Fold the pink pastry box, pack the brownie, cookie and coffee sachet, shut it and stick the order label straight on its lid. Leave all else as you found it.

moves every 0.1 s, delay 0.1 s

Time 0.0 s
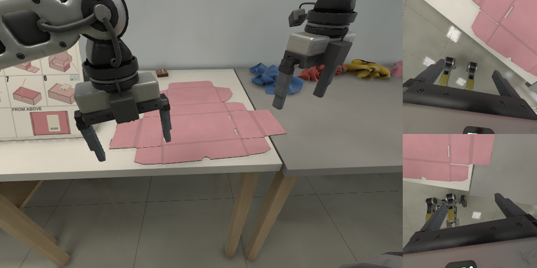C540 R552550337500600500590500543110e605500288 L469561312500600500590500543110e413518269 E475539

hold
R500498500 L500498500
R500492500e500492500 L500492500e500492500
R500484500e500483500 L500484500e500483500
R500477500e500477500 L500477500e500477500
R500473500e499476500 L500473500e501475500
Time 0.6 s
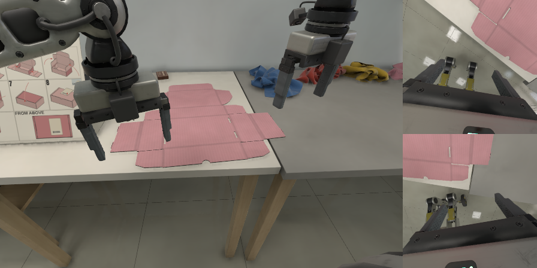C540 R552549337500600500590500543110e605501288 L469561312500600500590500543110e413519269 E475539

R500474500e499477500 L500474500e501476500
R500477500e500478500 L500477500e500478500
R500479500e500478500 L500479500e500479500
R500479500e500478500 L500479500e500479500
R500479500e500479500 L500479500e500479500
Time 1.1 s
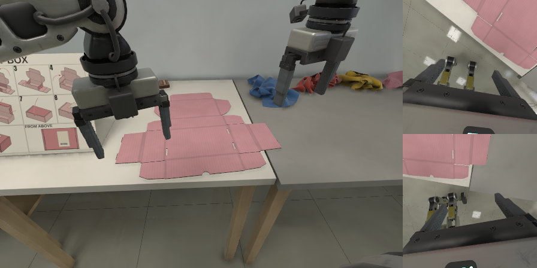C540 R552548337500600500590500543110e605500288 L469560312500600500590500543110e413518268 E475539

R500481500e500480500 L500481500e500480500
R500486500e501483501 L500486500e499483500
Re501490501
hold
hold
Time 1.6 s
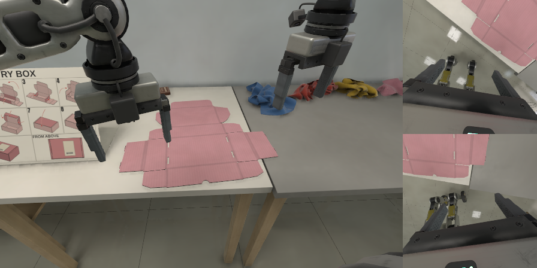C540 R552550337500600500590500543110e605500288 L469562312500600500590500543110e413518269 E475539

hold
hold
hold
L501500500500499499500
L504500499500498497500
L509500497499497495500e498501499
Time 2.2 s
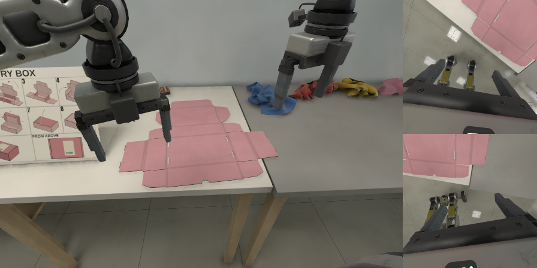C540 R552550337500600500590500543110e605500288 L469562312500600500590500543110e413518269 E475539

L513500495498495492500e497499498
L517499493497492489500e496498497
L522498492495489486500e495500497
L527495491494487483500e495500497
L530492489492485480500e493500496
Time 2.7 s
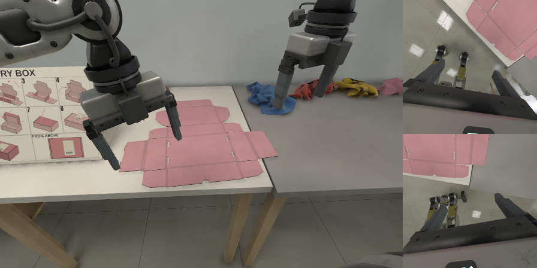C540 R552550337500600500590500543110e605500288 L479561309521598496581485557110e411518267 E475539

L532487488489482478500e492500495
L534482488486480477500e491500494
L536477489483477475500e491501494
L535470491480475474500e490501493
L533464494475473473500e489501492
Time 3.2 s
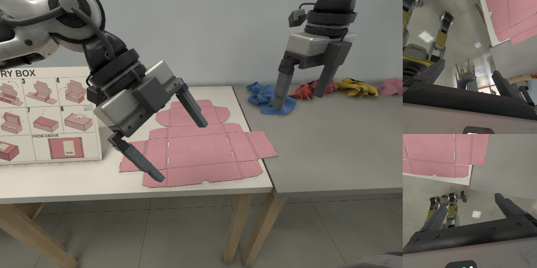C540 R552550337500600500590500543110e605500288 L497552303561578490545476586110e406518264 E475539

L529458499471471471500e489501492
L523454505466469470500e488502491
L515451512462469470500e487502490
L507451519458469470500e488502490
L498454527454469469500e488503490
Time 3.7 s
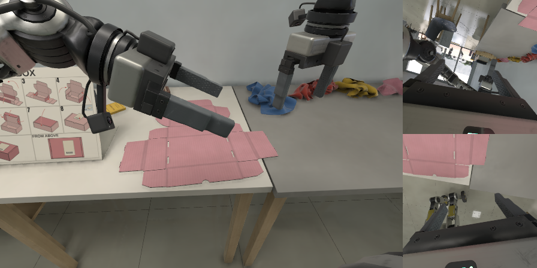C540 R552550337500600500590500543110e605500288 L508531304593537499494518598110e401518260 E475539

L489461534451469468500e488502489
L478470540449469467500
L469481543448469467500
L461494543447470467500
L455509540446470466500
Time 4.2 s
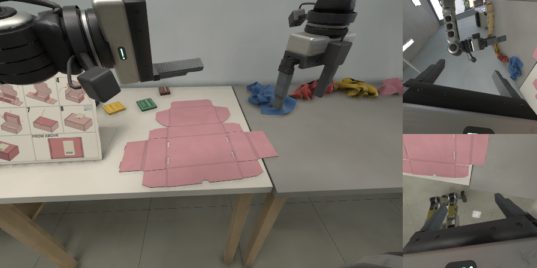C540 R552550337500600500590500543110e605500288 L498512325588496547491597524110e394519253 E475539

L450523535446469466500
L448536527448469468500
L448546516449468470500
L450555503451467471500
L452559491453467474500e491503488
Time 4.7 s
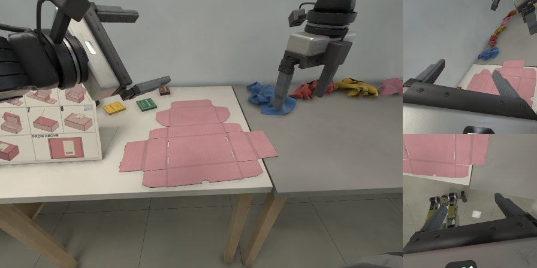C540 R552550337500600500590500543110e605500288 L472529339550521584557565450110e388521246 E475539

L455561479455467477500e492499487
L460559468457467480500e493499488
L466556459460468484500e494502490
L470549453462470488500e494500490
L474542449465472491500
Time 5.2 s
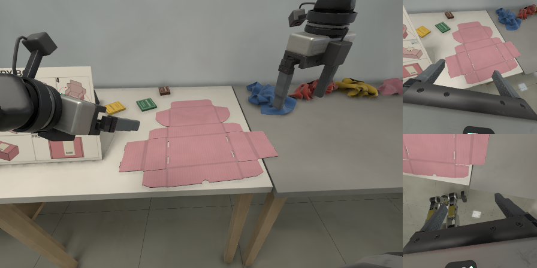C540 R552550337500600500590500543110e605500288 L450560323519571568597499474110e384521240 E475539

L478534447468474494500
L481528448471476496500
L484521450474479498500
L487515454477482500500
L490510460480485501500
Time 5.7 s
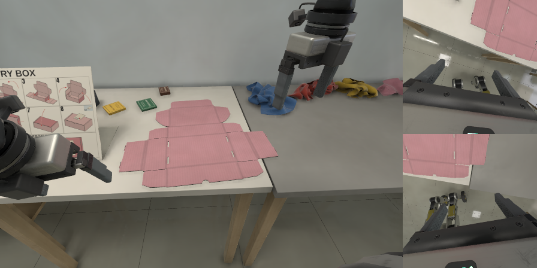C540 R552550337500600500590500543110e605500288 L440576296505596526597488523110e381522235 E475539

L492507466483488501500
L494505472486491501500
L495502479490494502500
L497501487494496501500
L499500494497498501500
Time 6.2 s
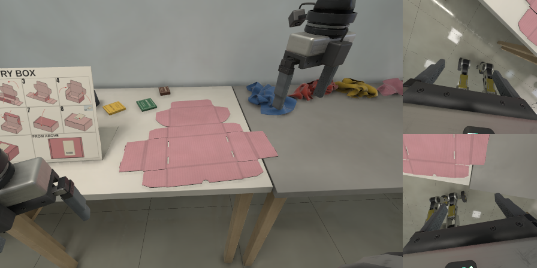C540 R552550337500600500590500543110e605500288 L436579281501600503591498542110e381521233 E475539

hold
L500500500500500500500
hold
hold
L500500501
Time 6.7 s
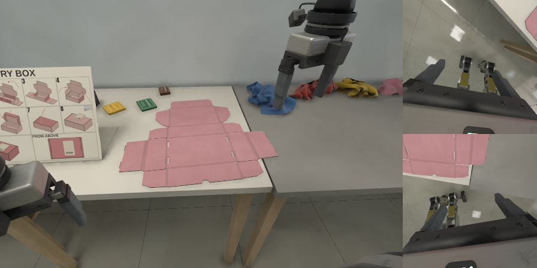C540 R552550337500600500590500543110e605500288 L436579279500600500590500543110e381521233 E475539

R502500501500501500500
R505500503500502501500
R509500506501504503500
R513501509501506504500e507507495
R517503510501508504500e507507494
R520504511500509504500e509511494
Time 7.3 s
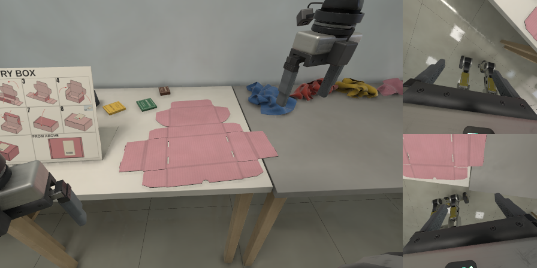C540 R557550340496600501593504537110e608503286 L436579279500600500590500543110e381521233 E475539

R523506513500510506500e510516495
R525509514500511507500e511518494
R526512514500512507500e510519495
R526516515499512507500e509523498
R525520515498512507500e508525499
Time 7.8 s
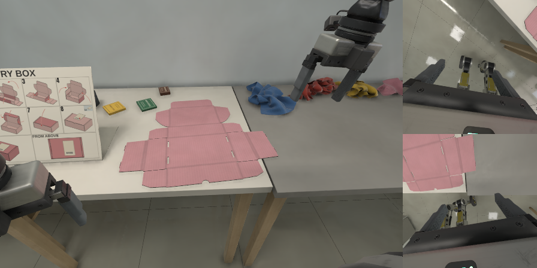C540 R569555347484599503597515517110e614513284 L436579279500600500590500543110e381521233 E475539

R523525515498511507500e507527500
R519528514497510507500e504529505
R514531514496509506500e501530509
R510534515496508505500e499528512
R505535516496507504500e495525514
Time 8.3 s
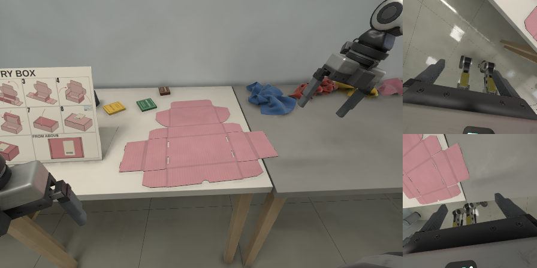C540 R580569355472596501596528498110e616529287 L436579279500600500590500543110e381521233 E475539

R500534516496505503500e492524516
R496533516495503502500e489521519 Le501500500
R493529517496502500500e487518521
R490525520497501498500e484512524
R488523519497500496500e482508524
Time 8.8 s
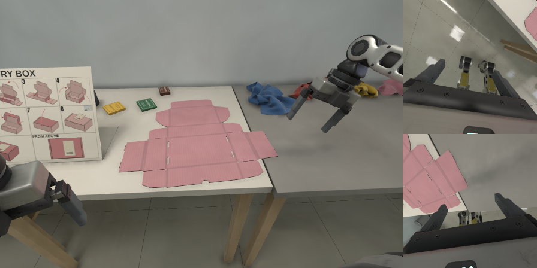C540 R579585363468595496594532489110e611538294 L436579279500600500590500543110e381521233 E475539

R489516519498499495500e481503524
R490511519499499494500e481500522
R492506520501499493500e482496520
R494501519501499492500e482494518
R497497519502499491500e483491516
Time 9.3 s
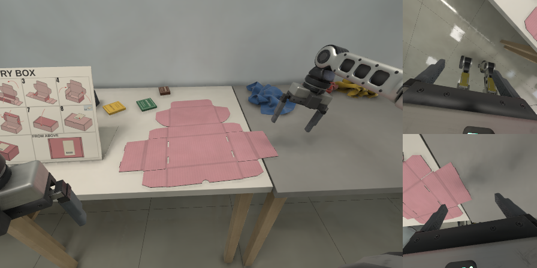C540 R573593373477597493597522489110e601539306 L436579279500600500590500543110e381521233 E475539

R499493518503499491500e484490515
R500490517503499492500e485489512 Le500504501
R501490515503499492500e487490511
R502489514503500493500e489490508 Le500504500
R503489511502500494500e490490506
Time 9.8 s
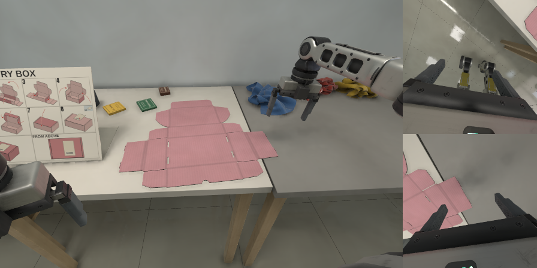C540 R573589383494600497599506492110e591533315 L436579279500600500590500543110e381523233 E475539

R503491508502500495500e493491504
R502493506502500497500
R501496504501500498500
hold
hold
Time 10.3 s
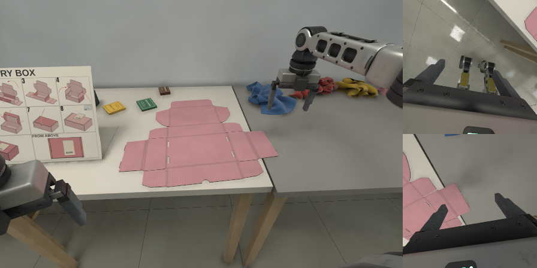C540 R574584387500600500600500492110e589530316 L436579279500600500590500543110e381522233 E475539

hold
B503500501
B512500504
B526500508
B540500513
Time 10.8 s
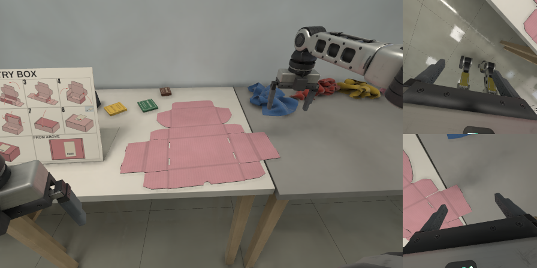C540 R574584387500600500600500492110e589530315 L436579280500600500590500543110e381523233 E475539

B551501516
B558501519
B562501520
B563501520
B560501519
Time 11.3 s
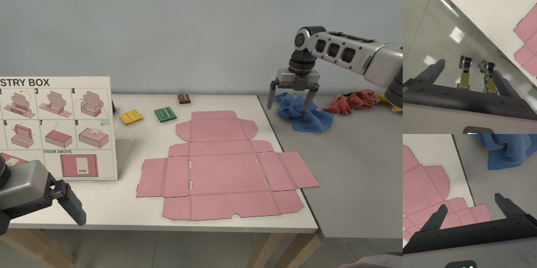C540 R574585387500600500600500492110e589530316 L436579279500600500590500543110e381522233 E475539

B554501518
B546501515
R501499499 B535501511
B521500507
B508500504
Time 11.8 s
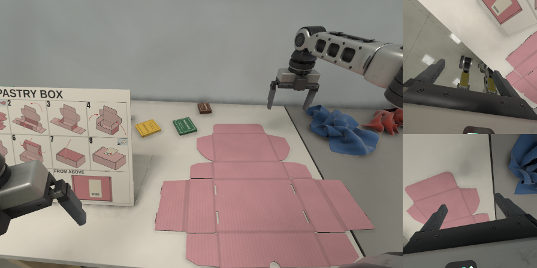C540 R574585386500600499600500492110e590530314 L436579279500600500590500543110e381522232 E475539

B500500510
B498500525
R498500501 L499500499 B499500542
R497500501 B501500555
B501500564
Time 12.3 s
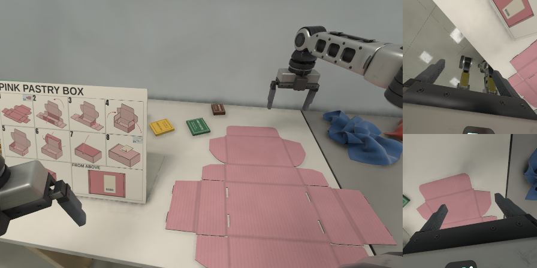C540 R574585387500600500600500492110e591530314 L436579279500600500590500543110e381522235 E475539

R499500500 B501500569
B500500570
B500500566
R500500500 B500500558
L500500500 B500500545
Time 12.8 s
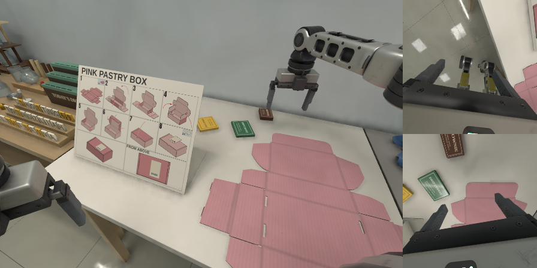C540 R573584387500600500600500492110e591530315 L436579279500600500590500543110e381522235 E475539

R501500500 B500500530
B500500513
R503500499 L501500501
hold
hold
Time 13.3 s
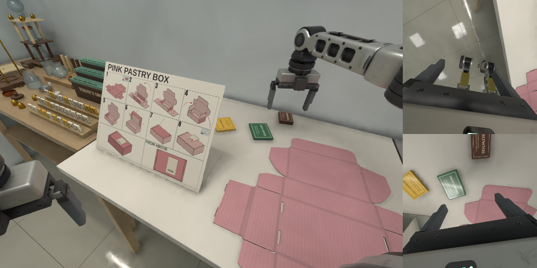C540 R574584387500600500600500492110e589530316 L436579279500600500590500543110e380522233 E475539

hold
R485515504505498500495
R471530509510496500490
R464537511512495499500
R466534510511496500500
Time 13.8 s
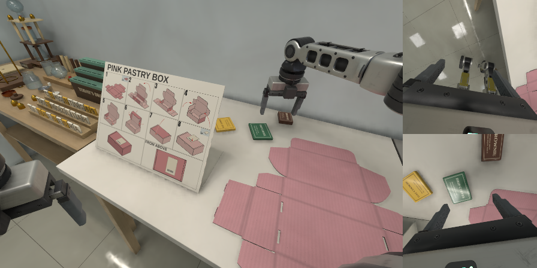C540 R566593389500600509600500495100e589532316 L436579279500600500590500543110e381522233 E475539

R479521506507497500500
R493508502
hold
hold
hold
R500499500
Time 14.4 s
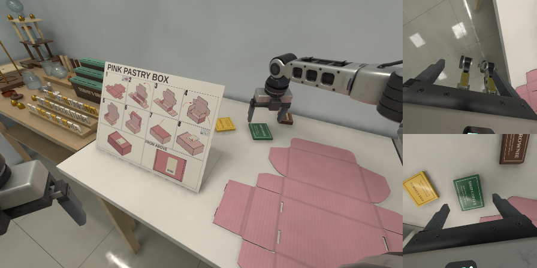C540 R559600391500598517600500499100e588536317 L436579279500600500590500543110e381522233 E475539

hold
R501499501
hold
hold
hold
R499512501500500500494
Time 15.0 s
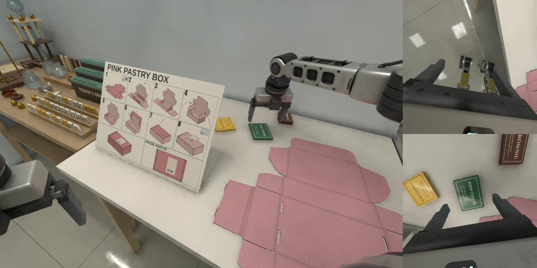C540 R559600391500598517600500499100e588536317 L436579279500600500590500543110e381522233 E475539

R500525502500500500488
R500531503
R500529504
R499523503
R500517502e494504503
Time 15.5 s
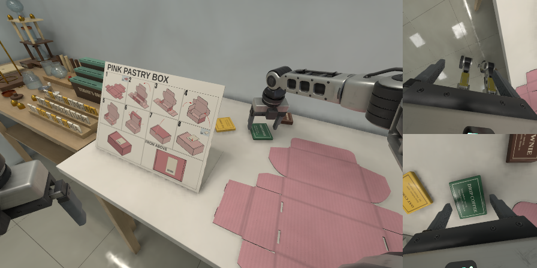C540 R559611393500599517600500499088e585540318 L436579279500600500590500543110e381522233 E475539

R500509501
hold
hold
R501499500
R501497500500500500497
hold
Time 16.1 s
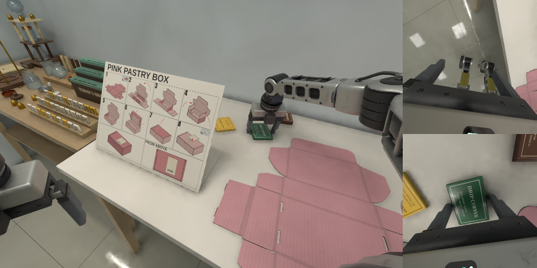C540 R559615393500599517600500499088e584541319 L436579279500600500590500543110e381522233 E475539

R500498500500500500497
hold
R500500500500500500497
hold
R500500500500500500497
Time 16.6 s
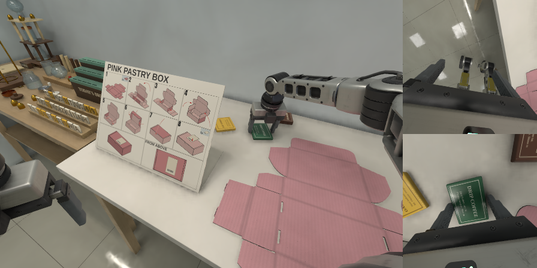C540 R559614393500599517600500499079e584541319 L436579279500600500590500543110e381522233 E475539

hold
R500500500500500500497
hold
hold
R500500500500500500497
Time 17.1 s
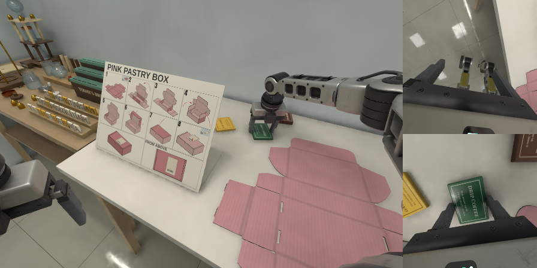C540 R559614393500599517600500499073e584541319 L436579279500600500590500543110e381522233 E475539

hold
hold
R500500500500500500497
hold
hold
R500501500
R500501500500500500497
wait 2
R498479491498500500500
R497459480495501501500
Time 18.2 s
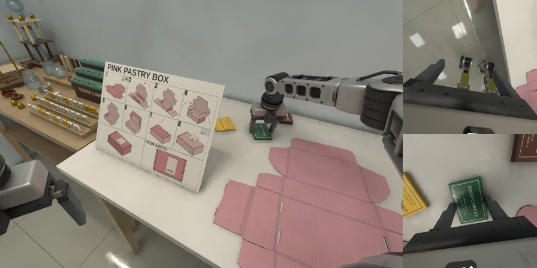C540 R559614392500599517600500499068e584541319 L436579279500600500590500543110e381522233 E475539

R494454465492503501497
R492463452488504501500
R491468446486504501500
R490468445486504501500
R487469445487504501500e515489486
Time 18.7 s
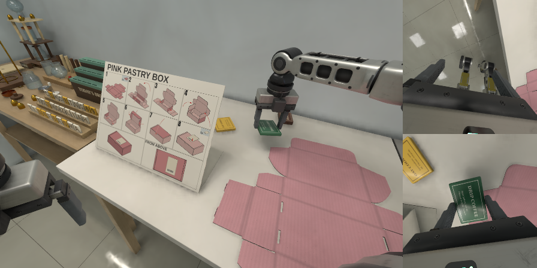C540 R555593371499600499600501493067e595534312 L436579279500600500590500543110e381522233 E475539

R484472444489505500500
R478478446492506500500
R471483448495507500497
R464489451499508500500
R460494454502509499500
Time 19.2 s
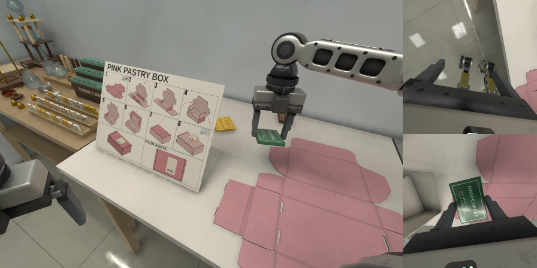C540 R544581343498599486599500483066e601530306 L436578279500600500590500543110e381522233 E475539

R458496455503509499500
R457497456503509499500
R456498457503509499500e477492519
R454500460504509500500e468490523
R451505468505507499500e456491528
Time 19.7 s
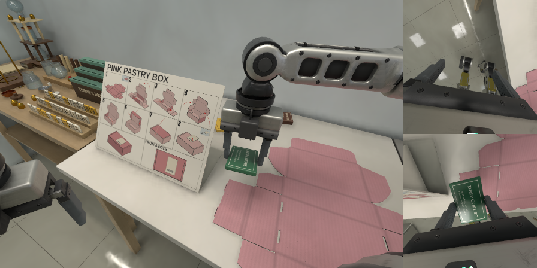C540 R519580318498600494594499465065e591527314 L436579279500600500590500543110e381522233 E475539

R447512479505505499500e445492529
R445520494505503498500e439498527
R446524506505502498500e438503521
R447527513506501498500
R447528515506500498500
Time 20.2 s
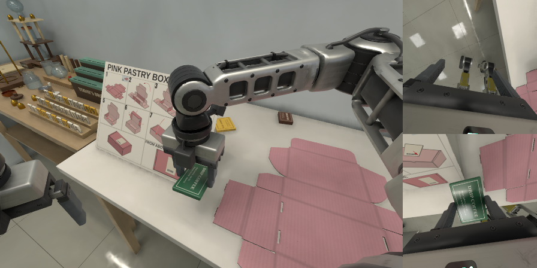C540 R494588314502600503592499460065e566526325 L436579279500600500590500543110e381522233 E475539

R447528515506499498500
R448528516506500499500
R448528516506500499500
R451526515506500498500
R469516510
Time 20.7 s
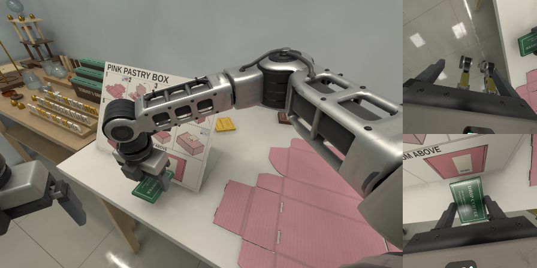C540 R466603322507599513592499460065e535533326 L436579279500600500590500543110e381522233 E475539

R489506504
hold
hold
hold
hold
R500511501
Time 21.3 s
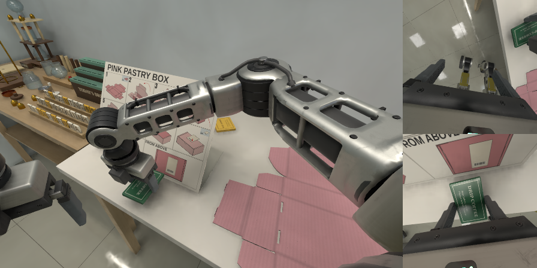C540 R461606324507599516592500460065e527536324 L436579279500600500590500543110e381522233 E475539

R500521501e498507499
R500521500
R499513500
R500507499
R500504500500500500520
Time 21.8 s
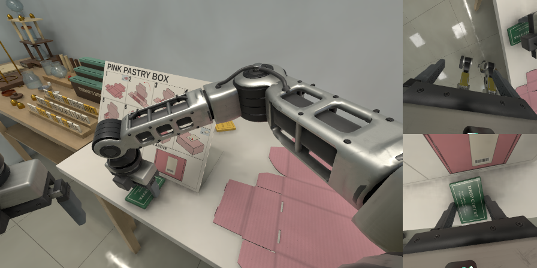C540 R461613324507599516592500460065e526539324 L436578279500600500590500543110e381522233 E475539

R500502500
hold
hold
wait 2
R501475498
R506452496499500501504
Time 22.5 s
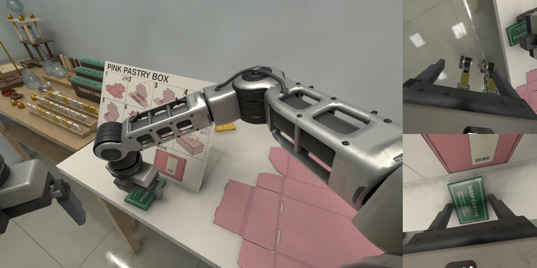C540 R461614324507599515592499460085e526538324 L436578279500600500590500543110e381522233 E475539

R524453495496500502500
R544469495492500503504e552484510
R556478495490499504500e564488507
R558481494490499504504
R559482493490500504500
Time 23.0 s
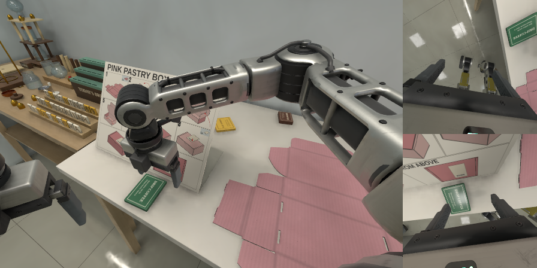C540 R479594321501600505592501461097e553530327 L436579279500600500590500543110e381523233 E475539

R559482494489500504503
R559482494489500504500
R559482494489500503504
R559482497490500503500
R558484503492499503500
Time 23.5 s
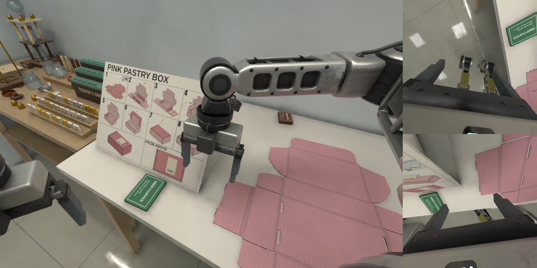C540 R507586318494599488592501461104e582530320 L436579279500600500590500543110e381522233 E475539

R554489518497498501500
R549495532501498499500
R542502546506498497500
R535506553509497496500e505497494
R528509558511495495500e498496502
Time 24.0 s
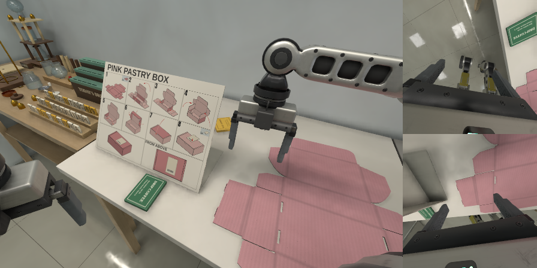C540 R534581331493599486593501464104e602532306 L436579279500600500590500543110e381523233 E475539

R521510561512494496500e492500508
R509514562513491497500e485502514
R496517562514488497500
R484519560514485498500
R477520558513484498500
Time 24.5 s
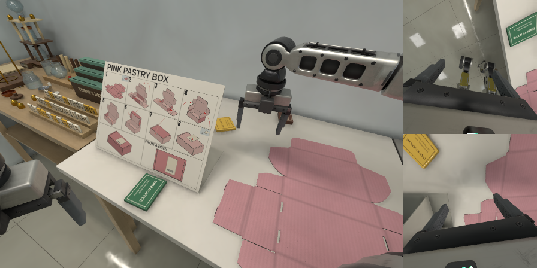C540 R542587362499600506597502477104e596531311 L436578279500600500590500543110e381522233 E475539

R473520557513483498500
R472520556513482499500
R471520556513482499500e460508519
R473519552512484499500
R482510533508490499500
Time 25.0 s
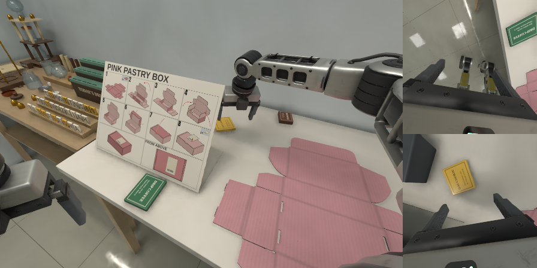C540 R528597391496596527600502509104e577535322 L436578279500600500590500543110e381522233 E475539

R493504512504496500500
hold
hold
hold
hold
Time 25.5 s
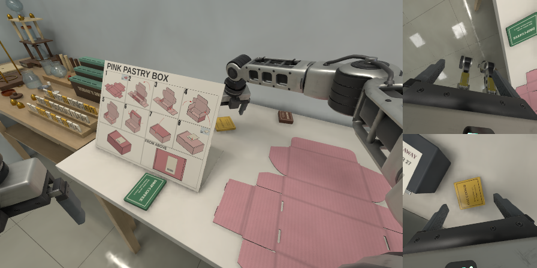C540 R524599400494594534598500518104e570537325 L436578279500600500590500543110e381522233 E475539

R499512504500500500497
R499524508
R498530510500500500497
R498527509
R498520506500500500497
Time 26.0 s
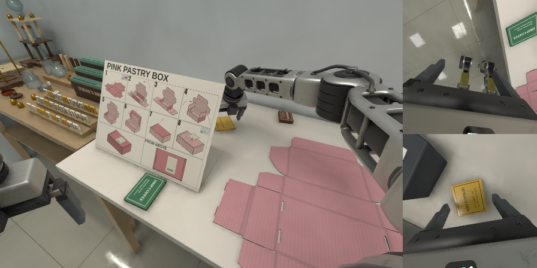C540 R523610403494594533598500518098e564542326 L436578279500600500590500543110e381522233 E475539

R499512504
R500505502
hold
hold
R500500500500500500497
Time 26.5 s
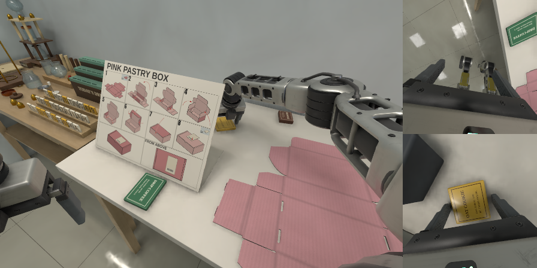C540 R523613404494594533598500518095e562544326 L436578279500600500590500543110e381522233 E475539

hold
R500500500500500500497
hold
R500500500500500500497
hold
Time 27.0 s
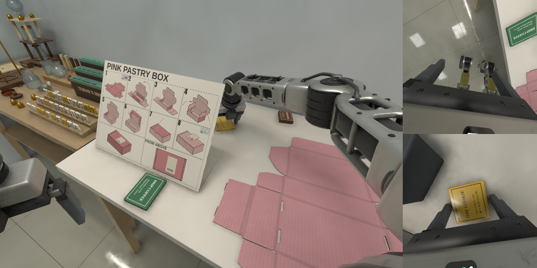C540 R523613404494594533598500518086e562544326 L436578279500600500590500543110e381522233 E475539

R500500500500500500497
hold
R500500500500500500497
hold
R500500500500500500497
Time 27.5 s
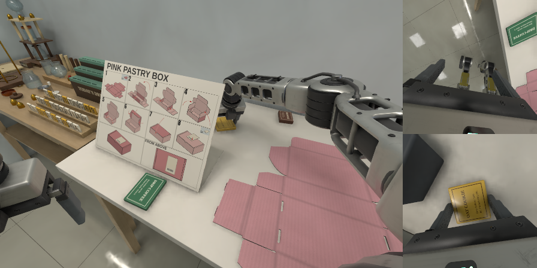C540 R523613404494594533598500518079e562544326 L436578279500600500590500543110e381522233 E475539

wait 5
R504478492
R509458482499501500500
R516454469498503500500e544471489
R520465457497504500500
R524471450496504499500
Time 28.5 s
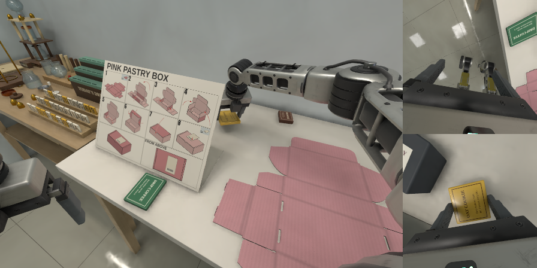C540 R528598395495595532599500515079e579534322 L436577279500600500590500543110e381522233 E475539

R525470450496503499500
R524470450495504500500
R523471450495504500500
R522471448495504500500
R519473447495505499500e529494473
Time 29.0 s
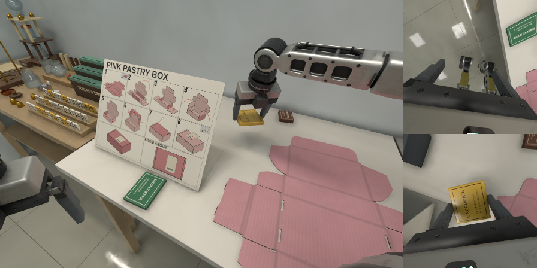C540 R540582369497597526600501508079e600530308 L436577279500600500590500543110e381522233 E475539

R506480445495506499500
R491490443494507500500
R477501445494508500500
R466508450494509500500
R460513453494509501500
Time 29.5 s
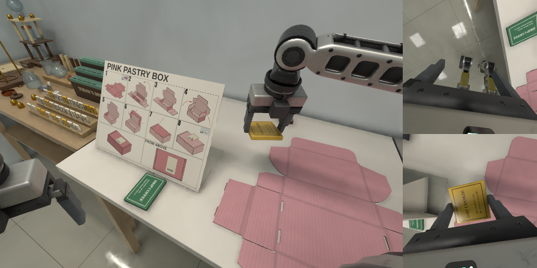C540 R537577340500598518600501496079e602530305 L436578279500600500590500543110e381522233 E475539

R459514454494509501500e473495524
R459514454494509501500e467494526
R459514455494509501500
R458516458496509501500
R456519463498509500500
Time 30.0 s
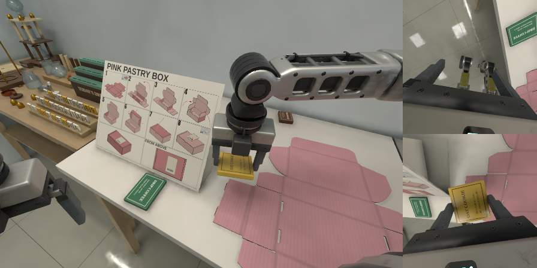C540 R518584319501600509598501481079e589528316 L436578279500600500590500543110e381522233 E475539

R455525475504510498500
R455532490511510496500e427506521
R457537504517509494500
R461536513519508494500
R476523511513505496500
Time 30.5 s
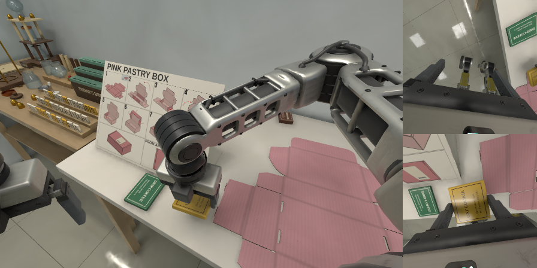C540 R492601309511596524593499463079e546534328 L436578279500600500590500543110e381522233 E475539

R492508506
hold
hold
hold
hold
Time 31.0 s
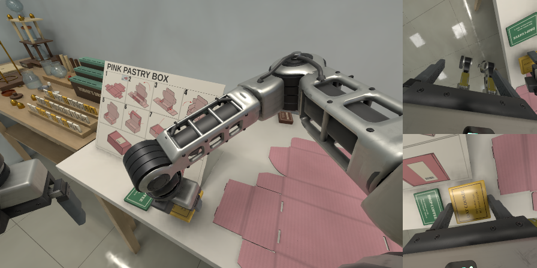C540 R488605311514594531592500460079e542535327 L436578279500600500590500543110e381522233 E475539

R500510500
R500521500
R500521500
R500513500
R500507500
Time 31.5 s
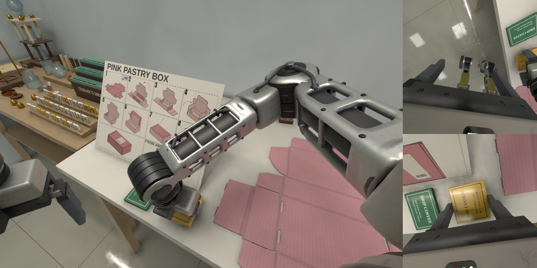C540 R488612311514594531592500460079e541539327 L436578279500600500590500543110e381522233 E475539

R500505500500500500515
hold
hold
hold
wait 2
R502474499e505483502
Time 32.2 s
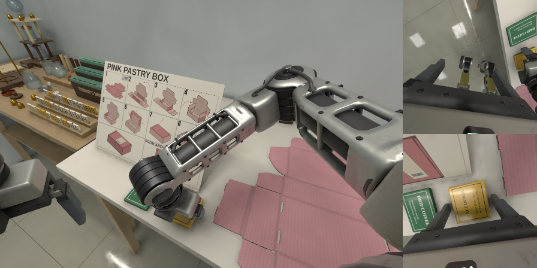C540 R488614311514594531592500460094e541540327 L436578279500600500590500543110e381522233 E475539

R507451500498500501496e515470502 Le500502500
R524453506494500503500
R543468512490500504496
R553476516487500505500
R554478517487500505497
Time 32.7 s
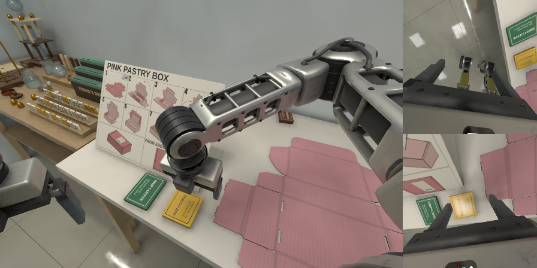C540 R501595314509597521592500460085e558530327 L436578279500600500590500543110e381522233 E475539

R554479518488500505500
R554481520489500505500
R554485525492499503500
R553491530
R550498538503498498500
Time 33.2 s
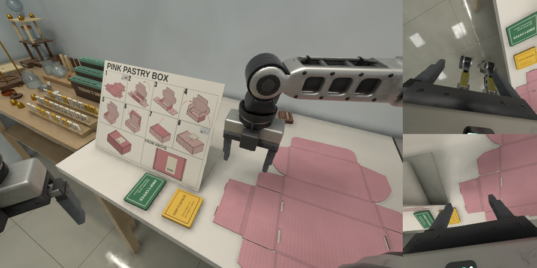C540 R532584328500600503592501461082e601531306 L436578279500600500590500543110e381522233 E475539

R548504543507498497497
R545508548510497496500
R542510551512497495500
R539511553513497495500
R536512554513497495500
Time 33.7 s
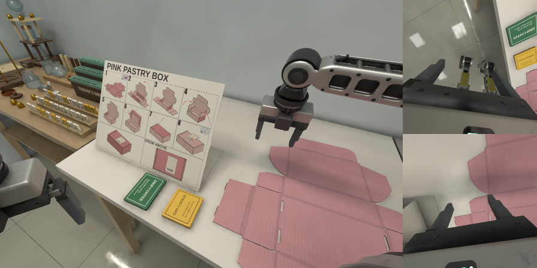C540 R553588350505598517594501465079e608533298 L436578279500600500590500543110e381522233 E475539

R535513555513497495500e499500501
R534513556513497496500e498500505
R533513556513497496500e495501507
R532514556513497495500e493503510
R532513557514497495500e490503513
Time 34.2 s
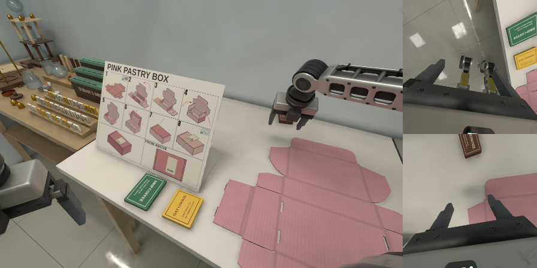C540 R572595379511592539595501470079e608534299 L436578279500600500590500543110e381523233 E475539

R532512557514497496500e488503515
R532512556513497496500
R530511552512497496500
R518507533508498497500
R505502513
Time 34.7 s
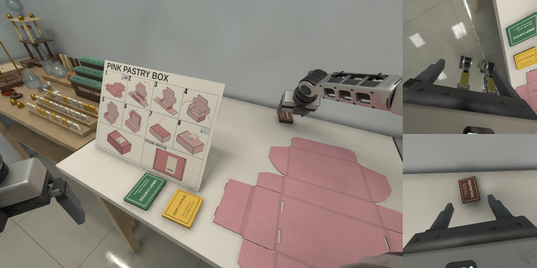C540 R590601407515580558597500475079e601536307 L436578279500600500590500543110e381522233 E475539

hold
hold
hold
hold
R498501500
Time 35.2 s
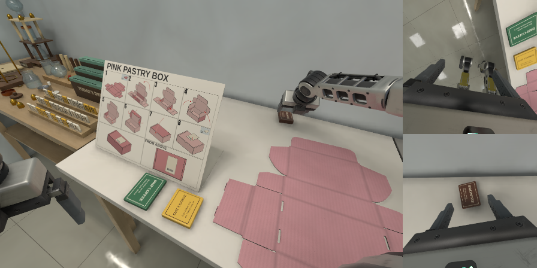C540 R590601408515579559597500475079e599537308 L436578279500600500590500543110e381522233 E475539

hold
hold
hold
R501510507501500500497
R503520513501500500496
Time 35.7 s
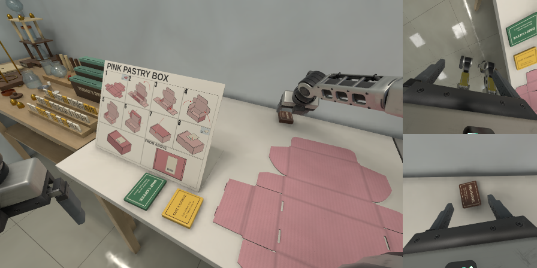C540 R589601408515579559597500475079e599537309 L436578279500600500590500543110e381522233 E475539

R504525516
R504523515500501500497
R503517512
R502510508500500500497
hold
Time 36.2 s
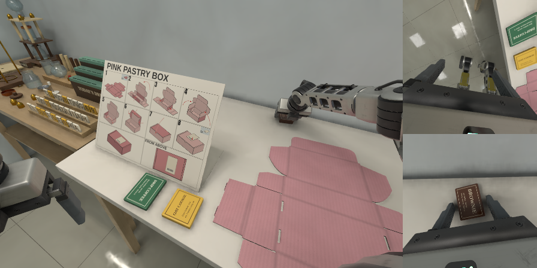C540 R591612416515579560597500475069e590543315 L436578279500600500590500543110e381522233 E475539

hold
R500500500
R500500500500500500497
hold
R500500500500500500497
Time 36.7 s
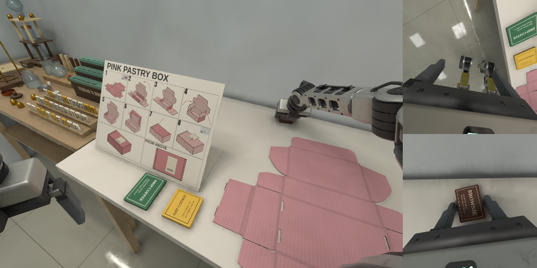C540 R591613416515579560597500475066e588544316 L436578279500600500590500543110e381522233 E475539

hold
R500500500500500500497
hold
R500500500500500500497
hold
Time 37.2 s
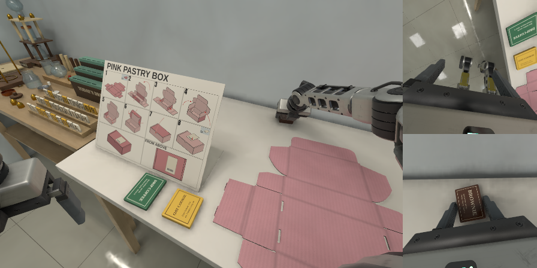C540 R591613416515579560597500475057e588544316 L436578279500600500590500543110e381522233 E475539

R500500500500500500497
hold
R500500500500500500497
hold
hold
hold
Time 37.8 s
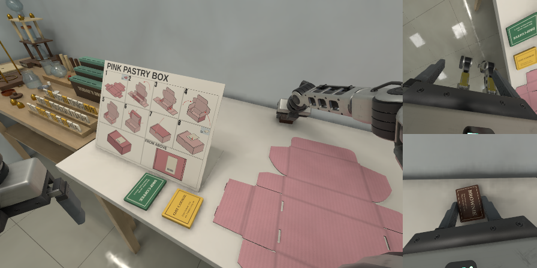C540 R591613416515579560597500475052e588544316 L436578279500600500590500543110e381522233 E475539

hold
R500500500500500500497
R501500500500500500496
R501499500500500500509
R501499500500500500497
hold
R500500500500500500496
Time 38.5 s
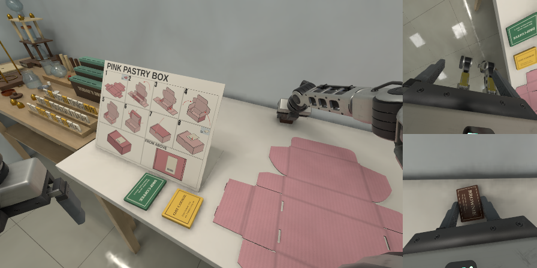C540 R591613416515579560597500475050e588544316 L436578279500600500590500543110e381522233 E475539

R500500500500500500509
R500500500500500500497
R500500500500500500496
R500500500500500500509
R500500500500500500497
hold
R497489496499500500509
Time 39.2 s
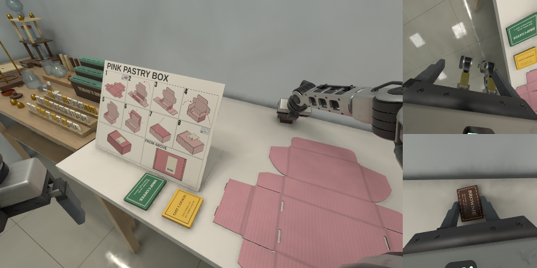C540 R591612416515579560597500475048e588544316 L436578279500600500590500543110e381522233 E475539

R493469488499499500497
R485463475498498500496e530474480
R477474460497498500509
R470487451496497501497
R468492447495497501500
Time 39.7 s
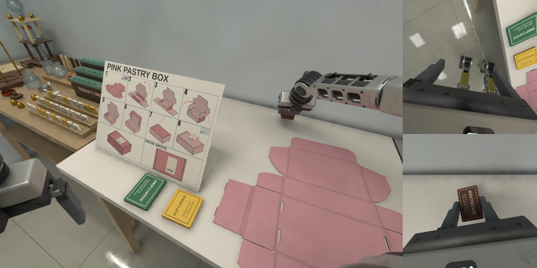C540 R585601406514581558597499477047e599536309 L436578279500600500590500543110e381522233 E475539

R467491446495496501509
R466491446495496501509
R467491446495497501509
R467491445495497501500
R473492455496497501500
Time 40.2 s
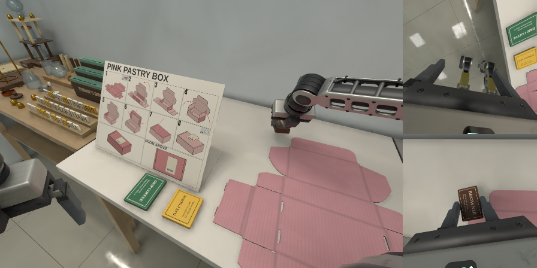C540 R568596377509585552599499483047e610535296 L436578279500600500590500543110e381522233 E475539

R485496477
R496499494
hold
hold
B498500497
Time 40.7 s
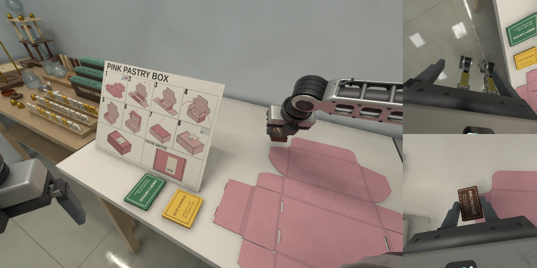C540 R561594366507587549599500486047e612535293 L436578279500600500590500543110e381522233 E475539

B490500489
R500500500 B478500478
B466501465
R502499498 L502499499 B455502454
B446503444
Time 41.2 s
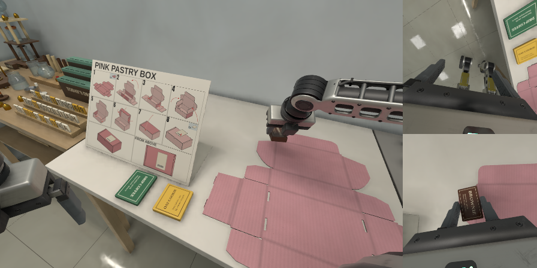C540 R562594366507587549599499486047e615535288 L436578279500600500590500543110e382522233 E475539

B440503438
R501499499 B436504433
B435504431
B435504432
B438504436
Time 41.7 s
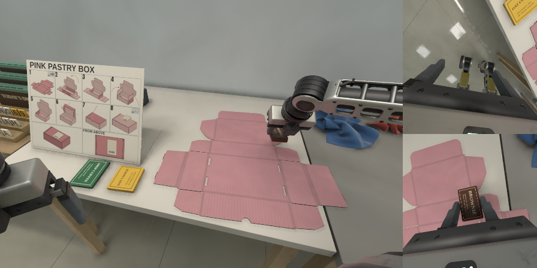C540 R562594366507587549599500486047e616535287 L436578280500600500590500543110e383522233 E475539

B444504441
B452503449
B461502459
R499500501 B471501470
R498500501 B483500482
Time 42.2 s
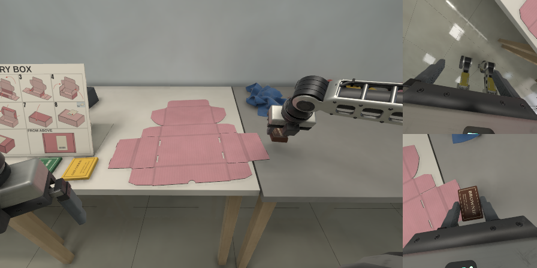C540 R562594366507587549599500486047e613535291 L436578280500600500590500543110e381522233 E475539

B497499491
R498501502 L498501501 B512500488
B528500475
R500501501 B541499459
R501501501 L501501502 B551497447
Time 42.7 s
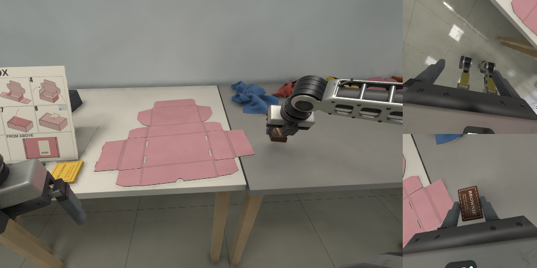C540 R561594366507587549599500486047e612535294 L436578280500600501590500543110e381522233 E475539

R502501500 B557496440
B558496439
B555497443
B546498452
L500499499 B534499464
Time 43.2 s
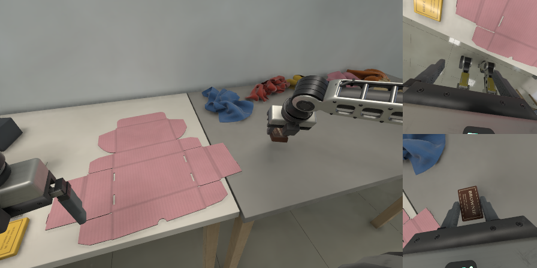C540 R562594365507587549599500486047e612535293 L436578280500600500590500543110e381522233 E475539

R500499499 B519499480
R499499499
hold
hold
L499500500
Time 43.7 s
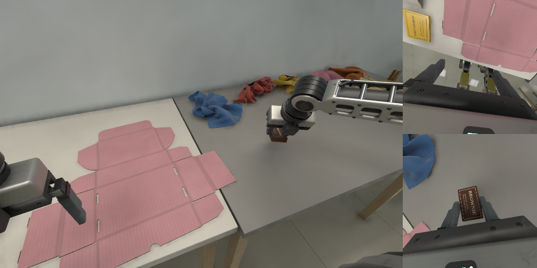C540 R561594366507587549599500486047e612535293 L436578280500600500590500543110e381522233 E475539

R499500501
hold
R500499500
hold
hold
hold
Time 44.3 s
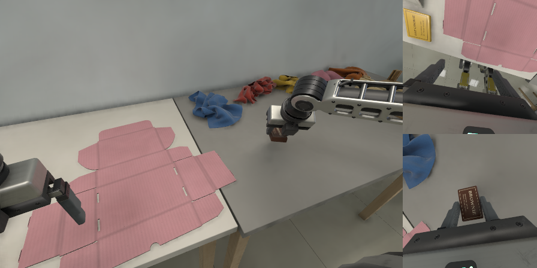C540 R561594366507587549599500486047e612535293 L436578279500600500590500543110e381522233 E475539

R485507479498498500500
R470515458496497501500
R463518449495496501500
R465517453494497501500
R478511470496498500500
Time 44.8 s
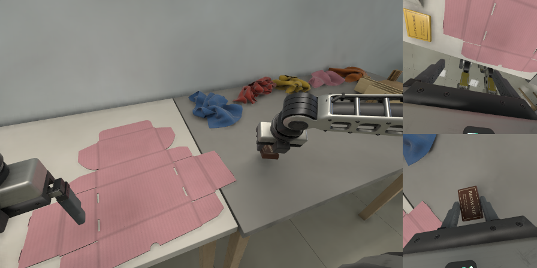C540 R549600349504590544600500490047e611535294 L436578279500600500590500543110e381522233 E475539

hold
hold
hold
hold
hold
R500509500
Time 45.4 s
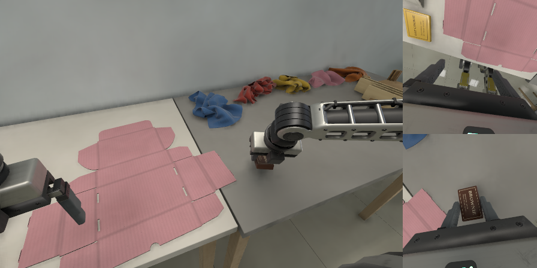C540 R546602344504591542600500491047e610536297 L436578279500600500590500543110e381522233 E475539

R500519500
R500520500
R500516500
R500512500
R500511499
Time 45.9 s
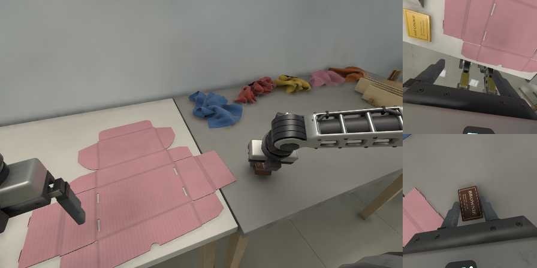C540 R546610344504591542600500491047e608538299 L436578279500600500590500543110e381522233 E475539

R500508499
R500505500500500500519
hold
hold
hold
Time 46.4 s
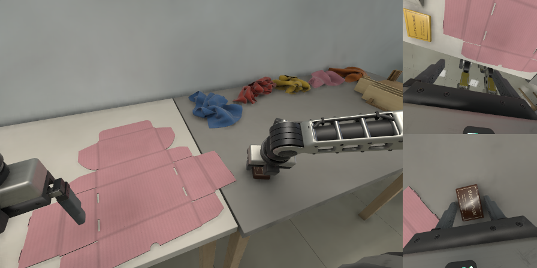C540 R546613344504590542600500491066e608538299 L436578279500600500590500543110e381522233 E475539

hold
hold
E509503
E533512
E563523
E586531
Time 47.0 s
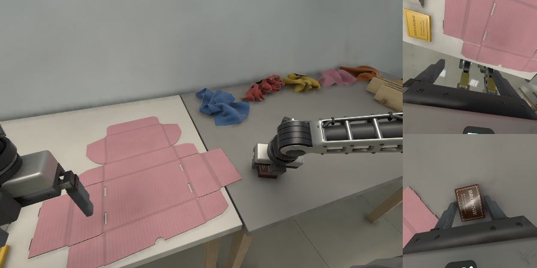C541 R554612341507591542599500485066e612538292 L440577284500600500593500537110e381522241 E479540

E588532
E568524
hold
hold
hold
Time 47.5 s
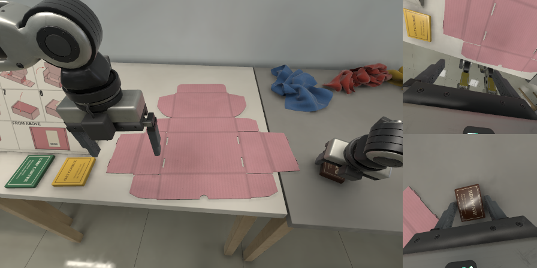C549 R591609315521591537587500450066e628535248 L464574303500600500600500501110e394519285 E500548

hold
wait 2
R500497500 L499501503500500500473
R498478499499499501500 L495504516
R494459501498498501483 L490508531500500500460
R479460509494492502500 L487510538500500500472
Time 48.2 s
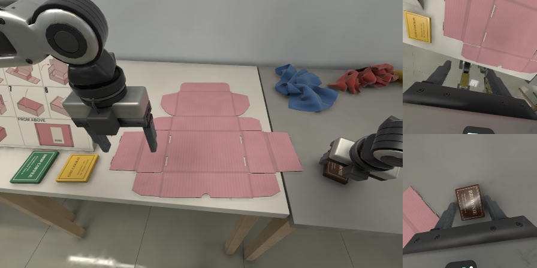C549 R591606315521591536587500450066e628534246 L464575306500600500600500500083e395519285 E500548

R464472519489487503477e491491539 L486510539500501500471
R456480525486484504500e484490553 L487510539
R455483527486483504484e478490554 L487510539501500500472e503502503
R454484526486482504500e473491552 L487509539e508505507
R454483526486483504483 L488508537e509506508
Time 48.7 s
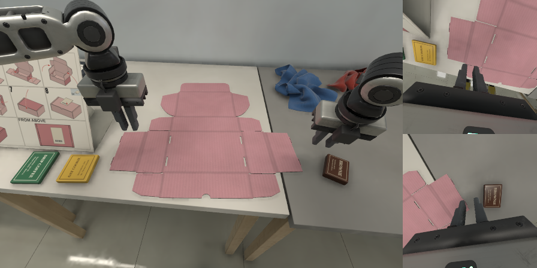C549 R571589326508598520597497474017e619528270 L456581329500600500600500500000e397523288 E500548

R454483526486483504500 L493506523
R458485524487484504500 L497502508
R473491514492490503500
R490497505497496501500
hold
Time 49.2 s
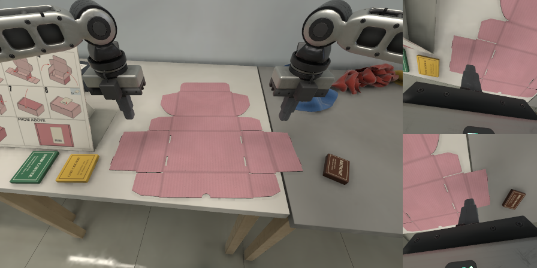C549 R552583336500600499600500500000e605526287 L453583337500600500600500500000e399524289 E500548

hold
R502513512 L500513512
R503525524 L500525524
R504532529 L499531530499501500500
R503530529 L499530529
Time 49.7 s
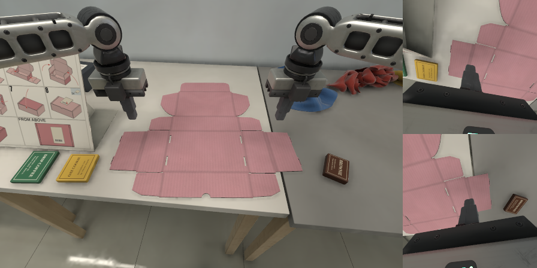C549 R553589343499600499600501500000e601530290 L453589343500600500600500500000e403528293 E500548

R503530528 L499529528
R503531527 L500531527
R502534520501501500500e483514510 L500534521
R501535512e486514508 L500535514
R500525506 L499525507
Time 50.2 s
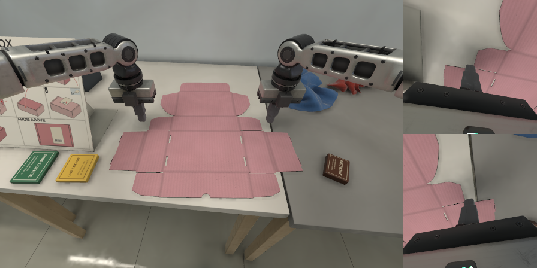C549 R554604355499600499600501499000e593536296 L453604356500600499600500499000e412536298 E500548

R500514502 L500514502e504503501
R500504500
R500502500500500500500
hold
hold
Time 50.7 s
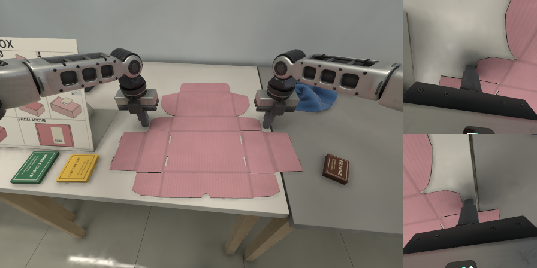C549 R554612357499600500600501499000e590539297 L453612358500600500600500499000e415539299 E500548

R497501500 L504501499
R494500500 L506500499
R493500500 L506500499
R496499500 L503499500
R498493500 L502493500
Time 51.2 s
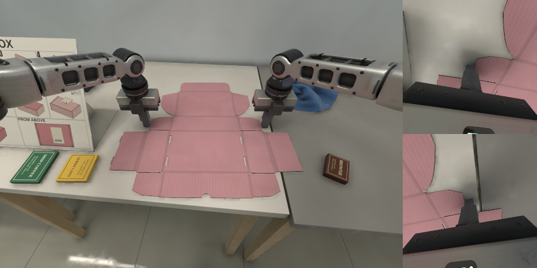C549 R552611357500600500600500499000e589539297 L454611358500600500600500499000e416539299 E500548

R497486500 L503486500
R496482500 L505482500
R494482500 L507482500
R492483500 L508484500
R493488500 L507487500
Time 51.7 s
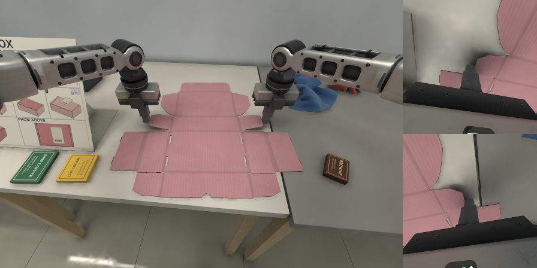C549 R552605357500600500600500499000e590537297 L455605358500600500600500499000e415536299 E500548

R502500500 L498500500
R511513500 L489513500
R511522500 L488522500
R505522500 L495522500
R498514500 L502514500
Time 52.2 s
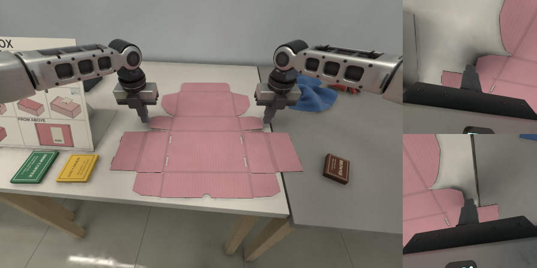C549 R554609357499600500600501499000e590539297 L453609357500600500600500499000e415539299 E500548

R495503500 L505505500
R493490500 L504500500
R491480500
R486476500
R482477500e493486505
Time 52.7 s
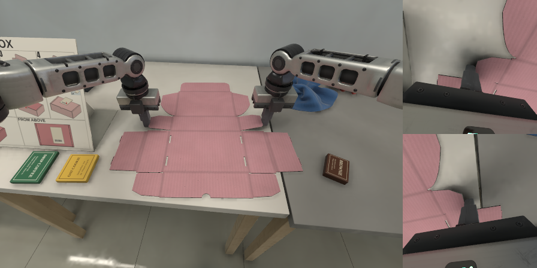C549 R551607357500600500600500499000e589538297 L454611358500600500600500499000e416540299 E500548

R477480500
R473484500
R468491500
R467497500
R468503500
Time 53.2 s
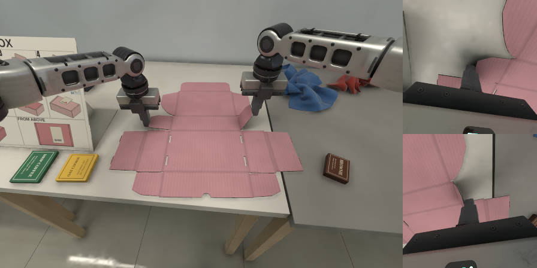C549 R538597357500600500600500499000e581533301 L454611358500600500600500499000e416539299 E500548

R471509500
R475516500
R479522500 L501499500
R486526500 L504490500e501491501
R492526500 L508481500
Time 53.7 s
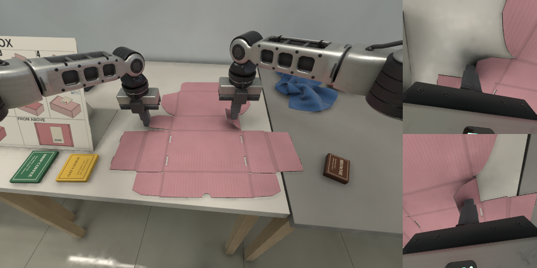C549 R524605357500600500600500499000e571538304 L455610357500600500600500499000e416538299 E500548

R497517500 L512476500
L516478500
L521481500
L526485500
L531491500
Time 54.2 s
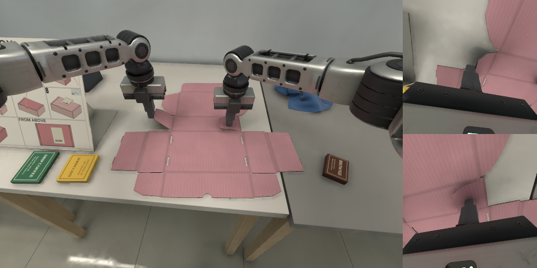C549 R523610357500600500600500499000e570541304 L461600358500600500600500499000e418534301 E500548

L533498500
L531505500
L529510500
L525516501e522506504
R500502500 L521522501e522508504
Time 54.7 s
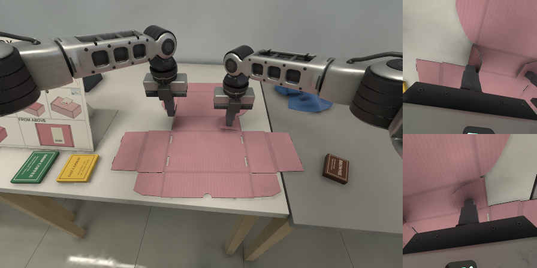C549 R523609357499600500600501499000e570541304 L477599357500600500600500499000e430535304 E500548

R505487500 L514525501
R511469500e514481499 L507524500
R519453501e520472497 L502514500
R523452500 L500502500
R525467500 L495486500
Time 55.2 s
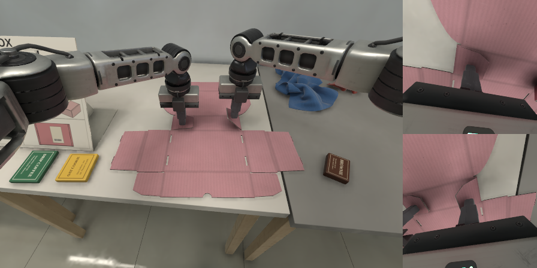C549 R527598357500600500600500499000e575533303 L484609357500600500600500499000e437539305 E500548

R524485496 L489469500
R524496480 L481455501
R524500462 L477453500
R524503453e545497475 L476467500
R523504451e543497472 L476484497
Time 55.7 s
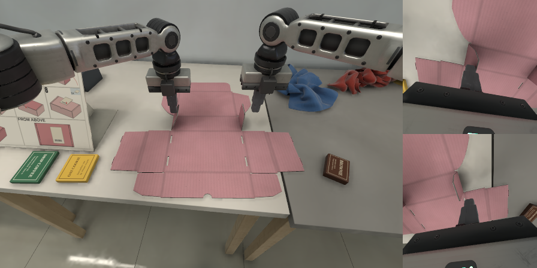C549 R540589349499600500600501499000e591529297 L477593357500600500600500499000e429531304 E500548

R520508451e537500472 L475497481
R518513450 L475501463e456495484
R514517450 L475504453e453495479
R511520451 L476504451
R510523451 L478508451
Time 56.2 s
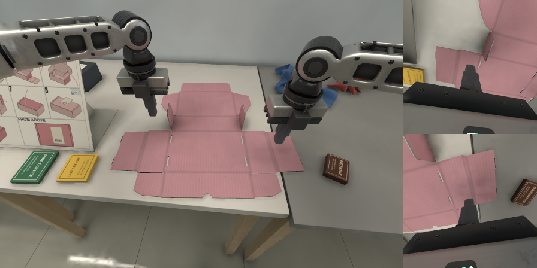C549 R551594323499600501600501499000e610530282 L464589344500600501600500499000e410527297 E500548

R508522455 L481512451
R505514472 L485518451
R501505490 L488521452
L489523452e478505479
L491521455e483505481
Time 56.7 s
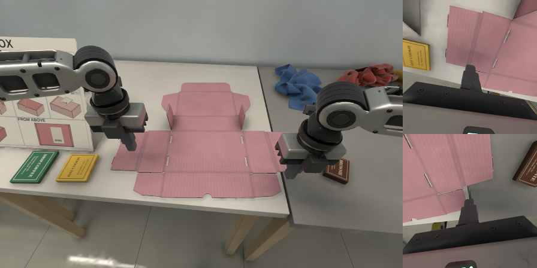C549 R554602305499600500600501499000e617534273 L455597318500600500600500499000e392530284 E500548

L495513472
L498505490
hold
hold
R502515500 L502516500
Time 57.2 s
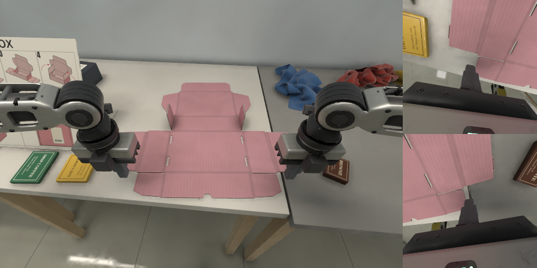C549 R554603305499600500600501499000e617534273 L452603306500600500600500499000e387532278 E500548

R503529500 L504529500
R502525500 L504525500
R500511500 L502511501
R497502500 L503503500
R494500500 L505500500
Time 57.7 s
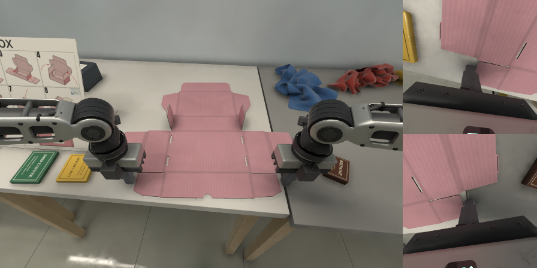C549 R554612305500600500600500499000e616537274 L454612306500600500600500499000e389536281 E500548

R495500500 L505500500500500500500
R498498500 L503499500
R499492500 L502493500
R497486500 L503486500
R496483500 L505482500
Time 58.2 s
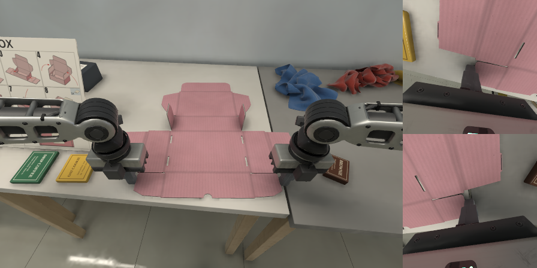C549 R553610305500600500600500499000e616537274 L455611306499600500600501499000e390536281 E500548

R494483500e499490503 L506483500
R492484500 L508484500
R493488500 L507488500
R503501500 L498500500
R512514500 L489513500
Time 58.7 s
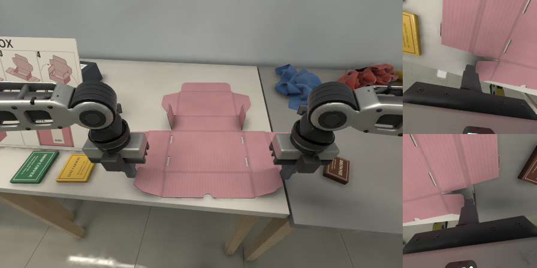C549 R551602305500600500600500499000e615533276 L457602306499600500600501499000e391533283 E500548

R511522500 L489522500
R504522500 L495522500e498506498
R498514500 L501514500
R495503500 L505505500
R493490500
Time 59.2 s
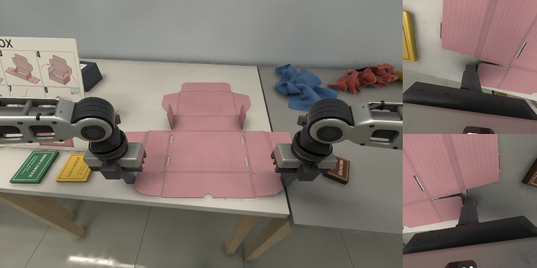C549 R553611305499600500600501499000e616537274 L454611306500600500600500499000e390536281 E500548

R491481500
R486477501
R482477500 L501499500
R478479500
R474484500
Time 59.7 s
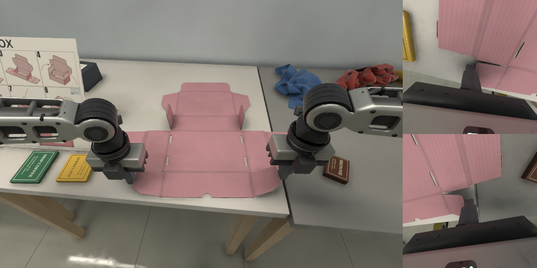C549 R548602305500600500600500499000e614534278 L455611306500600500600500499000e390536282 E500548

R469491500e479494523 L502500500
R467497501
R468502501
R471508500
R475516500
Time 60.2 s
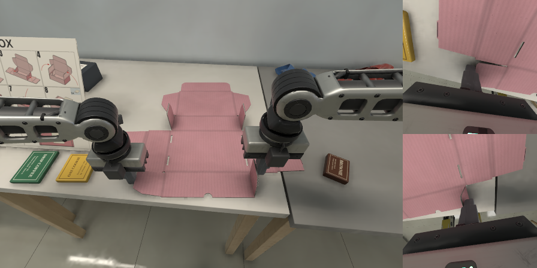C549 R533598305500600500600500499000e603532289 L455611306500600500600500499000e390536282 E500548

R479522500 L501499500
R486526500 L504490500
R492526500 L507481500
R497517500 L512476500
L517477500
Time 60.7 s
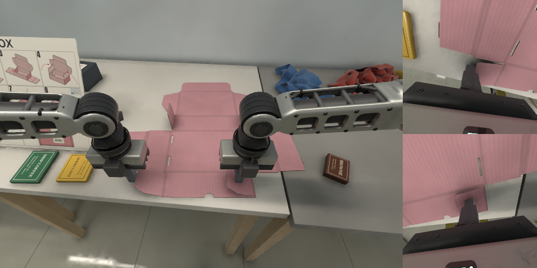C549 R523609305500600500600500499000e593539295 L457607306500600500600500499000e391535282 E500548

L522481500
L526485500
L531492500
L533498500e527496521
L531504500e529500519
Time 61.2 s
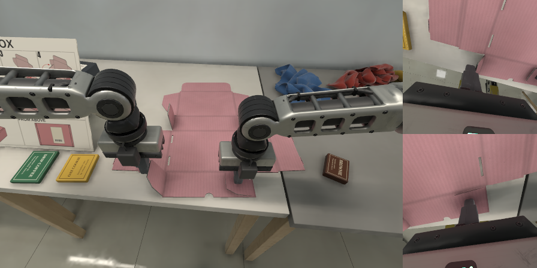C549 R523609306500600500600500499000e593540295 L468598306500600500600500499000e399532290 E500548

L529509500
L525516500
R500502500 L521521501
R505487500 L513524501
R511468500 L507523500
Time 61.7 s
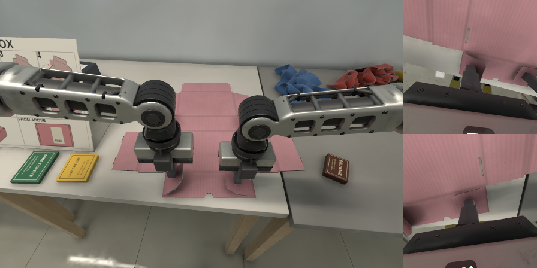C549 R523609305499600500600501499000e593540295 L483604306500600500600500499000e412535298 E500548

R518454500e521472489 L503514500
R523452500 L500503500
R525467500 L495486500
R521485500499497500522 L489469500e488479496
R502495500499482500500 L482456500
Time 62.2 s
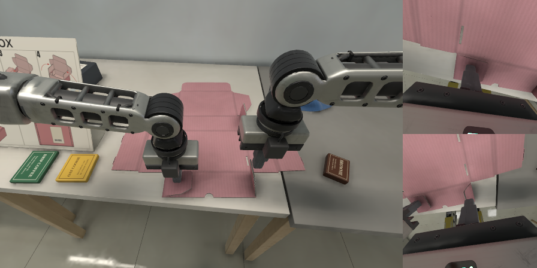C549 R533590305499600500600501499000e603529288 L484607306500600500600500499000e414537298 E500548

R483498501499467500540 L479454499500504500500
R472499502499459501522e478497518 L483469493500522500500
R471500502499457501524 L492488486500541500500
R472500502500457501500 L498497482500551501500
R472500502499458501522 L498499481499553501500
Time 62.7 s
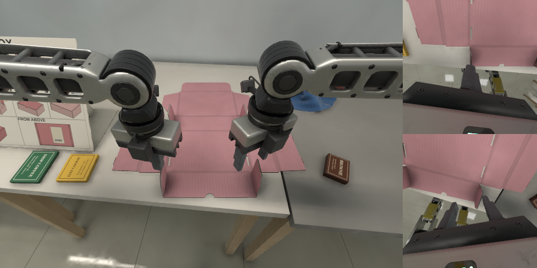C549 R524588306499600497580502559065e594529295 L476590302500600501592500460000e404527294 E500548

R472499502499458502500 L498498481499554500500
R472499501499458502521 L498498482500554500500e497497498
R472499501499457502500 L498498482500553500500e497495498
R474499502500460501500e475497510 L498498483500549500500
R484499502500475501500 L498499489500532500500
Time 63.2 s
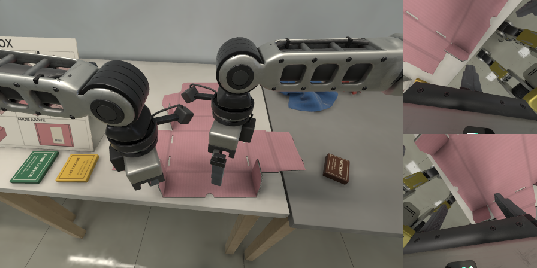C549 R509587307499600494515506599109e580529302 L475588292500600500518500402000e403525293 E500548

hold
R500501500500499500500
hold
R500504500 L500502500
R502521500 L502512500
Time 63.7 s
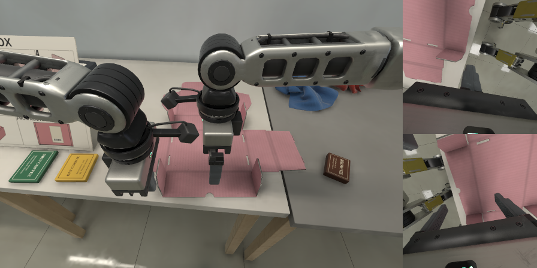C549 R507587307500600494501506600109e578528302 L475588290500600500499500400000e403525292 E500548

R503539500 L503523500
R503549501500499500500 L504528500
R503548500 L503527500500499500500
R502536500 L502522502
R500522500 L501516505
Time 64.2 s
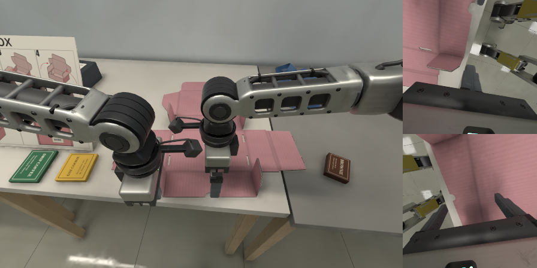C549 R508608307500600494500506600109e578540301 L476600290500600500500500400000e405533294 E500548

R499510500 L500508509
L500502512
R500509499 L500495512
L500489510
L500486512
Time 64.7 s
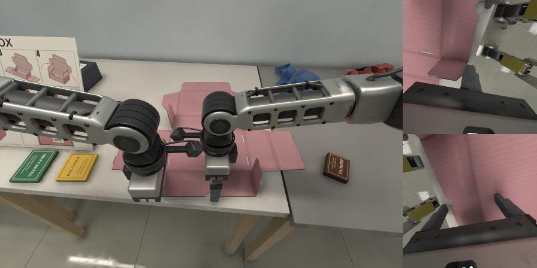C549 R508610308500600498500502600108e578541302 L476601295500600500500500400000e405533295 E500548

L500486514
L500486516
L500487518
L500489522
L500490526e501491501
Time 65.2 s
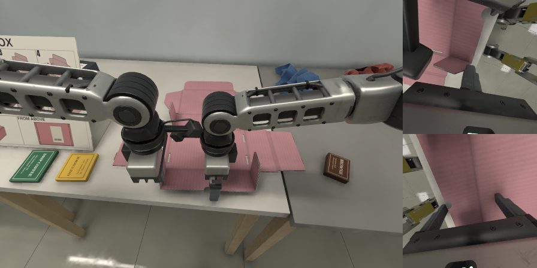C549 R508610309499600499500501600110e578540302 L476594301500600499500499400000e405529295 E500548

L500494529
L500498530
L500503529
L499507527
L499513524
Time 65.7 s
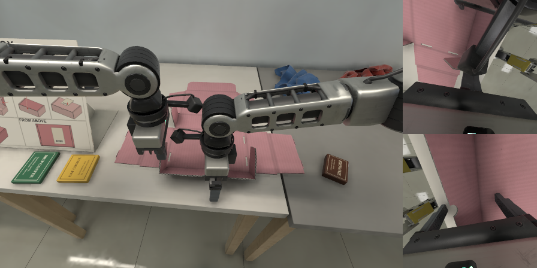C549 R507611309499600499500501600110e578541302 L476592314500600500500500400000e407528296 E500548

L498516521
L498516512
hold
L498511497
hold
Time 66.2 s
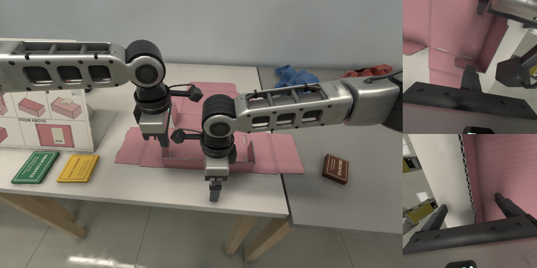C549 R507611309499600499500501600110e578541302 L476593323501600502500502400000e409530297 E500548

R501506495
R501499495
R501492497
R501491510496501500500
R500494525498503500500
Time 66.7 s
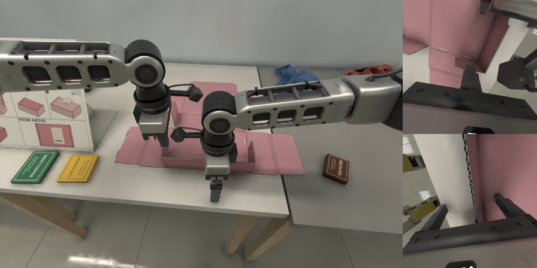C549 R508609308500600496500504600109e578541302 L476593323501600502500502400000e409529297 E500548

R499499532499503500500
R499500532499503500500
R500500532499503500500
R500501530500503500500
R500509519
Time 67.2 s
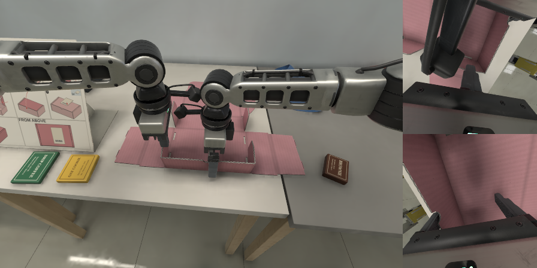C549 R508609324499600494506506600110e575541303 L476593323500600502500502400000e409530297 E500548

R499516507e495505501
R499513501
L499505498498500500510
L500495508498501500500e504494502
L501484520498501500526
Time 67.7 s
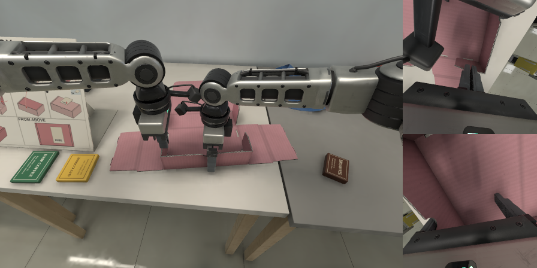C549 R507610328500600497507503600108e573540303 L476594322500600501500501400010e409530297 E500548

R501509499 L502484535499502500500
L502494544499502500519
L502500549500502500500
L503501550500503500519
L503501550
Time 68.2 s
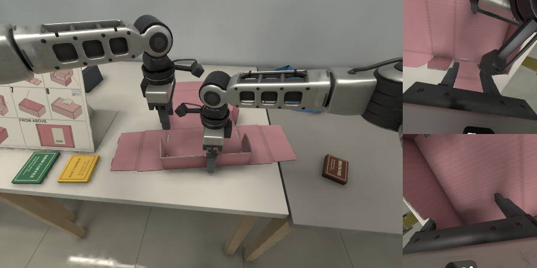C549 R507611328500600498507502600109e573541303 L477589343500600500497500400062e417529301 E500548

L503502549501502500512
L502510542501502500500
L502518533
L501515520501501500500
hold
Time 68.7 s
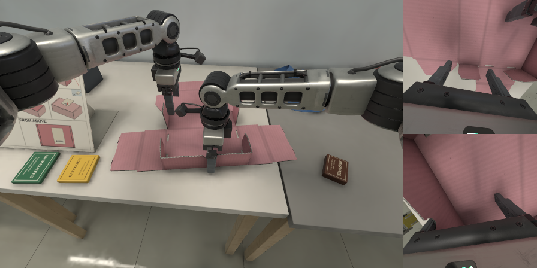C549 R507611328500600498507502600109e573541303 L478594364500600500493500400080e437534305 E500548

hold
L500502501
hold
hold
L500502502
L500503502
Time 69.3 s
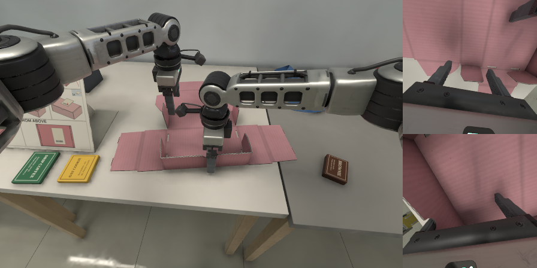C549 R507611328500600498507502600109e573541303 L478594365500600501493501400080e437534305 E500548

hold
hold
hold
L493511499499496500500
L486520498499492500500e488504498
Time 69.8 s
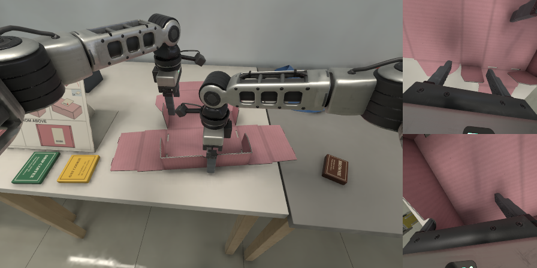C549 R507611328499600498507502600109e573541303 L477596365500600500495500400080e436535305 E500548

L481525497500491500500e484507499
L483522496500491500500
L490515491
L497505487500498500500
L501496488
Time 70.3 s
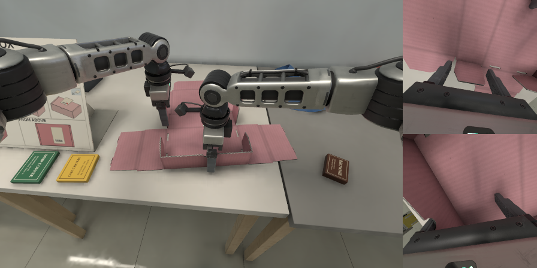C549 R507611328499600498507502600109e573541303 L471604360500600500507500400081e428537304 E500548

L501490492
L502488490
L501488487
L501489484
L502490482
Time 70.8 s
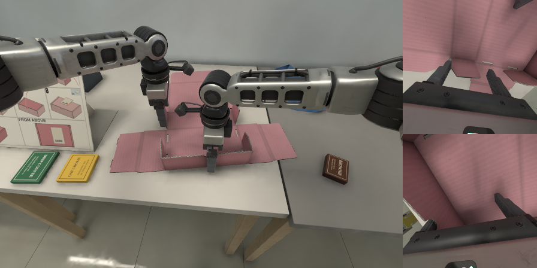C549 R507611328499600498507502600109e573541303 L471598356500600502507502400082e423534303 E500548

L502492478
L503494475
L503497473e487494496
L502500472e487495494
L502504472e489498495
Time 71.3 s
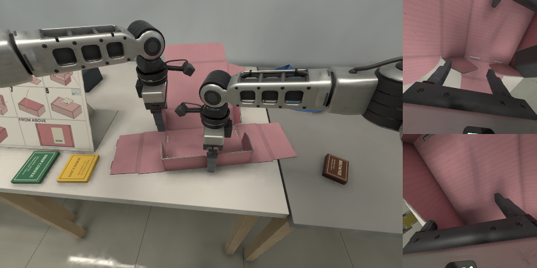C549 R507611328499600498506502600109e573541303 L472592344500600503507503400082e414529300 E500548

L502508474
L501511477
L501513481
L500515489
L500516496496500500485
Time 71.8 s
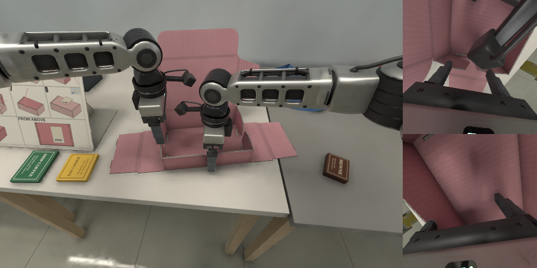C549 R507610328499600498506502600110e573540304 L473593335500600503507503400079e410529298 E500548

L503517497
L506517498
L506513499
hold
hold
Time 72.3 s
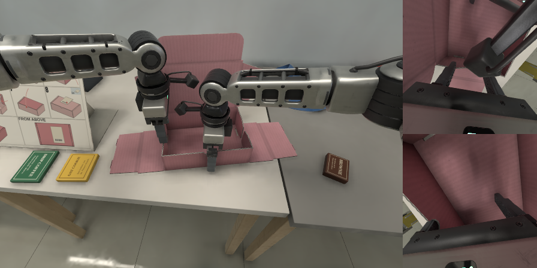C549 R507610329499600498506502600108e573540304 L474594335500600501507501400063e412529299 E500548

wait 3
R501501499
R501490499
R501467499
R502446500499502500488
R513444503500508500500e515469498
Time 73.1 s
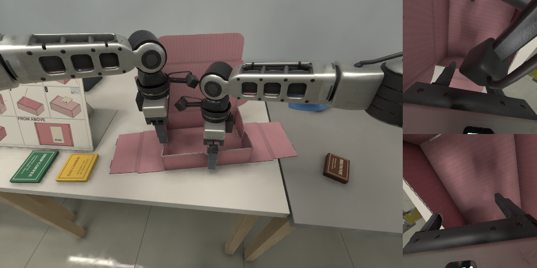C549 R508600328499600495507505600109e575535304 L475594334500600501507501400062e412529299 E500548

R528455506500515500464e526473492
R545470510501525499500e537483486
R556483513501533499476e542489481
R562492514501537499500
R563499514501538499481
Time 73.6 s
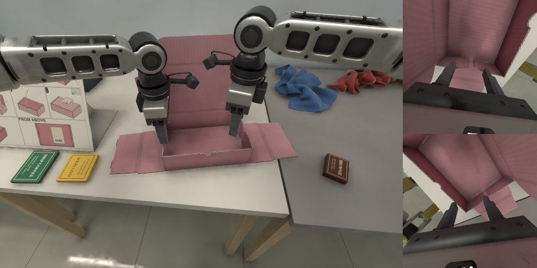C549 R525583331499600498541503591047e589526298 L475594334500600501507501400062e412530299 E500548

R561510513501538499500
R559520513500539499482
R558526513500539499500
R555530513500538499490e520508482
R545539511500532499500
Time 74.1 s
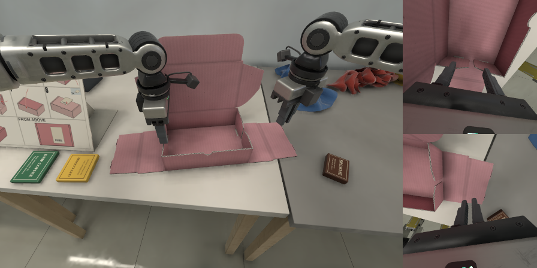C549 R561590339499600500594501535000e609530284 L475594334500600501507501400063e412530299 E500548

R533543508500523500500
R518530504500512500500
R506511502
hold
hold
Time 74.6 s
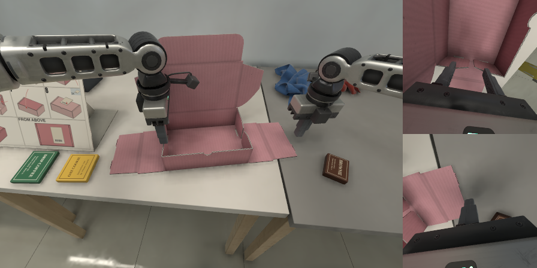C549 R573604341499600500600501507000e611535281 L475594334500600501507501400063e412530299 E500548

hold
R500501501499500500500
R500505504499499500500
R500512508500497500500
R499516508500496500500
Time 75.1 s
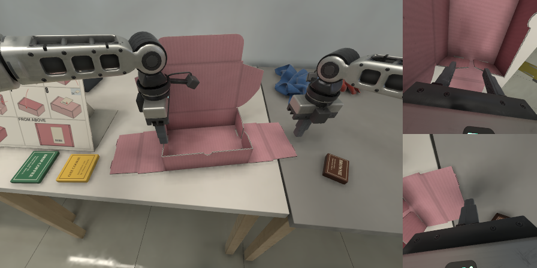C549 R573606342499600500600501509000e610536283 L475594334500600501507501400063e412530299 E500548

R499516505
R500513502
R501509501
R498505501
R494501501
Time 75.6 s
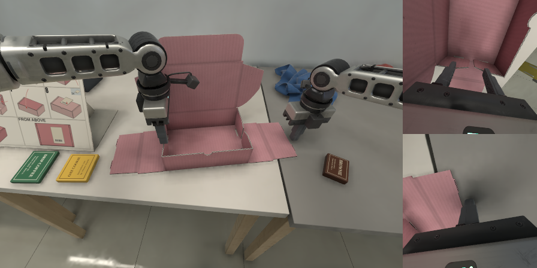C549 R572611343499600500599501511000e608538284 L475594334500600501507501400063e412530299 E500548

R493498500
R495493501
R496488501
R496483501
R493480500
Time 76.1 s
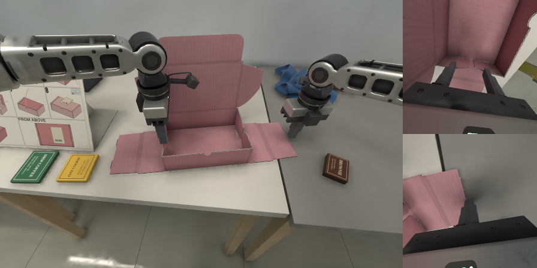C549 R570607343499600500599501511000e608537284 L475594334500600501507501400063e412530299 E500548

R489479500
R486481499e497488504
R484483499e495488506
R494493500e498496502
R516510503
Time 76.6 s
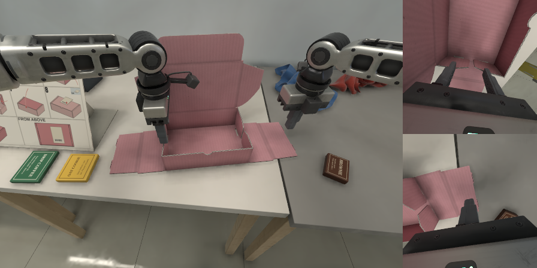C549 R563596343499600500599501511000e607531286 L475594334500600501507501400062e412529299 E500548

R527525504
R520535503
R507530502
R498517500
R492500500
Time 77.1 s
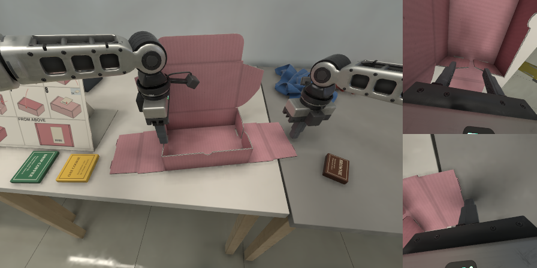C549 R571609343499600500599501511000e608537284 L475594334500600501507501400062e412530299 E500548

R489487500
R486476501503500500500
R482469501509500501500
R478466500514500501500e508484493
R474466501516500502500
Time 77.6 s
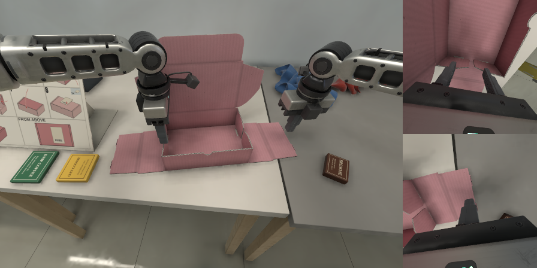C549 R563597343499599512599500511000e610532283 L475594334500600501507501400062e412530299 E500548

R472470501518500502500
R472474501519501503500
R478482501514500502540
R490492501507500501540
R498499501502500500540
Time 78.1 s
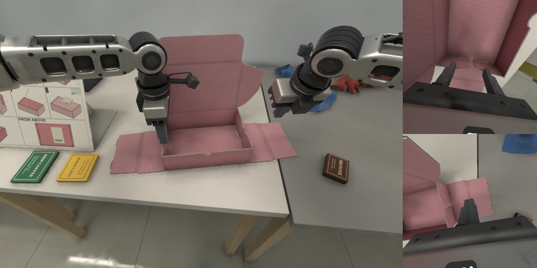C549 R551585343496593537599500511014e612529280 L475594334500600501507501400062e412530299 E500548

R500502501499500500540
R500502501499500500535
hold
hold
hold
R492497501504500501500
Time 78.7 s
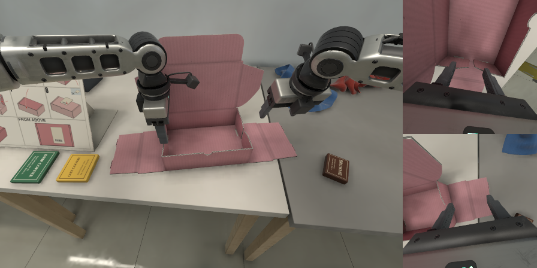C549 R551585343496593538599500511075e612530280 L475594334500600501507501400062e412530299 E500548

R479489501511500501500
R467489499512500501500
R462498498
R463511498e478501522
R466521498
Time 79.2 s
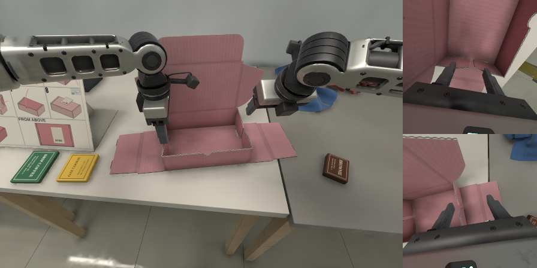C549 R539582342494587549599500511075e608530285 L475594334500600501507501400062e412530299 E500548

R473528498
R482531499
R492531500
R501530501
R505526501501499500475
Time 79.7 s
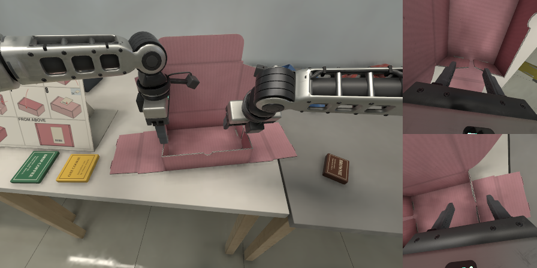C549 R527595341495587549599500511075e598536293 L475594334500600501507501400062e412530299 E500548

R503519501
R501512501500500500460
R501506501499500500483
R503503501500500500480
R505501502
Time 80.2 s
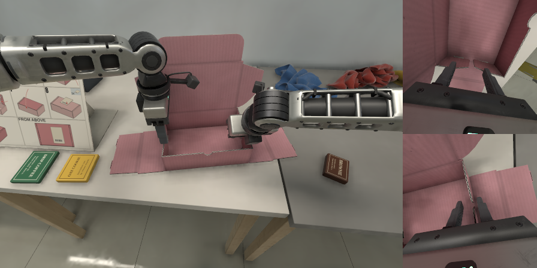C549 R529604341494587550599500511032e599541292 L475594334500600501507501400062e412530299 E500548

R504499502500500500494
R503496502
R502493501e501493500
R501491501
R500492501
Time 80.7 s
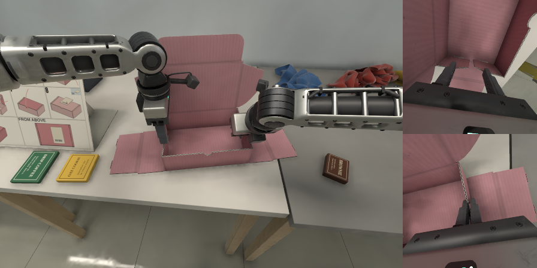C549 R531602341494586550599500511005e600538291 L475594334500600501507501400062e412530299 E500548

hold
hold
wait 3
R499502502
hold
hold
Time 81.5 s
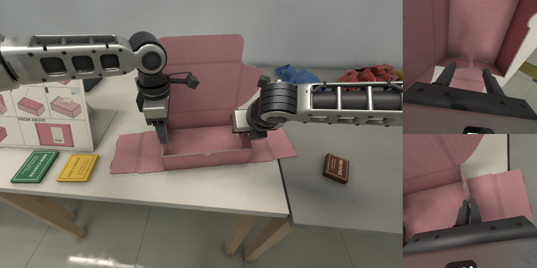C549 R531600341494586550599500511005e600538291 L475594334500600501507501400062e412530299 E500548

hold
R500501501499500500515
hold
hold
hold
R502488498
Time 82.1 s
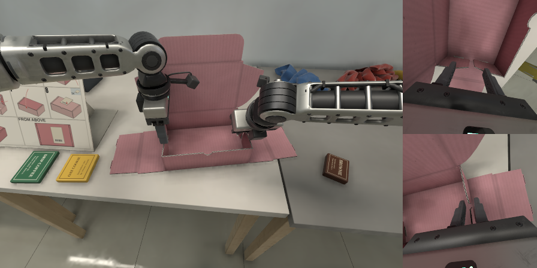C549 R531600341494587549599500511020e600538291 L475594334500600501507501400062e412530299 E500548

R506466494498500500500
R521463495493500499492
R541483501485500498500
R556502507479500498489e520490482
R560508509478500498500
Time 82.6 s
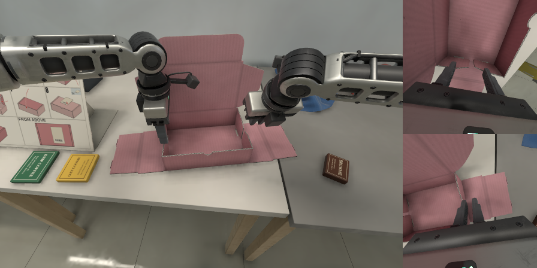C549 R540589340495592540599500511012e607532286 L475594334500600501507501400062e412530299 E500548

R559511508478500498493
R558516507479500497500
R546528506483500498500
R526545504490500499500
R510547502496499499500e494515505
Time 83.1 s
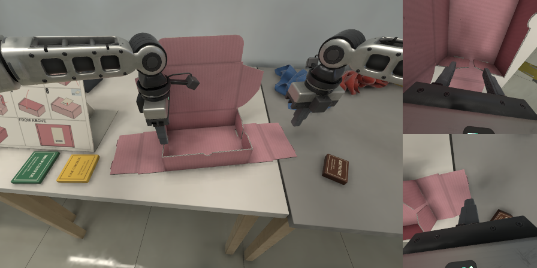C549 R571599344498600502599502510000e609535283 L475595334500600501507501400062e412530299 E500548

R503533502
R500516502500500499500
R499509501
R497505500
R493502500
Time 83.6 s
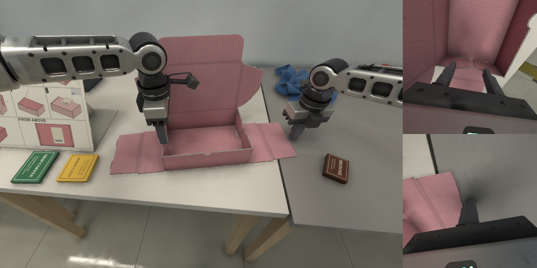C549 R572611344499600500599501511000e608538284 L475594334500600501508501400062e412530299 E500548

R491501500
hold
hold
hold
R498501501
R497500500
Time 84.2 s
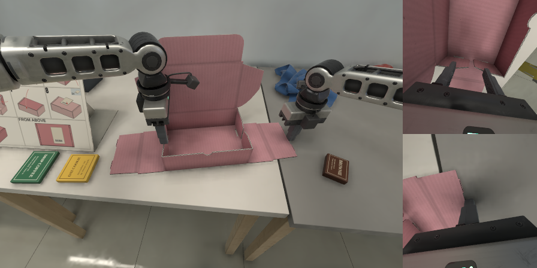C549 R570612344500600500599500511000e607538285 L475594334500600501508501400062e412530299 E500548

R496496500
R496491500
R494485500
R491480500
R487478500
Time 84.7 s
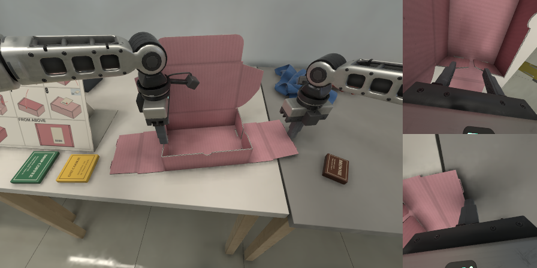C549 R569607343501600500599499511000e607537285 L475594334500600501507501400062e412530299 E500548

R483480500
R480482499
R482486500
R501501502
R522515504e508503492
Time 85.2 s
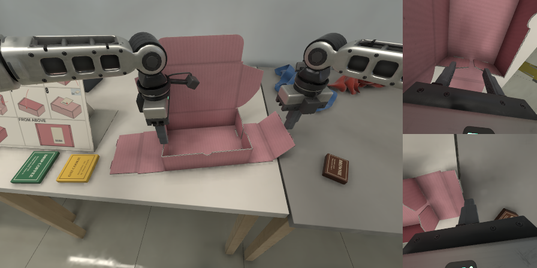C549 R563597343501600500599500511000e606533286 L475594334500600501507501400062e412530299 E500548

R523515504
hold
hold
hold
R503515501
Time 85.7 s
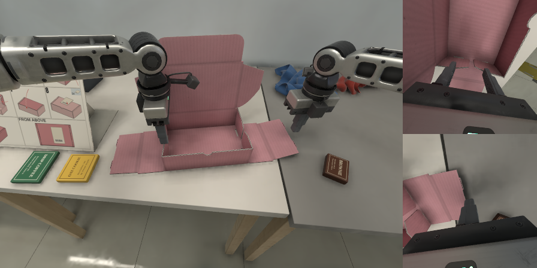C549 R570602344500600500599500511000e608534284 L475594334500600501507501400062e412530299 E500548

R506527501
R503525501
R497514501
R493505501
R493499500
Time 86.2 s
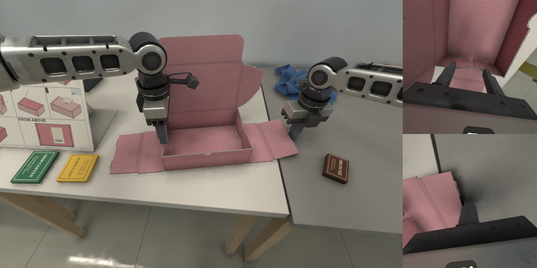C549 R570611344500600500599500511000e607538285 L475594334500600501507501400062e412530299 E500548

R493490500
R492481500501500500500
R485472500506500501500
R479467501511500502500e509484492
R474466501515500502500
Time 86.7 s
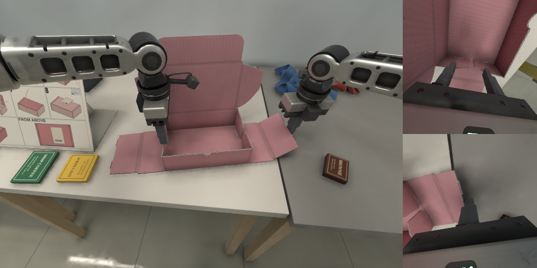C549 R565601343499600506599500511000e608535284 L475594334500600501507501400062e412530299 E500548

R471467501518500502500
R470471501519500503500
R473477501518500503540
R483487502511500502540
R494496502503500501540
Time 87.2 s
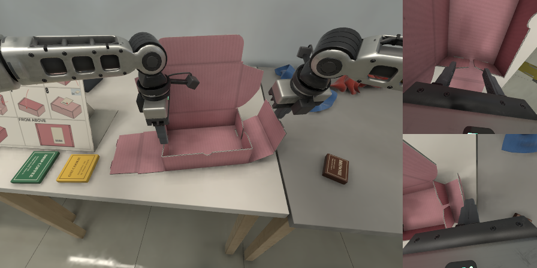C549 R551585343495593538599501511029e612529280 L475594334500600501508501400062e412530299 E500548

R499501502500500500540
R500502502500500500535
hold
R498501501500500500500
R486494501507501501500
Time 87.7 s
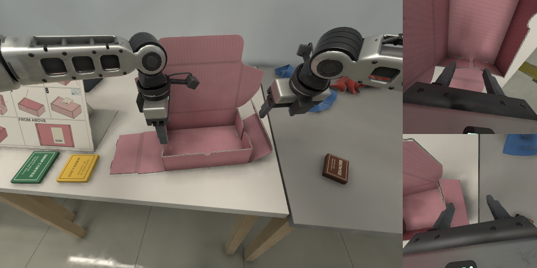C549 R551585343495592538599501511074e612529280 L475594334500600501508501400062e412530299 E500548

R472488500513501501500
R463493499510500501500
R461505498e478500522
R464517497
R469525498
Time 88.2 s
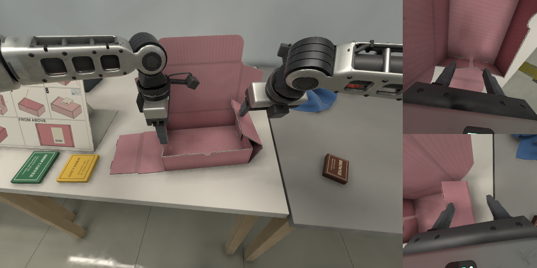C549 R535583342494586550599501511074e606530286 L475595334500600501508501400062e412530299 E500548

R478531498
R488532499
R498532500
R504530501500500500475
R505524501e500507499
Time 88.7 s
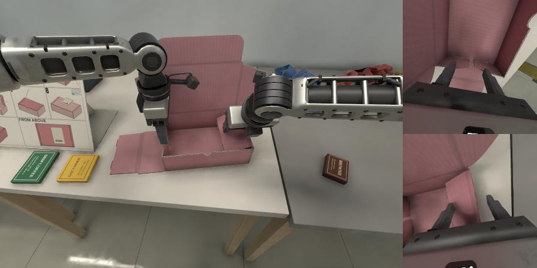C549 R528600341494586550599501511071e598539292 L475595334500600501508501400062e412530299 E500548

R503517501499500499461e500504500
R502509502e500503500
R503504502500500500482e501501499
R504501502
R505500502500500499490
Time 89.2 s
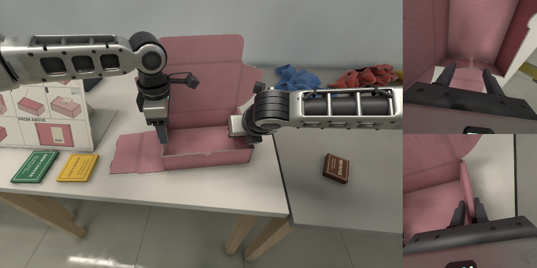C549 R529604341493586550599502511020e599539292 L475594334500600501508501400062e412530299 E500548

R505498502500500498490
R505496502500500498491
R504492502
R503490502500500499495
R503492502
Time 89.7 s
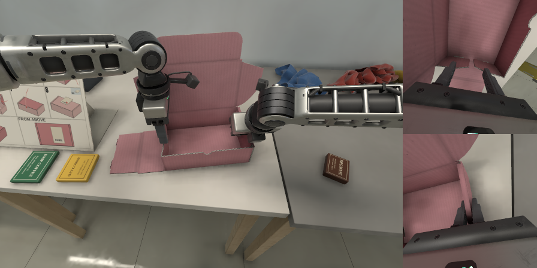C549 R530602341493587550599501511010e600538291 L475594334500600501507501400062e412530299 E500548

R502495502
L499513499
hold
R501500502
R502511502
R502523502
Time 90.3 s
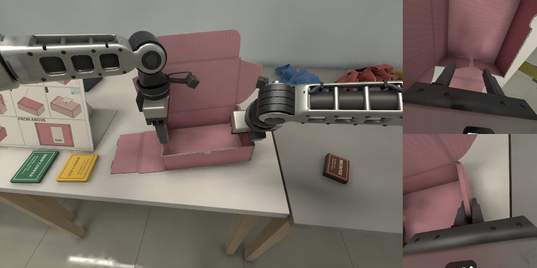C549 R530601341495587550599500511010e600538291 L475594334500600501508501400062e412530299 E500548

R501525502
R500523500
R500522500
R500519500
R500519500
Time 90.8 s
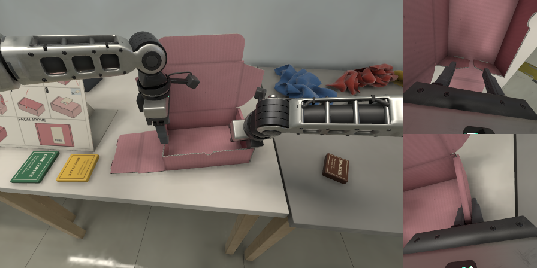C549 R531609342494586550599501511009e599542291 L475594335501600501508501400063e412530299 E500548

hold
hold
hold
hold
R499508501 L498505499
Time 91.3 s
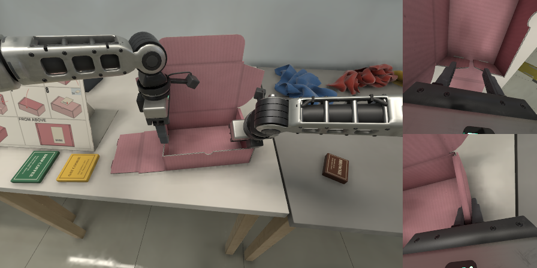C549 R531609342494587549599500511009e599542291 L475594335501600501508501400062e412530299 E500548

R499501501e499497501 L496497499499499501494
R499499501 L489487496499490501500
L481479493500478500490
R503500498 L476485490500469500500
R506500495 L475495488500465500489
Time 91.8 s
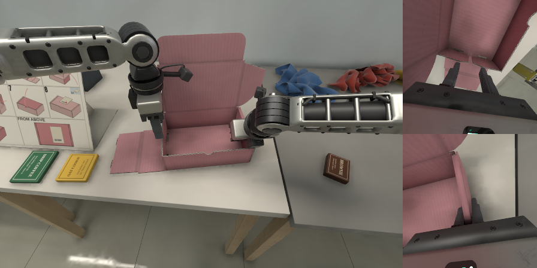C549 R531608341494587549599500511009e599541291 L470589332500600500523500403045e408527296 E500548

R510501491 L477500486500463500500e478496485
R512501489 L479500484500463500488e480495485
R513501488 L480501482500463500500
R514501488 L480501482499462500489
R514501489 L480501483499462500500
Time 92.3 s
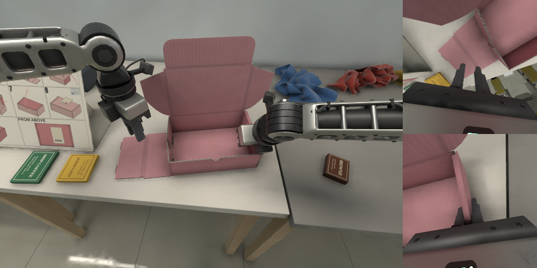C549 R536608336494587549599501511009e605541287 L458588324500600501578500438022e396526288 E500548

R513501489 L479501484500462500488
R510501491 L476507487500463500500
R506501494 L475516492500465500500e485503482
R503501497 L482535500499476500500
L491547506500489500500
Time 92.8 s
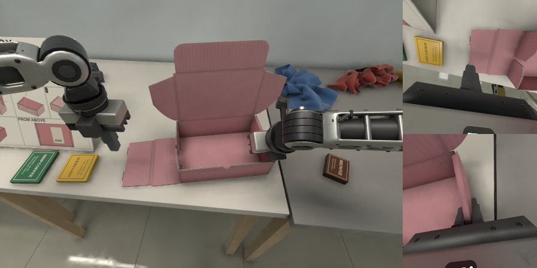C549 R542608331494587549599500511009e610540281 L445592317500600501600500506000e386528277 E500548

L497535505
L499513502
R500501501 L500501501
hold
hold
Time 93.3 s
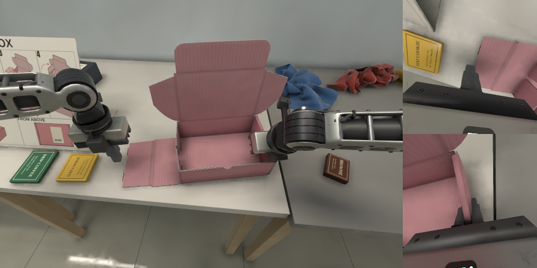C549 R542608331494587549599500511009e610540281 L444604318500600500599500511000e386532278 E500548

hold
L501499500
L501498500
hold
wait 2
L499508500
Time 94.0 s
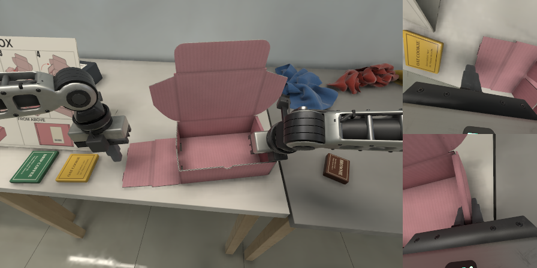C549 R542608331494587549599500511009e610540281 L444603318500600500599500511000e386532278 E500548

L498515501
L499517500
L500514500
L501510500
L503506500
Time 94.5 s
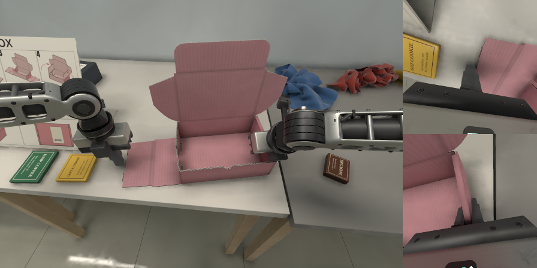C549 R542608331494587549599500511009e610540281 L444610318500600500599500511000e387535278 E500548

L506502501
L508499501
L507495501
L505490501
L506484501
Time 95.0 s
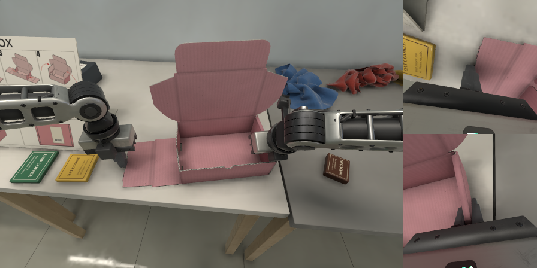C549 R542608331494587549599500511009e611540281 L446610319500600500599500511000e388535280 E500548

L509480501
L512478501
L516479501
L519481501e510491511
L517486501e508491508
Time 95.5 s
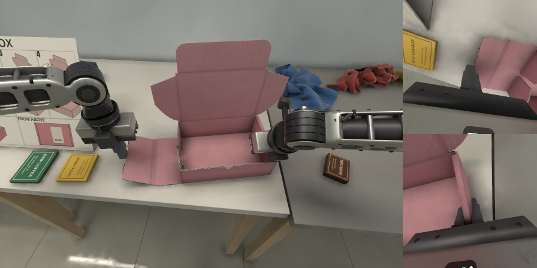C549 R543608331495587549599500511009e611540281 L450600319499600500599501511000e391531283 E500548

L497500499
L477514497
L478514497
L491505499
hold
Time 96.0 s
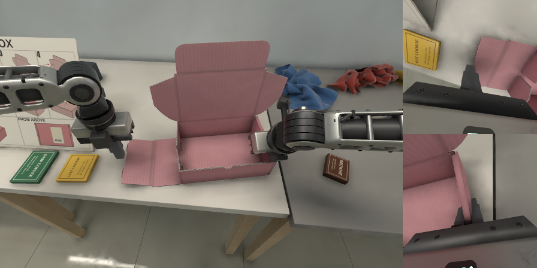C549 R542608331494587549599500511009e611540281 L446601319500600501599500511000e388531279 E500548

hold
L496514500
L494526500
L497524500
L503513500
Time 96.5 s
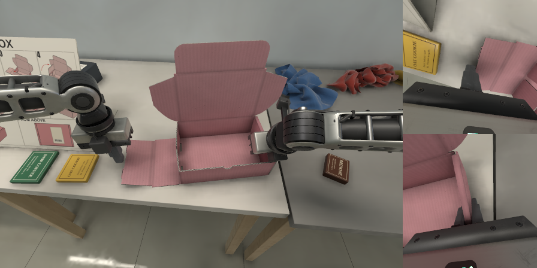C549 R542608331494587549599500511009e610540281 L445607318500600500599500511000e387534278 E500548

L506505500
L507498501
L508489502
L510480502501500500500
L515471503506500500500e504486505
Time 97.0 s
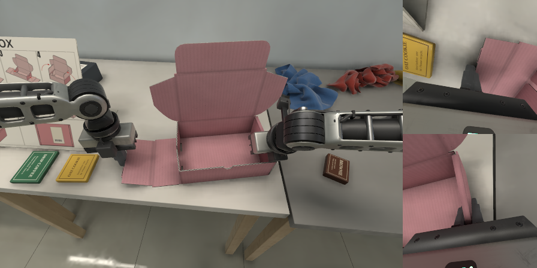C549 R542609331494587549599500511009e610540281 L447607319500600500599500511000e389534281 E500548

R499501501501500500500 L521466504511500501500
L526464505516500502500
L528466505518501502500
L529470506519501501500
L526476506518500501540
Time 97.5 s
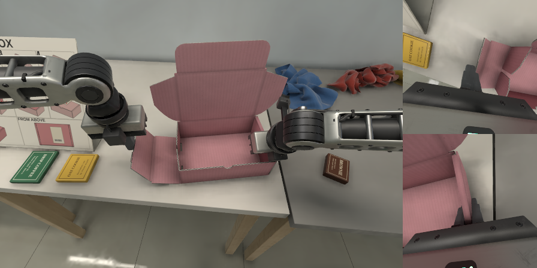C549 R542608331495587549599500511009e610540281 L459590321497597525599500511000e394526285 E500548

L517486504511500501540
L506495501504500500540
L501500500500500500535
L500501500500500500500
hold
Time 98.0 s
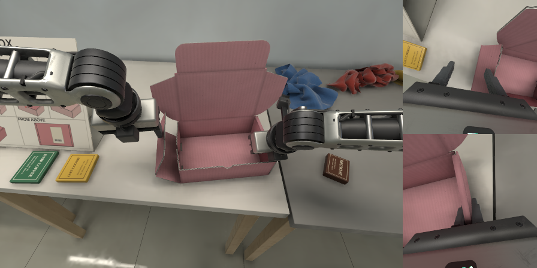C549 R542608331495587548599500511009e610540281 L465585322496593538599500511074e397525288 E500548

L502500501501500500500
L514494503507500501500
L528488505513500502500e528492520
L536493505510500501500e535494523
L537503505504500500500e538501522
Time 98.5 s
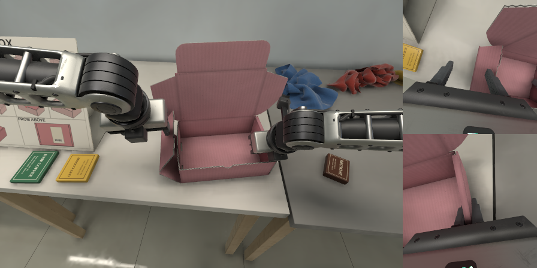C549 R542609331495587548599500511009e610540281 L470582323495588547599500511075e402524292 E500548

L535516505e536509519
Re501501499 L532525504
L522530502
L512530501
L502531500
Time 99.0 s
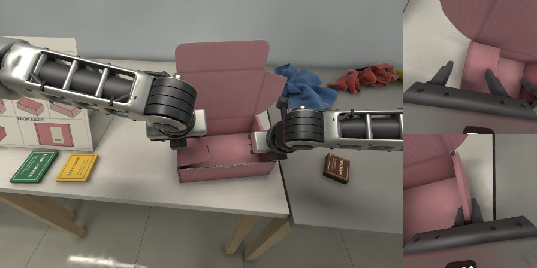C549 R542609331495587548599500511009e610540281 L487590325494586550599500511074e420528301 E500548

L496529500500500500475
L495523500
L497516500500500500467
L498508500
L498504499500500501490
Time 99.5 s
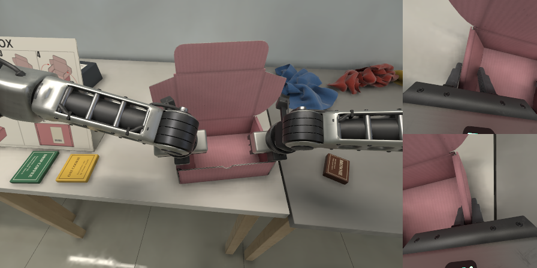C549 R542609331494587548599500511009e610540281 L487604325495586550599499511032e421536301 E500548

L496501499500500501482
L495500499499500500490
L495498500499500501490
L496496500499500502490
R502500501 L497492500500500502490
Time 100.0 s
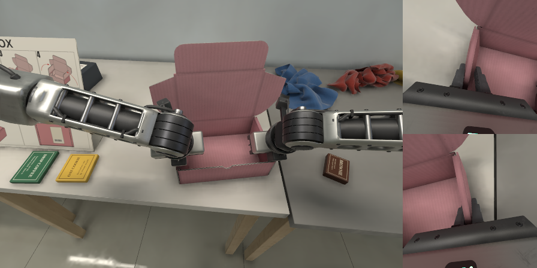C549 R541609331494587548599501511009e610540281 L486604325496587550599498511023e419536301 E500548

L498490500500500502490
L498492500500500502490
L499495500500500501491
L499498500500500501491
hold
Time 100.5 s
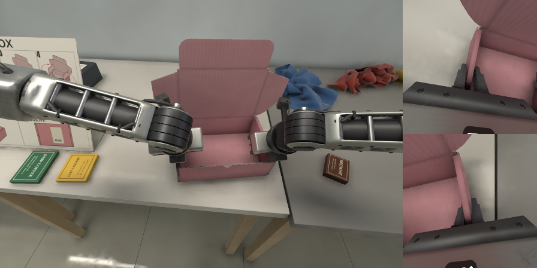C549 R541608331492587549599502512010e611540281 L485601325495586550599499511017e418534301 E500548

L500499500
hold
L500497500
L500496500
L500496500
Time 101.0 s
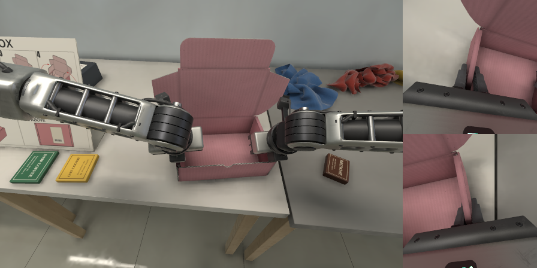C549 R541608331492587549599503512010e611540280 L485600325495586550599500511015e418534301 E500548

hold
hold
hold
L500503499
L500507499e502499501
Le503498501
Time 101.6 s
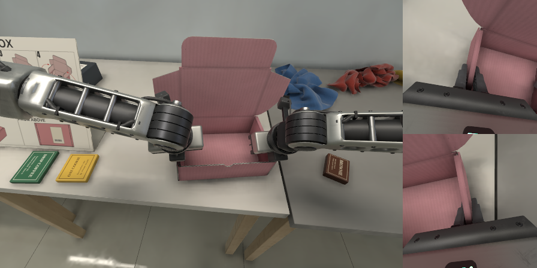C549 R541608331492587549599502512010e611540280 L485600325495586550599500511014e419534301 E500548

hold
hold
hold
R502501501501501499497 L500505500500501500508
L500510500500501500510
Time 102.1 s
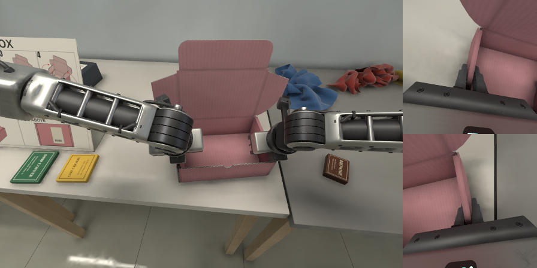C549 R541608331493587549599502512009e611540281 L485601325495586550599500511014e419534301 E500548

L501510500
L502508501
L502507500
L501507500500500500485
L499505500
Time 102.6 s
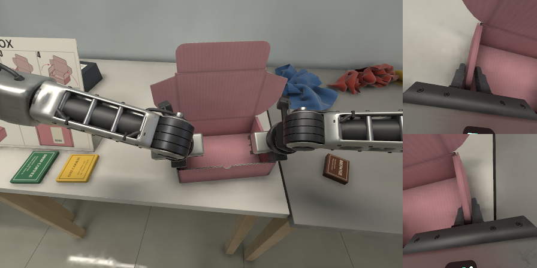C549 R542609331494587549599501511009e610540281 L486606325495586550599500510024e420537301 E500548

L496502500500500500482
L495500499
L497498500
L497497500
L498496500
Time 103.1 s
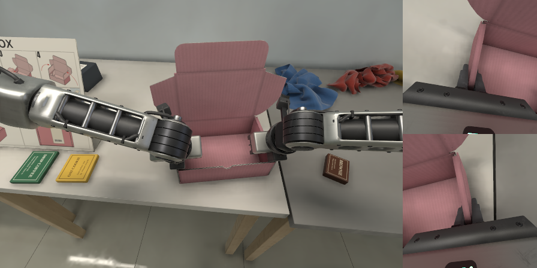C549 R542609331494587549599501511009e610540281 L484607325495586550599500511009e419537300 E500548

hold
R502501501
hold
L499499501499500499500
hold
hold
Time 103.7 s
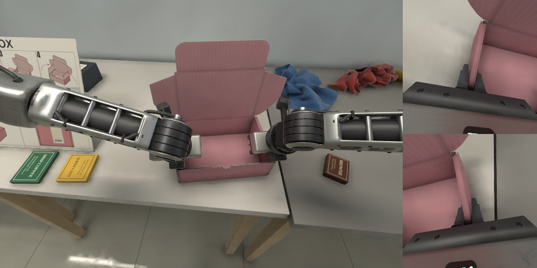C549 R541609331494587549599501511009e610541281 L484606325494586550599501510009e419537301 E500548

L500504500500500499506
L501508500
L500512500
L500514500
L499517500
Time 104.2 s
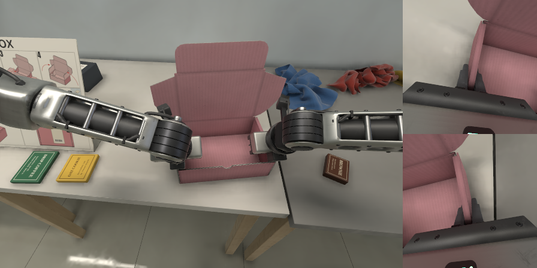C549 R542609331495587549599500510009e610541281 L485608325495586550599500510010e419538301 E500548

L499518500
L499517500
L499517501
hold
L499516501
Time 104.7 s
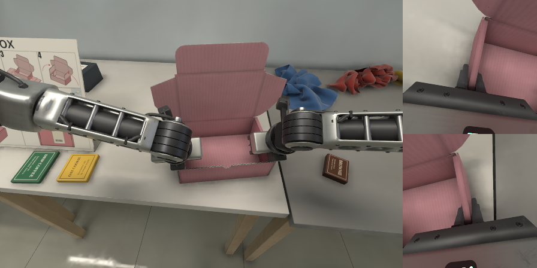C549 R542609331495587549599500510009e610541282 L485609325495587548599500510010e419539301 E500548

L499514501
L499507501
R500499501501499500521 L499499501502499501521e501498501
L499497501e501497501
L500497502503500500500e503496501
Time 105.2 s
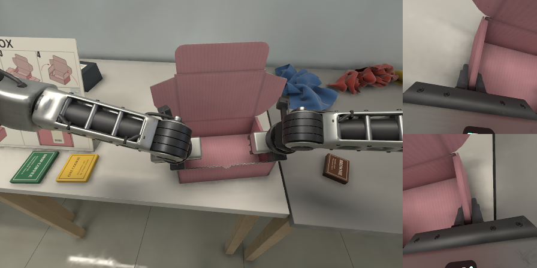C549 R542608331495587549599500510019e610540281 L484609325495588548599500511013e419539300 E500548

Le501499500
R500497500 L500496500
R501477498 L500475497
R502455495500500500505 L499453494500500500504e495472500
R506446492499501501500e511474490 L493445492498500500500
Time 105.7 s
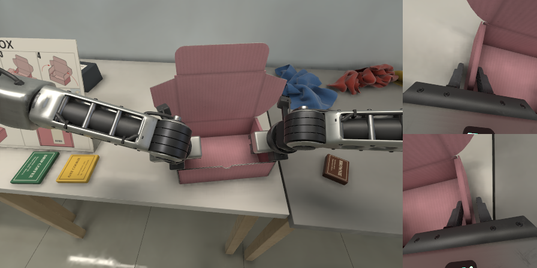C549 R542605331494587549599500511030e611539280 L484605324495587550599500511030e418537300 E500548

R513452490497504501527e513476487 L483452492496501500514
R530472488492509501500 L464472494492502500500
R547494486487515502515 L448493495489502500514
R556507486485518503500 L440504495487502500500
R557511485484519504504 L439505495486503500515
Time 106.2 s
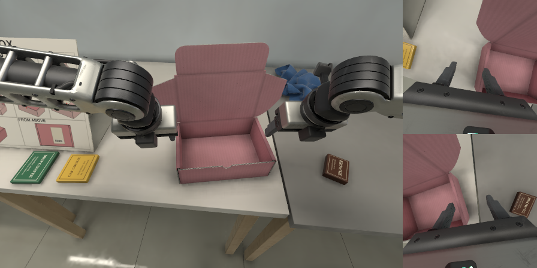C549 R554586325498592540600503498076e619530270 L470586321496591540600500508063e401525291 E500548

R556514485483520504500 L440504495486503499500
R555516485482521503500 L440503495487502499514
R554518485482522503500 L439503495487502500500
R549517485483520503500 L439504495487503500514
R531511491489513502500 L439504494487503500500
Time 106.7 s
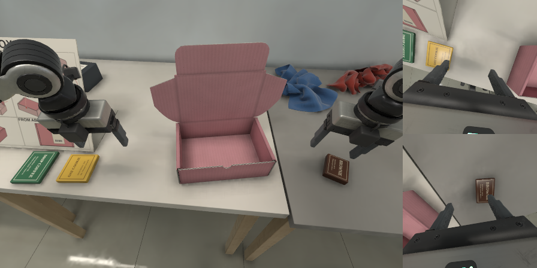C549 R584594317501600510592503460080e627531254 L438587318499599517600500504092e380527267 E500548

R511504497 L443503495487503500500
L464502497492502500500
R499500500 L488501499
hold
L501500500
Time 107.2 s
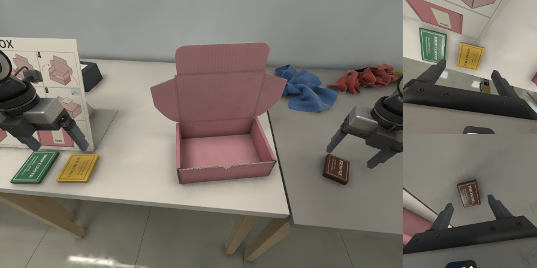C549 R592596315499600500586501449080e627532252 L416589316501600500600499500106e374529256 E500548

hold
hold
hold
R500499500
hold
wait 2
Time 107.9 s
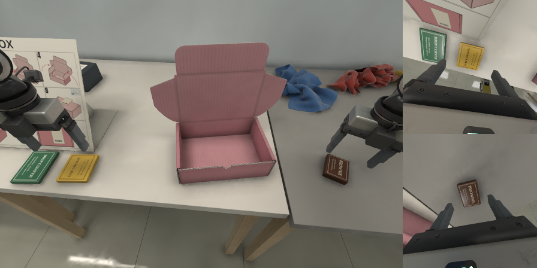C549 R592596315500600500586500450080e627532252 L416589316500600501600500500106e374529257 E500548

R500513499500500500497
R499526499500500500496
R499532499e499502506
R499529500500500500497e498502507 Le501496501
R500520500
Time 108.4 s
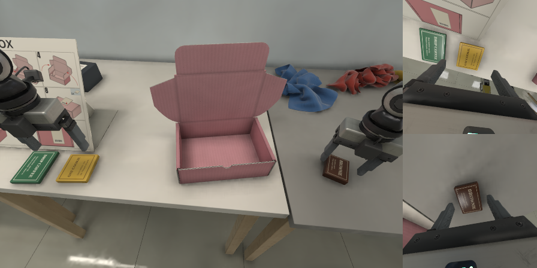C549 R592606314500600500586500450072e627533253 L416588316500600500600500500106e374529256 E500548

R500513499500500500497
R500506500
R500502500500500500497
hold
R500500500500500500497
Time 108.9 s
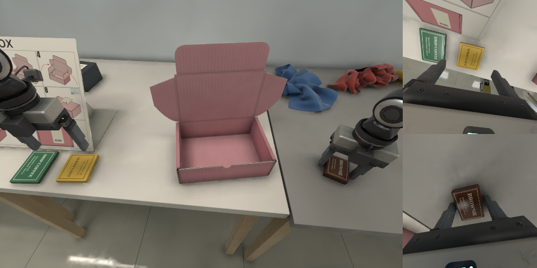C549 R592611314500600500586500450067e626534255 L416588316500600501600500500106e375527257 E500548

hold
R500500500500500500497
hold
R500500500500500500497
hold
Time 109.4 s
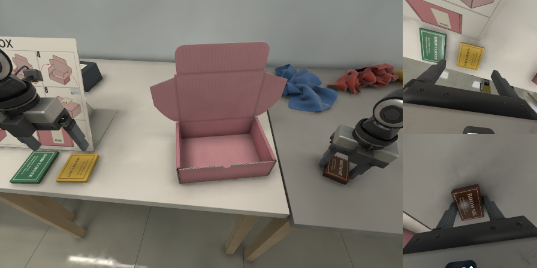C549 R592611314500600500586500450057e626534255 L416588316500600501600500500106e375527257 E500548

R500500500500500500497
hold
R500500500500500500497
hold
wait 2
R494476502
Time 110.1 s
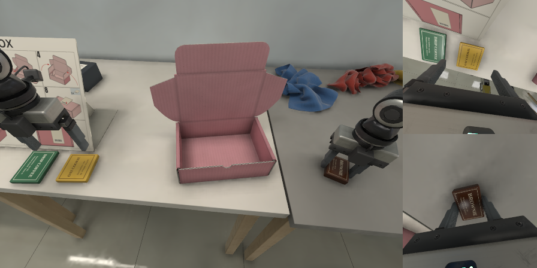C549 R592611314500600500586500450052e626534255 L416588316500600501600500500106e375527257 E500548

R486454504500499500497
R469453508500497500496
R453466512500495500509
R445474515500493500497
R443478514500492500500e476490544 Le500501500
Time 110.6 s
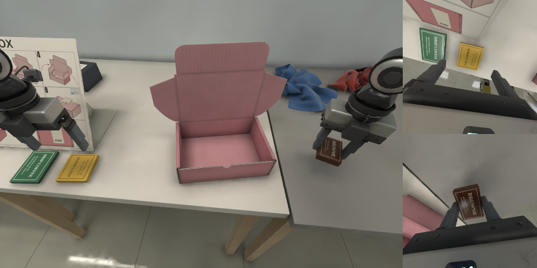C549 R576593318500600500589500454051e624531261 L416588316500600501600500500106e375527257 E500548

R441483513500488500509e472490544
R440489513500484500500e468492543
R439495512500480501500e462495542
R438498511500477501500
R438500511500475500500
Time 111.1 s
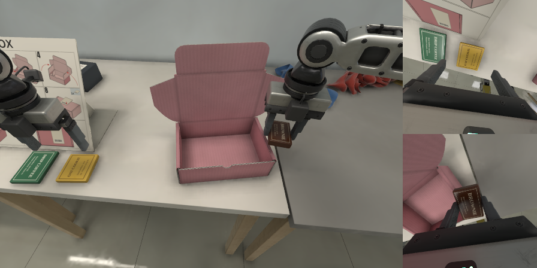C549 R541586325500600499599500486051e603526289 L416588316500600500600500500106e375528257 E500548

R443501510501476500500
R464502506501484501500
R487501502
R500500500500500501509
hold
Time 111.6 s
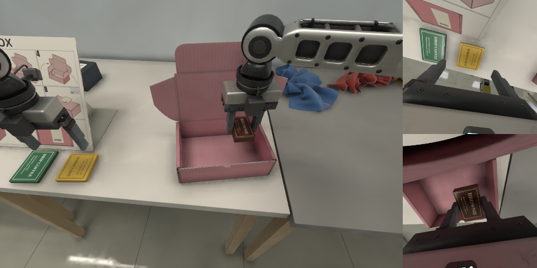C549 R525586328499600500600501509051e590527297 L416588316500600501600500500106e374528257 E500548

hold
hold
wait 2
R500519501
R500539501
R499549500500499500500e496520502
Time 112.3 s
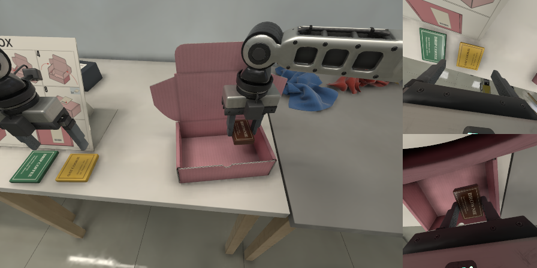C549 R525591328499600500600501509050e591528297 L416588316500600501600500500106e375528257 E500548

R499544500500499500509
R500531500
R500517500
R500508500
R500504500500500500516
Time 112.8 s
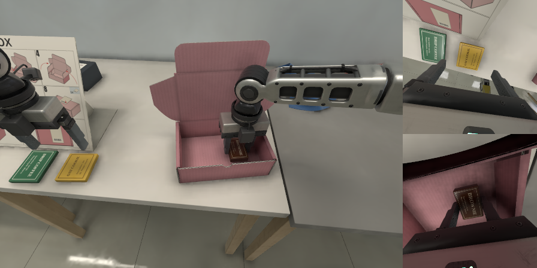C549 R525609328499600500600501509050e589537298 L416588316500600501600500500106e375528256 E500548

R500502500
hold
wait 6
R501500499
hold
hold
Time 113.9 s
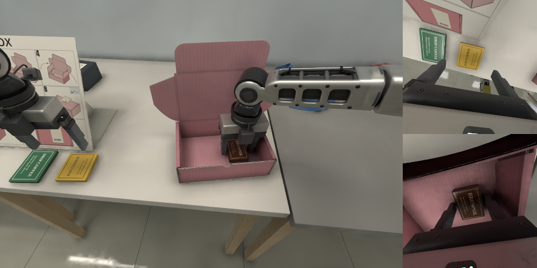C549 R525609328500600499600501509066e589537298 L416588316500600501600500500106e375528256 E500548

hold
L500513500499500500497e501500503
L500526499e501502503
L500533499500500500497e500506503
L500533499e501507503
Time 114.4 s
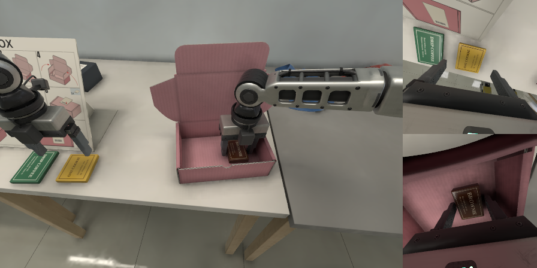C549 R525610328500600499600501509066e589538298 L416595316500600500600500500099e375529257 E500548

L500532498500500500497
L500530499
L500522499500500500497
L500513500
L500505500
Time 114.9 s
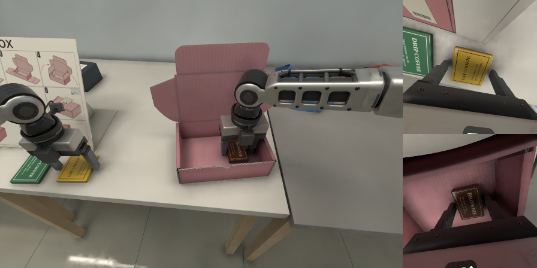C549 R525610328500600499600500509066e589538298 L416610315500600500600500500094e376533260 E500548

hold
hold
L500500500501500500497
hold
L500500500500500500497
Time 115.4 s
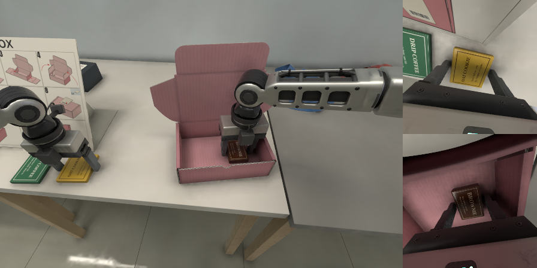C549 R525610328500600499600501509066e589538298 L416611315500600500600500500091e376533260 E500548

hold
L500500500500500500497
hold
L500500500500500500497
hold
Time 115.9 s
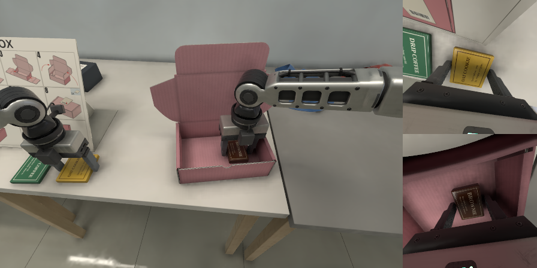C549 R525610328500600499600501509066e589538298 L416611315500600500600500500082e376533260 E500548

L500500500500500500497
hold
L500500500500500500497
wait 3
R500475499 L505477501
R500449499 L514458501
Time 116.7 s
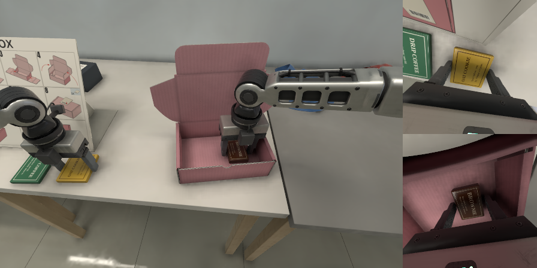C549 R526609328500600499600500509066e589536297 L416610315500600500600500500079e376532259 E500548

R502437498 L532461503
R507442498500500501500e504485497 L548477504499499500500e515491531
R524456502499500506500e526482484 L556485506e523491539
R542471505498500511503e541487471 L557487506500498500500e526491541
R553480506498501513500e547497463 L557487505
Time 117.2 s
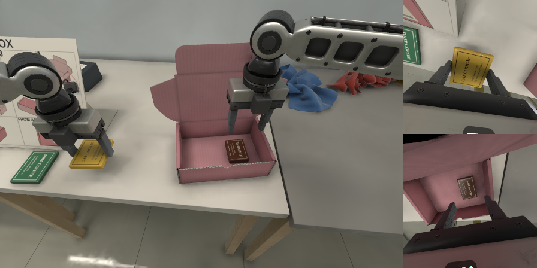C549 R530583328496600499599504510066e596527294 L434595317500600500600500501079e381528270 E500548

R555484507498501513500 L557487506500498500500
R555486508498500513500 L557488506
R554487510498500514500 L557489505500499499500
R549489518497500518500 L557489506500499499500
R541493528497500521500 L556490507500498500500
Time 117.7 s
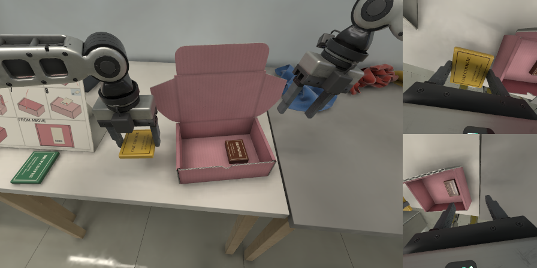C549 R558574332471596496595529508069e615528276 L465589320500600500600500504079e400525290 E500548

R525501535497500521500 L549494507e543495522
R509507538498500520500 L542497506500499499500e538495516
R500508536498500517500 L539499507500498499500
R498505523499501510500 L545501510501498500500
L549503510501498500500
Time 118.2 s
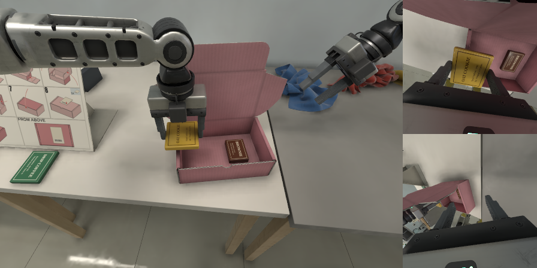C549 R570573349438578491578562505069e610534282 L490586324500600500600500507079e422523302 E500548

R500500501500500500500 L533502506
R500500500 L512501502500499499500
hold
hold
hold
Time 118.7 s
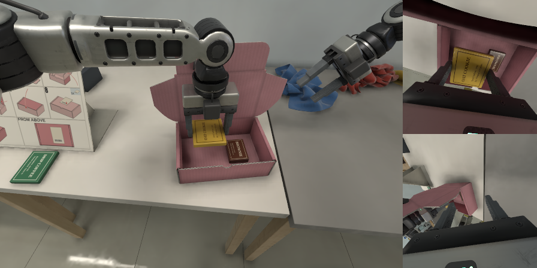C549 R570574351436576491576565505069e608535284 L504587326500600500600500509079e436525305 E500548

hold
L499520500
L500539500
L500549500e505523501
L500545500
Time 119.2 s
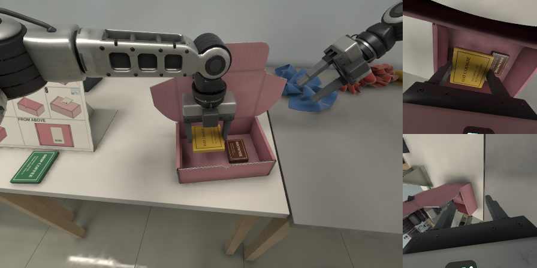C549 R570574351436576491576564505069e608535284 L504595326500600500600500509079e436529305 E500548

L500532500
L500517500
L501507500
L501504500500500500515
hold
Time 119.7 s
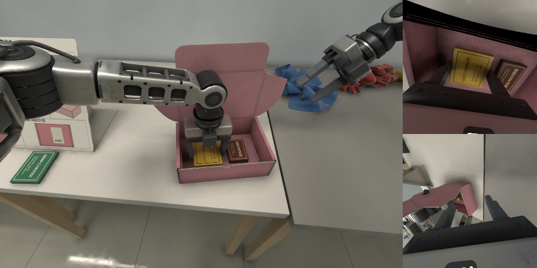C549 R570574351436576491576564505069e608535284 L504610326500600500600500509079e437537305 E500548

hold
hold
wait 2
L500475499
L499449498
L498438497e491466499
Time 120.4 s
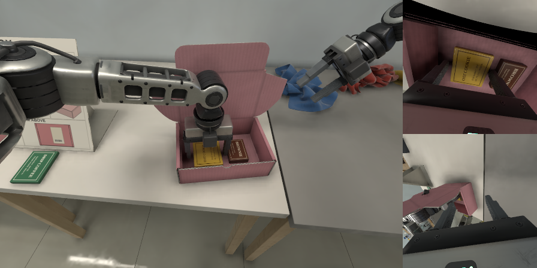C549 R570574351436576491576564505069e608535284 L504607326500600500600500509094e437535305 E500548

L492444497e488467497
L472465497500501500500
L451488496
L440503495499501501500
L439506496499502501503
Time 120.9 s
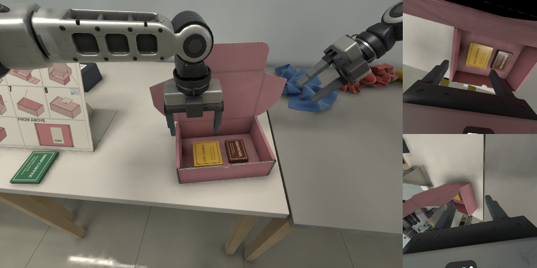C549 R570574351436576491576564505069e608535284 L493584325500600501600499508094e424523302 E500548

L439508496e448503475
L438508496500501500500e450500470
Re500497501 L439507495500501500500
L440506495500502500500
L439507496
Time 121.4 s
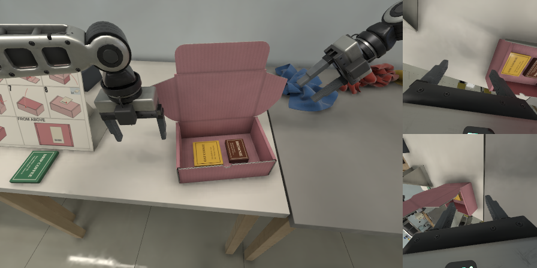C549 R570574351436576491576564505069e608534284 L460587322500600500600500506097e397524288 E500548

L439508496499501501500
L439507496500502501500
L439507496500502501503
L439507495
L440506496500501500500
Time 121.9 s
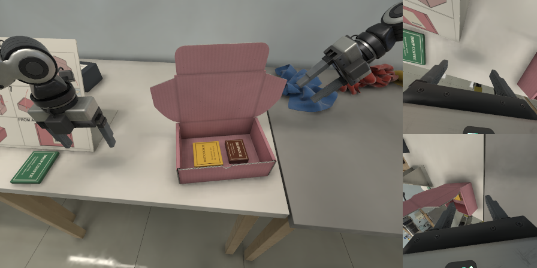C549 R570574351436576491576564505069e608534284 L427592320500600500600500502100e379528267 E500548

L439506496500502500500
L439507496
L439507496500501501500
L444506496500501501500
L464504497
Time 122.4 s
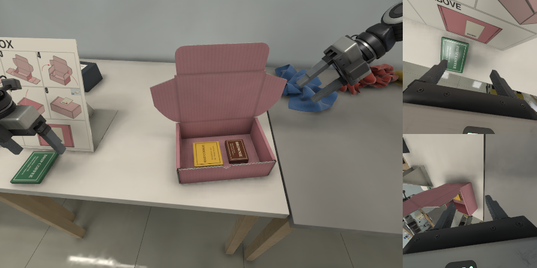C549 R570574351436576491576564505069e608534284 L392595317500600500600500500100e372531248 E500548

hold
hold
hold
hold
hold
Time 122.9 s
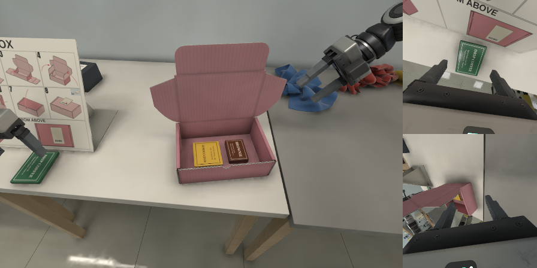C549 R570574351436576491576564505069e608534284 L386596317500600500600500500100e372531247 E500548

L500512500500501500497
L500525500
L500532499500500500497
L500529499
L500521499500500500497
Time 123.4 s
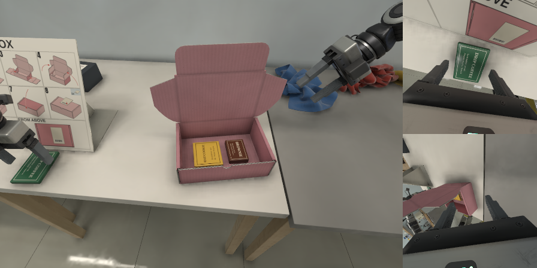C549 R570574351436576491576564505069e608534284 L386608316500600500600500499094e372533249 E500548

L500513500
L500506500500500500497
hold
hold
L500500500501500500497
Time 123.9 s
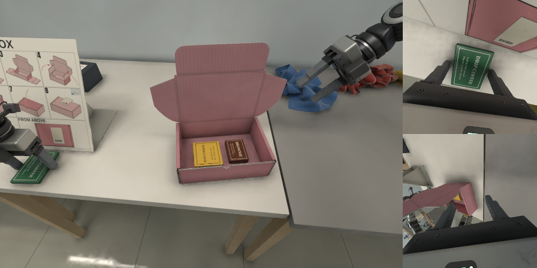C549 R570574351436576491576564505069e608534284 L386611316500600500600500499088e372533249 E500548

Le499497501
L500500500500500500497
hold
L500500500500500500497
hold
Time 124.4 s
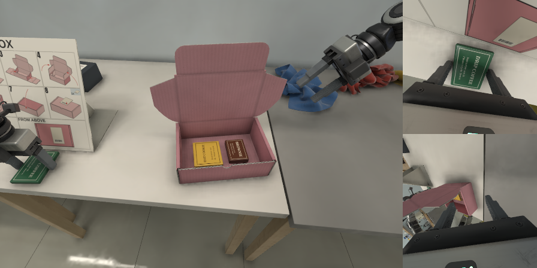C549 R570574351436576491576564505069e608534284 L386611316500600500600500499078e372532249 E500548

L500500500500500500497
hold
L500500500500500500497
hold
hold
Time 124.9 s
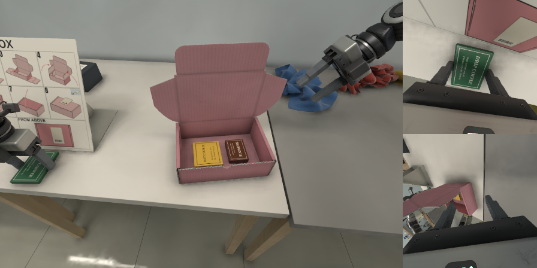C549 R570574351436576491576564505069e608534284 L386611316500600500600500499074e372532249 E500548

L500500500500500500497
hold
hold
L500500500500500500497
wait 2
L507478501
L516458501500499500497
L534463502
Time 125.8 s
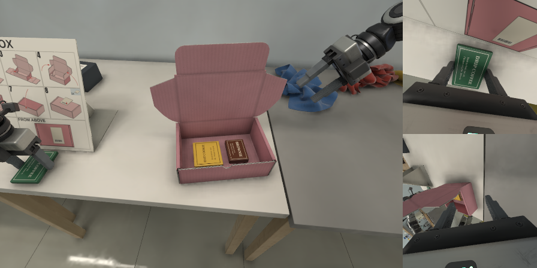C549 R570574351436576491576564505069e608534284 L388605317500600501600500499070e372531248 E500548

L550481503499499500500
Re500500501 L559490505499499500500e508495526
L560491505500498500500e510494529
L560491504500498499497e513494532
L560492504
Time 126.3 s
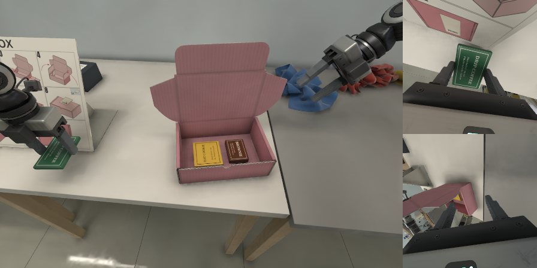C549 R570574351436576491576564505069e608534284 L415595319499600500600501502068e376528261 E500548

L560492504500499500500
L560492504500498500500
L559491504e530493540
L559491505500499499500
L560491505500499499500
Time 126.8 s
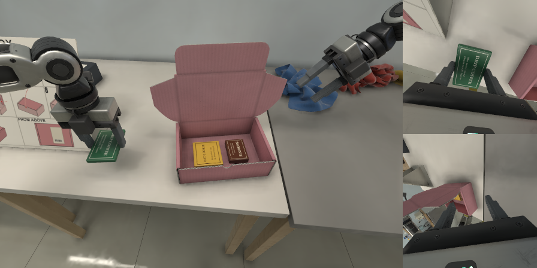C549 R570574351436576491576564505069e608534284 L447591321499600500600501504067e391526282 E500548

L560492504500498500497
L559492504500498500500e544493532
L559492505
L559494506500499499500
L560497506500498499500
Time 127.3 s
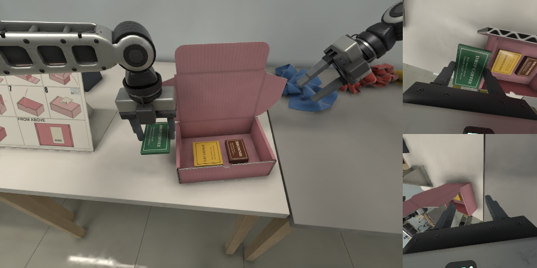C549 R570574351436576491576564505069e608534284 L476587323499600500600501507066e410523296 E500548

L560501507
L556503506501499500500e554502513
L535503504e534499506
L512501502
hold
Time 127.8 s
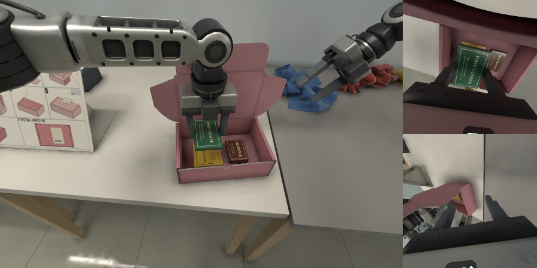C549 R570574351436576491576564505069e608534284 L504587326499600500600501509065e435524305 E500548

L499500501500500499500
L500503500
L499516500
L499531500
L499539501
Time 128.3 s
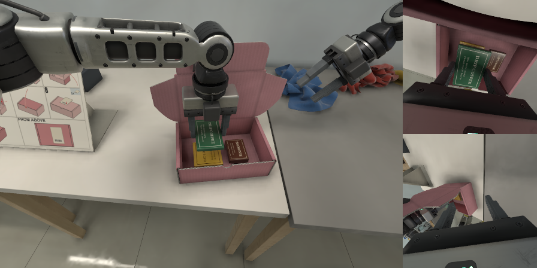C549 R570574351436576491576564505069e608534284 L504590326500600500600500509065e436526305 E500548

L500538500
L500528500
L500516500
L500508500
L500504500500500500520
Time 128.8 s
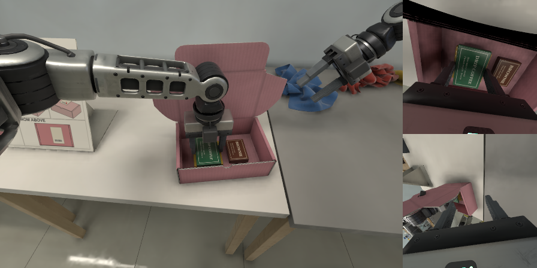C549 R570574351436576491576564505069e608534284 L504606326500600500600500509066e437535305 E500548

L500502500
hold
hold
hold
hold
Re500500501 L500476499e498484500
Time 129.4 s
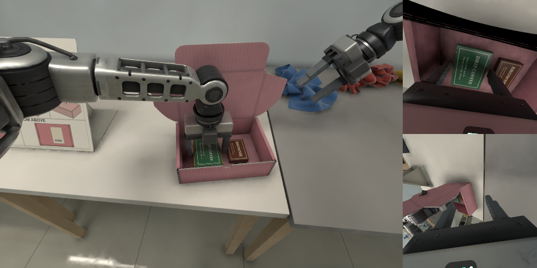C549 R570574351436576491576564505069e608534284 L504607326500600500600500509086e437536305 E500548

L499452498e495471500
L495441498500500499500e488468498
L488448497500500498496
L471466497500500495500
L454483497500500492494
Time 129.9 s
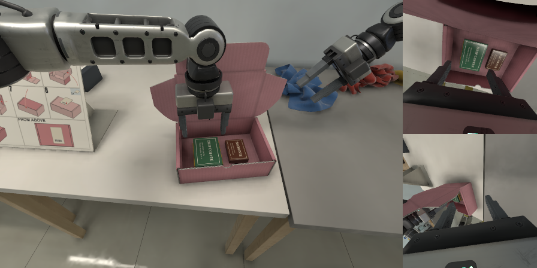C549 R570574351436576491576564505069e608534284 L500583325503600501600497509081e432524304 E500548

L444493497500500490500
L443494497501500490496e434505468
L444494497501500490500e439504462
L445494500500500489497
L450494509500499484500
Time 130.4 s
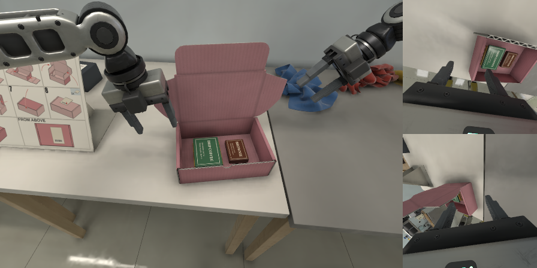C549 R570574351436576491576564505069e608534284 L468579324523597502597477509070e394526285 E500548

L457492521501499477500
L473490537501500471500
L489489546502500469500
L498494533502500480500
L500498512
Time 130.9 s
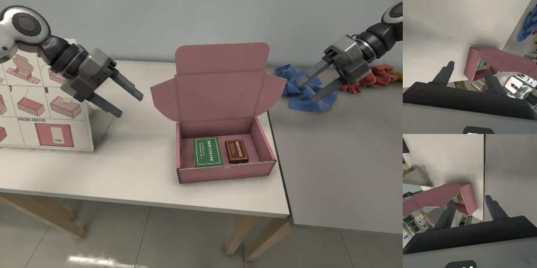C549 R570574351436576491576564505069e608534284 L456574339562578504578438509070e384533275 E500548

L501499501501500499500
hold
hold
R488500499501500501500 L509500500
R477500498503500501500 L516500501501500501500
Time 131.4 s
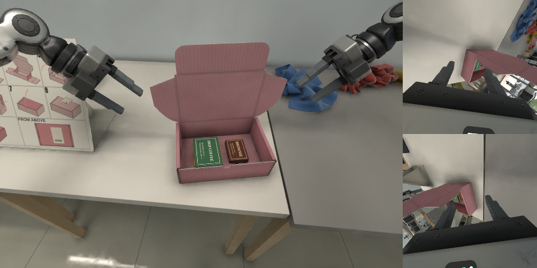C549 R569574351436576491576564505069e608534284 L456574341564576505576435508070e385535275 E500548

R479500498 L516500501e505495507
R488500498 L511500500e503496504
R494499495 L507500497
R496500491500499500500 L506500492500500499500
R495501489502497504500 L507501489503502497500
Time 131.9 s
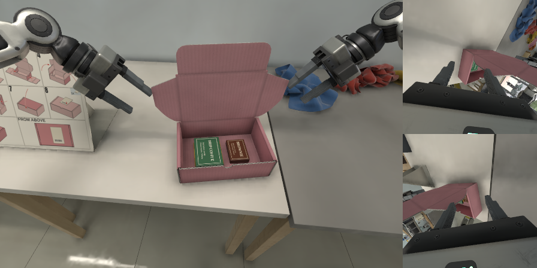C549 R562574349436576493576565507068e610535282 L462574340564577506576436508068e386534277 E500548

R493502488504495507500 L508502489506505494500
R490502486506494510500 L512503488507506491500
R487502485507493511500 L516503487508507490500
R482502485508492512503 L520502487510508490500
R481502486508492512500 L521502489510507490500
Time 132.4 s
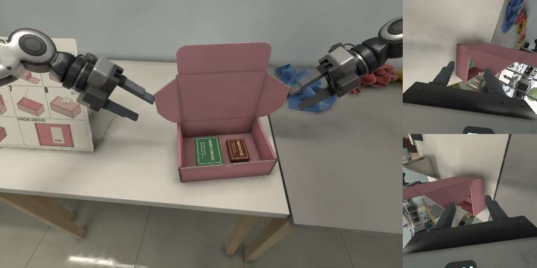C549 R558575342424565494563575521069e615539275 L467575334575565508566425491069e382538271 E500548

R482502488507493512500 L520503492509507491500
R482502491506494511500 L519503494508506491500
R483502494506495509500e500506499 L518502496508506492500
R483501496506494508500e498505501 L516502498508506493500
R487500500510493506500e496505505 L513501503511507496500
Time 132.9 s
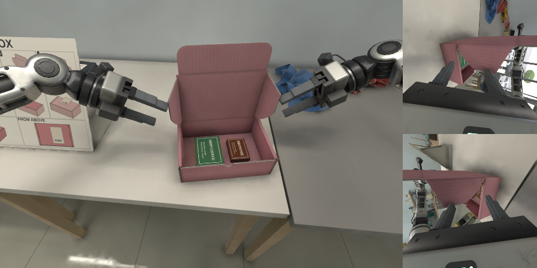C549 R549576338415551491545581537069e616543273 L477576331586551508551419472070e383545271 E500548

R491500505515491504500 L508500507515509500500
R494499507517490502500 L505499508517510502500
R494498507517490501500 L504499508517510502500
R494498507517491501500 L504498508517509502500e505499507
R495497507517491502500 L504497508517509502500
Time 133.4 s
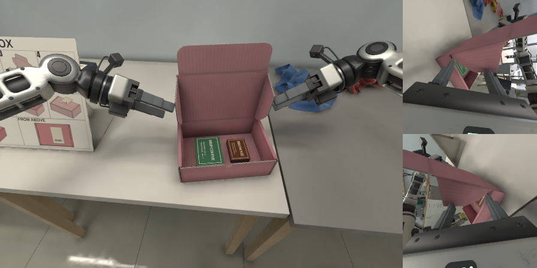C549 R545575341414549491532568566070e613546277 L480575334586550508544433441070e386547275 E500548

R495497507517490502500 L505496508517510502500
R494496506517490501500 L505496508517510502500
R494496506517491501500 L505496507517509502500
R494496505517491502500 L505496506517509501500
R494495505517491502500 L505495505517510501500
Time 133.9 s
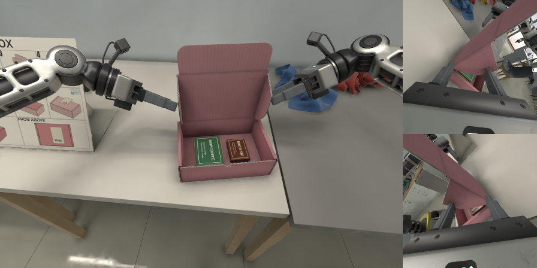C549 R543573344414550491517546587070e610547279 L482573338586550508534454418070e389548277 E500548

R494495504517491501500e497498504 L505495505516510502500
R494495503517490501500e497497504 L505495505516509502500
R494494503517490502500 L505494504517509501500
R494494503517491502500 L505495503517510501500
R494495502516492502500 L505495502516509501500
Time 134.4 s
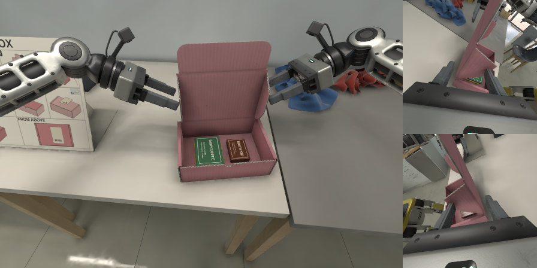C549 R539570346414550491497514599070e608547282 L485570340586550507516486402070e392550280 E500548

R496497500510495501500 L504497502510505501500
R498499500
R500500500500500500500
hold
hold
R500500497504499500500 L505500497504501500500
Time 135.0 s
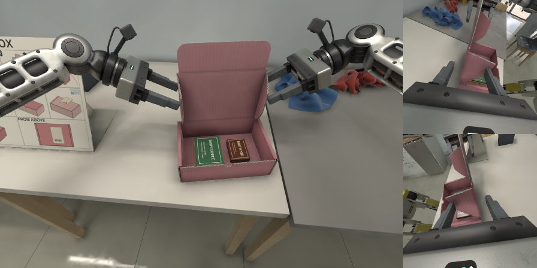C549 R539569346414550491492505600070e607548282 L486569341586550508512495401070e393550281 E500548

R501500493508498501474 L508499494508503501474
R501500494506499501500 L506499495506502501500
hold
hold
R498500501500500500492 L502500501500500500492e500497501
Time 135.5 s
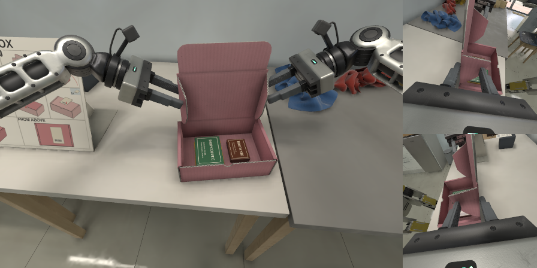C549 R539569344413549493491497600044e610548279 L488569339586550509509503400044e393550281 E500548

R492500502 L508500503e504497505
R485500502500500500493 L515500505500500500494
R482500503 L518501506
R482500503500500500482 L516500507500500500481
R488500504 L510500506
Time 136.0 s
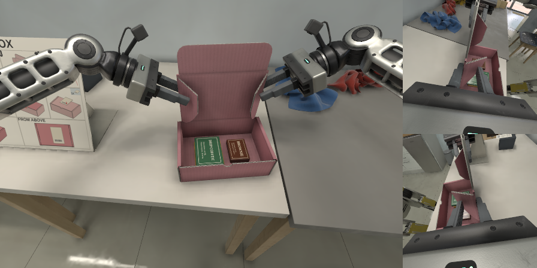C549 R534569345413549493490497600030e608549281 L492569341586550509509503400031e396550284 E500548

R495500504500500500487 L504500505500500499494
R498500503 L501500503500499499494
R499500502 L500500503500499500500
hold
hold
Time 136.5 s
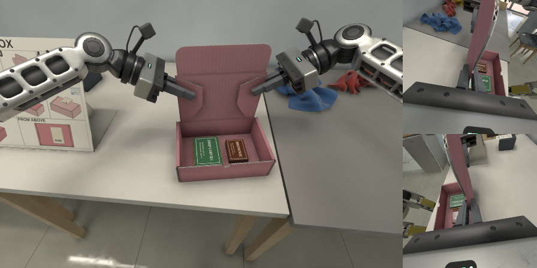C549 R532569346413550493490497599006e605549283 L495569343586550508508503400008e398550286 E500548

hold
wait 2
R500501492510501501500 L501502493511499501500
R501503483520501502500e525503472 L502504484521499502500
R501505478524501502500 L502506479525499502500
R501507480524500502500 L502508481525499502500
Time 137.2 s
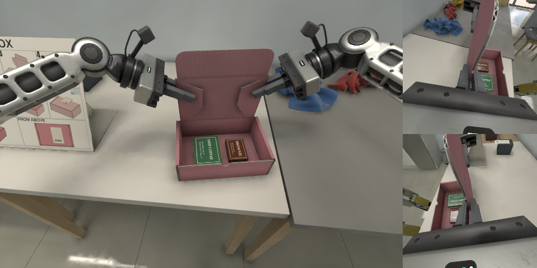C549 R532570342413549503491478597006e613550275 L495570339585549518508522403009e393551281 E500548

R501509482524500503500 L502510482524499502500e484499483
R501510482524500503500 L502511482524499502500
R501512483523500503500 L502513483524499502500
R501513484523500503500 L502514484524500502500
R501515485523501503500 L502516485524500502500
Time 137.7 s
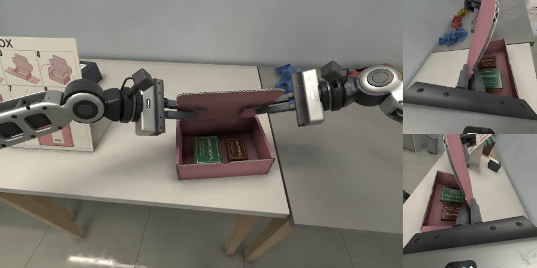C549 R533574333411540521492440580006e620552261 L496574330583541537507559420009e387552274 E500548

R501515487522501502500 L502515487523500502513
R500509493514500502500e503503487 L501510492514500501500
R500504498e501500496
hold
L496499499
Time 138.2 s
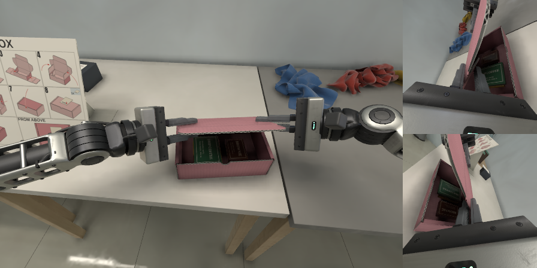C549 R533579328410529532495419558006e623555251 L497580325583530548505581441022e387562266 E500548

L479491488500500501500
L463482477499500503487
L470472474493502510500e476456482
L488465477488504518500e492463505
L507465478485506523492e511472534
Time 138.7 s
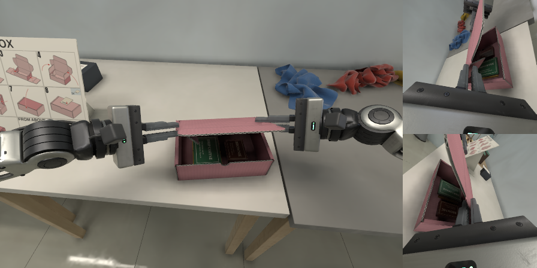C549 R533579328410529532495419558006e623555252 L486573318581537546500579438008e378549259 E500548

L524469483483507526500
L539474489483507526500
L551482497486506523500
L558491502489504520500
L560494504489504518500
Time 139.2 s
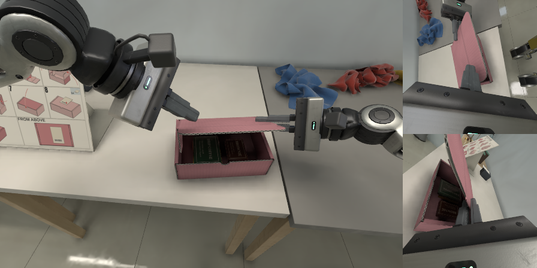C549 R533579328410529532495419558006e623555251 L500557311559578522463550422000e398535289 E500548

L558497503490504516500
L552506503491503514500e573481518
L540512502493503511500
L521509501
L506503501
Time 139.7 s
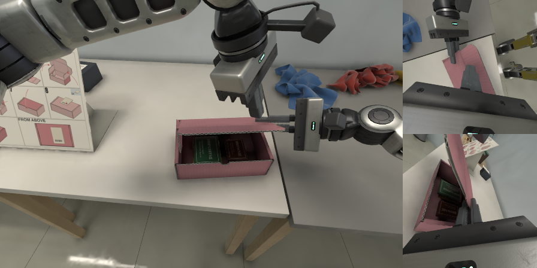C549 R533579328410529532495419558006e623555251 L529559312534594503447522418000e440524305 E500548

hold
L500500501500500500500
hold
hold
L497507495500501500500
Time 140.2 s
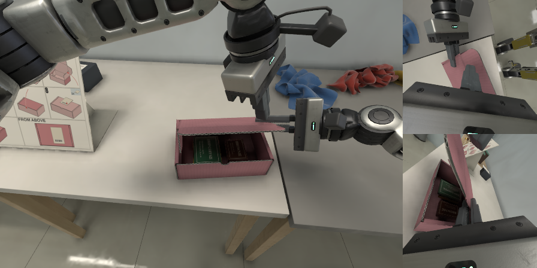C549 R533579328410529532495419558006e623555251 L529559312534594503446522418000e440524305 E500548

L494515489500503500500
L495521486
L498523487
L500525491
L499527496
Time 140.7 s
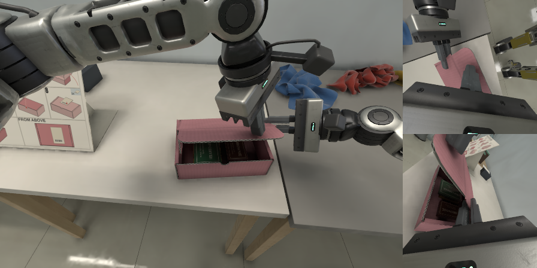C549 R533580328410530532494419558006e623555251 L527568307535594503445523420000e437530305 E500548

R500497502499501501500 L499527502
R500496501 L499524506
L499520509
L498518511
R499497499500500502500 L498517513
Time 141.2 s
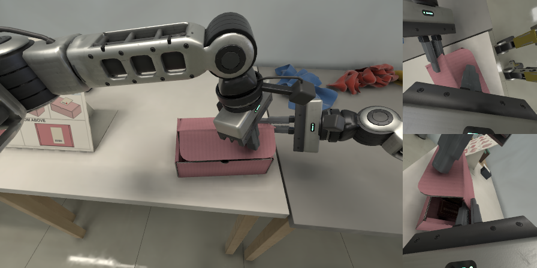C549 R533580328410530533494419558006e623555251 L527577308535594502444522420000e437534305 E500548

R499499498502500502500 L498516512
R500503496506500502500 L499517507
R500508494510499502500 L499517502
R500510492513499502500 L500516499e500503500
R499511492514499501500e494523484 L499516498e499504500
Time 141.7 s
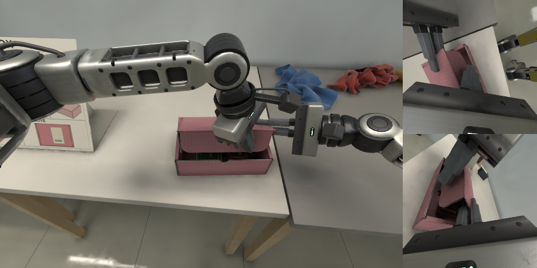C549 R533582328410525536496414550006e623557249 L527585312534594502444522420000e437538305 E500548

R499511492514498501500e490527482 L500514497
R499511492513498501500e488527483 L500509495
R499509494508499501500e491519488 L499491491500497505500
L496472490499495511500
R500503499501499500500 L486470504498492516500
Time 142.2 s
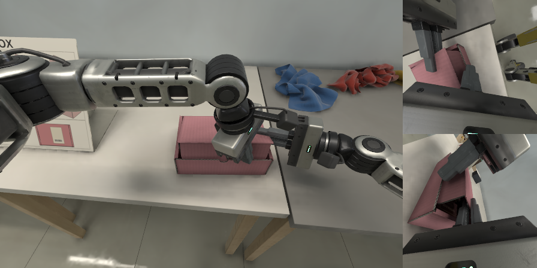C549 R533586325410515541497405530006e619569241 L527586307529596502445519418000e440535305 E500548

L474480523497490519500
L469496529497491518500
L473508524498494514500
L484509513499496508500
hold
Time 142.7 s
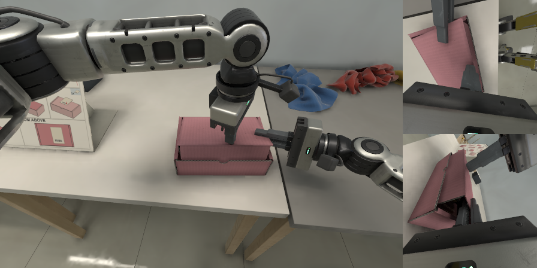C549 R533586325410515540497404529006e619569241 L515581316502600500454501411000e442529305 E500548

L499501501
hold
R500501500499500500514
hold
R500501500500500500500
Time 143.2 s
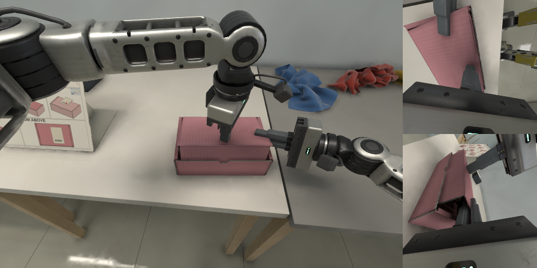C549 R533587325410515540497404529018e619569241 L514582317500600500455500410000e442529305 E500548

hold
R502499499
R515496493e503498487
R529494487e505496475
R536493484e504496469
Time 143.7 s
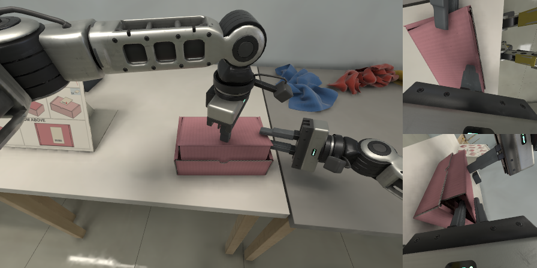C549 R539585322410515540497404529020e620568235 L514582318500600500455500410000e442529305 E500548

R536494486e501498471 L500503499500501500500
R532493497500505500500e498502478 L500513497500504500500
R528493510500509500500e496506485 L500523496500507500500
R525493518500511500500e493510492 L500525496500506500500
R524493519500511501500e492512495 L499522496
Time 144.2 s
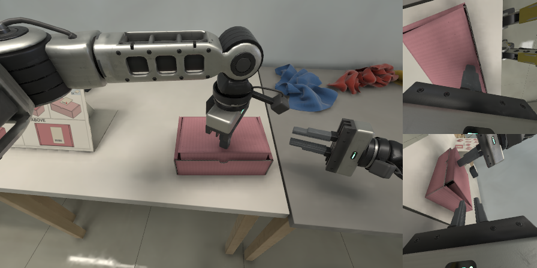C549 R556582323414516549500404529020e619570225 L514589316500600500449500414000e442533305 E500548

R515496512500507501500e494509497 L499520497
R505499504500503500500e497504499 L500517498
R500500501e499501500 L500510499
Re500501500
hold
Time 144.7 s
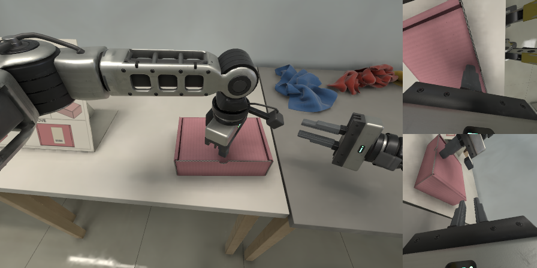C549 R560581326418515555502404529020e617572225 L514594316500600501449501414000e442535306 E500548

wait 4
R500501502
hold
hold
hold
R509490510500503500503 L499494499
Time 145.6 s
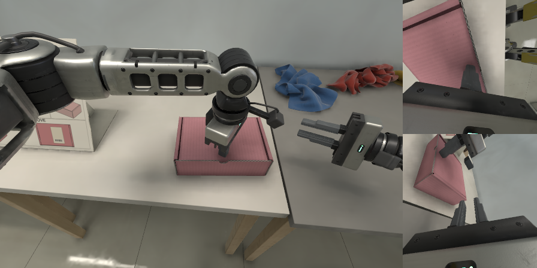C549 R560581326418515555502404529020e617572225 L514594316500600501449501414000e442535306 E500548

R518481521500505500507 L497480497
R522476525500506500500 L490469494
R521476524500506500503 L483470490
R521476524500507500500e509484515 L478473488e478483498
R520478523500506500500 L478477488
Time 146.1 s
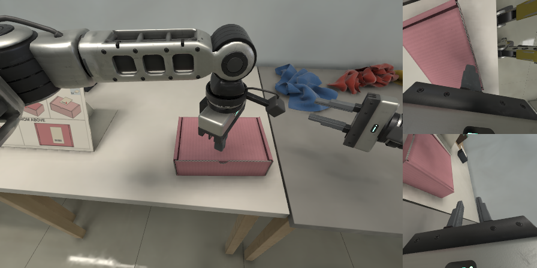C549 R569570337423515562505404529030e621566232 L508582312500600500449500414000e435528305 E500548

R512487514500504500500 L486486492
R504496505 L495496497
hold
R500500500
R500500500
R500501501
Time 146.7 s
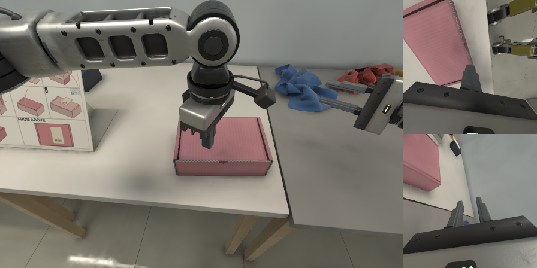C549 R573565342426515566506404529030e622564234 L503578309500600500449500414000e431526304 E500548

R500503503499501500500
R499505505498502499500
R499506508497503499500
R498508512497504499500
R499511514497504499500
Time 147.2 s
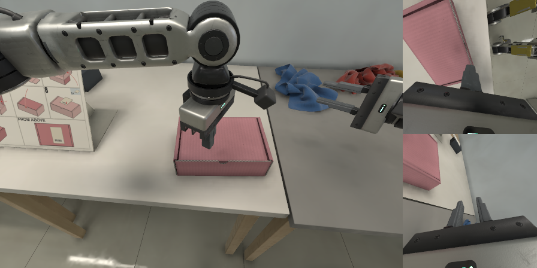C549 R573567344428517567506405531030e622563236 L503578309500600500449500414000e431526304 E500548

R500512516497505498500
R500512518496507497500
R501513520496508497500e503490514
R503513520497508497500e502490514
R506512520498509496500e502490514
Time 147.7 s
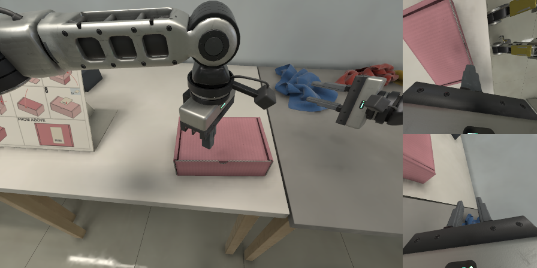C549 R573574354438525574506407537030e623561244 L503578309500600500449500414000e431526304 E500548

R508511520499509495500e502489514
R510509520500510496500e502488513
R513507519501510496500e502486512
R515505518502509495500e502486512
R517502517504509495500e503484510
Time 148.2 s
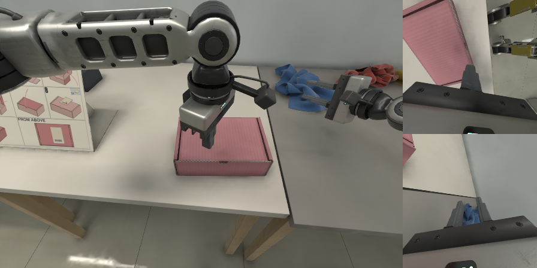C549 R577579364452529583506407536030e623556249 L503578309500600500449500414000e431526304 E500548

R519499515505508496500e503483509
R520497512506507496500e503483506
R521496510506507496500e503485506
R520495507506505497500e501486503
R520493505507504497500e503487501
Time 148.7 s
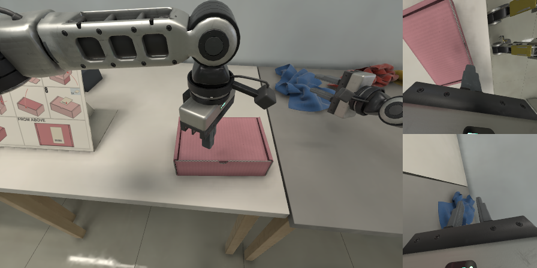C549 R587578371466524591503404527030e625548254 L503578309500600500449500414000e431526304 E500548

R518492503507503497500e502488502
R517492502506502498500e502488500
R516493500505501498500e502488500
R514494499505501498500e502490498
R512494499504500499500e501494500
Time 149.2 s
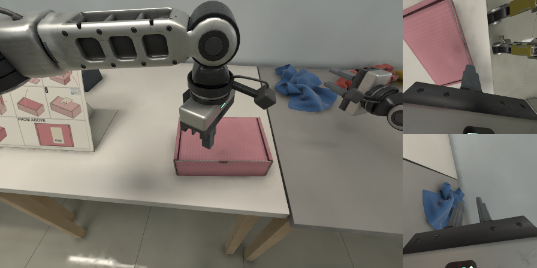C549 R596574373472515595499401515030e626541254 L503578310500600500449500414000e431526304 E500548

R509496498503500499500e501494500
R508497497503500499500
R506497498
R504498499501499500500
R501499499501499500500
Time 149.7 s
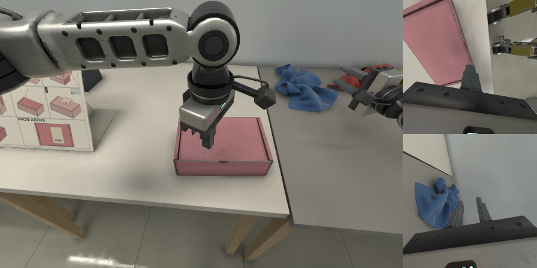C549 R601572372472510596498400509030e626538253 L503578309500600500449500414000e431526304 E500548

hold
R500500500
hold
hold
hold
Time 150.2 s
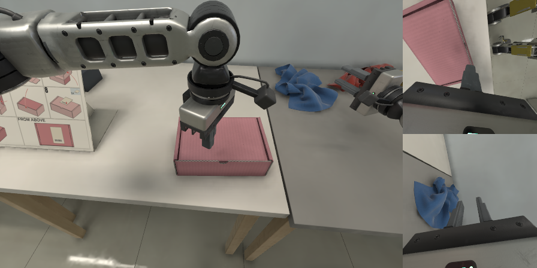C549 R602571371471509595497400508030e626538253 L503578309500600500449500414000e431526304 E500548

hold
R499500500
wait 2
R500500499
B499500504
B499500513
B498500525
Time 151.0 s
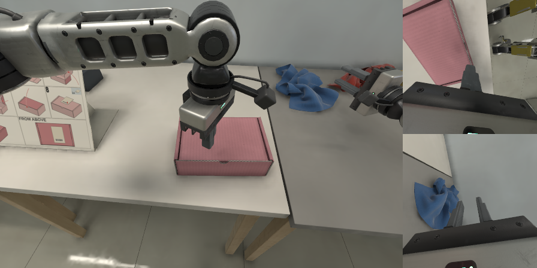C549 R601571371471509595498400508030e626538253 L503578310500600500449500414000e431526304 E500548

R499500501 L499500500 B497500537
B495500547
R499499501 B494500557
R499500501 L499500500 B494500565
B493499571
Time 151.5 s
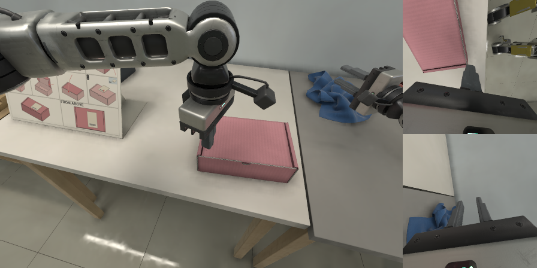C549 R601571372471509595498400508030e627538251 L503578309500600500449500414000e433526306 E500548

R499500500 B493499575
B492499579
L500500500500499500500 B493500580
B493500578
B493499575
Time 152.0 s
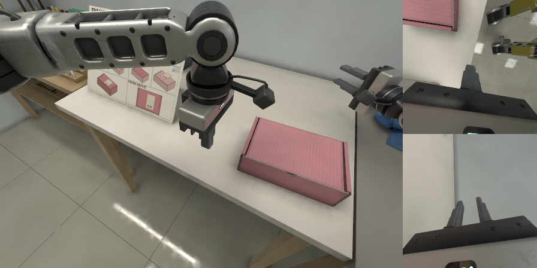C549 R601571372471509595497400508030e627538250 L503578309500600500449500414000e434526306 E500548

B493499571
B494500564
B495500556
B496500547
B496500536
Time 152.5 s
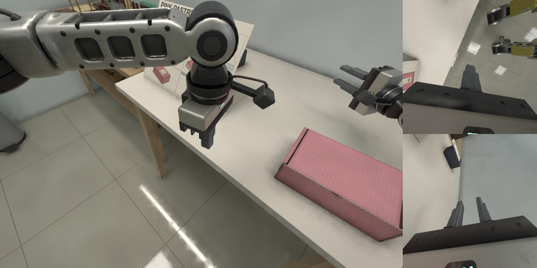C549 R601571372471509595497400508030e627538251 L503578309500600500449500414000e433526306 E500548

R502500499 L501500500 B497500524
B499500513
R502500499 L501500500500501500500 B505500508
R501501500 L501500500 B516500514
B531501528
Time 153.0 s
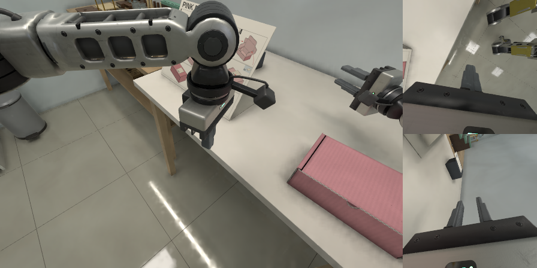C549 R602571371471509595498400508030e626538252 L503578310500600500449500414000e431526304 E500548

R498501503 L499501502 B545502541
B554502549
R498501502 B558502553
B556502552
B549502546
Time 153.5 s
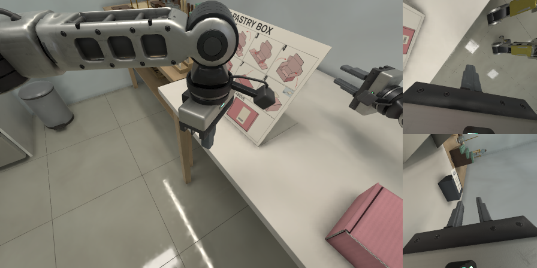C549 R601571372471509595498400508030e627538248 L503578309500600500449500414000e433526302 E500548

B537502535
B523501521
R502498497
L501499498
hold
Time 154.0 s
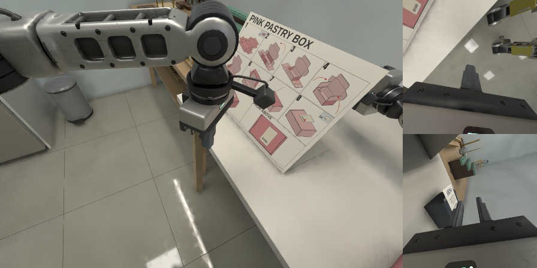C549 R602571371471509595497400509030e626538253 L503578309500600500449500414000e431526304 E500548

R500500500
hold
R500500500
hold
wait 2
R495514504500499501500
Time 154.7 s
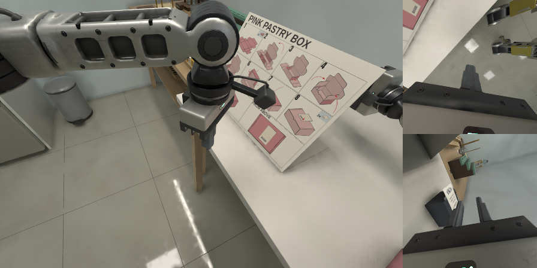C549 R601571371471509595498400508030e626538253 L503578309500600500449500414000e431526304 E500548

R491528508
R488536511499498502500
R489534511499498502496
R490533513499499502500
R492530515499500502500
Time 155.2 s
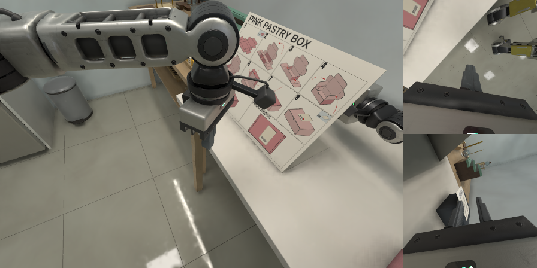C549 R597584375468509594500400509027e623544261 L503578309500600500449500414000e431526304 E500548

R495518510500500502500
R499506503500500501500
R501500500
hold
hold
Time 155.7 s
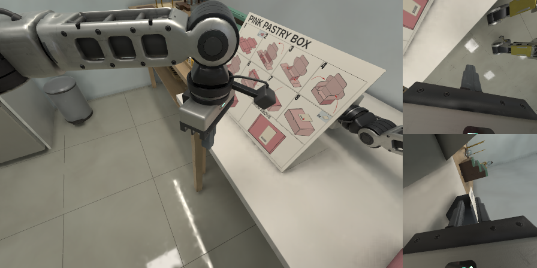C549 R595592379468508594502400510026e618549267 L503578309500600500449500414000e431526304 E500548

hold
R497499508500500500497
R494499516500500500495
R492500519
R493500519500500500495e487501519
R493500519
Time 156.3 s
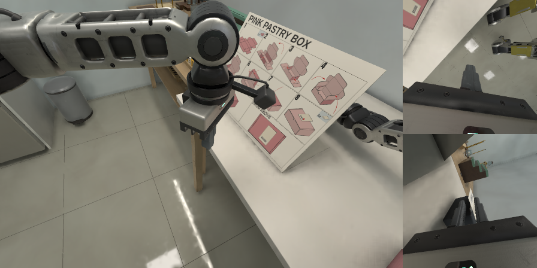C549 R593592385468508594502400510021e615550271 L503578309500600500449500414000e431526304 E500548

R494499518
R496501511
hold
hold
R500500500500500500484
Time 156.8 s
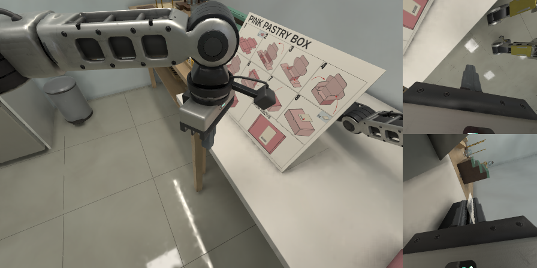C549 R590592392468508594502400510016e610551278 L503578309500600500449500414000e431526304 E500548

R500500500
hold
hold
R500500500
R501494500498500503500
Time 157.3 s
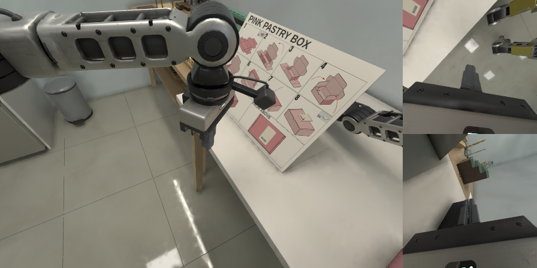C549 R590592392468508594502400509000e610551278 L503578309500600500449500414000e431526304 E500548

R503487501497500507500
R506481502497500510500
R509479503496500510500
R510478503497500507500
R509477503
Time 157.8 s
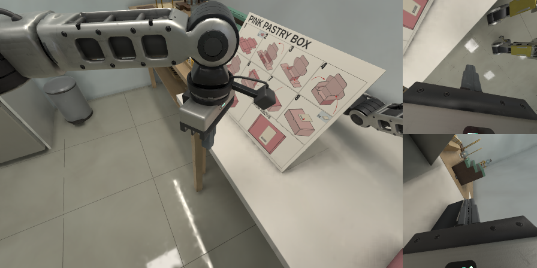C549 R593584393466509594516402515000e612544277 L503578309500600500449500414000e431526304 E500548

R509479503
R507479503
R507479502
R506480502
R503487501
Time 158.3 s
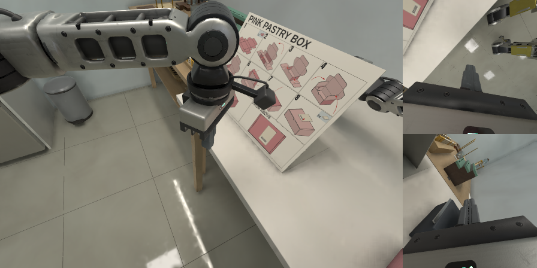C549 R597573394467509594517403515000e614538276 L503578309500600500449500414000e431526304 E500548

hold
hold
hold
B500500498
B500500492
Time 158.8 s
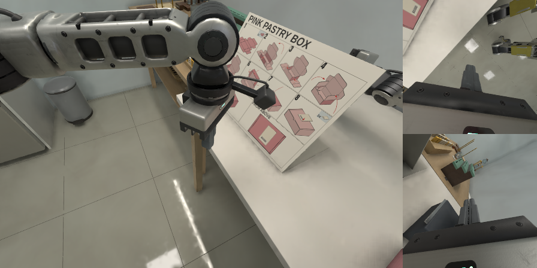C549 R598571394467509594517403515000e615538276 L503578309500600500449500414000e431526304 E500548

B500500484
R501500500 B500500474
R502500499 B500500465
L501500500 B500500457
B500500450
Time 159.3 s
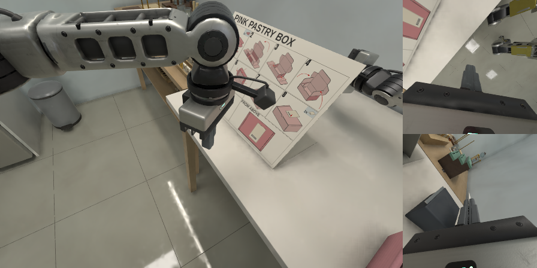C549 R598571394467509594517403515000e615538276 L503578309500600500449500414000e431526304 E500548

B500500443
R501500500 B500500437
B500500432
R501500499 B500500427
B500500422
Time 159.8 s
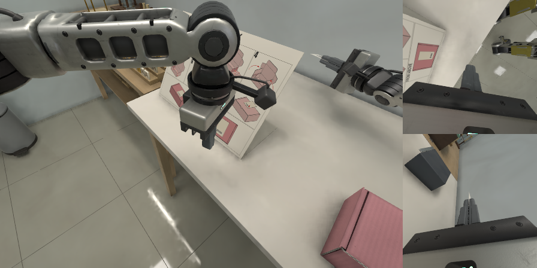C549 R598571394467509594517403515000e617538272 L503578309500600500449500414000e434526306 E500548

L501500500 B500500419
B500500418
R500500500 B500500417
B500500416
B500500417
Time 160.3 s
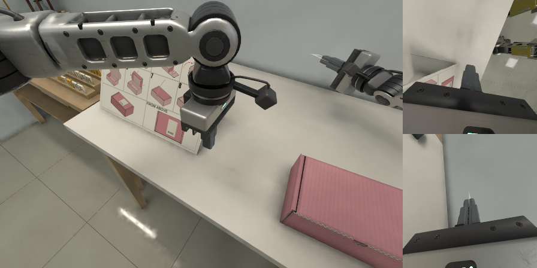C549 R598571394466509594517403515000e615538276 L504578309500600500449500414000e432526304 E500548

B500500419
B500500422
B500500426
B500500431
B500500436
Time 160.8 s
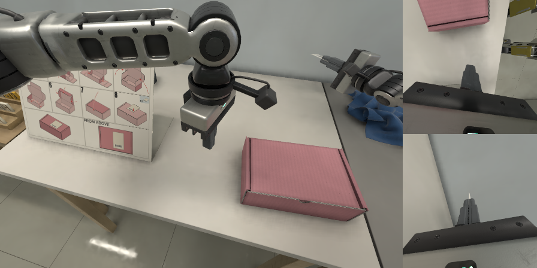C549 R599571394466509594517403515000e615538276 L504578309500600500449500414000e432526304 E500548

B500500442
R499500501 L499500500 B500500449
B500500457
B500500465
R499500500 B500500473
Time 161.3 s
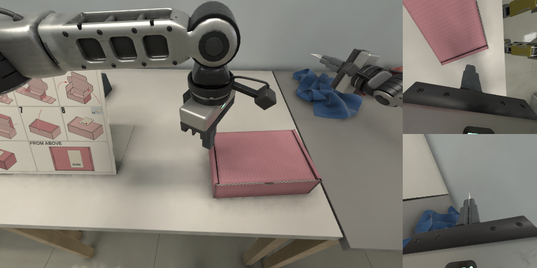C549 R598571394466509594517403515000e615538275 L503578309500600500449500414000e432526305 E500548

B500500482
R499500501 L499500500 B500500491
R498500501
hold
hold
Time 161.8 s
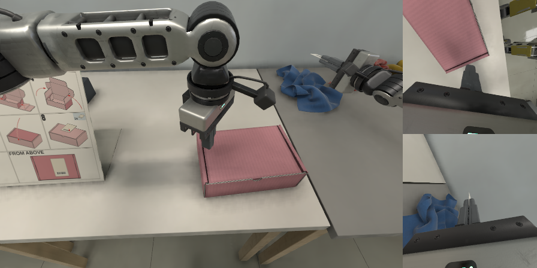C549 R598571394466509594517403515000e615538276 L503578309500600500449500414000e431526304 E500548

R501500500
hold
hold
R498500497500499500500
R488501484500492500500 L499501503501499500500
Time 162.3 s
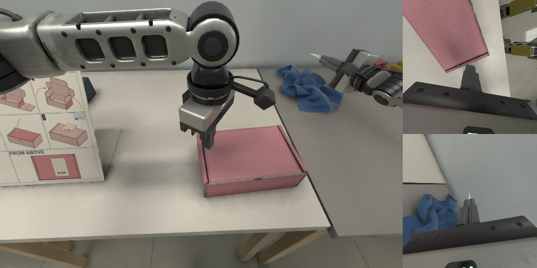C549 R598571394467509594517403515000e615538276 L503578309500600500449500414000e431526304 E500548

R477502470500485500500 L498501505503499500500
R472503462500482500500 L498501506504498500500
R471503461500482500500 L498501506504498500500
R471503460500481500500 L498502506503498500500
R470503460500481500500 L498502507503498501500
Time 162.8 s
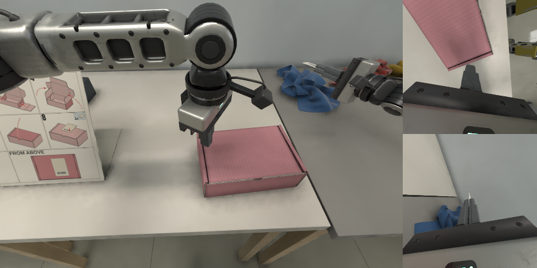C549 R585572377443509582512403519000e621534267 L502578312500600505451505413000e430526304 E500548

R471503460500481500500e506493489 L498502506504498501500
R471502460500481500500e505493491 L498501506504499500500
R471502459500481500500e504495493 L498501506504499500500
R472503459500481500500e503500493 L498502507503498500500
R473503459500481500500e503501494 L498502507503498500500
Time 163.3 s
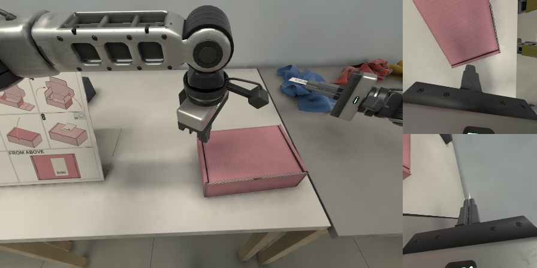C549 R570573356419509558505403522000e624532262 L501579315499599512454510412000e430525304 E500548

R473503459500481500500e502501496 L497502506503498500500
R473503459500481500500e501501498 L497501506504498500500
R473503459500481500500 L498501506504498500500
R474503459500481500500 L498502506504498501500
R475503459500481500500 L498502506504498501500
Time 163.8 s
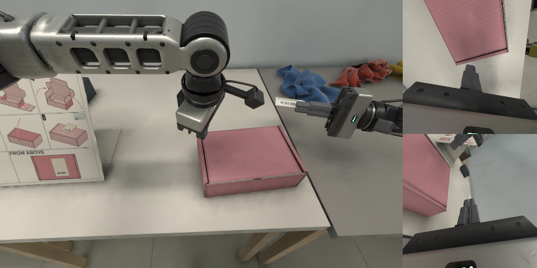C549 R557575336405509530498403523000e624532260 L500580318499598518457515411000e429526304 E500548

R475503459500481500500 L498501506503499500500
R474503459500481500500 L498501507503499500500
R475502459500482500500 L497502507503498500500
R477502462500483500500 L498502506503498500500
R486502476500489500500 L499501503502499500500
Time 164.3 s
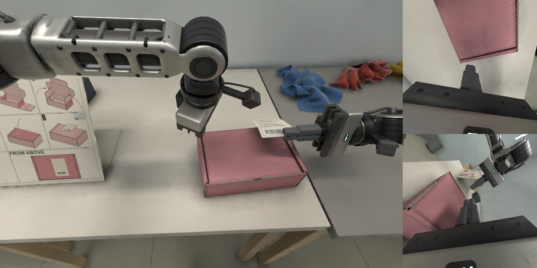C549 R544576314400509496491403521000e624532261 L499581322497597524459521411000e428525304 E500548

hold
L500500500
hold
R500499500
hold
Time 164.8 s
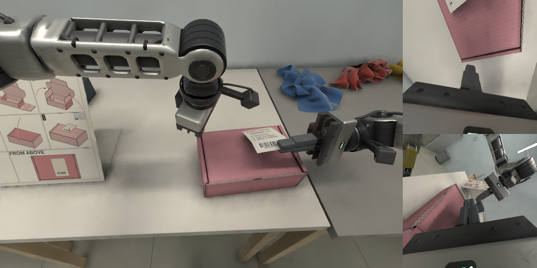C549 R540577308401509487489403520000e623533262 L499581323497597525460522411000e428526304 E500548

R500503501 L511500502
R500508503500500501500 L530501505
R501512503 L544503508
R501513502500500501500 L548503509
R500512501500500501500 L548503508
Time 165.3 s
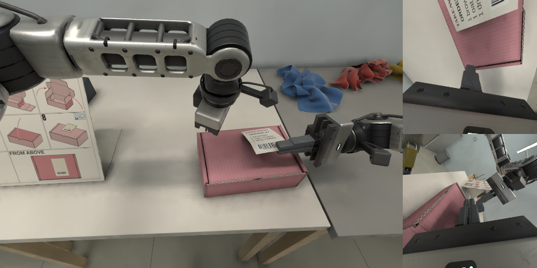C549 R540579308401508487490403520000e623534264 L509582325497597525460522411000e439526305 E500548

R500512499500500501500 L548503508
R501513498500501501500 L545510508e545503493
R501513497500501501500 L539522506
R500510497500500501500 L527526504
L512521502
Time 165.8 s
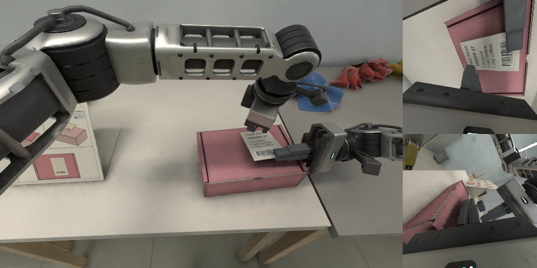C549 R541585308401506487492402520000e621537265 L533586329497597525460522411000e464528303 E500548

L502512501
R500500500
R500500500500500500513 L500503500
R500499500
R501497497
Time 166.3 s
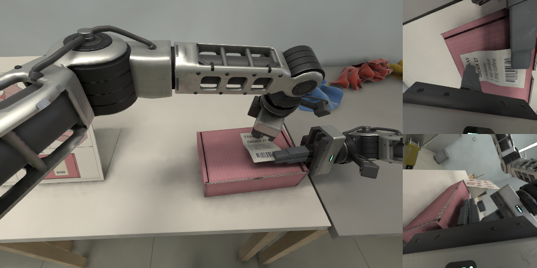C549 R541587308401505487492402520001e621538266 L536592329497597525460522411000e467532302 E500548

R503497493
R504498486
R504499481502501499500
R505501478504502497500
R505504478504503496500
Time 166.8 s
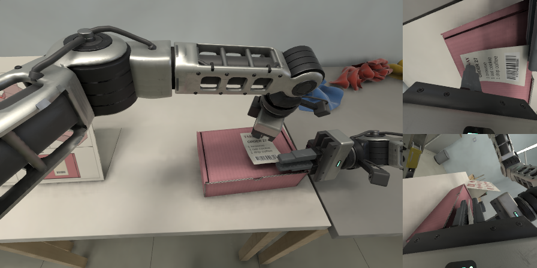C549 R542585301401507489491402518013e625536257 L536592329497597525460522411000e467532302 E500548

R502508483505505494500
R498514492505507492500
R496519498505509491500
R495521501505509490500
R497516501504507492500
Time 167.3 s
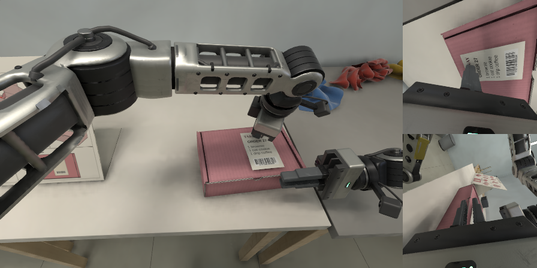C549 R542591295402519500481402511013e628535249 L536592329497597525460522411000e467532302 E500548

R499508501
hold
hold
hold
L500502494
L501502487
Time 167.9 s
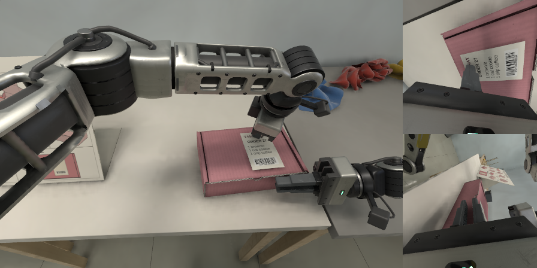C549 R541595295404525507475404509013e628536248 L536592329497597525460522411000e467532302 E500548

L502503480
R500500501 L503504476
L503504474
L503504472
L503504471
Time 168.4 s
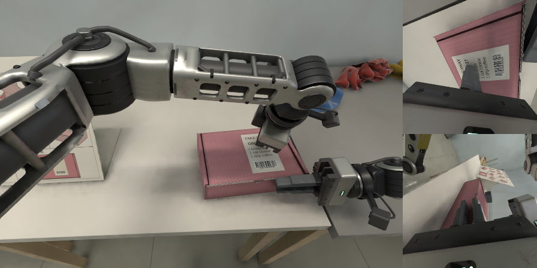C549 R541595295403525506475404509013e628536248 L537592320497596527461523411000e467532302 E500548

L503504473
L503504474
L502501476499500500510e506498498
Re500499499 L499489482499500500506e501492501
R500499501500500500503 L494477491499500500507e496486501
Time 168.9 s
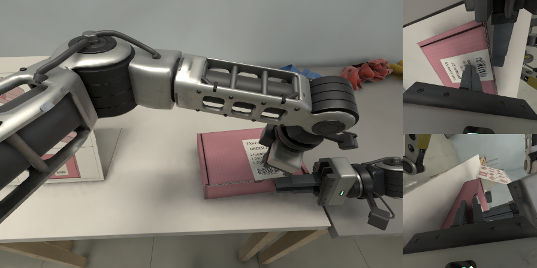C549 R541596295403525506475404509013e628536248 L539593308497596526461523411010e469533301 E500548

R503492497499496504500 L482474498
R507480496499492509506 L473479498499500500530
R511476496498490511500 L467484497
R514474498498489511516 L466486496500500501516
R518471507499491508500 L466486496
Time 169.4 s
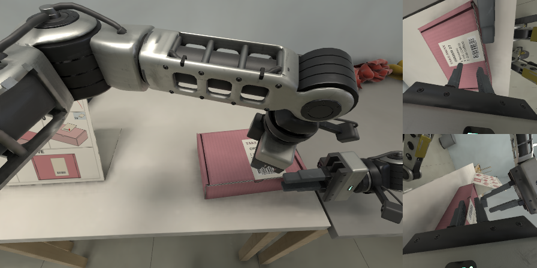C549 R544589294401515497484402509021e628536248 L529582305497597525461522411033e459526304 E500548

R522469515500494505516 L466487496500500500515
R524469519501495504500 L466487496
R525469519501495503516 L466487496500500500516
R525469520501496503500e498494510 L467487497
R523471519501496503500e497494512 L469487497
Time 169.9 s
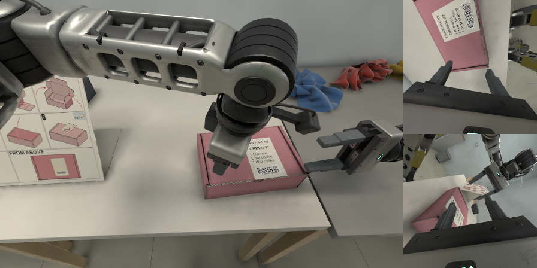C549 R557571302401505484494400507069e627533251 L508574303498596526460523411080e438522305 E500548

R514482512e498496508 L480492497
R505493504
L500500500
hold
L503501502500500501475
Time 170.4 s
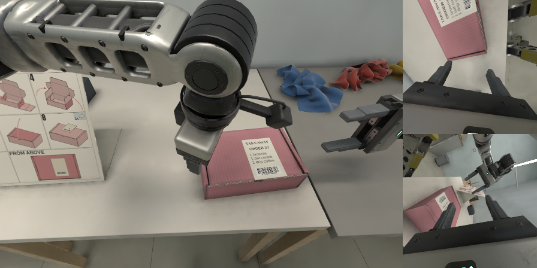C549 R562565306402503481496400506069e627533253 L502571302497597526460523411080e433521304 E500548

L518507511
L535513521500500500460
L544517526500500500476
L545517526500500500472
L544517526
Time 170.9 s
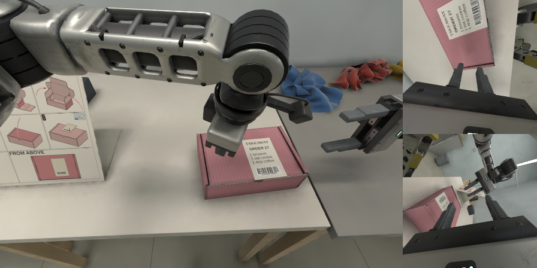C549 R562565306402503481496400506069e627533252 L516577310496597526460522411018e449525305 E500548

L544519525500500499494
L540527520e538513494
L534534513e534516492
L520529506e520513495
Re500503500 L507519502
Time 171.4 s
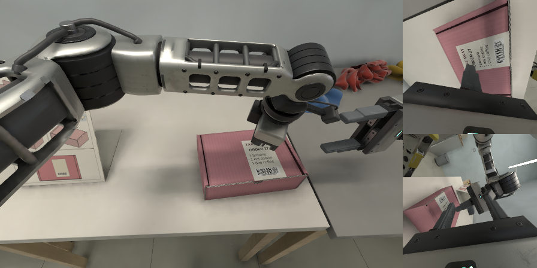C549 R562566307402503481496400506069e627533253 L535589320496597525461521411000e465531303 E500548

L500507505
L499502509
L499502511
L498502512
L498502508
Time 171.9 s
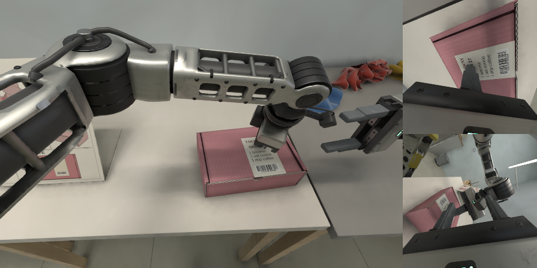C549 R562565306402503481496400506069e627533253 L537593323497597525460522411000e467532302 E500548

hold
hold
hold
R496511505502500494479
R492521510505501488460
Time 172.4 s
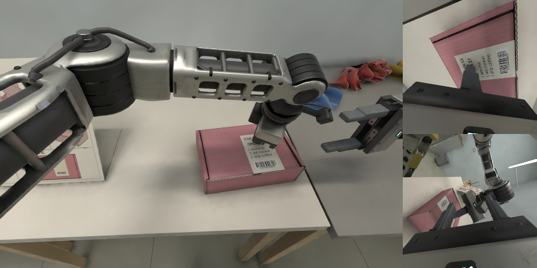C549 R562566307402504481495400506069e627533253 L536593325497597525460522411000e467532302 E500548

R490525512506501486461
R490526511505501486474
R490527511505501485500
R489528511505502485492
R486532510504501487500
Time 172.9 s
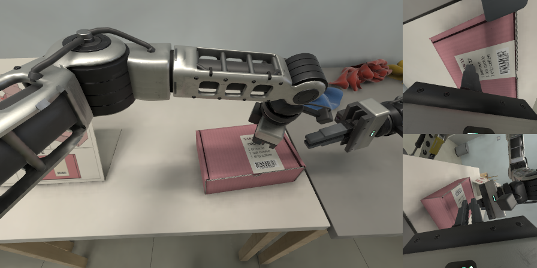C549 R557579313406531484469405496000e625533257 L536593325497597525460522411000e467532302 E500548

R484535507503501491500e493502517
R489528504501500495500
R496516502
R500508500500501499500
hold
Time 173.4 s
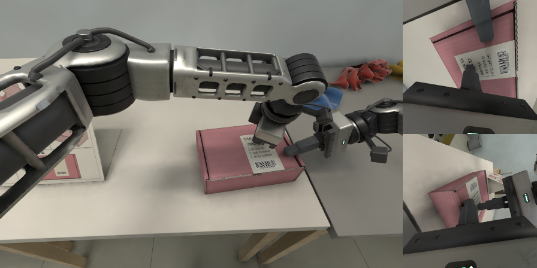C549 R551592315410542486459409494000e623534264 L536593325497597525460522411000e467532302 E500548

L499502504
L499502507
L498501510
L498502511
L498502510
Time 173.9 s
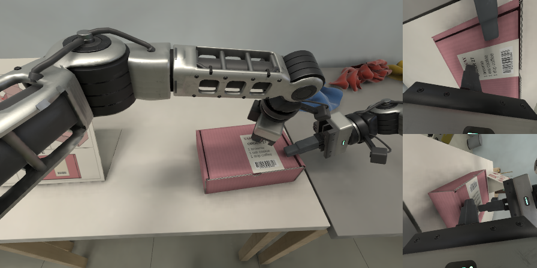C549 R551592315410542487459409494000e623534264 L536593328497597525460522411000e467532302 E500548

L499502510
L499502507
hold
hold
hold
L499499502
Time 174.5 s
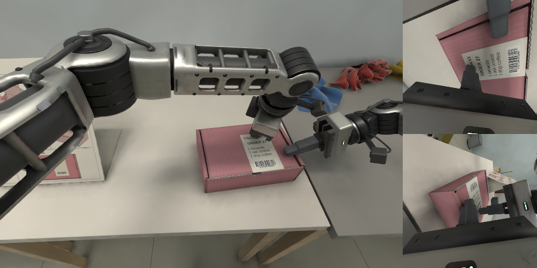C549 R551592316410542488459409494000e623534264 L536593330497597525460522411000e467533302 E500548

L499496502
L498496505501499500500
L497499506500498500500
L497504505
L499508502
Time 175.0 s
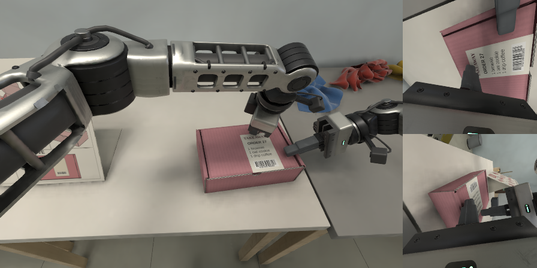C549 R551592315410542487459409494000e623534263 L534592332496597525462522410000e466532302 E500548

L500507500
L500504498
L501500491
L502497484
L503502485
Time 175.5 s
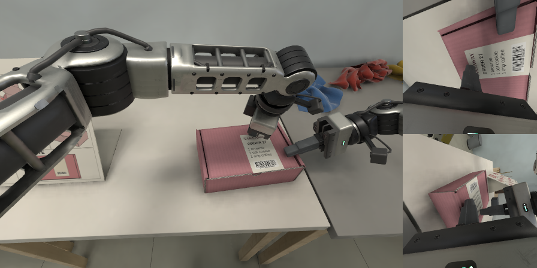C549 R551592315410542487459409494000e623534263 L535593330496597525462522410000e466533302 E500548

L501506495
hold
L500504499
L501500491
L502497484
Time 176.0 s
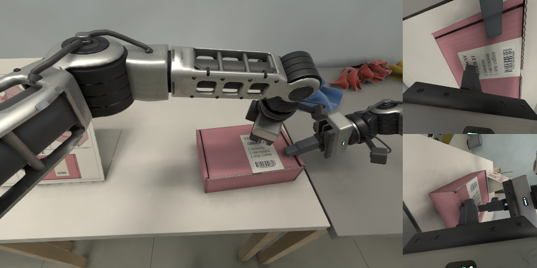C549 R551592315410542487459409494000e623534264 L535593328497597526462523410000e466533302 E500548

L503501486
L501506495
L500507499
L500504499
L501500491
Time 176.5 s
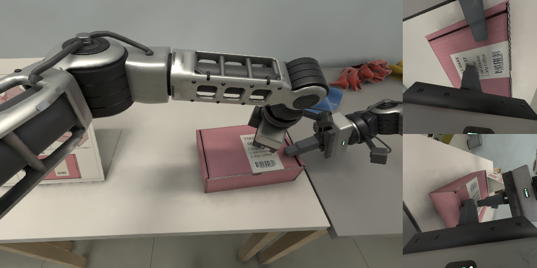C549 R551592315410542487459409494000e623534264 L536593323497597526462523410000e466533302 E500548

L502497483
L503501485
L501506496
hold
L500504500
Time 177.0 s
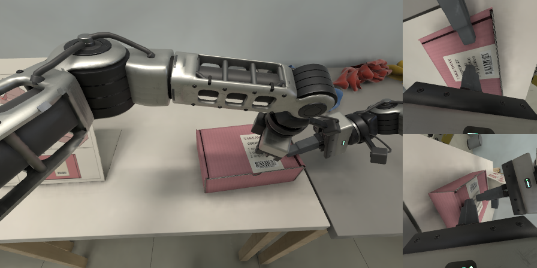C549 R551592315410542487459409494000e623534264 L536593318497597526462522410000e467533302 E500548

L501500492
L502497484
L502501485
L501506496
hold
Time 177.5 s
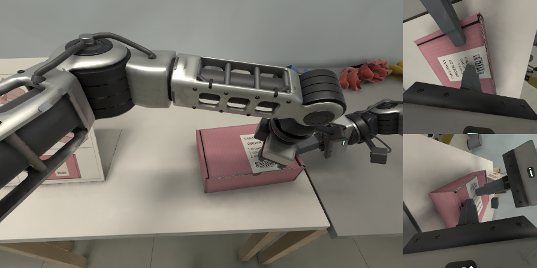C549 R551592315410542487459409494000e623534264 L537593314496597525462522410000e467533302 E500548

L501504499500500500500
L502500492
L503497485
L502501486
L500506496
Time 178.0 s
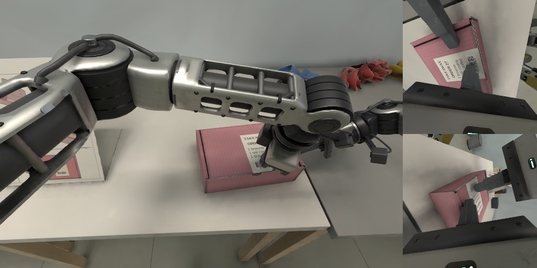C549 R551592315410542487459409494000e623534264 L538593309496597526462522410000e468534302 E500548

L500507500
R502500500500500500510 L500502500500500500510
R509484500499499501500 L497487500500500500507
R519466502499499503540e504496494 L490473497499500501514e491482503
R525457500499498507500e507491487 L478468498
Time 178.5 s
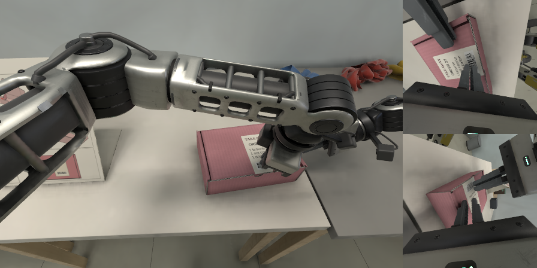C549 R554588315410540486460409494023e623533262 L537590309497597526462523410008e467533302 E500548

R527459497498497511532 L466476496500500500519
R528461497497496513500 L459482495
R526465498498496512500 L458483495499500501519
R517478498499498508500 L459483494
L459484494500500500519
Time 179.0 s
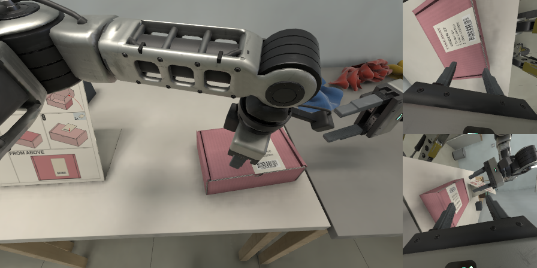C549 R568567314404522480479402495070e625531257 L516577306496597525462522410061e447525305 E500548

L458484495
L461484495
L476490496
L491497499
hold
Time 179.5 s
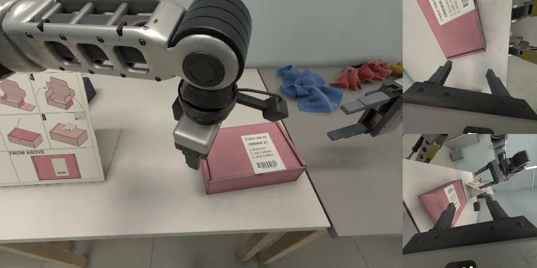C549 R568566314404521480480402495070e626531258 L501571304497597526462523410080e432522304 E500548

R500500500
hold
hold
hold
hold
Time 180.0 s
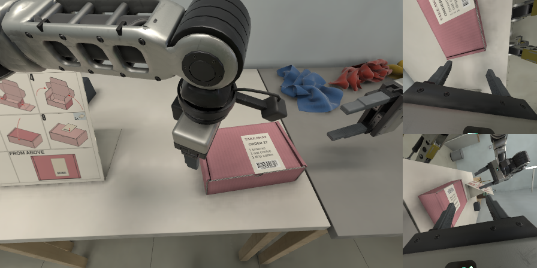C549 R568566314404521480480402495070e625531257 L500571304497597526462523410080e431522304 E500548

hold
hold
hold
hold
hold
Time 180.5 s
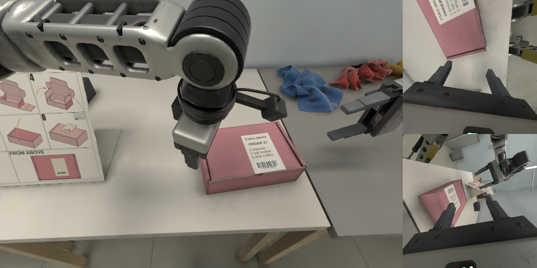C549 R568566314404521480480402495070e625531257 L500571304497597526462523410080e432522304 E500548

done
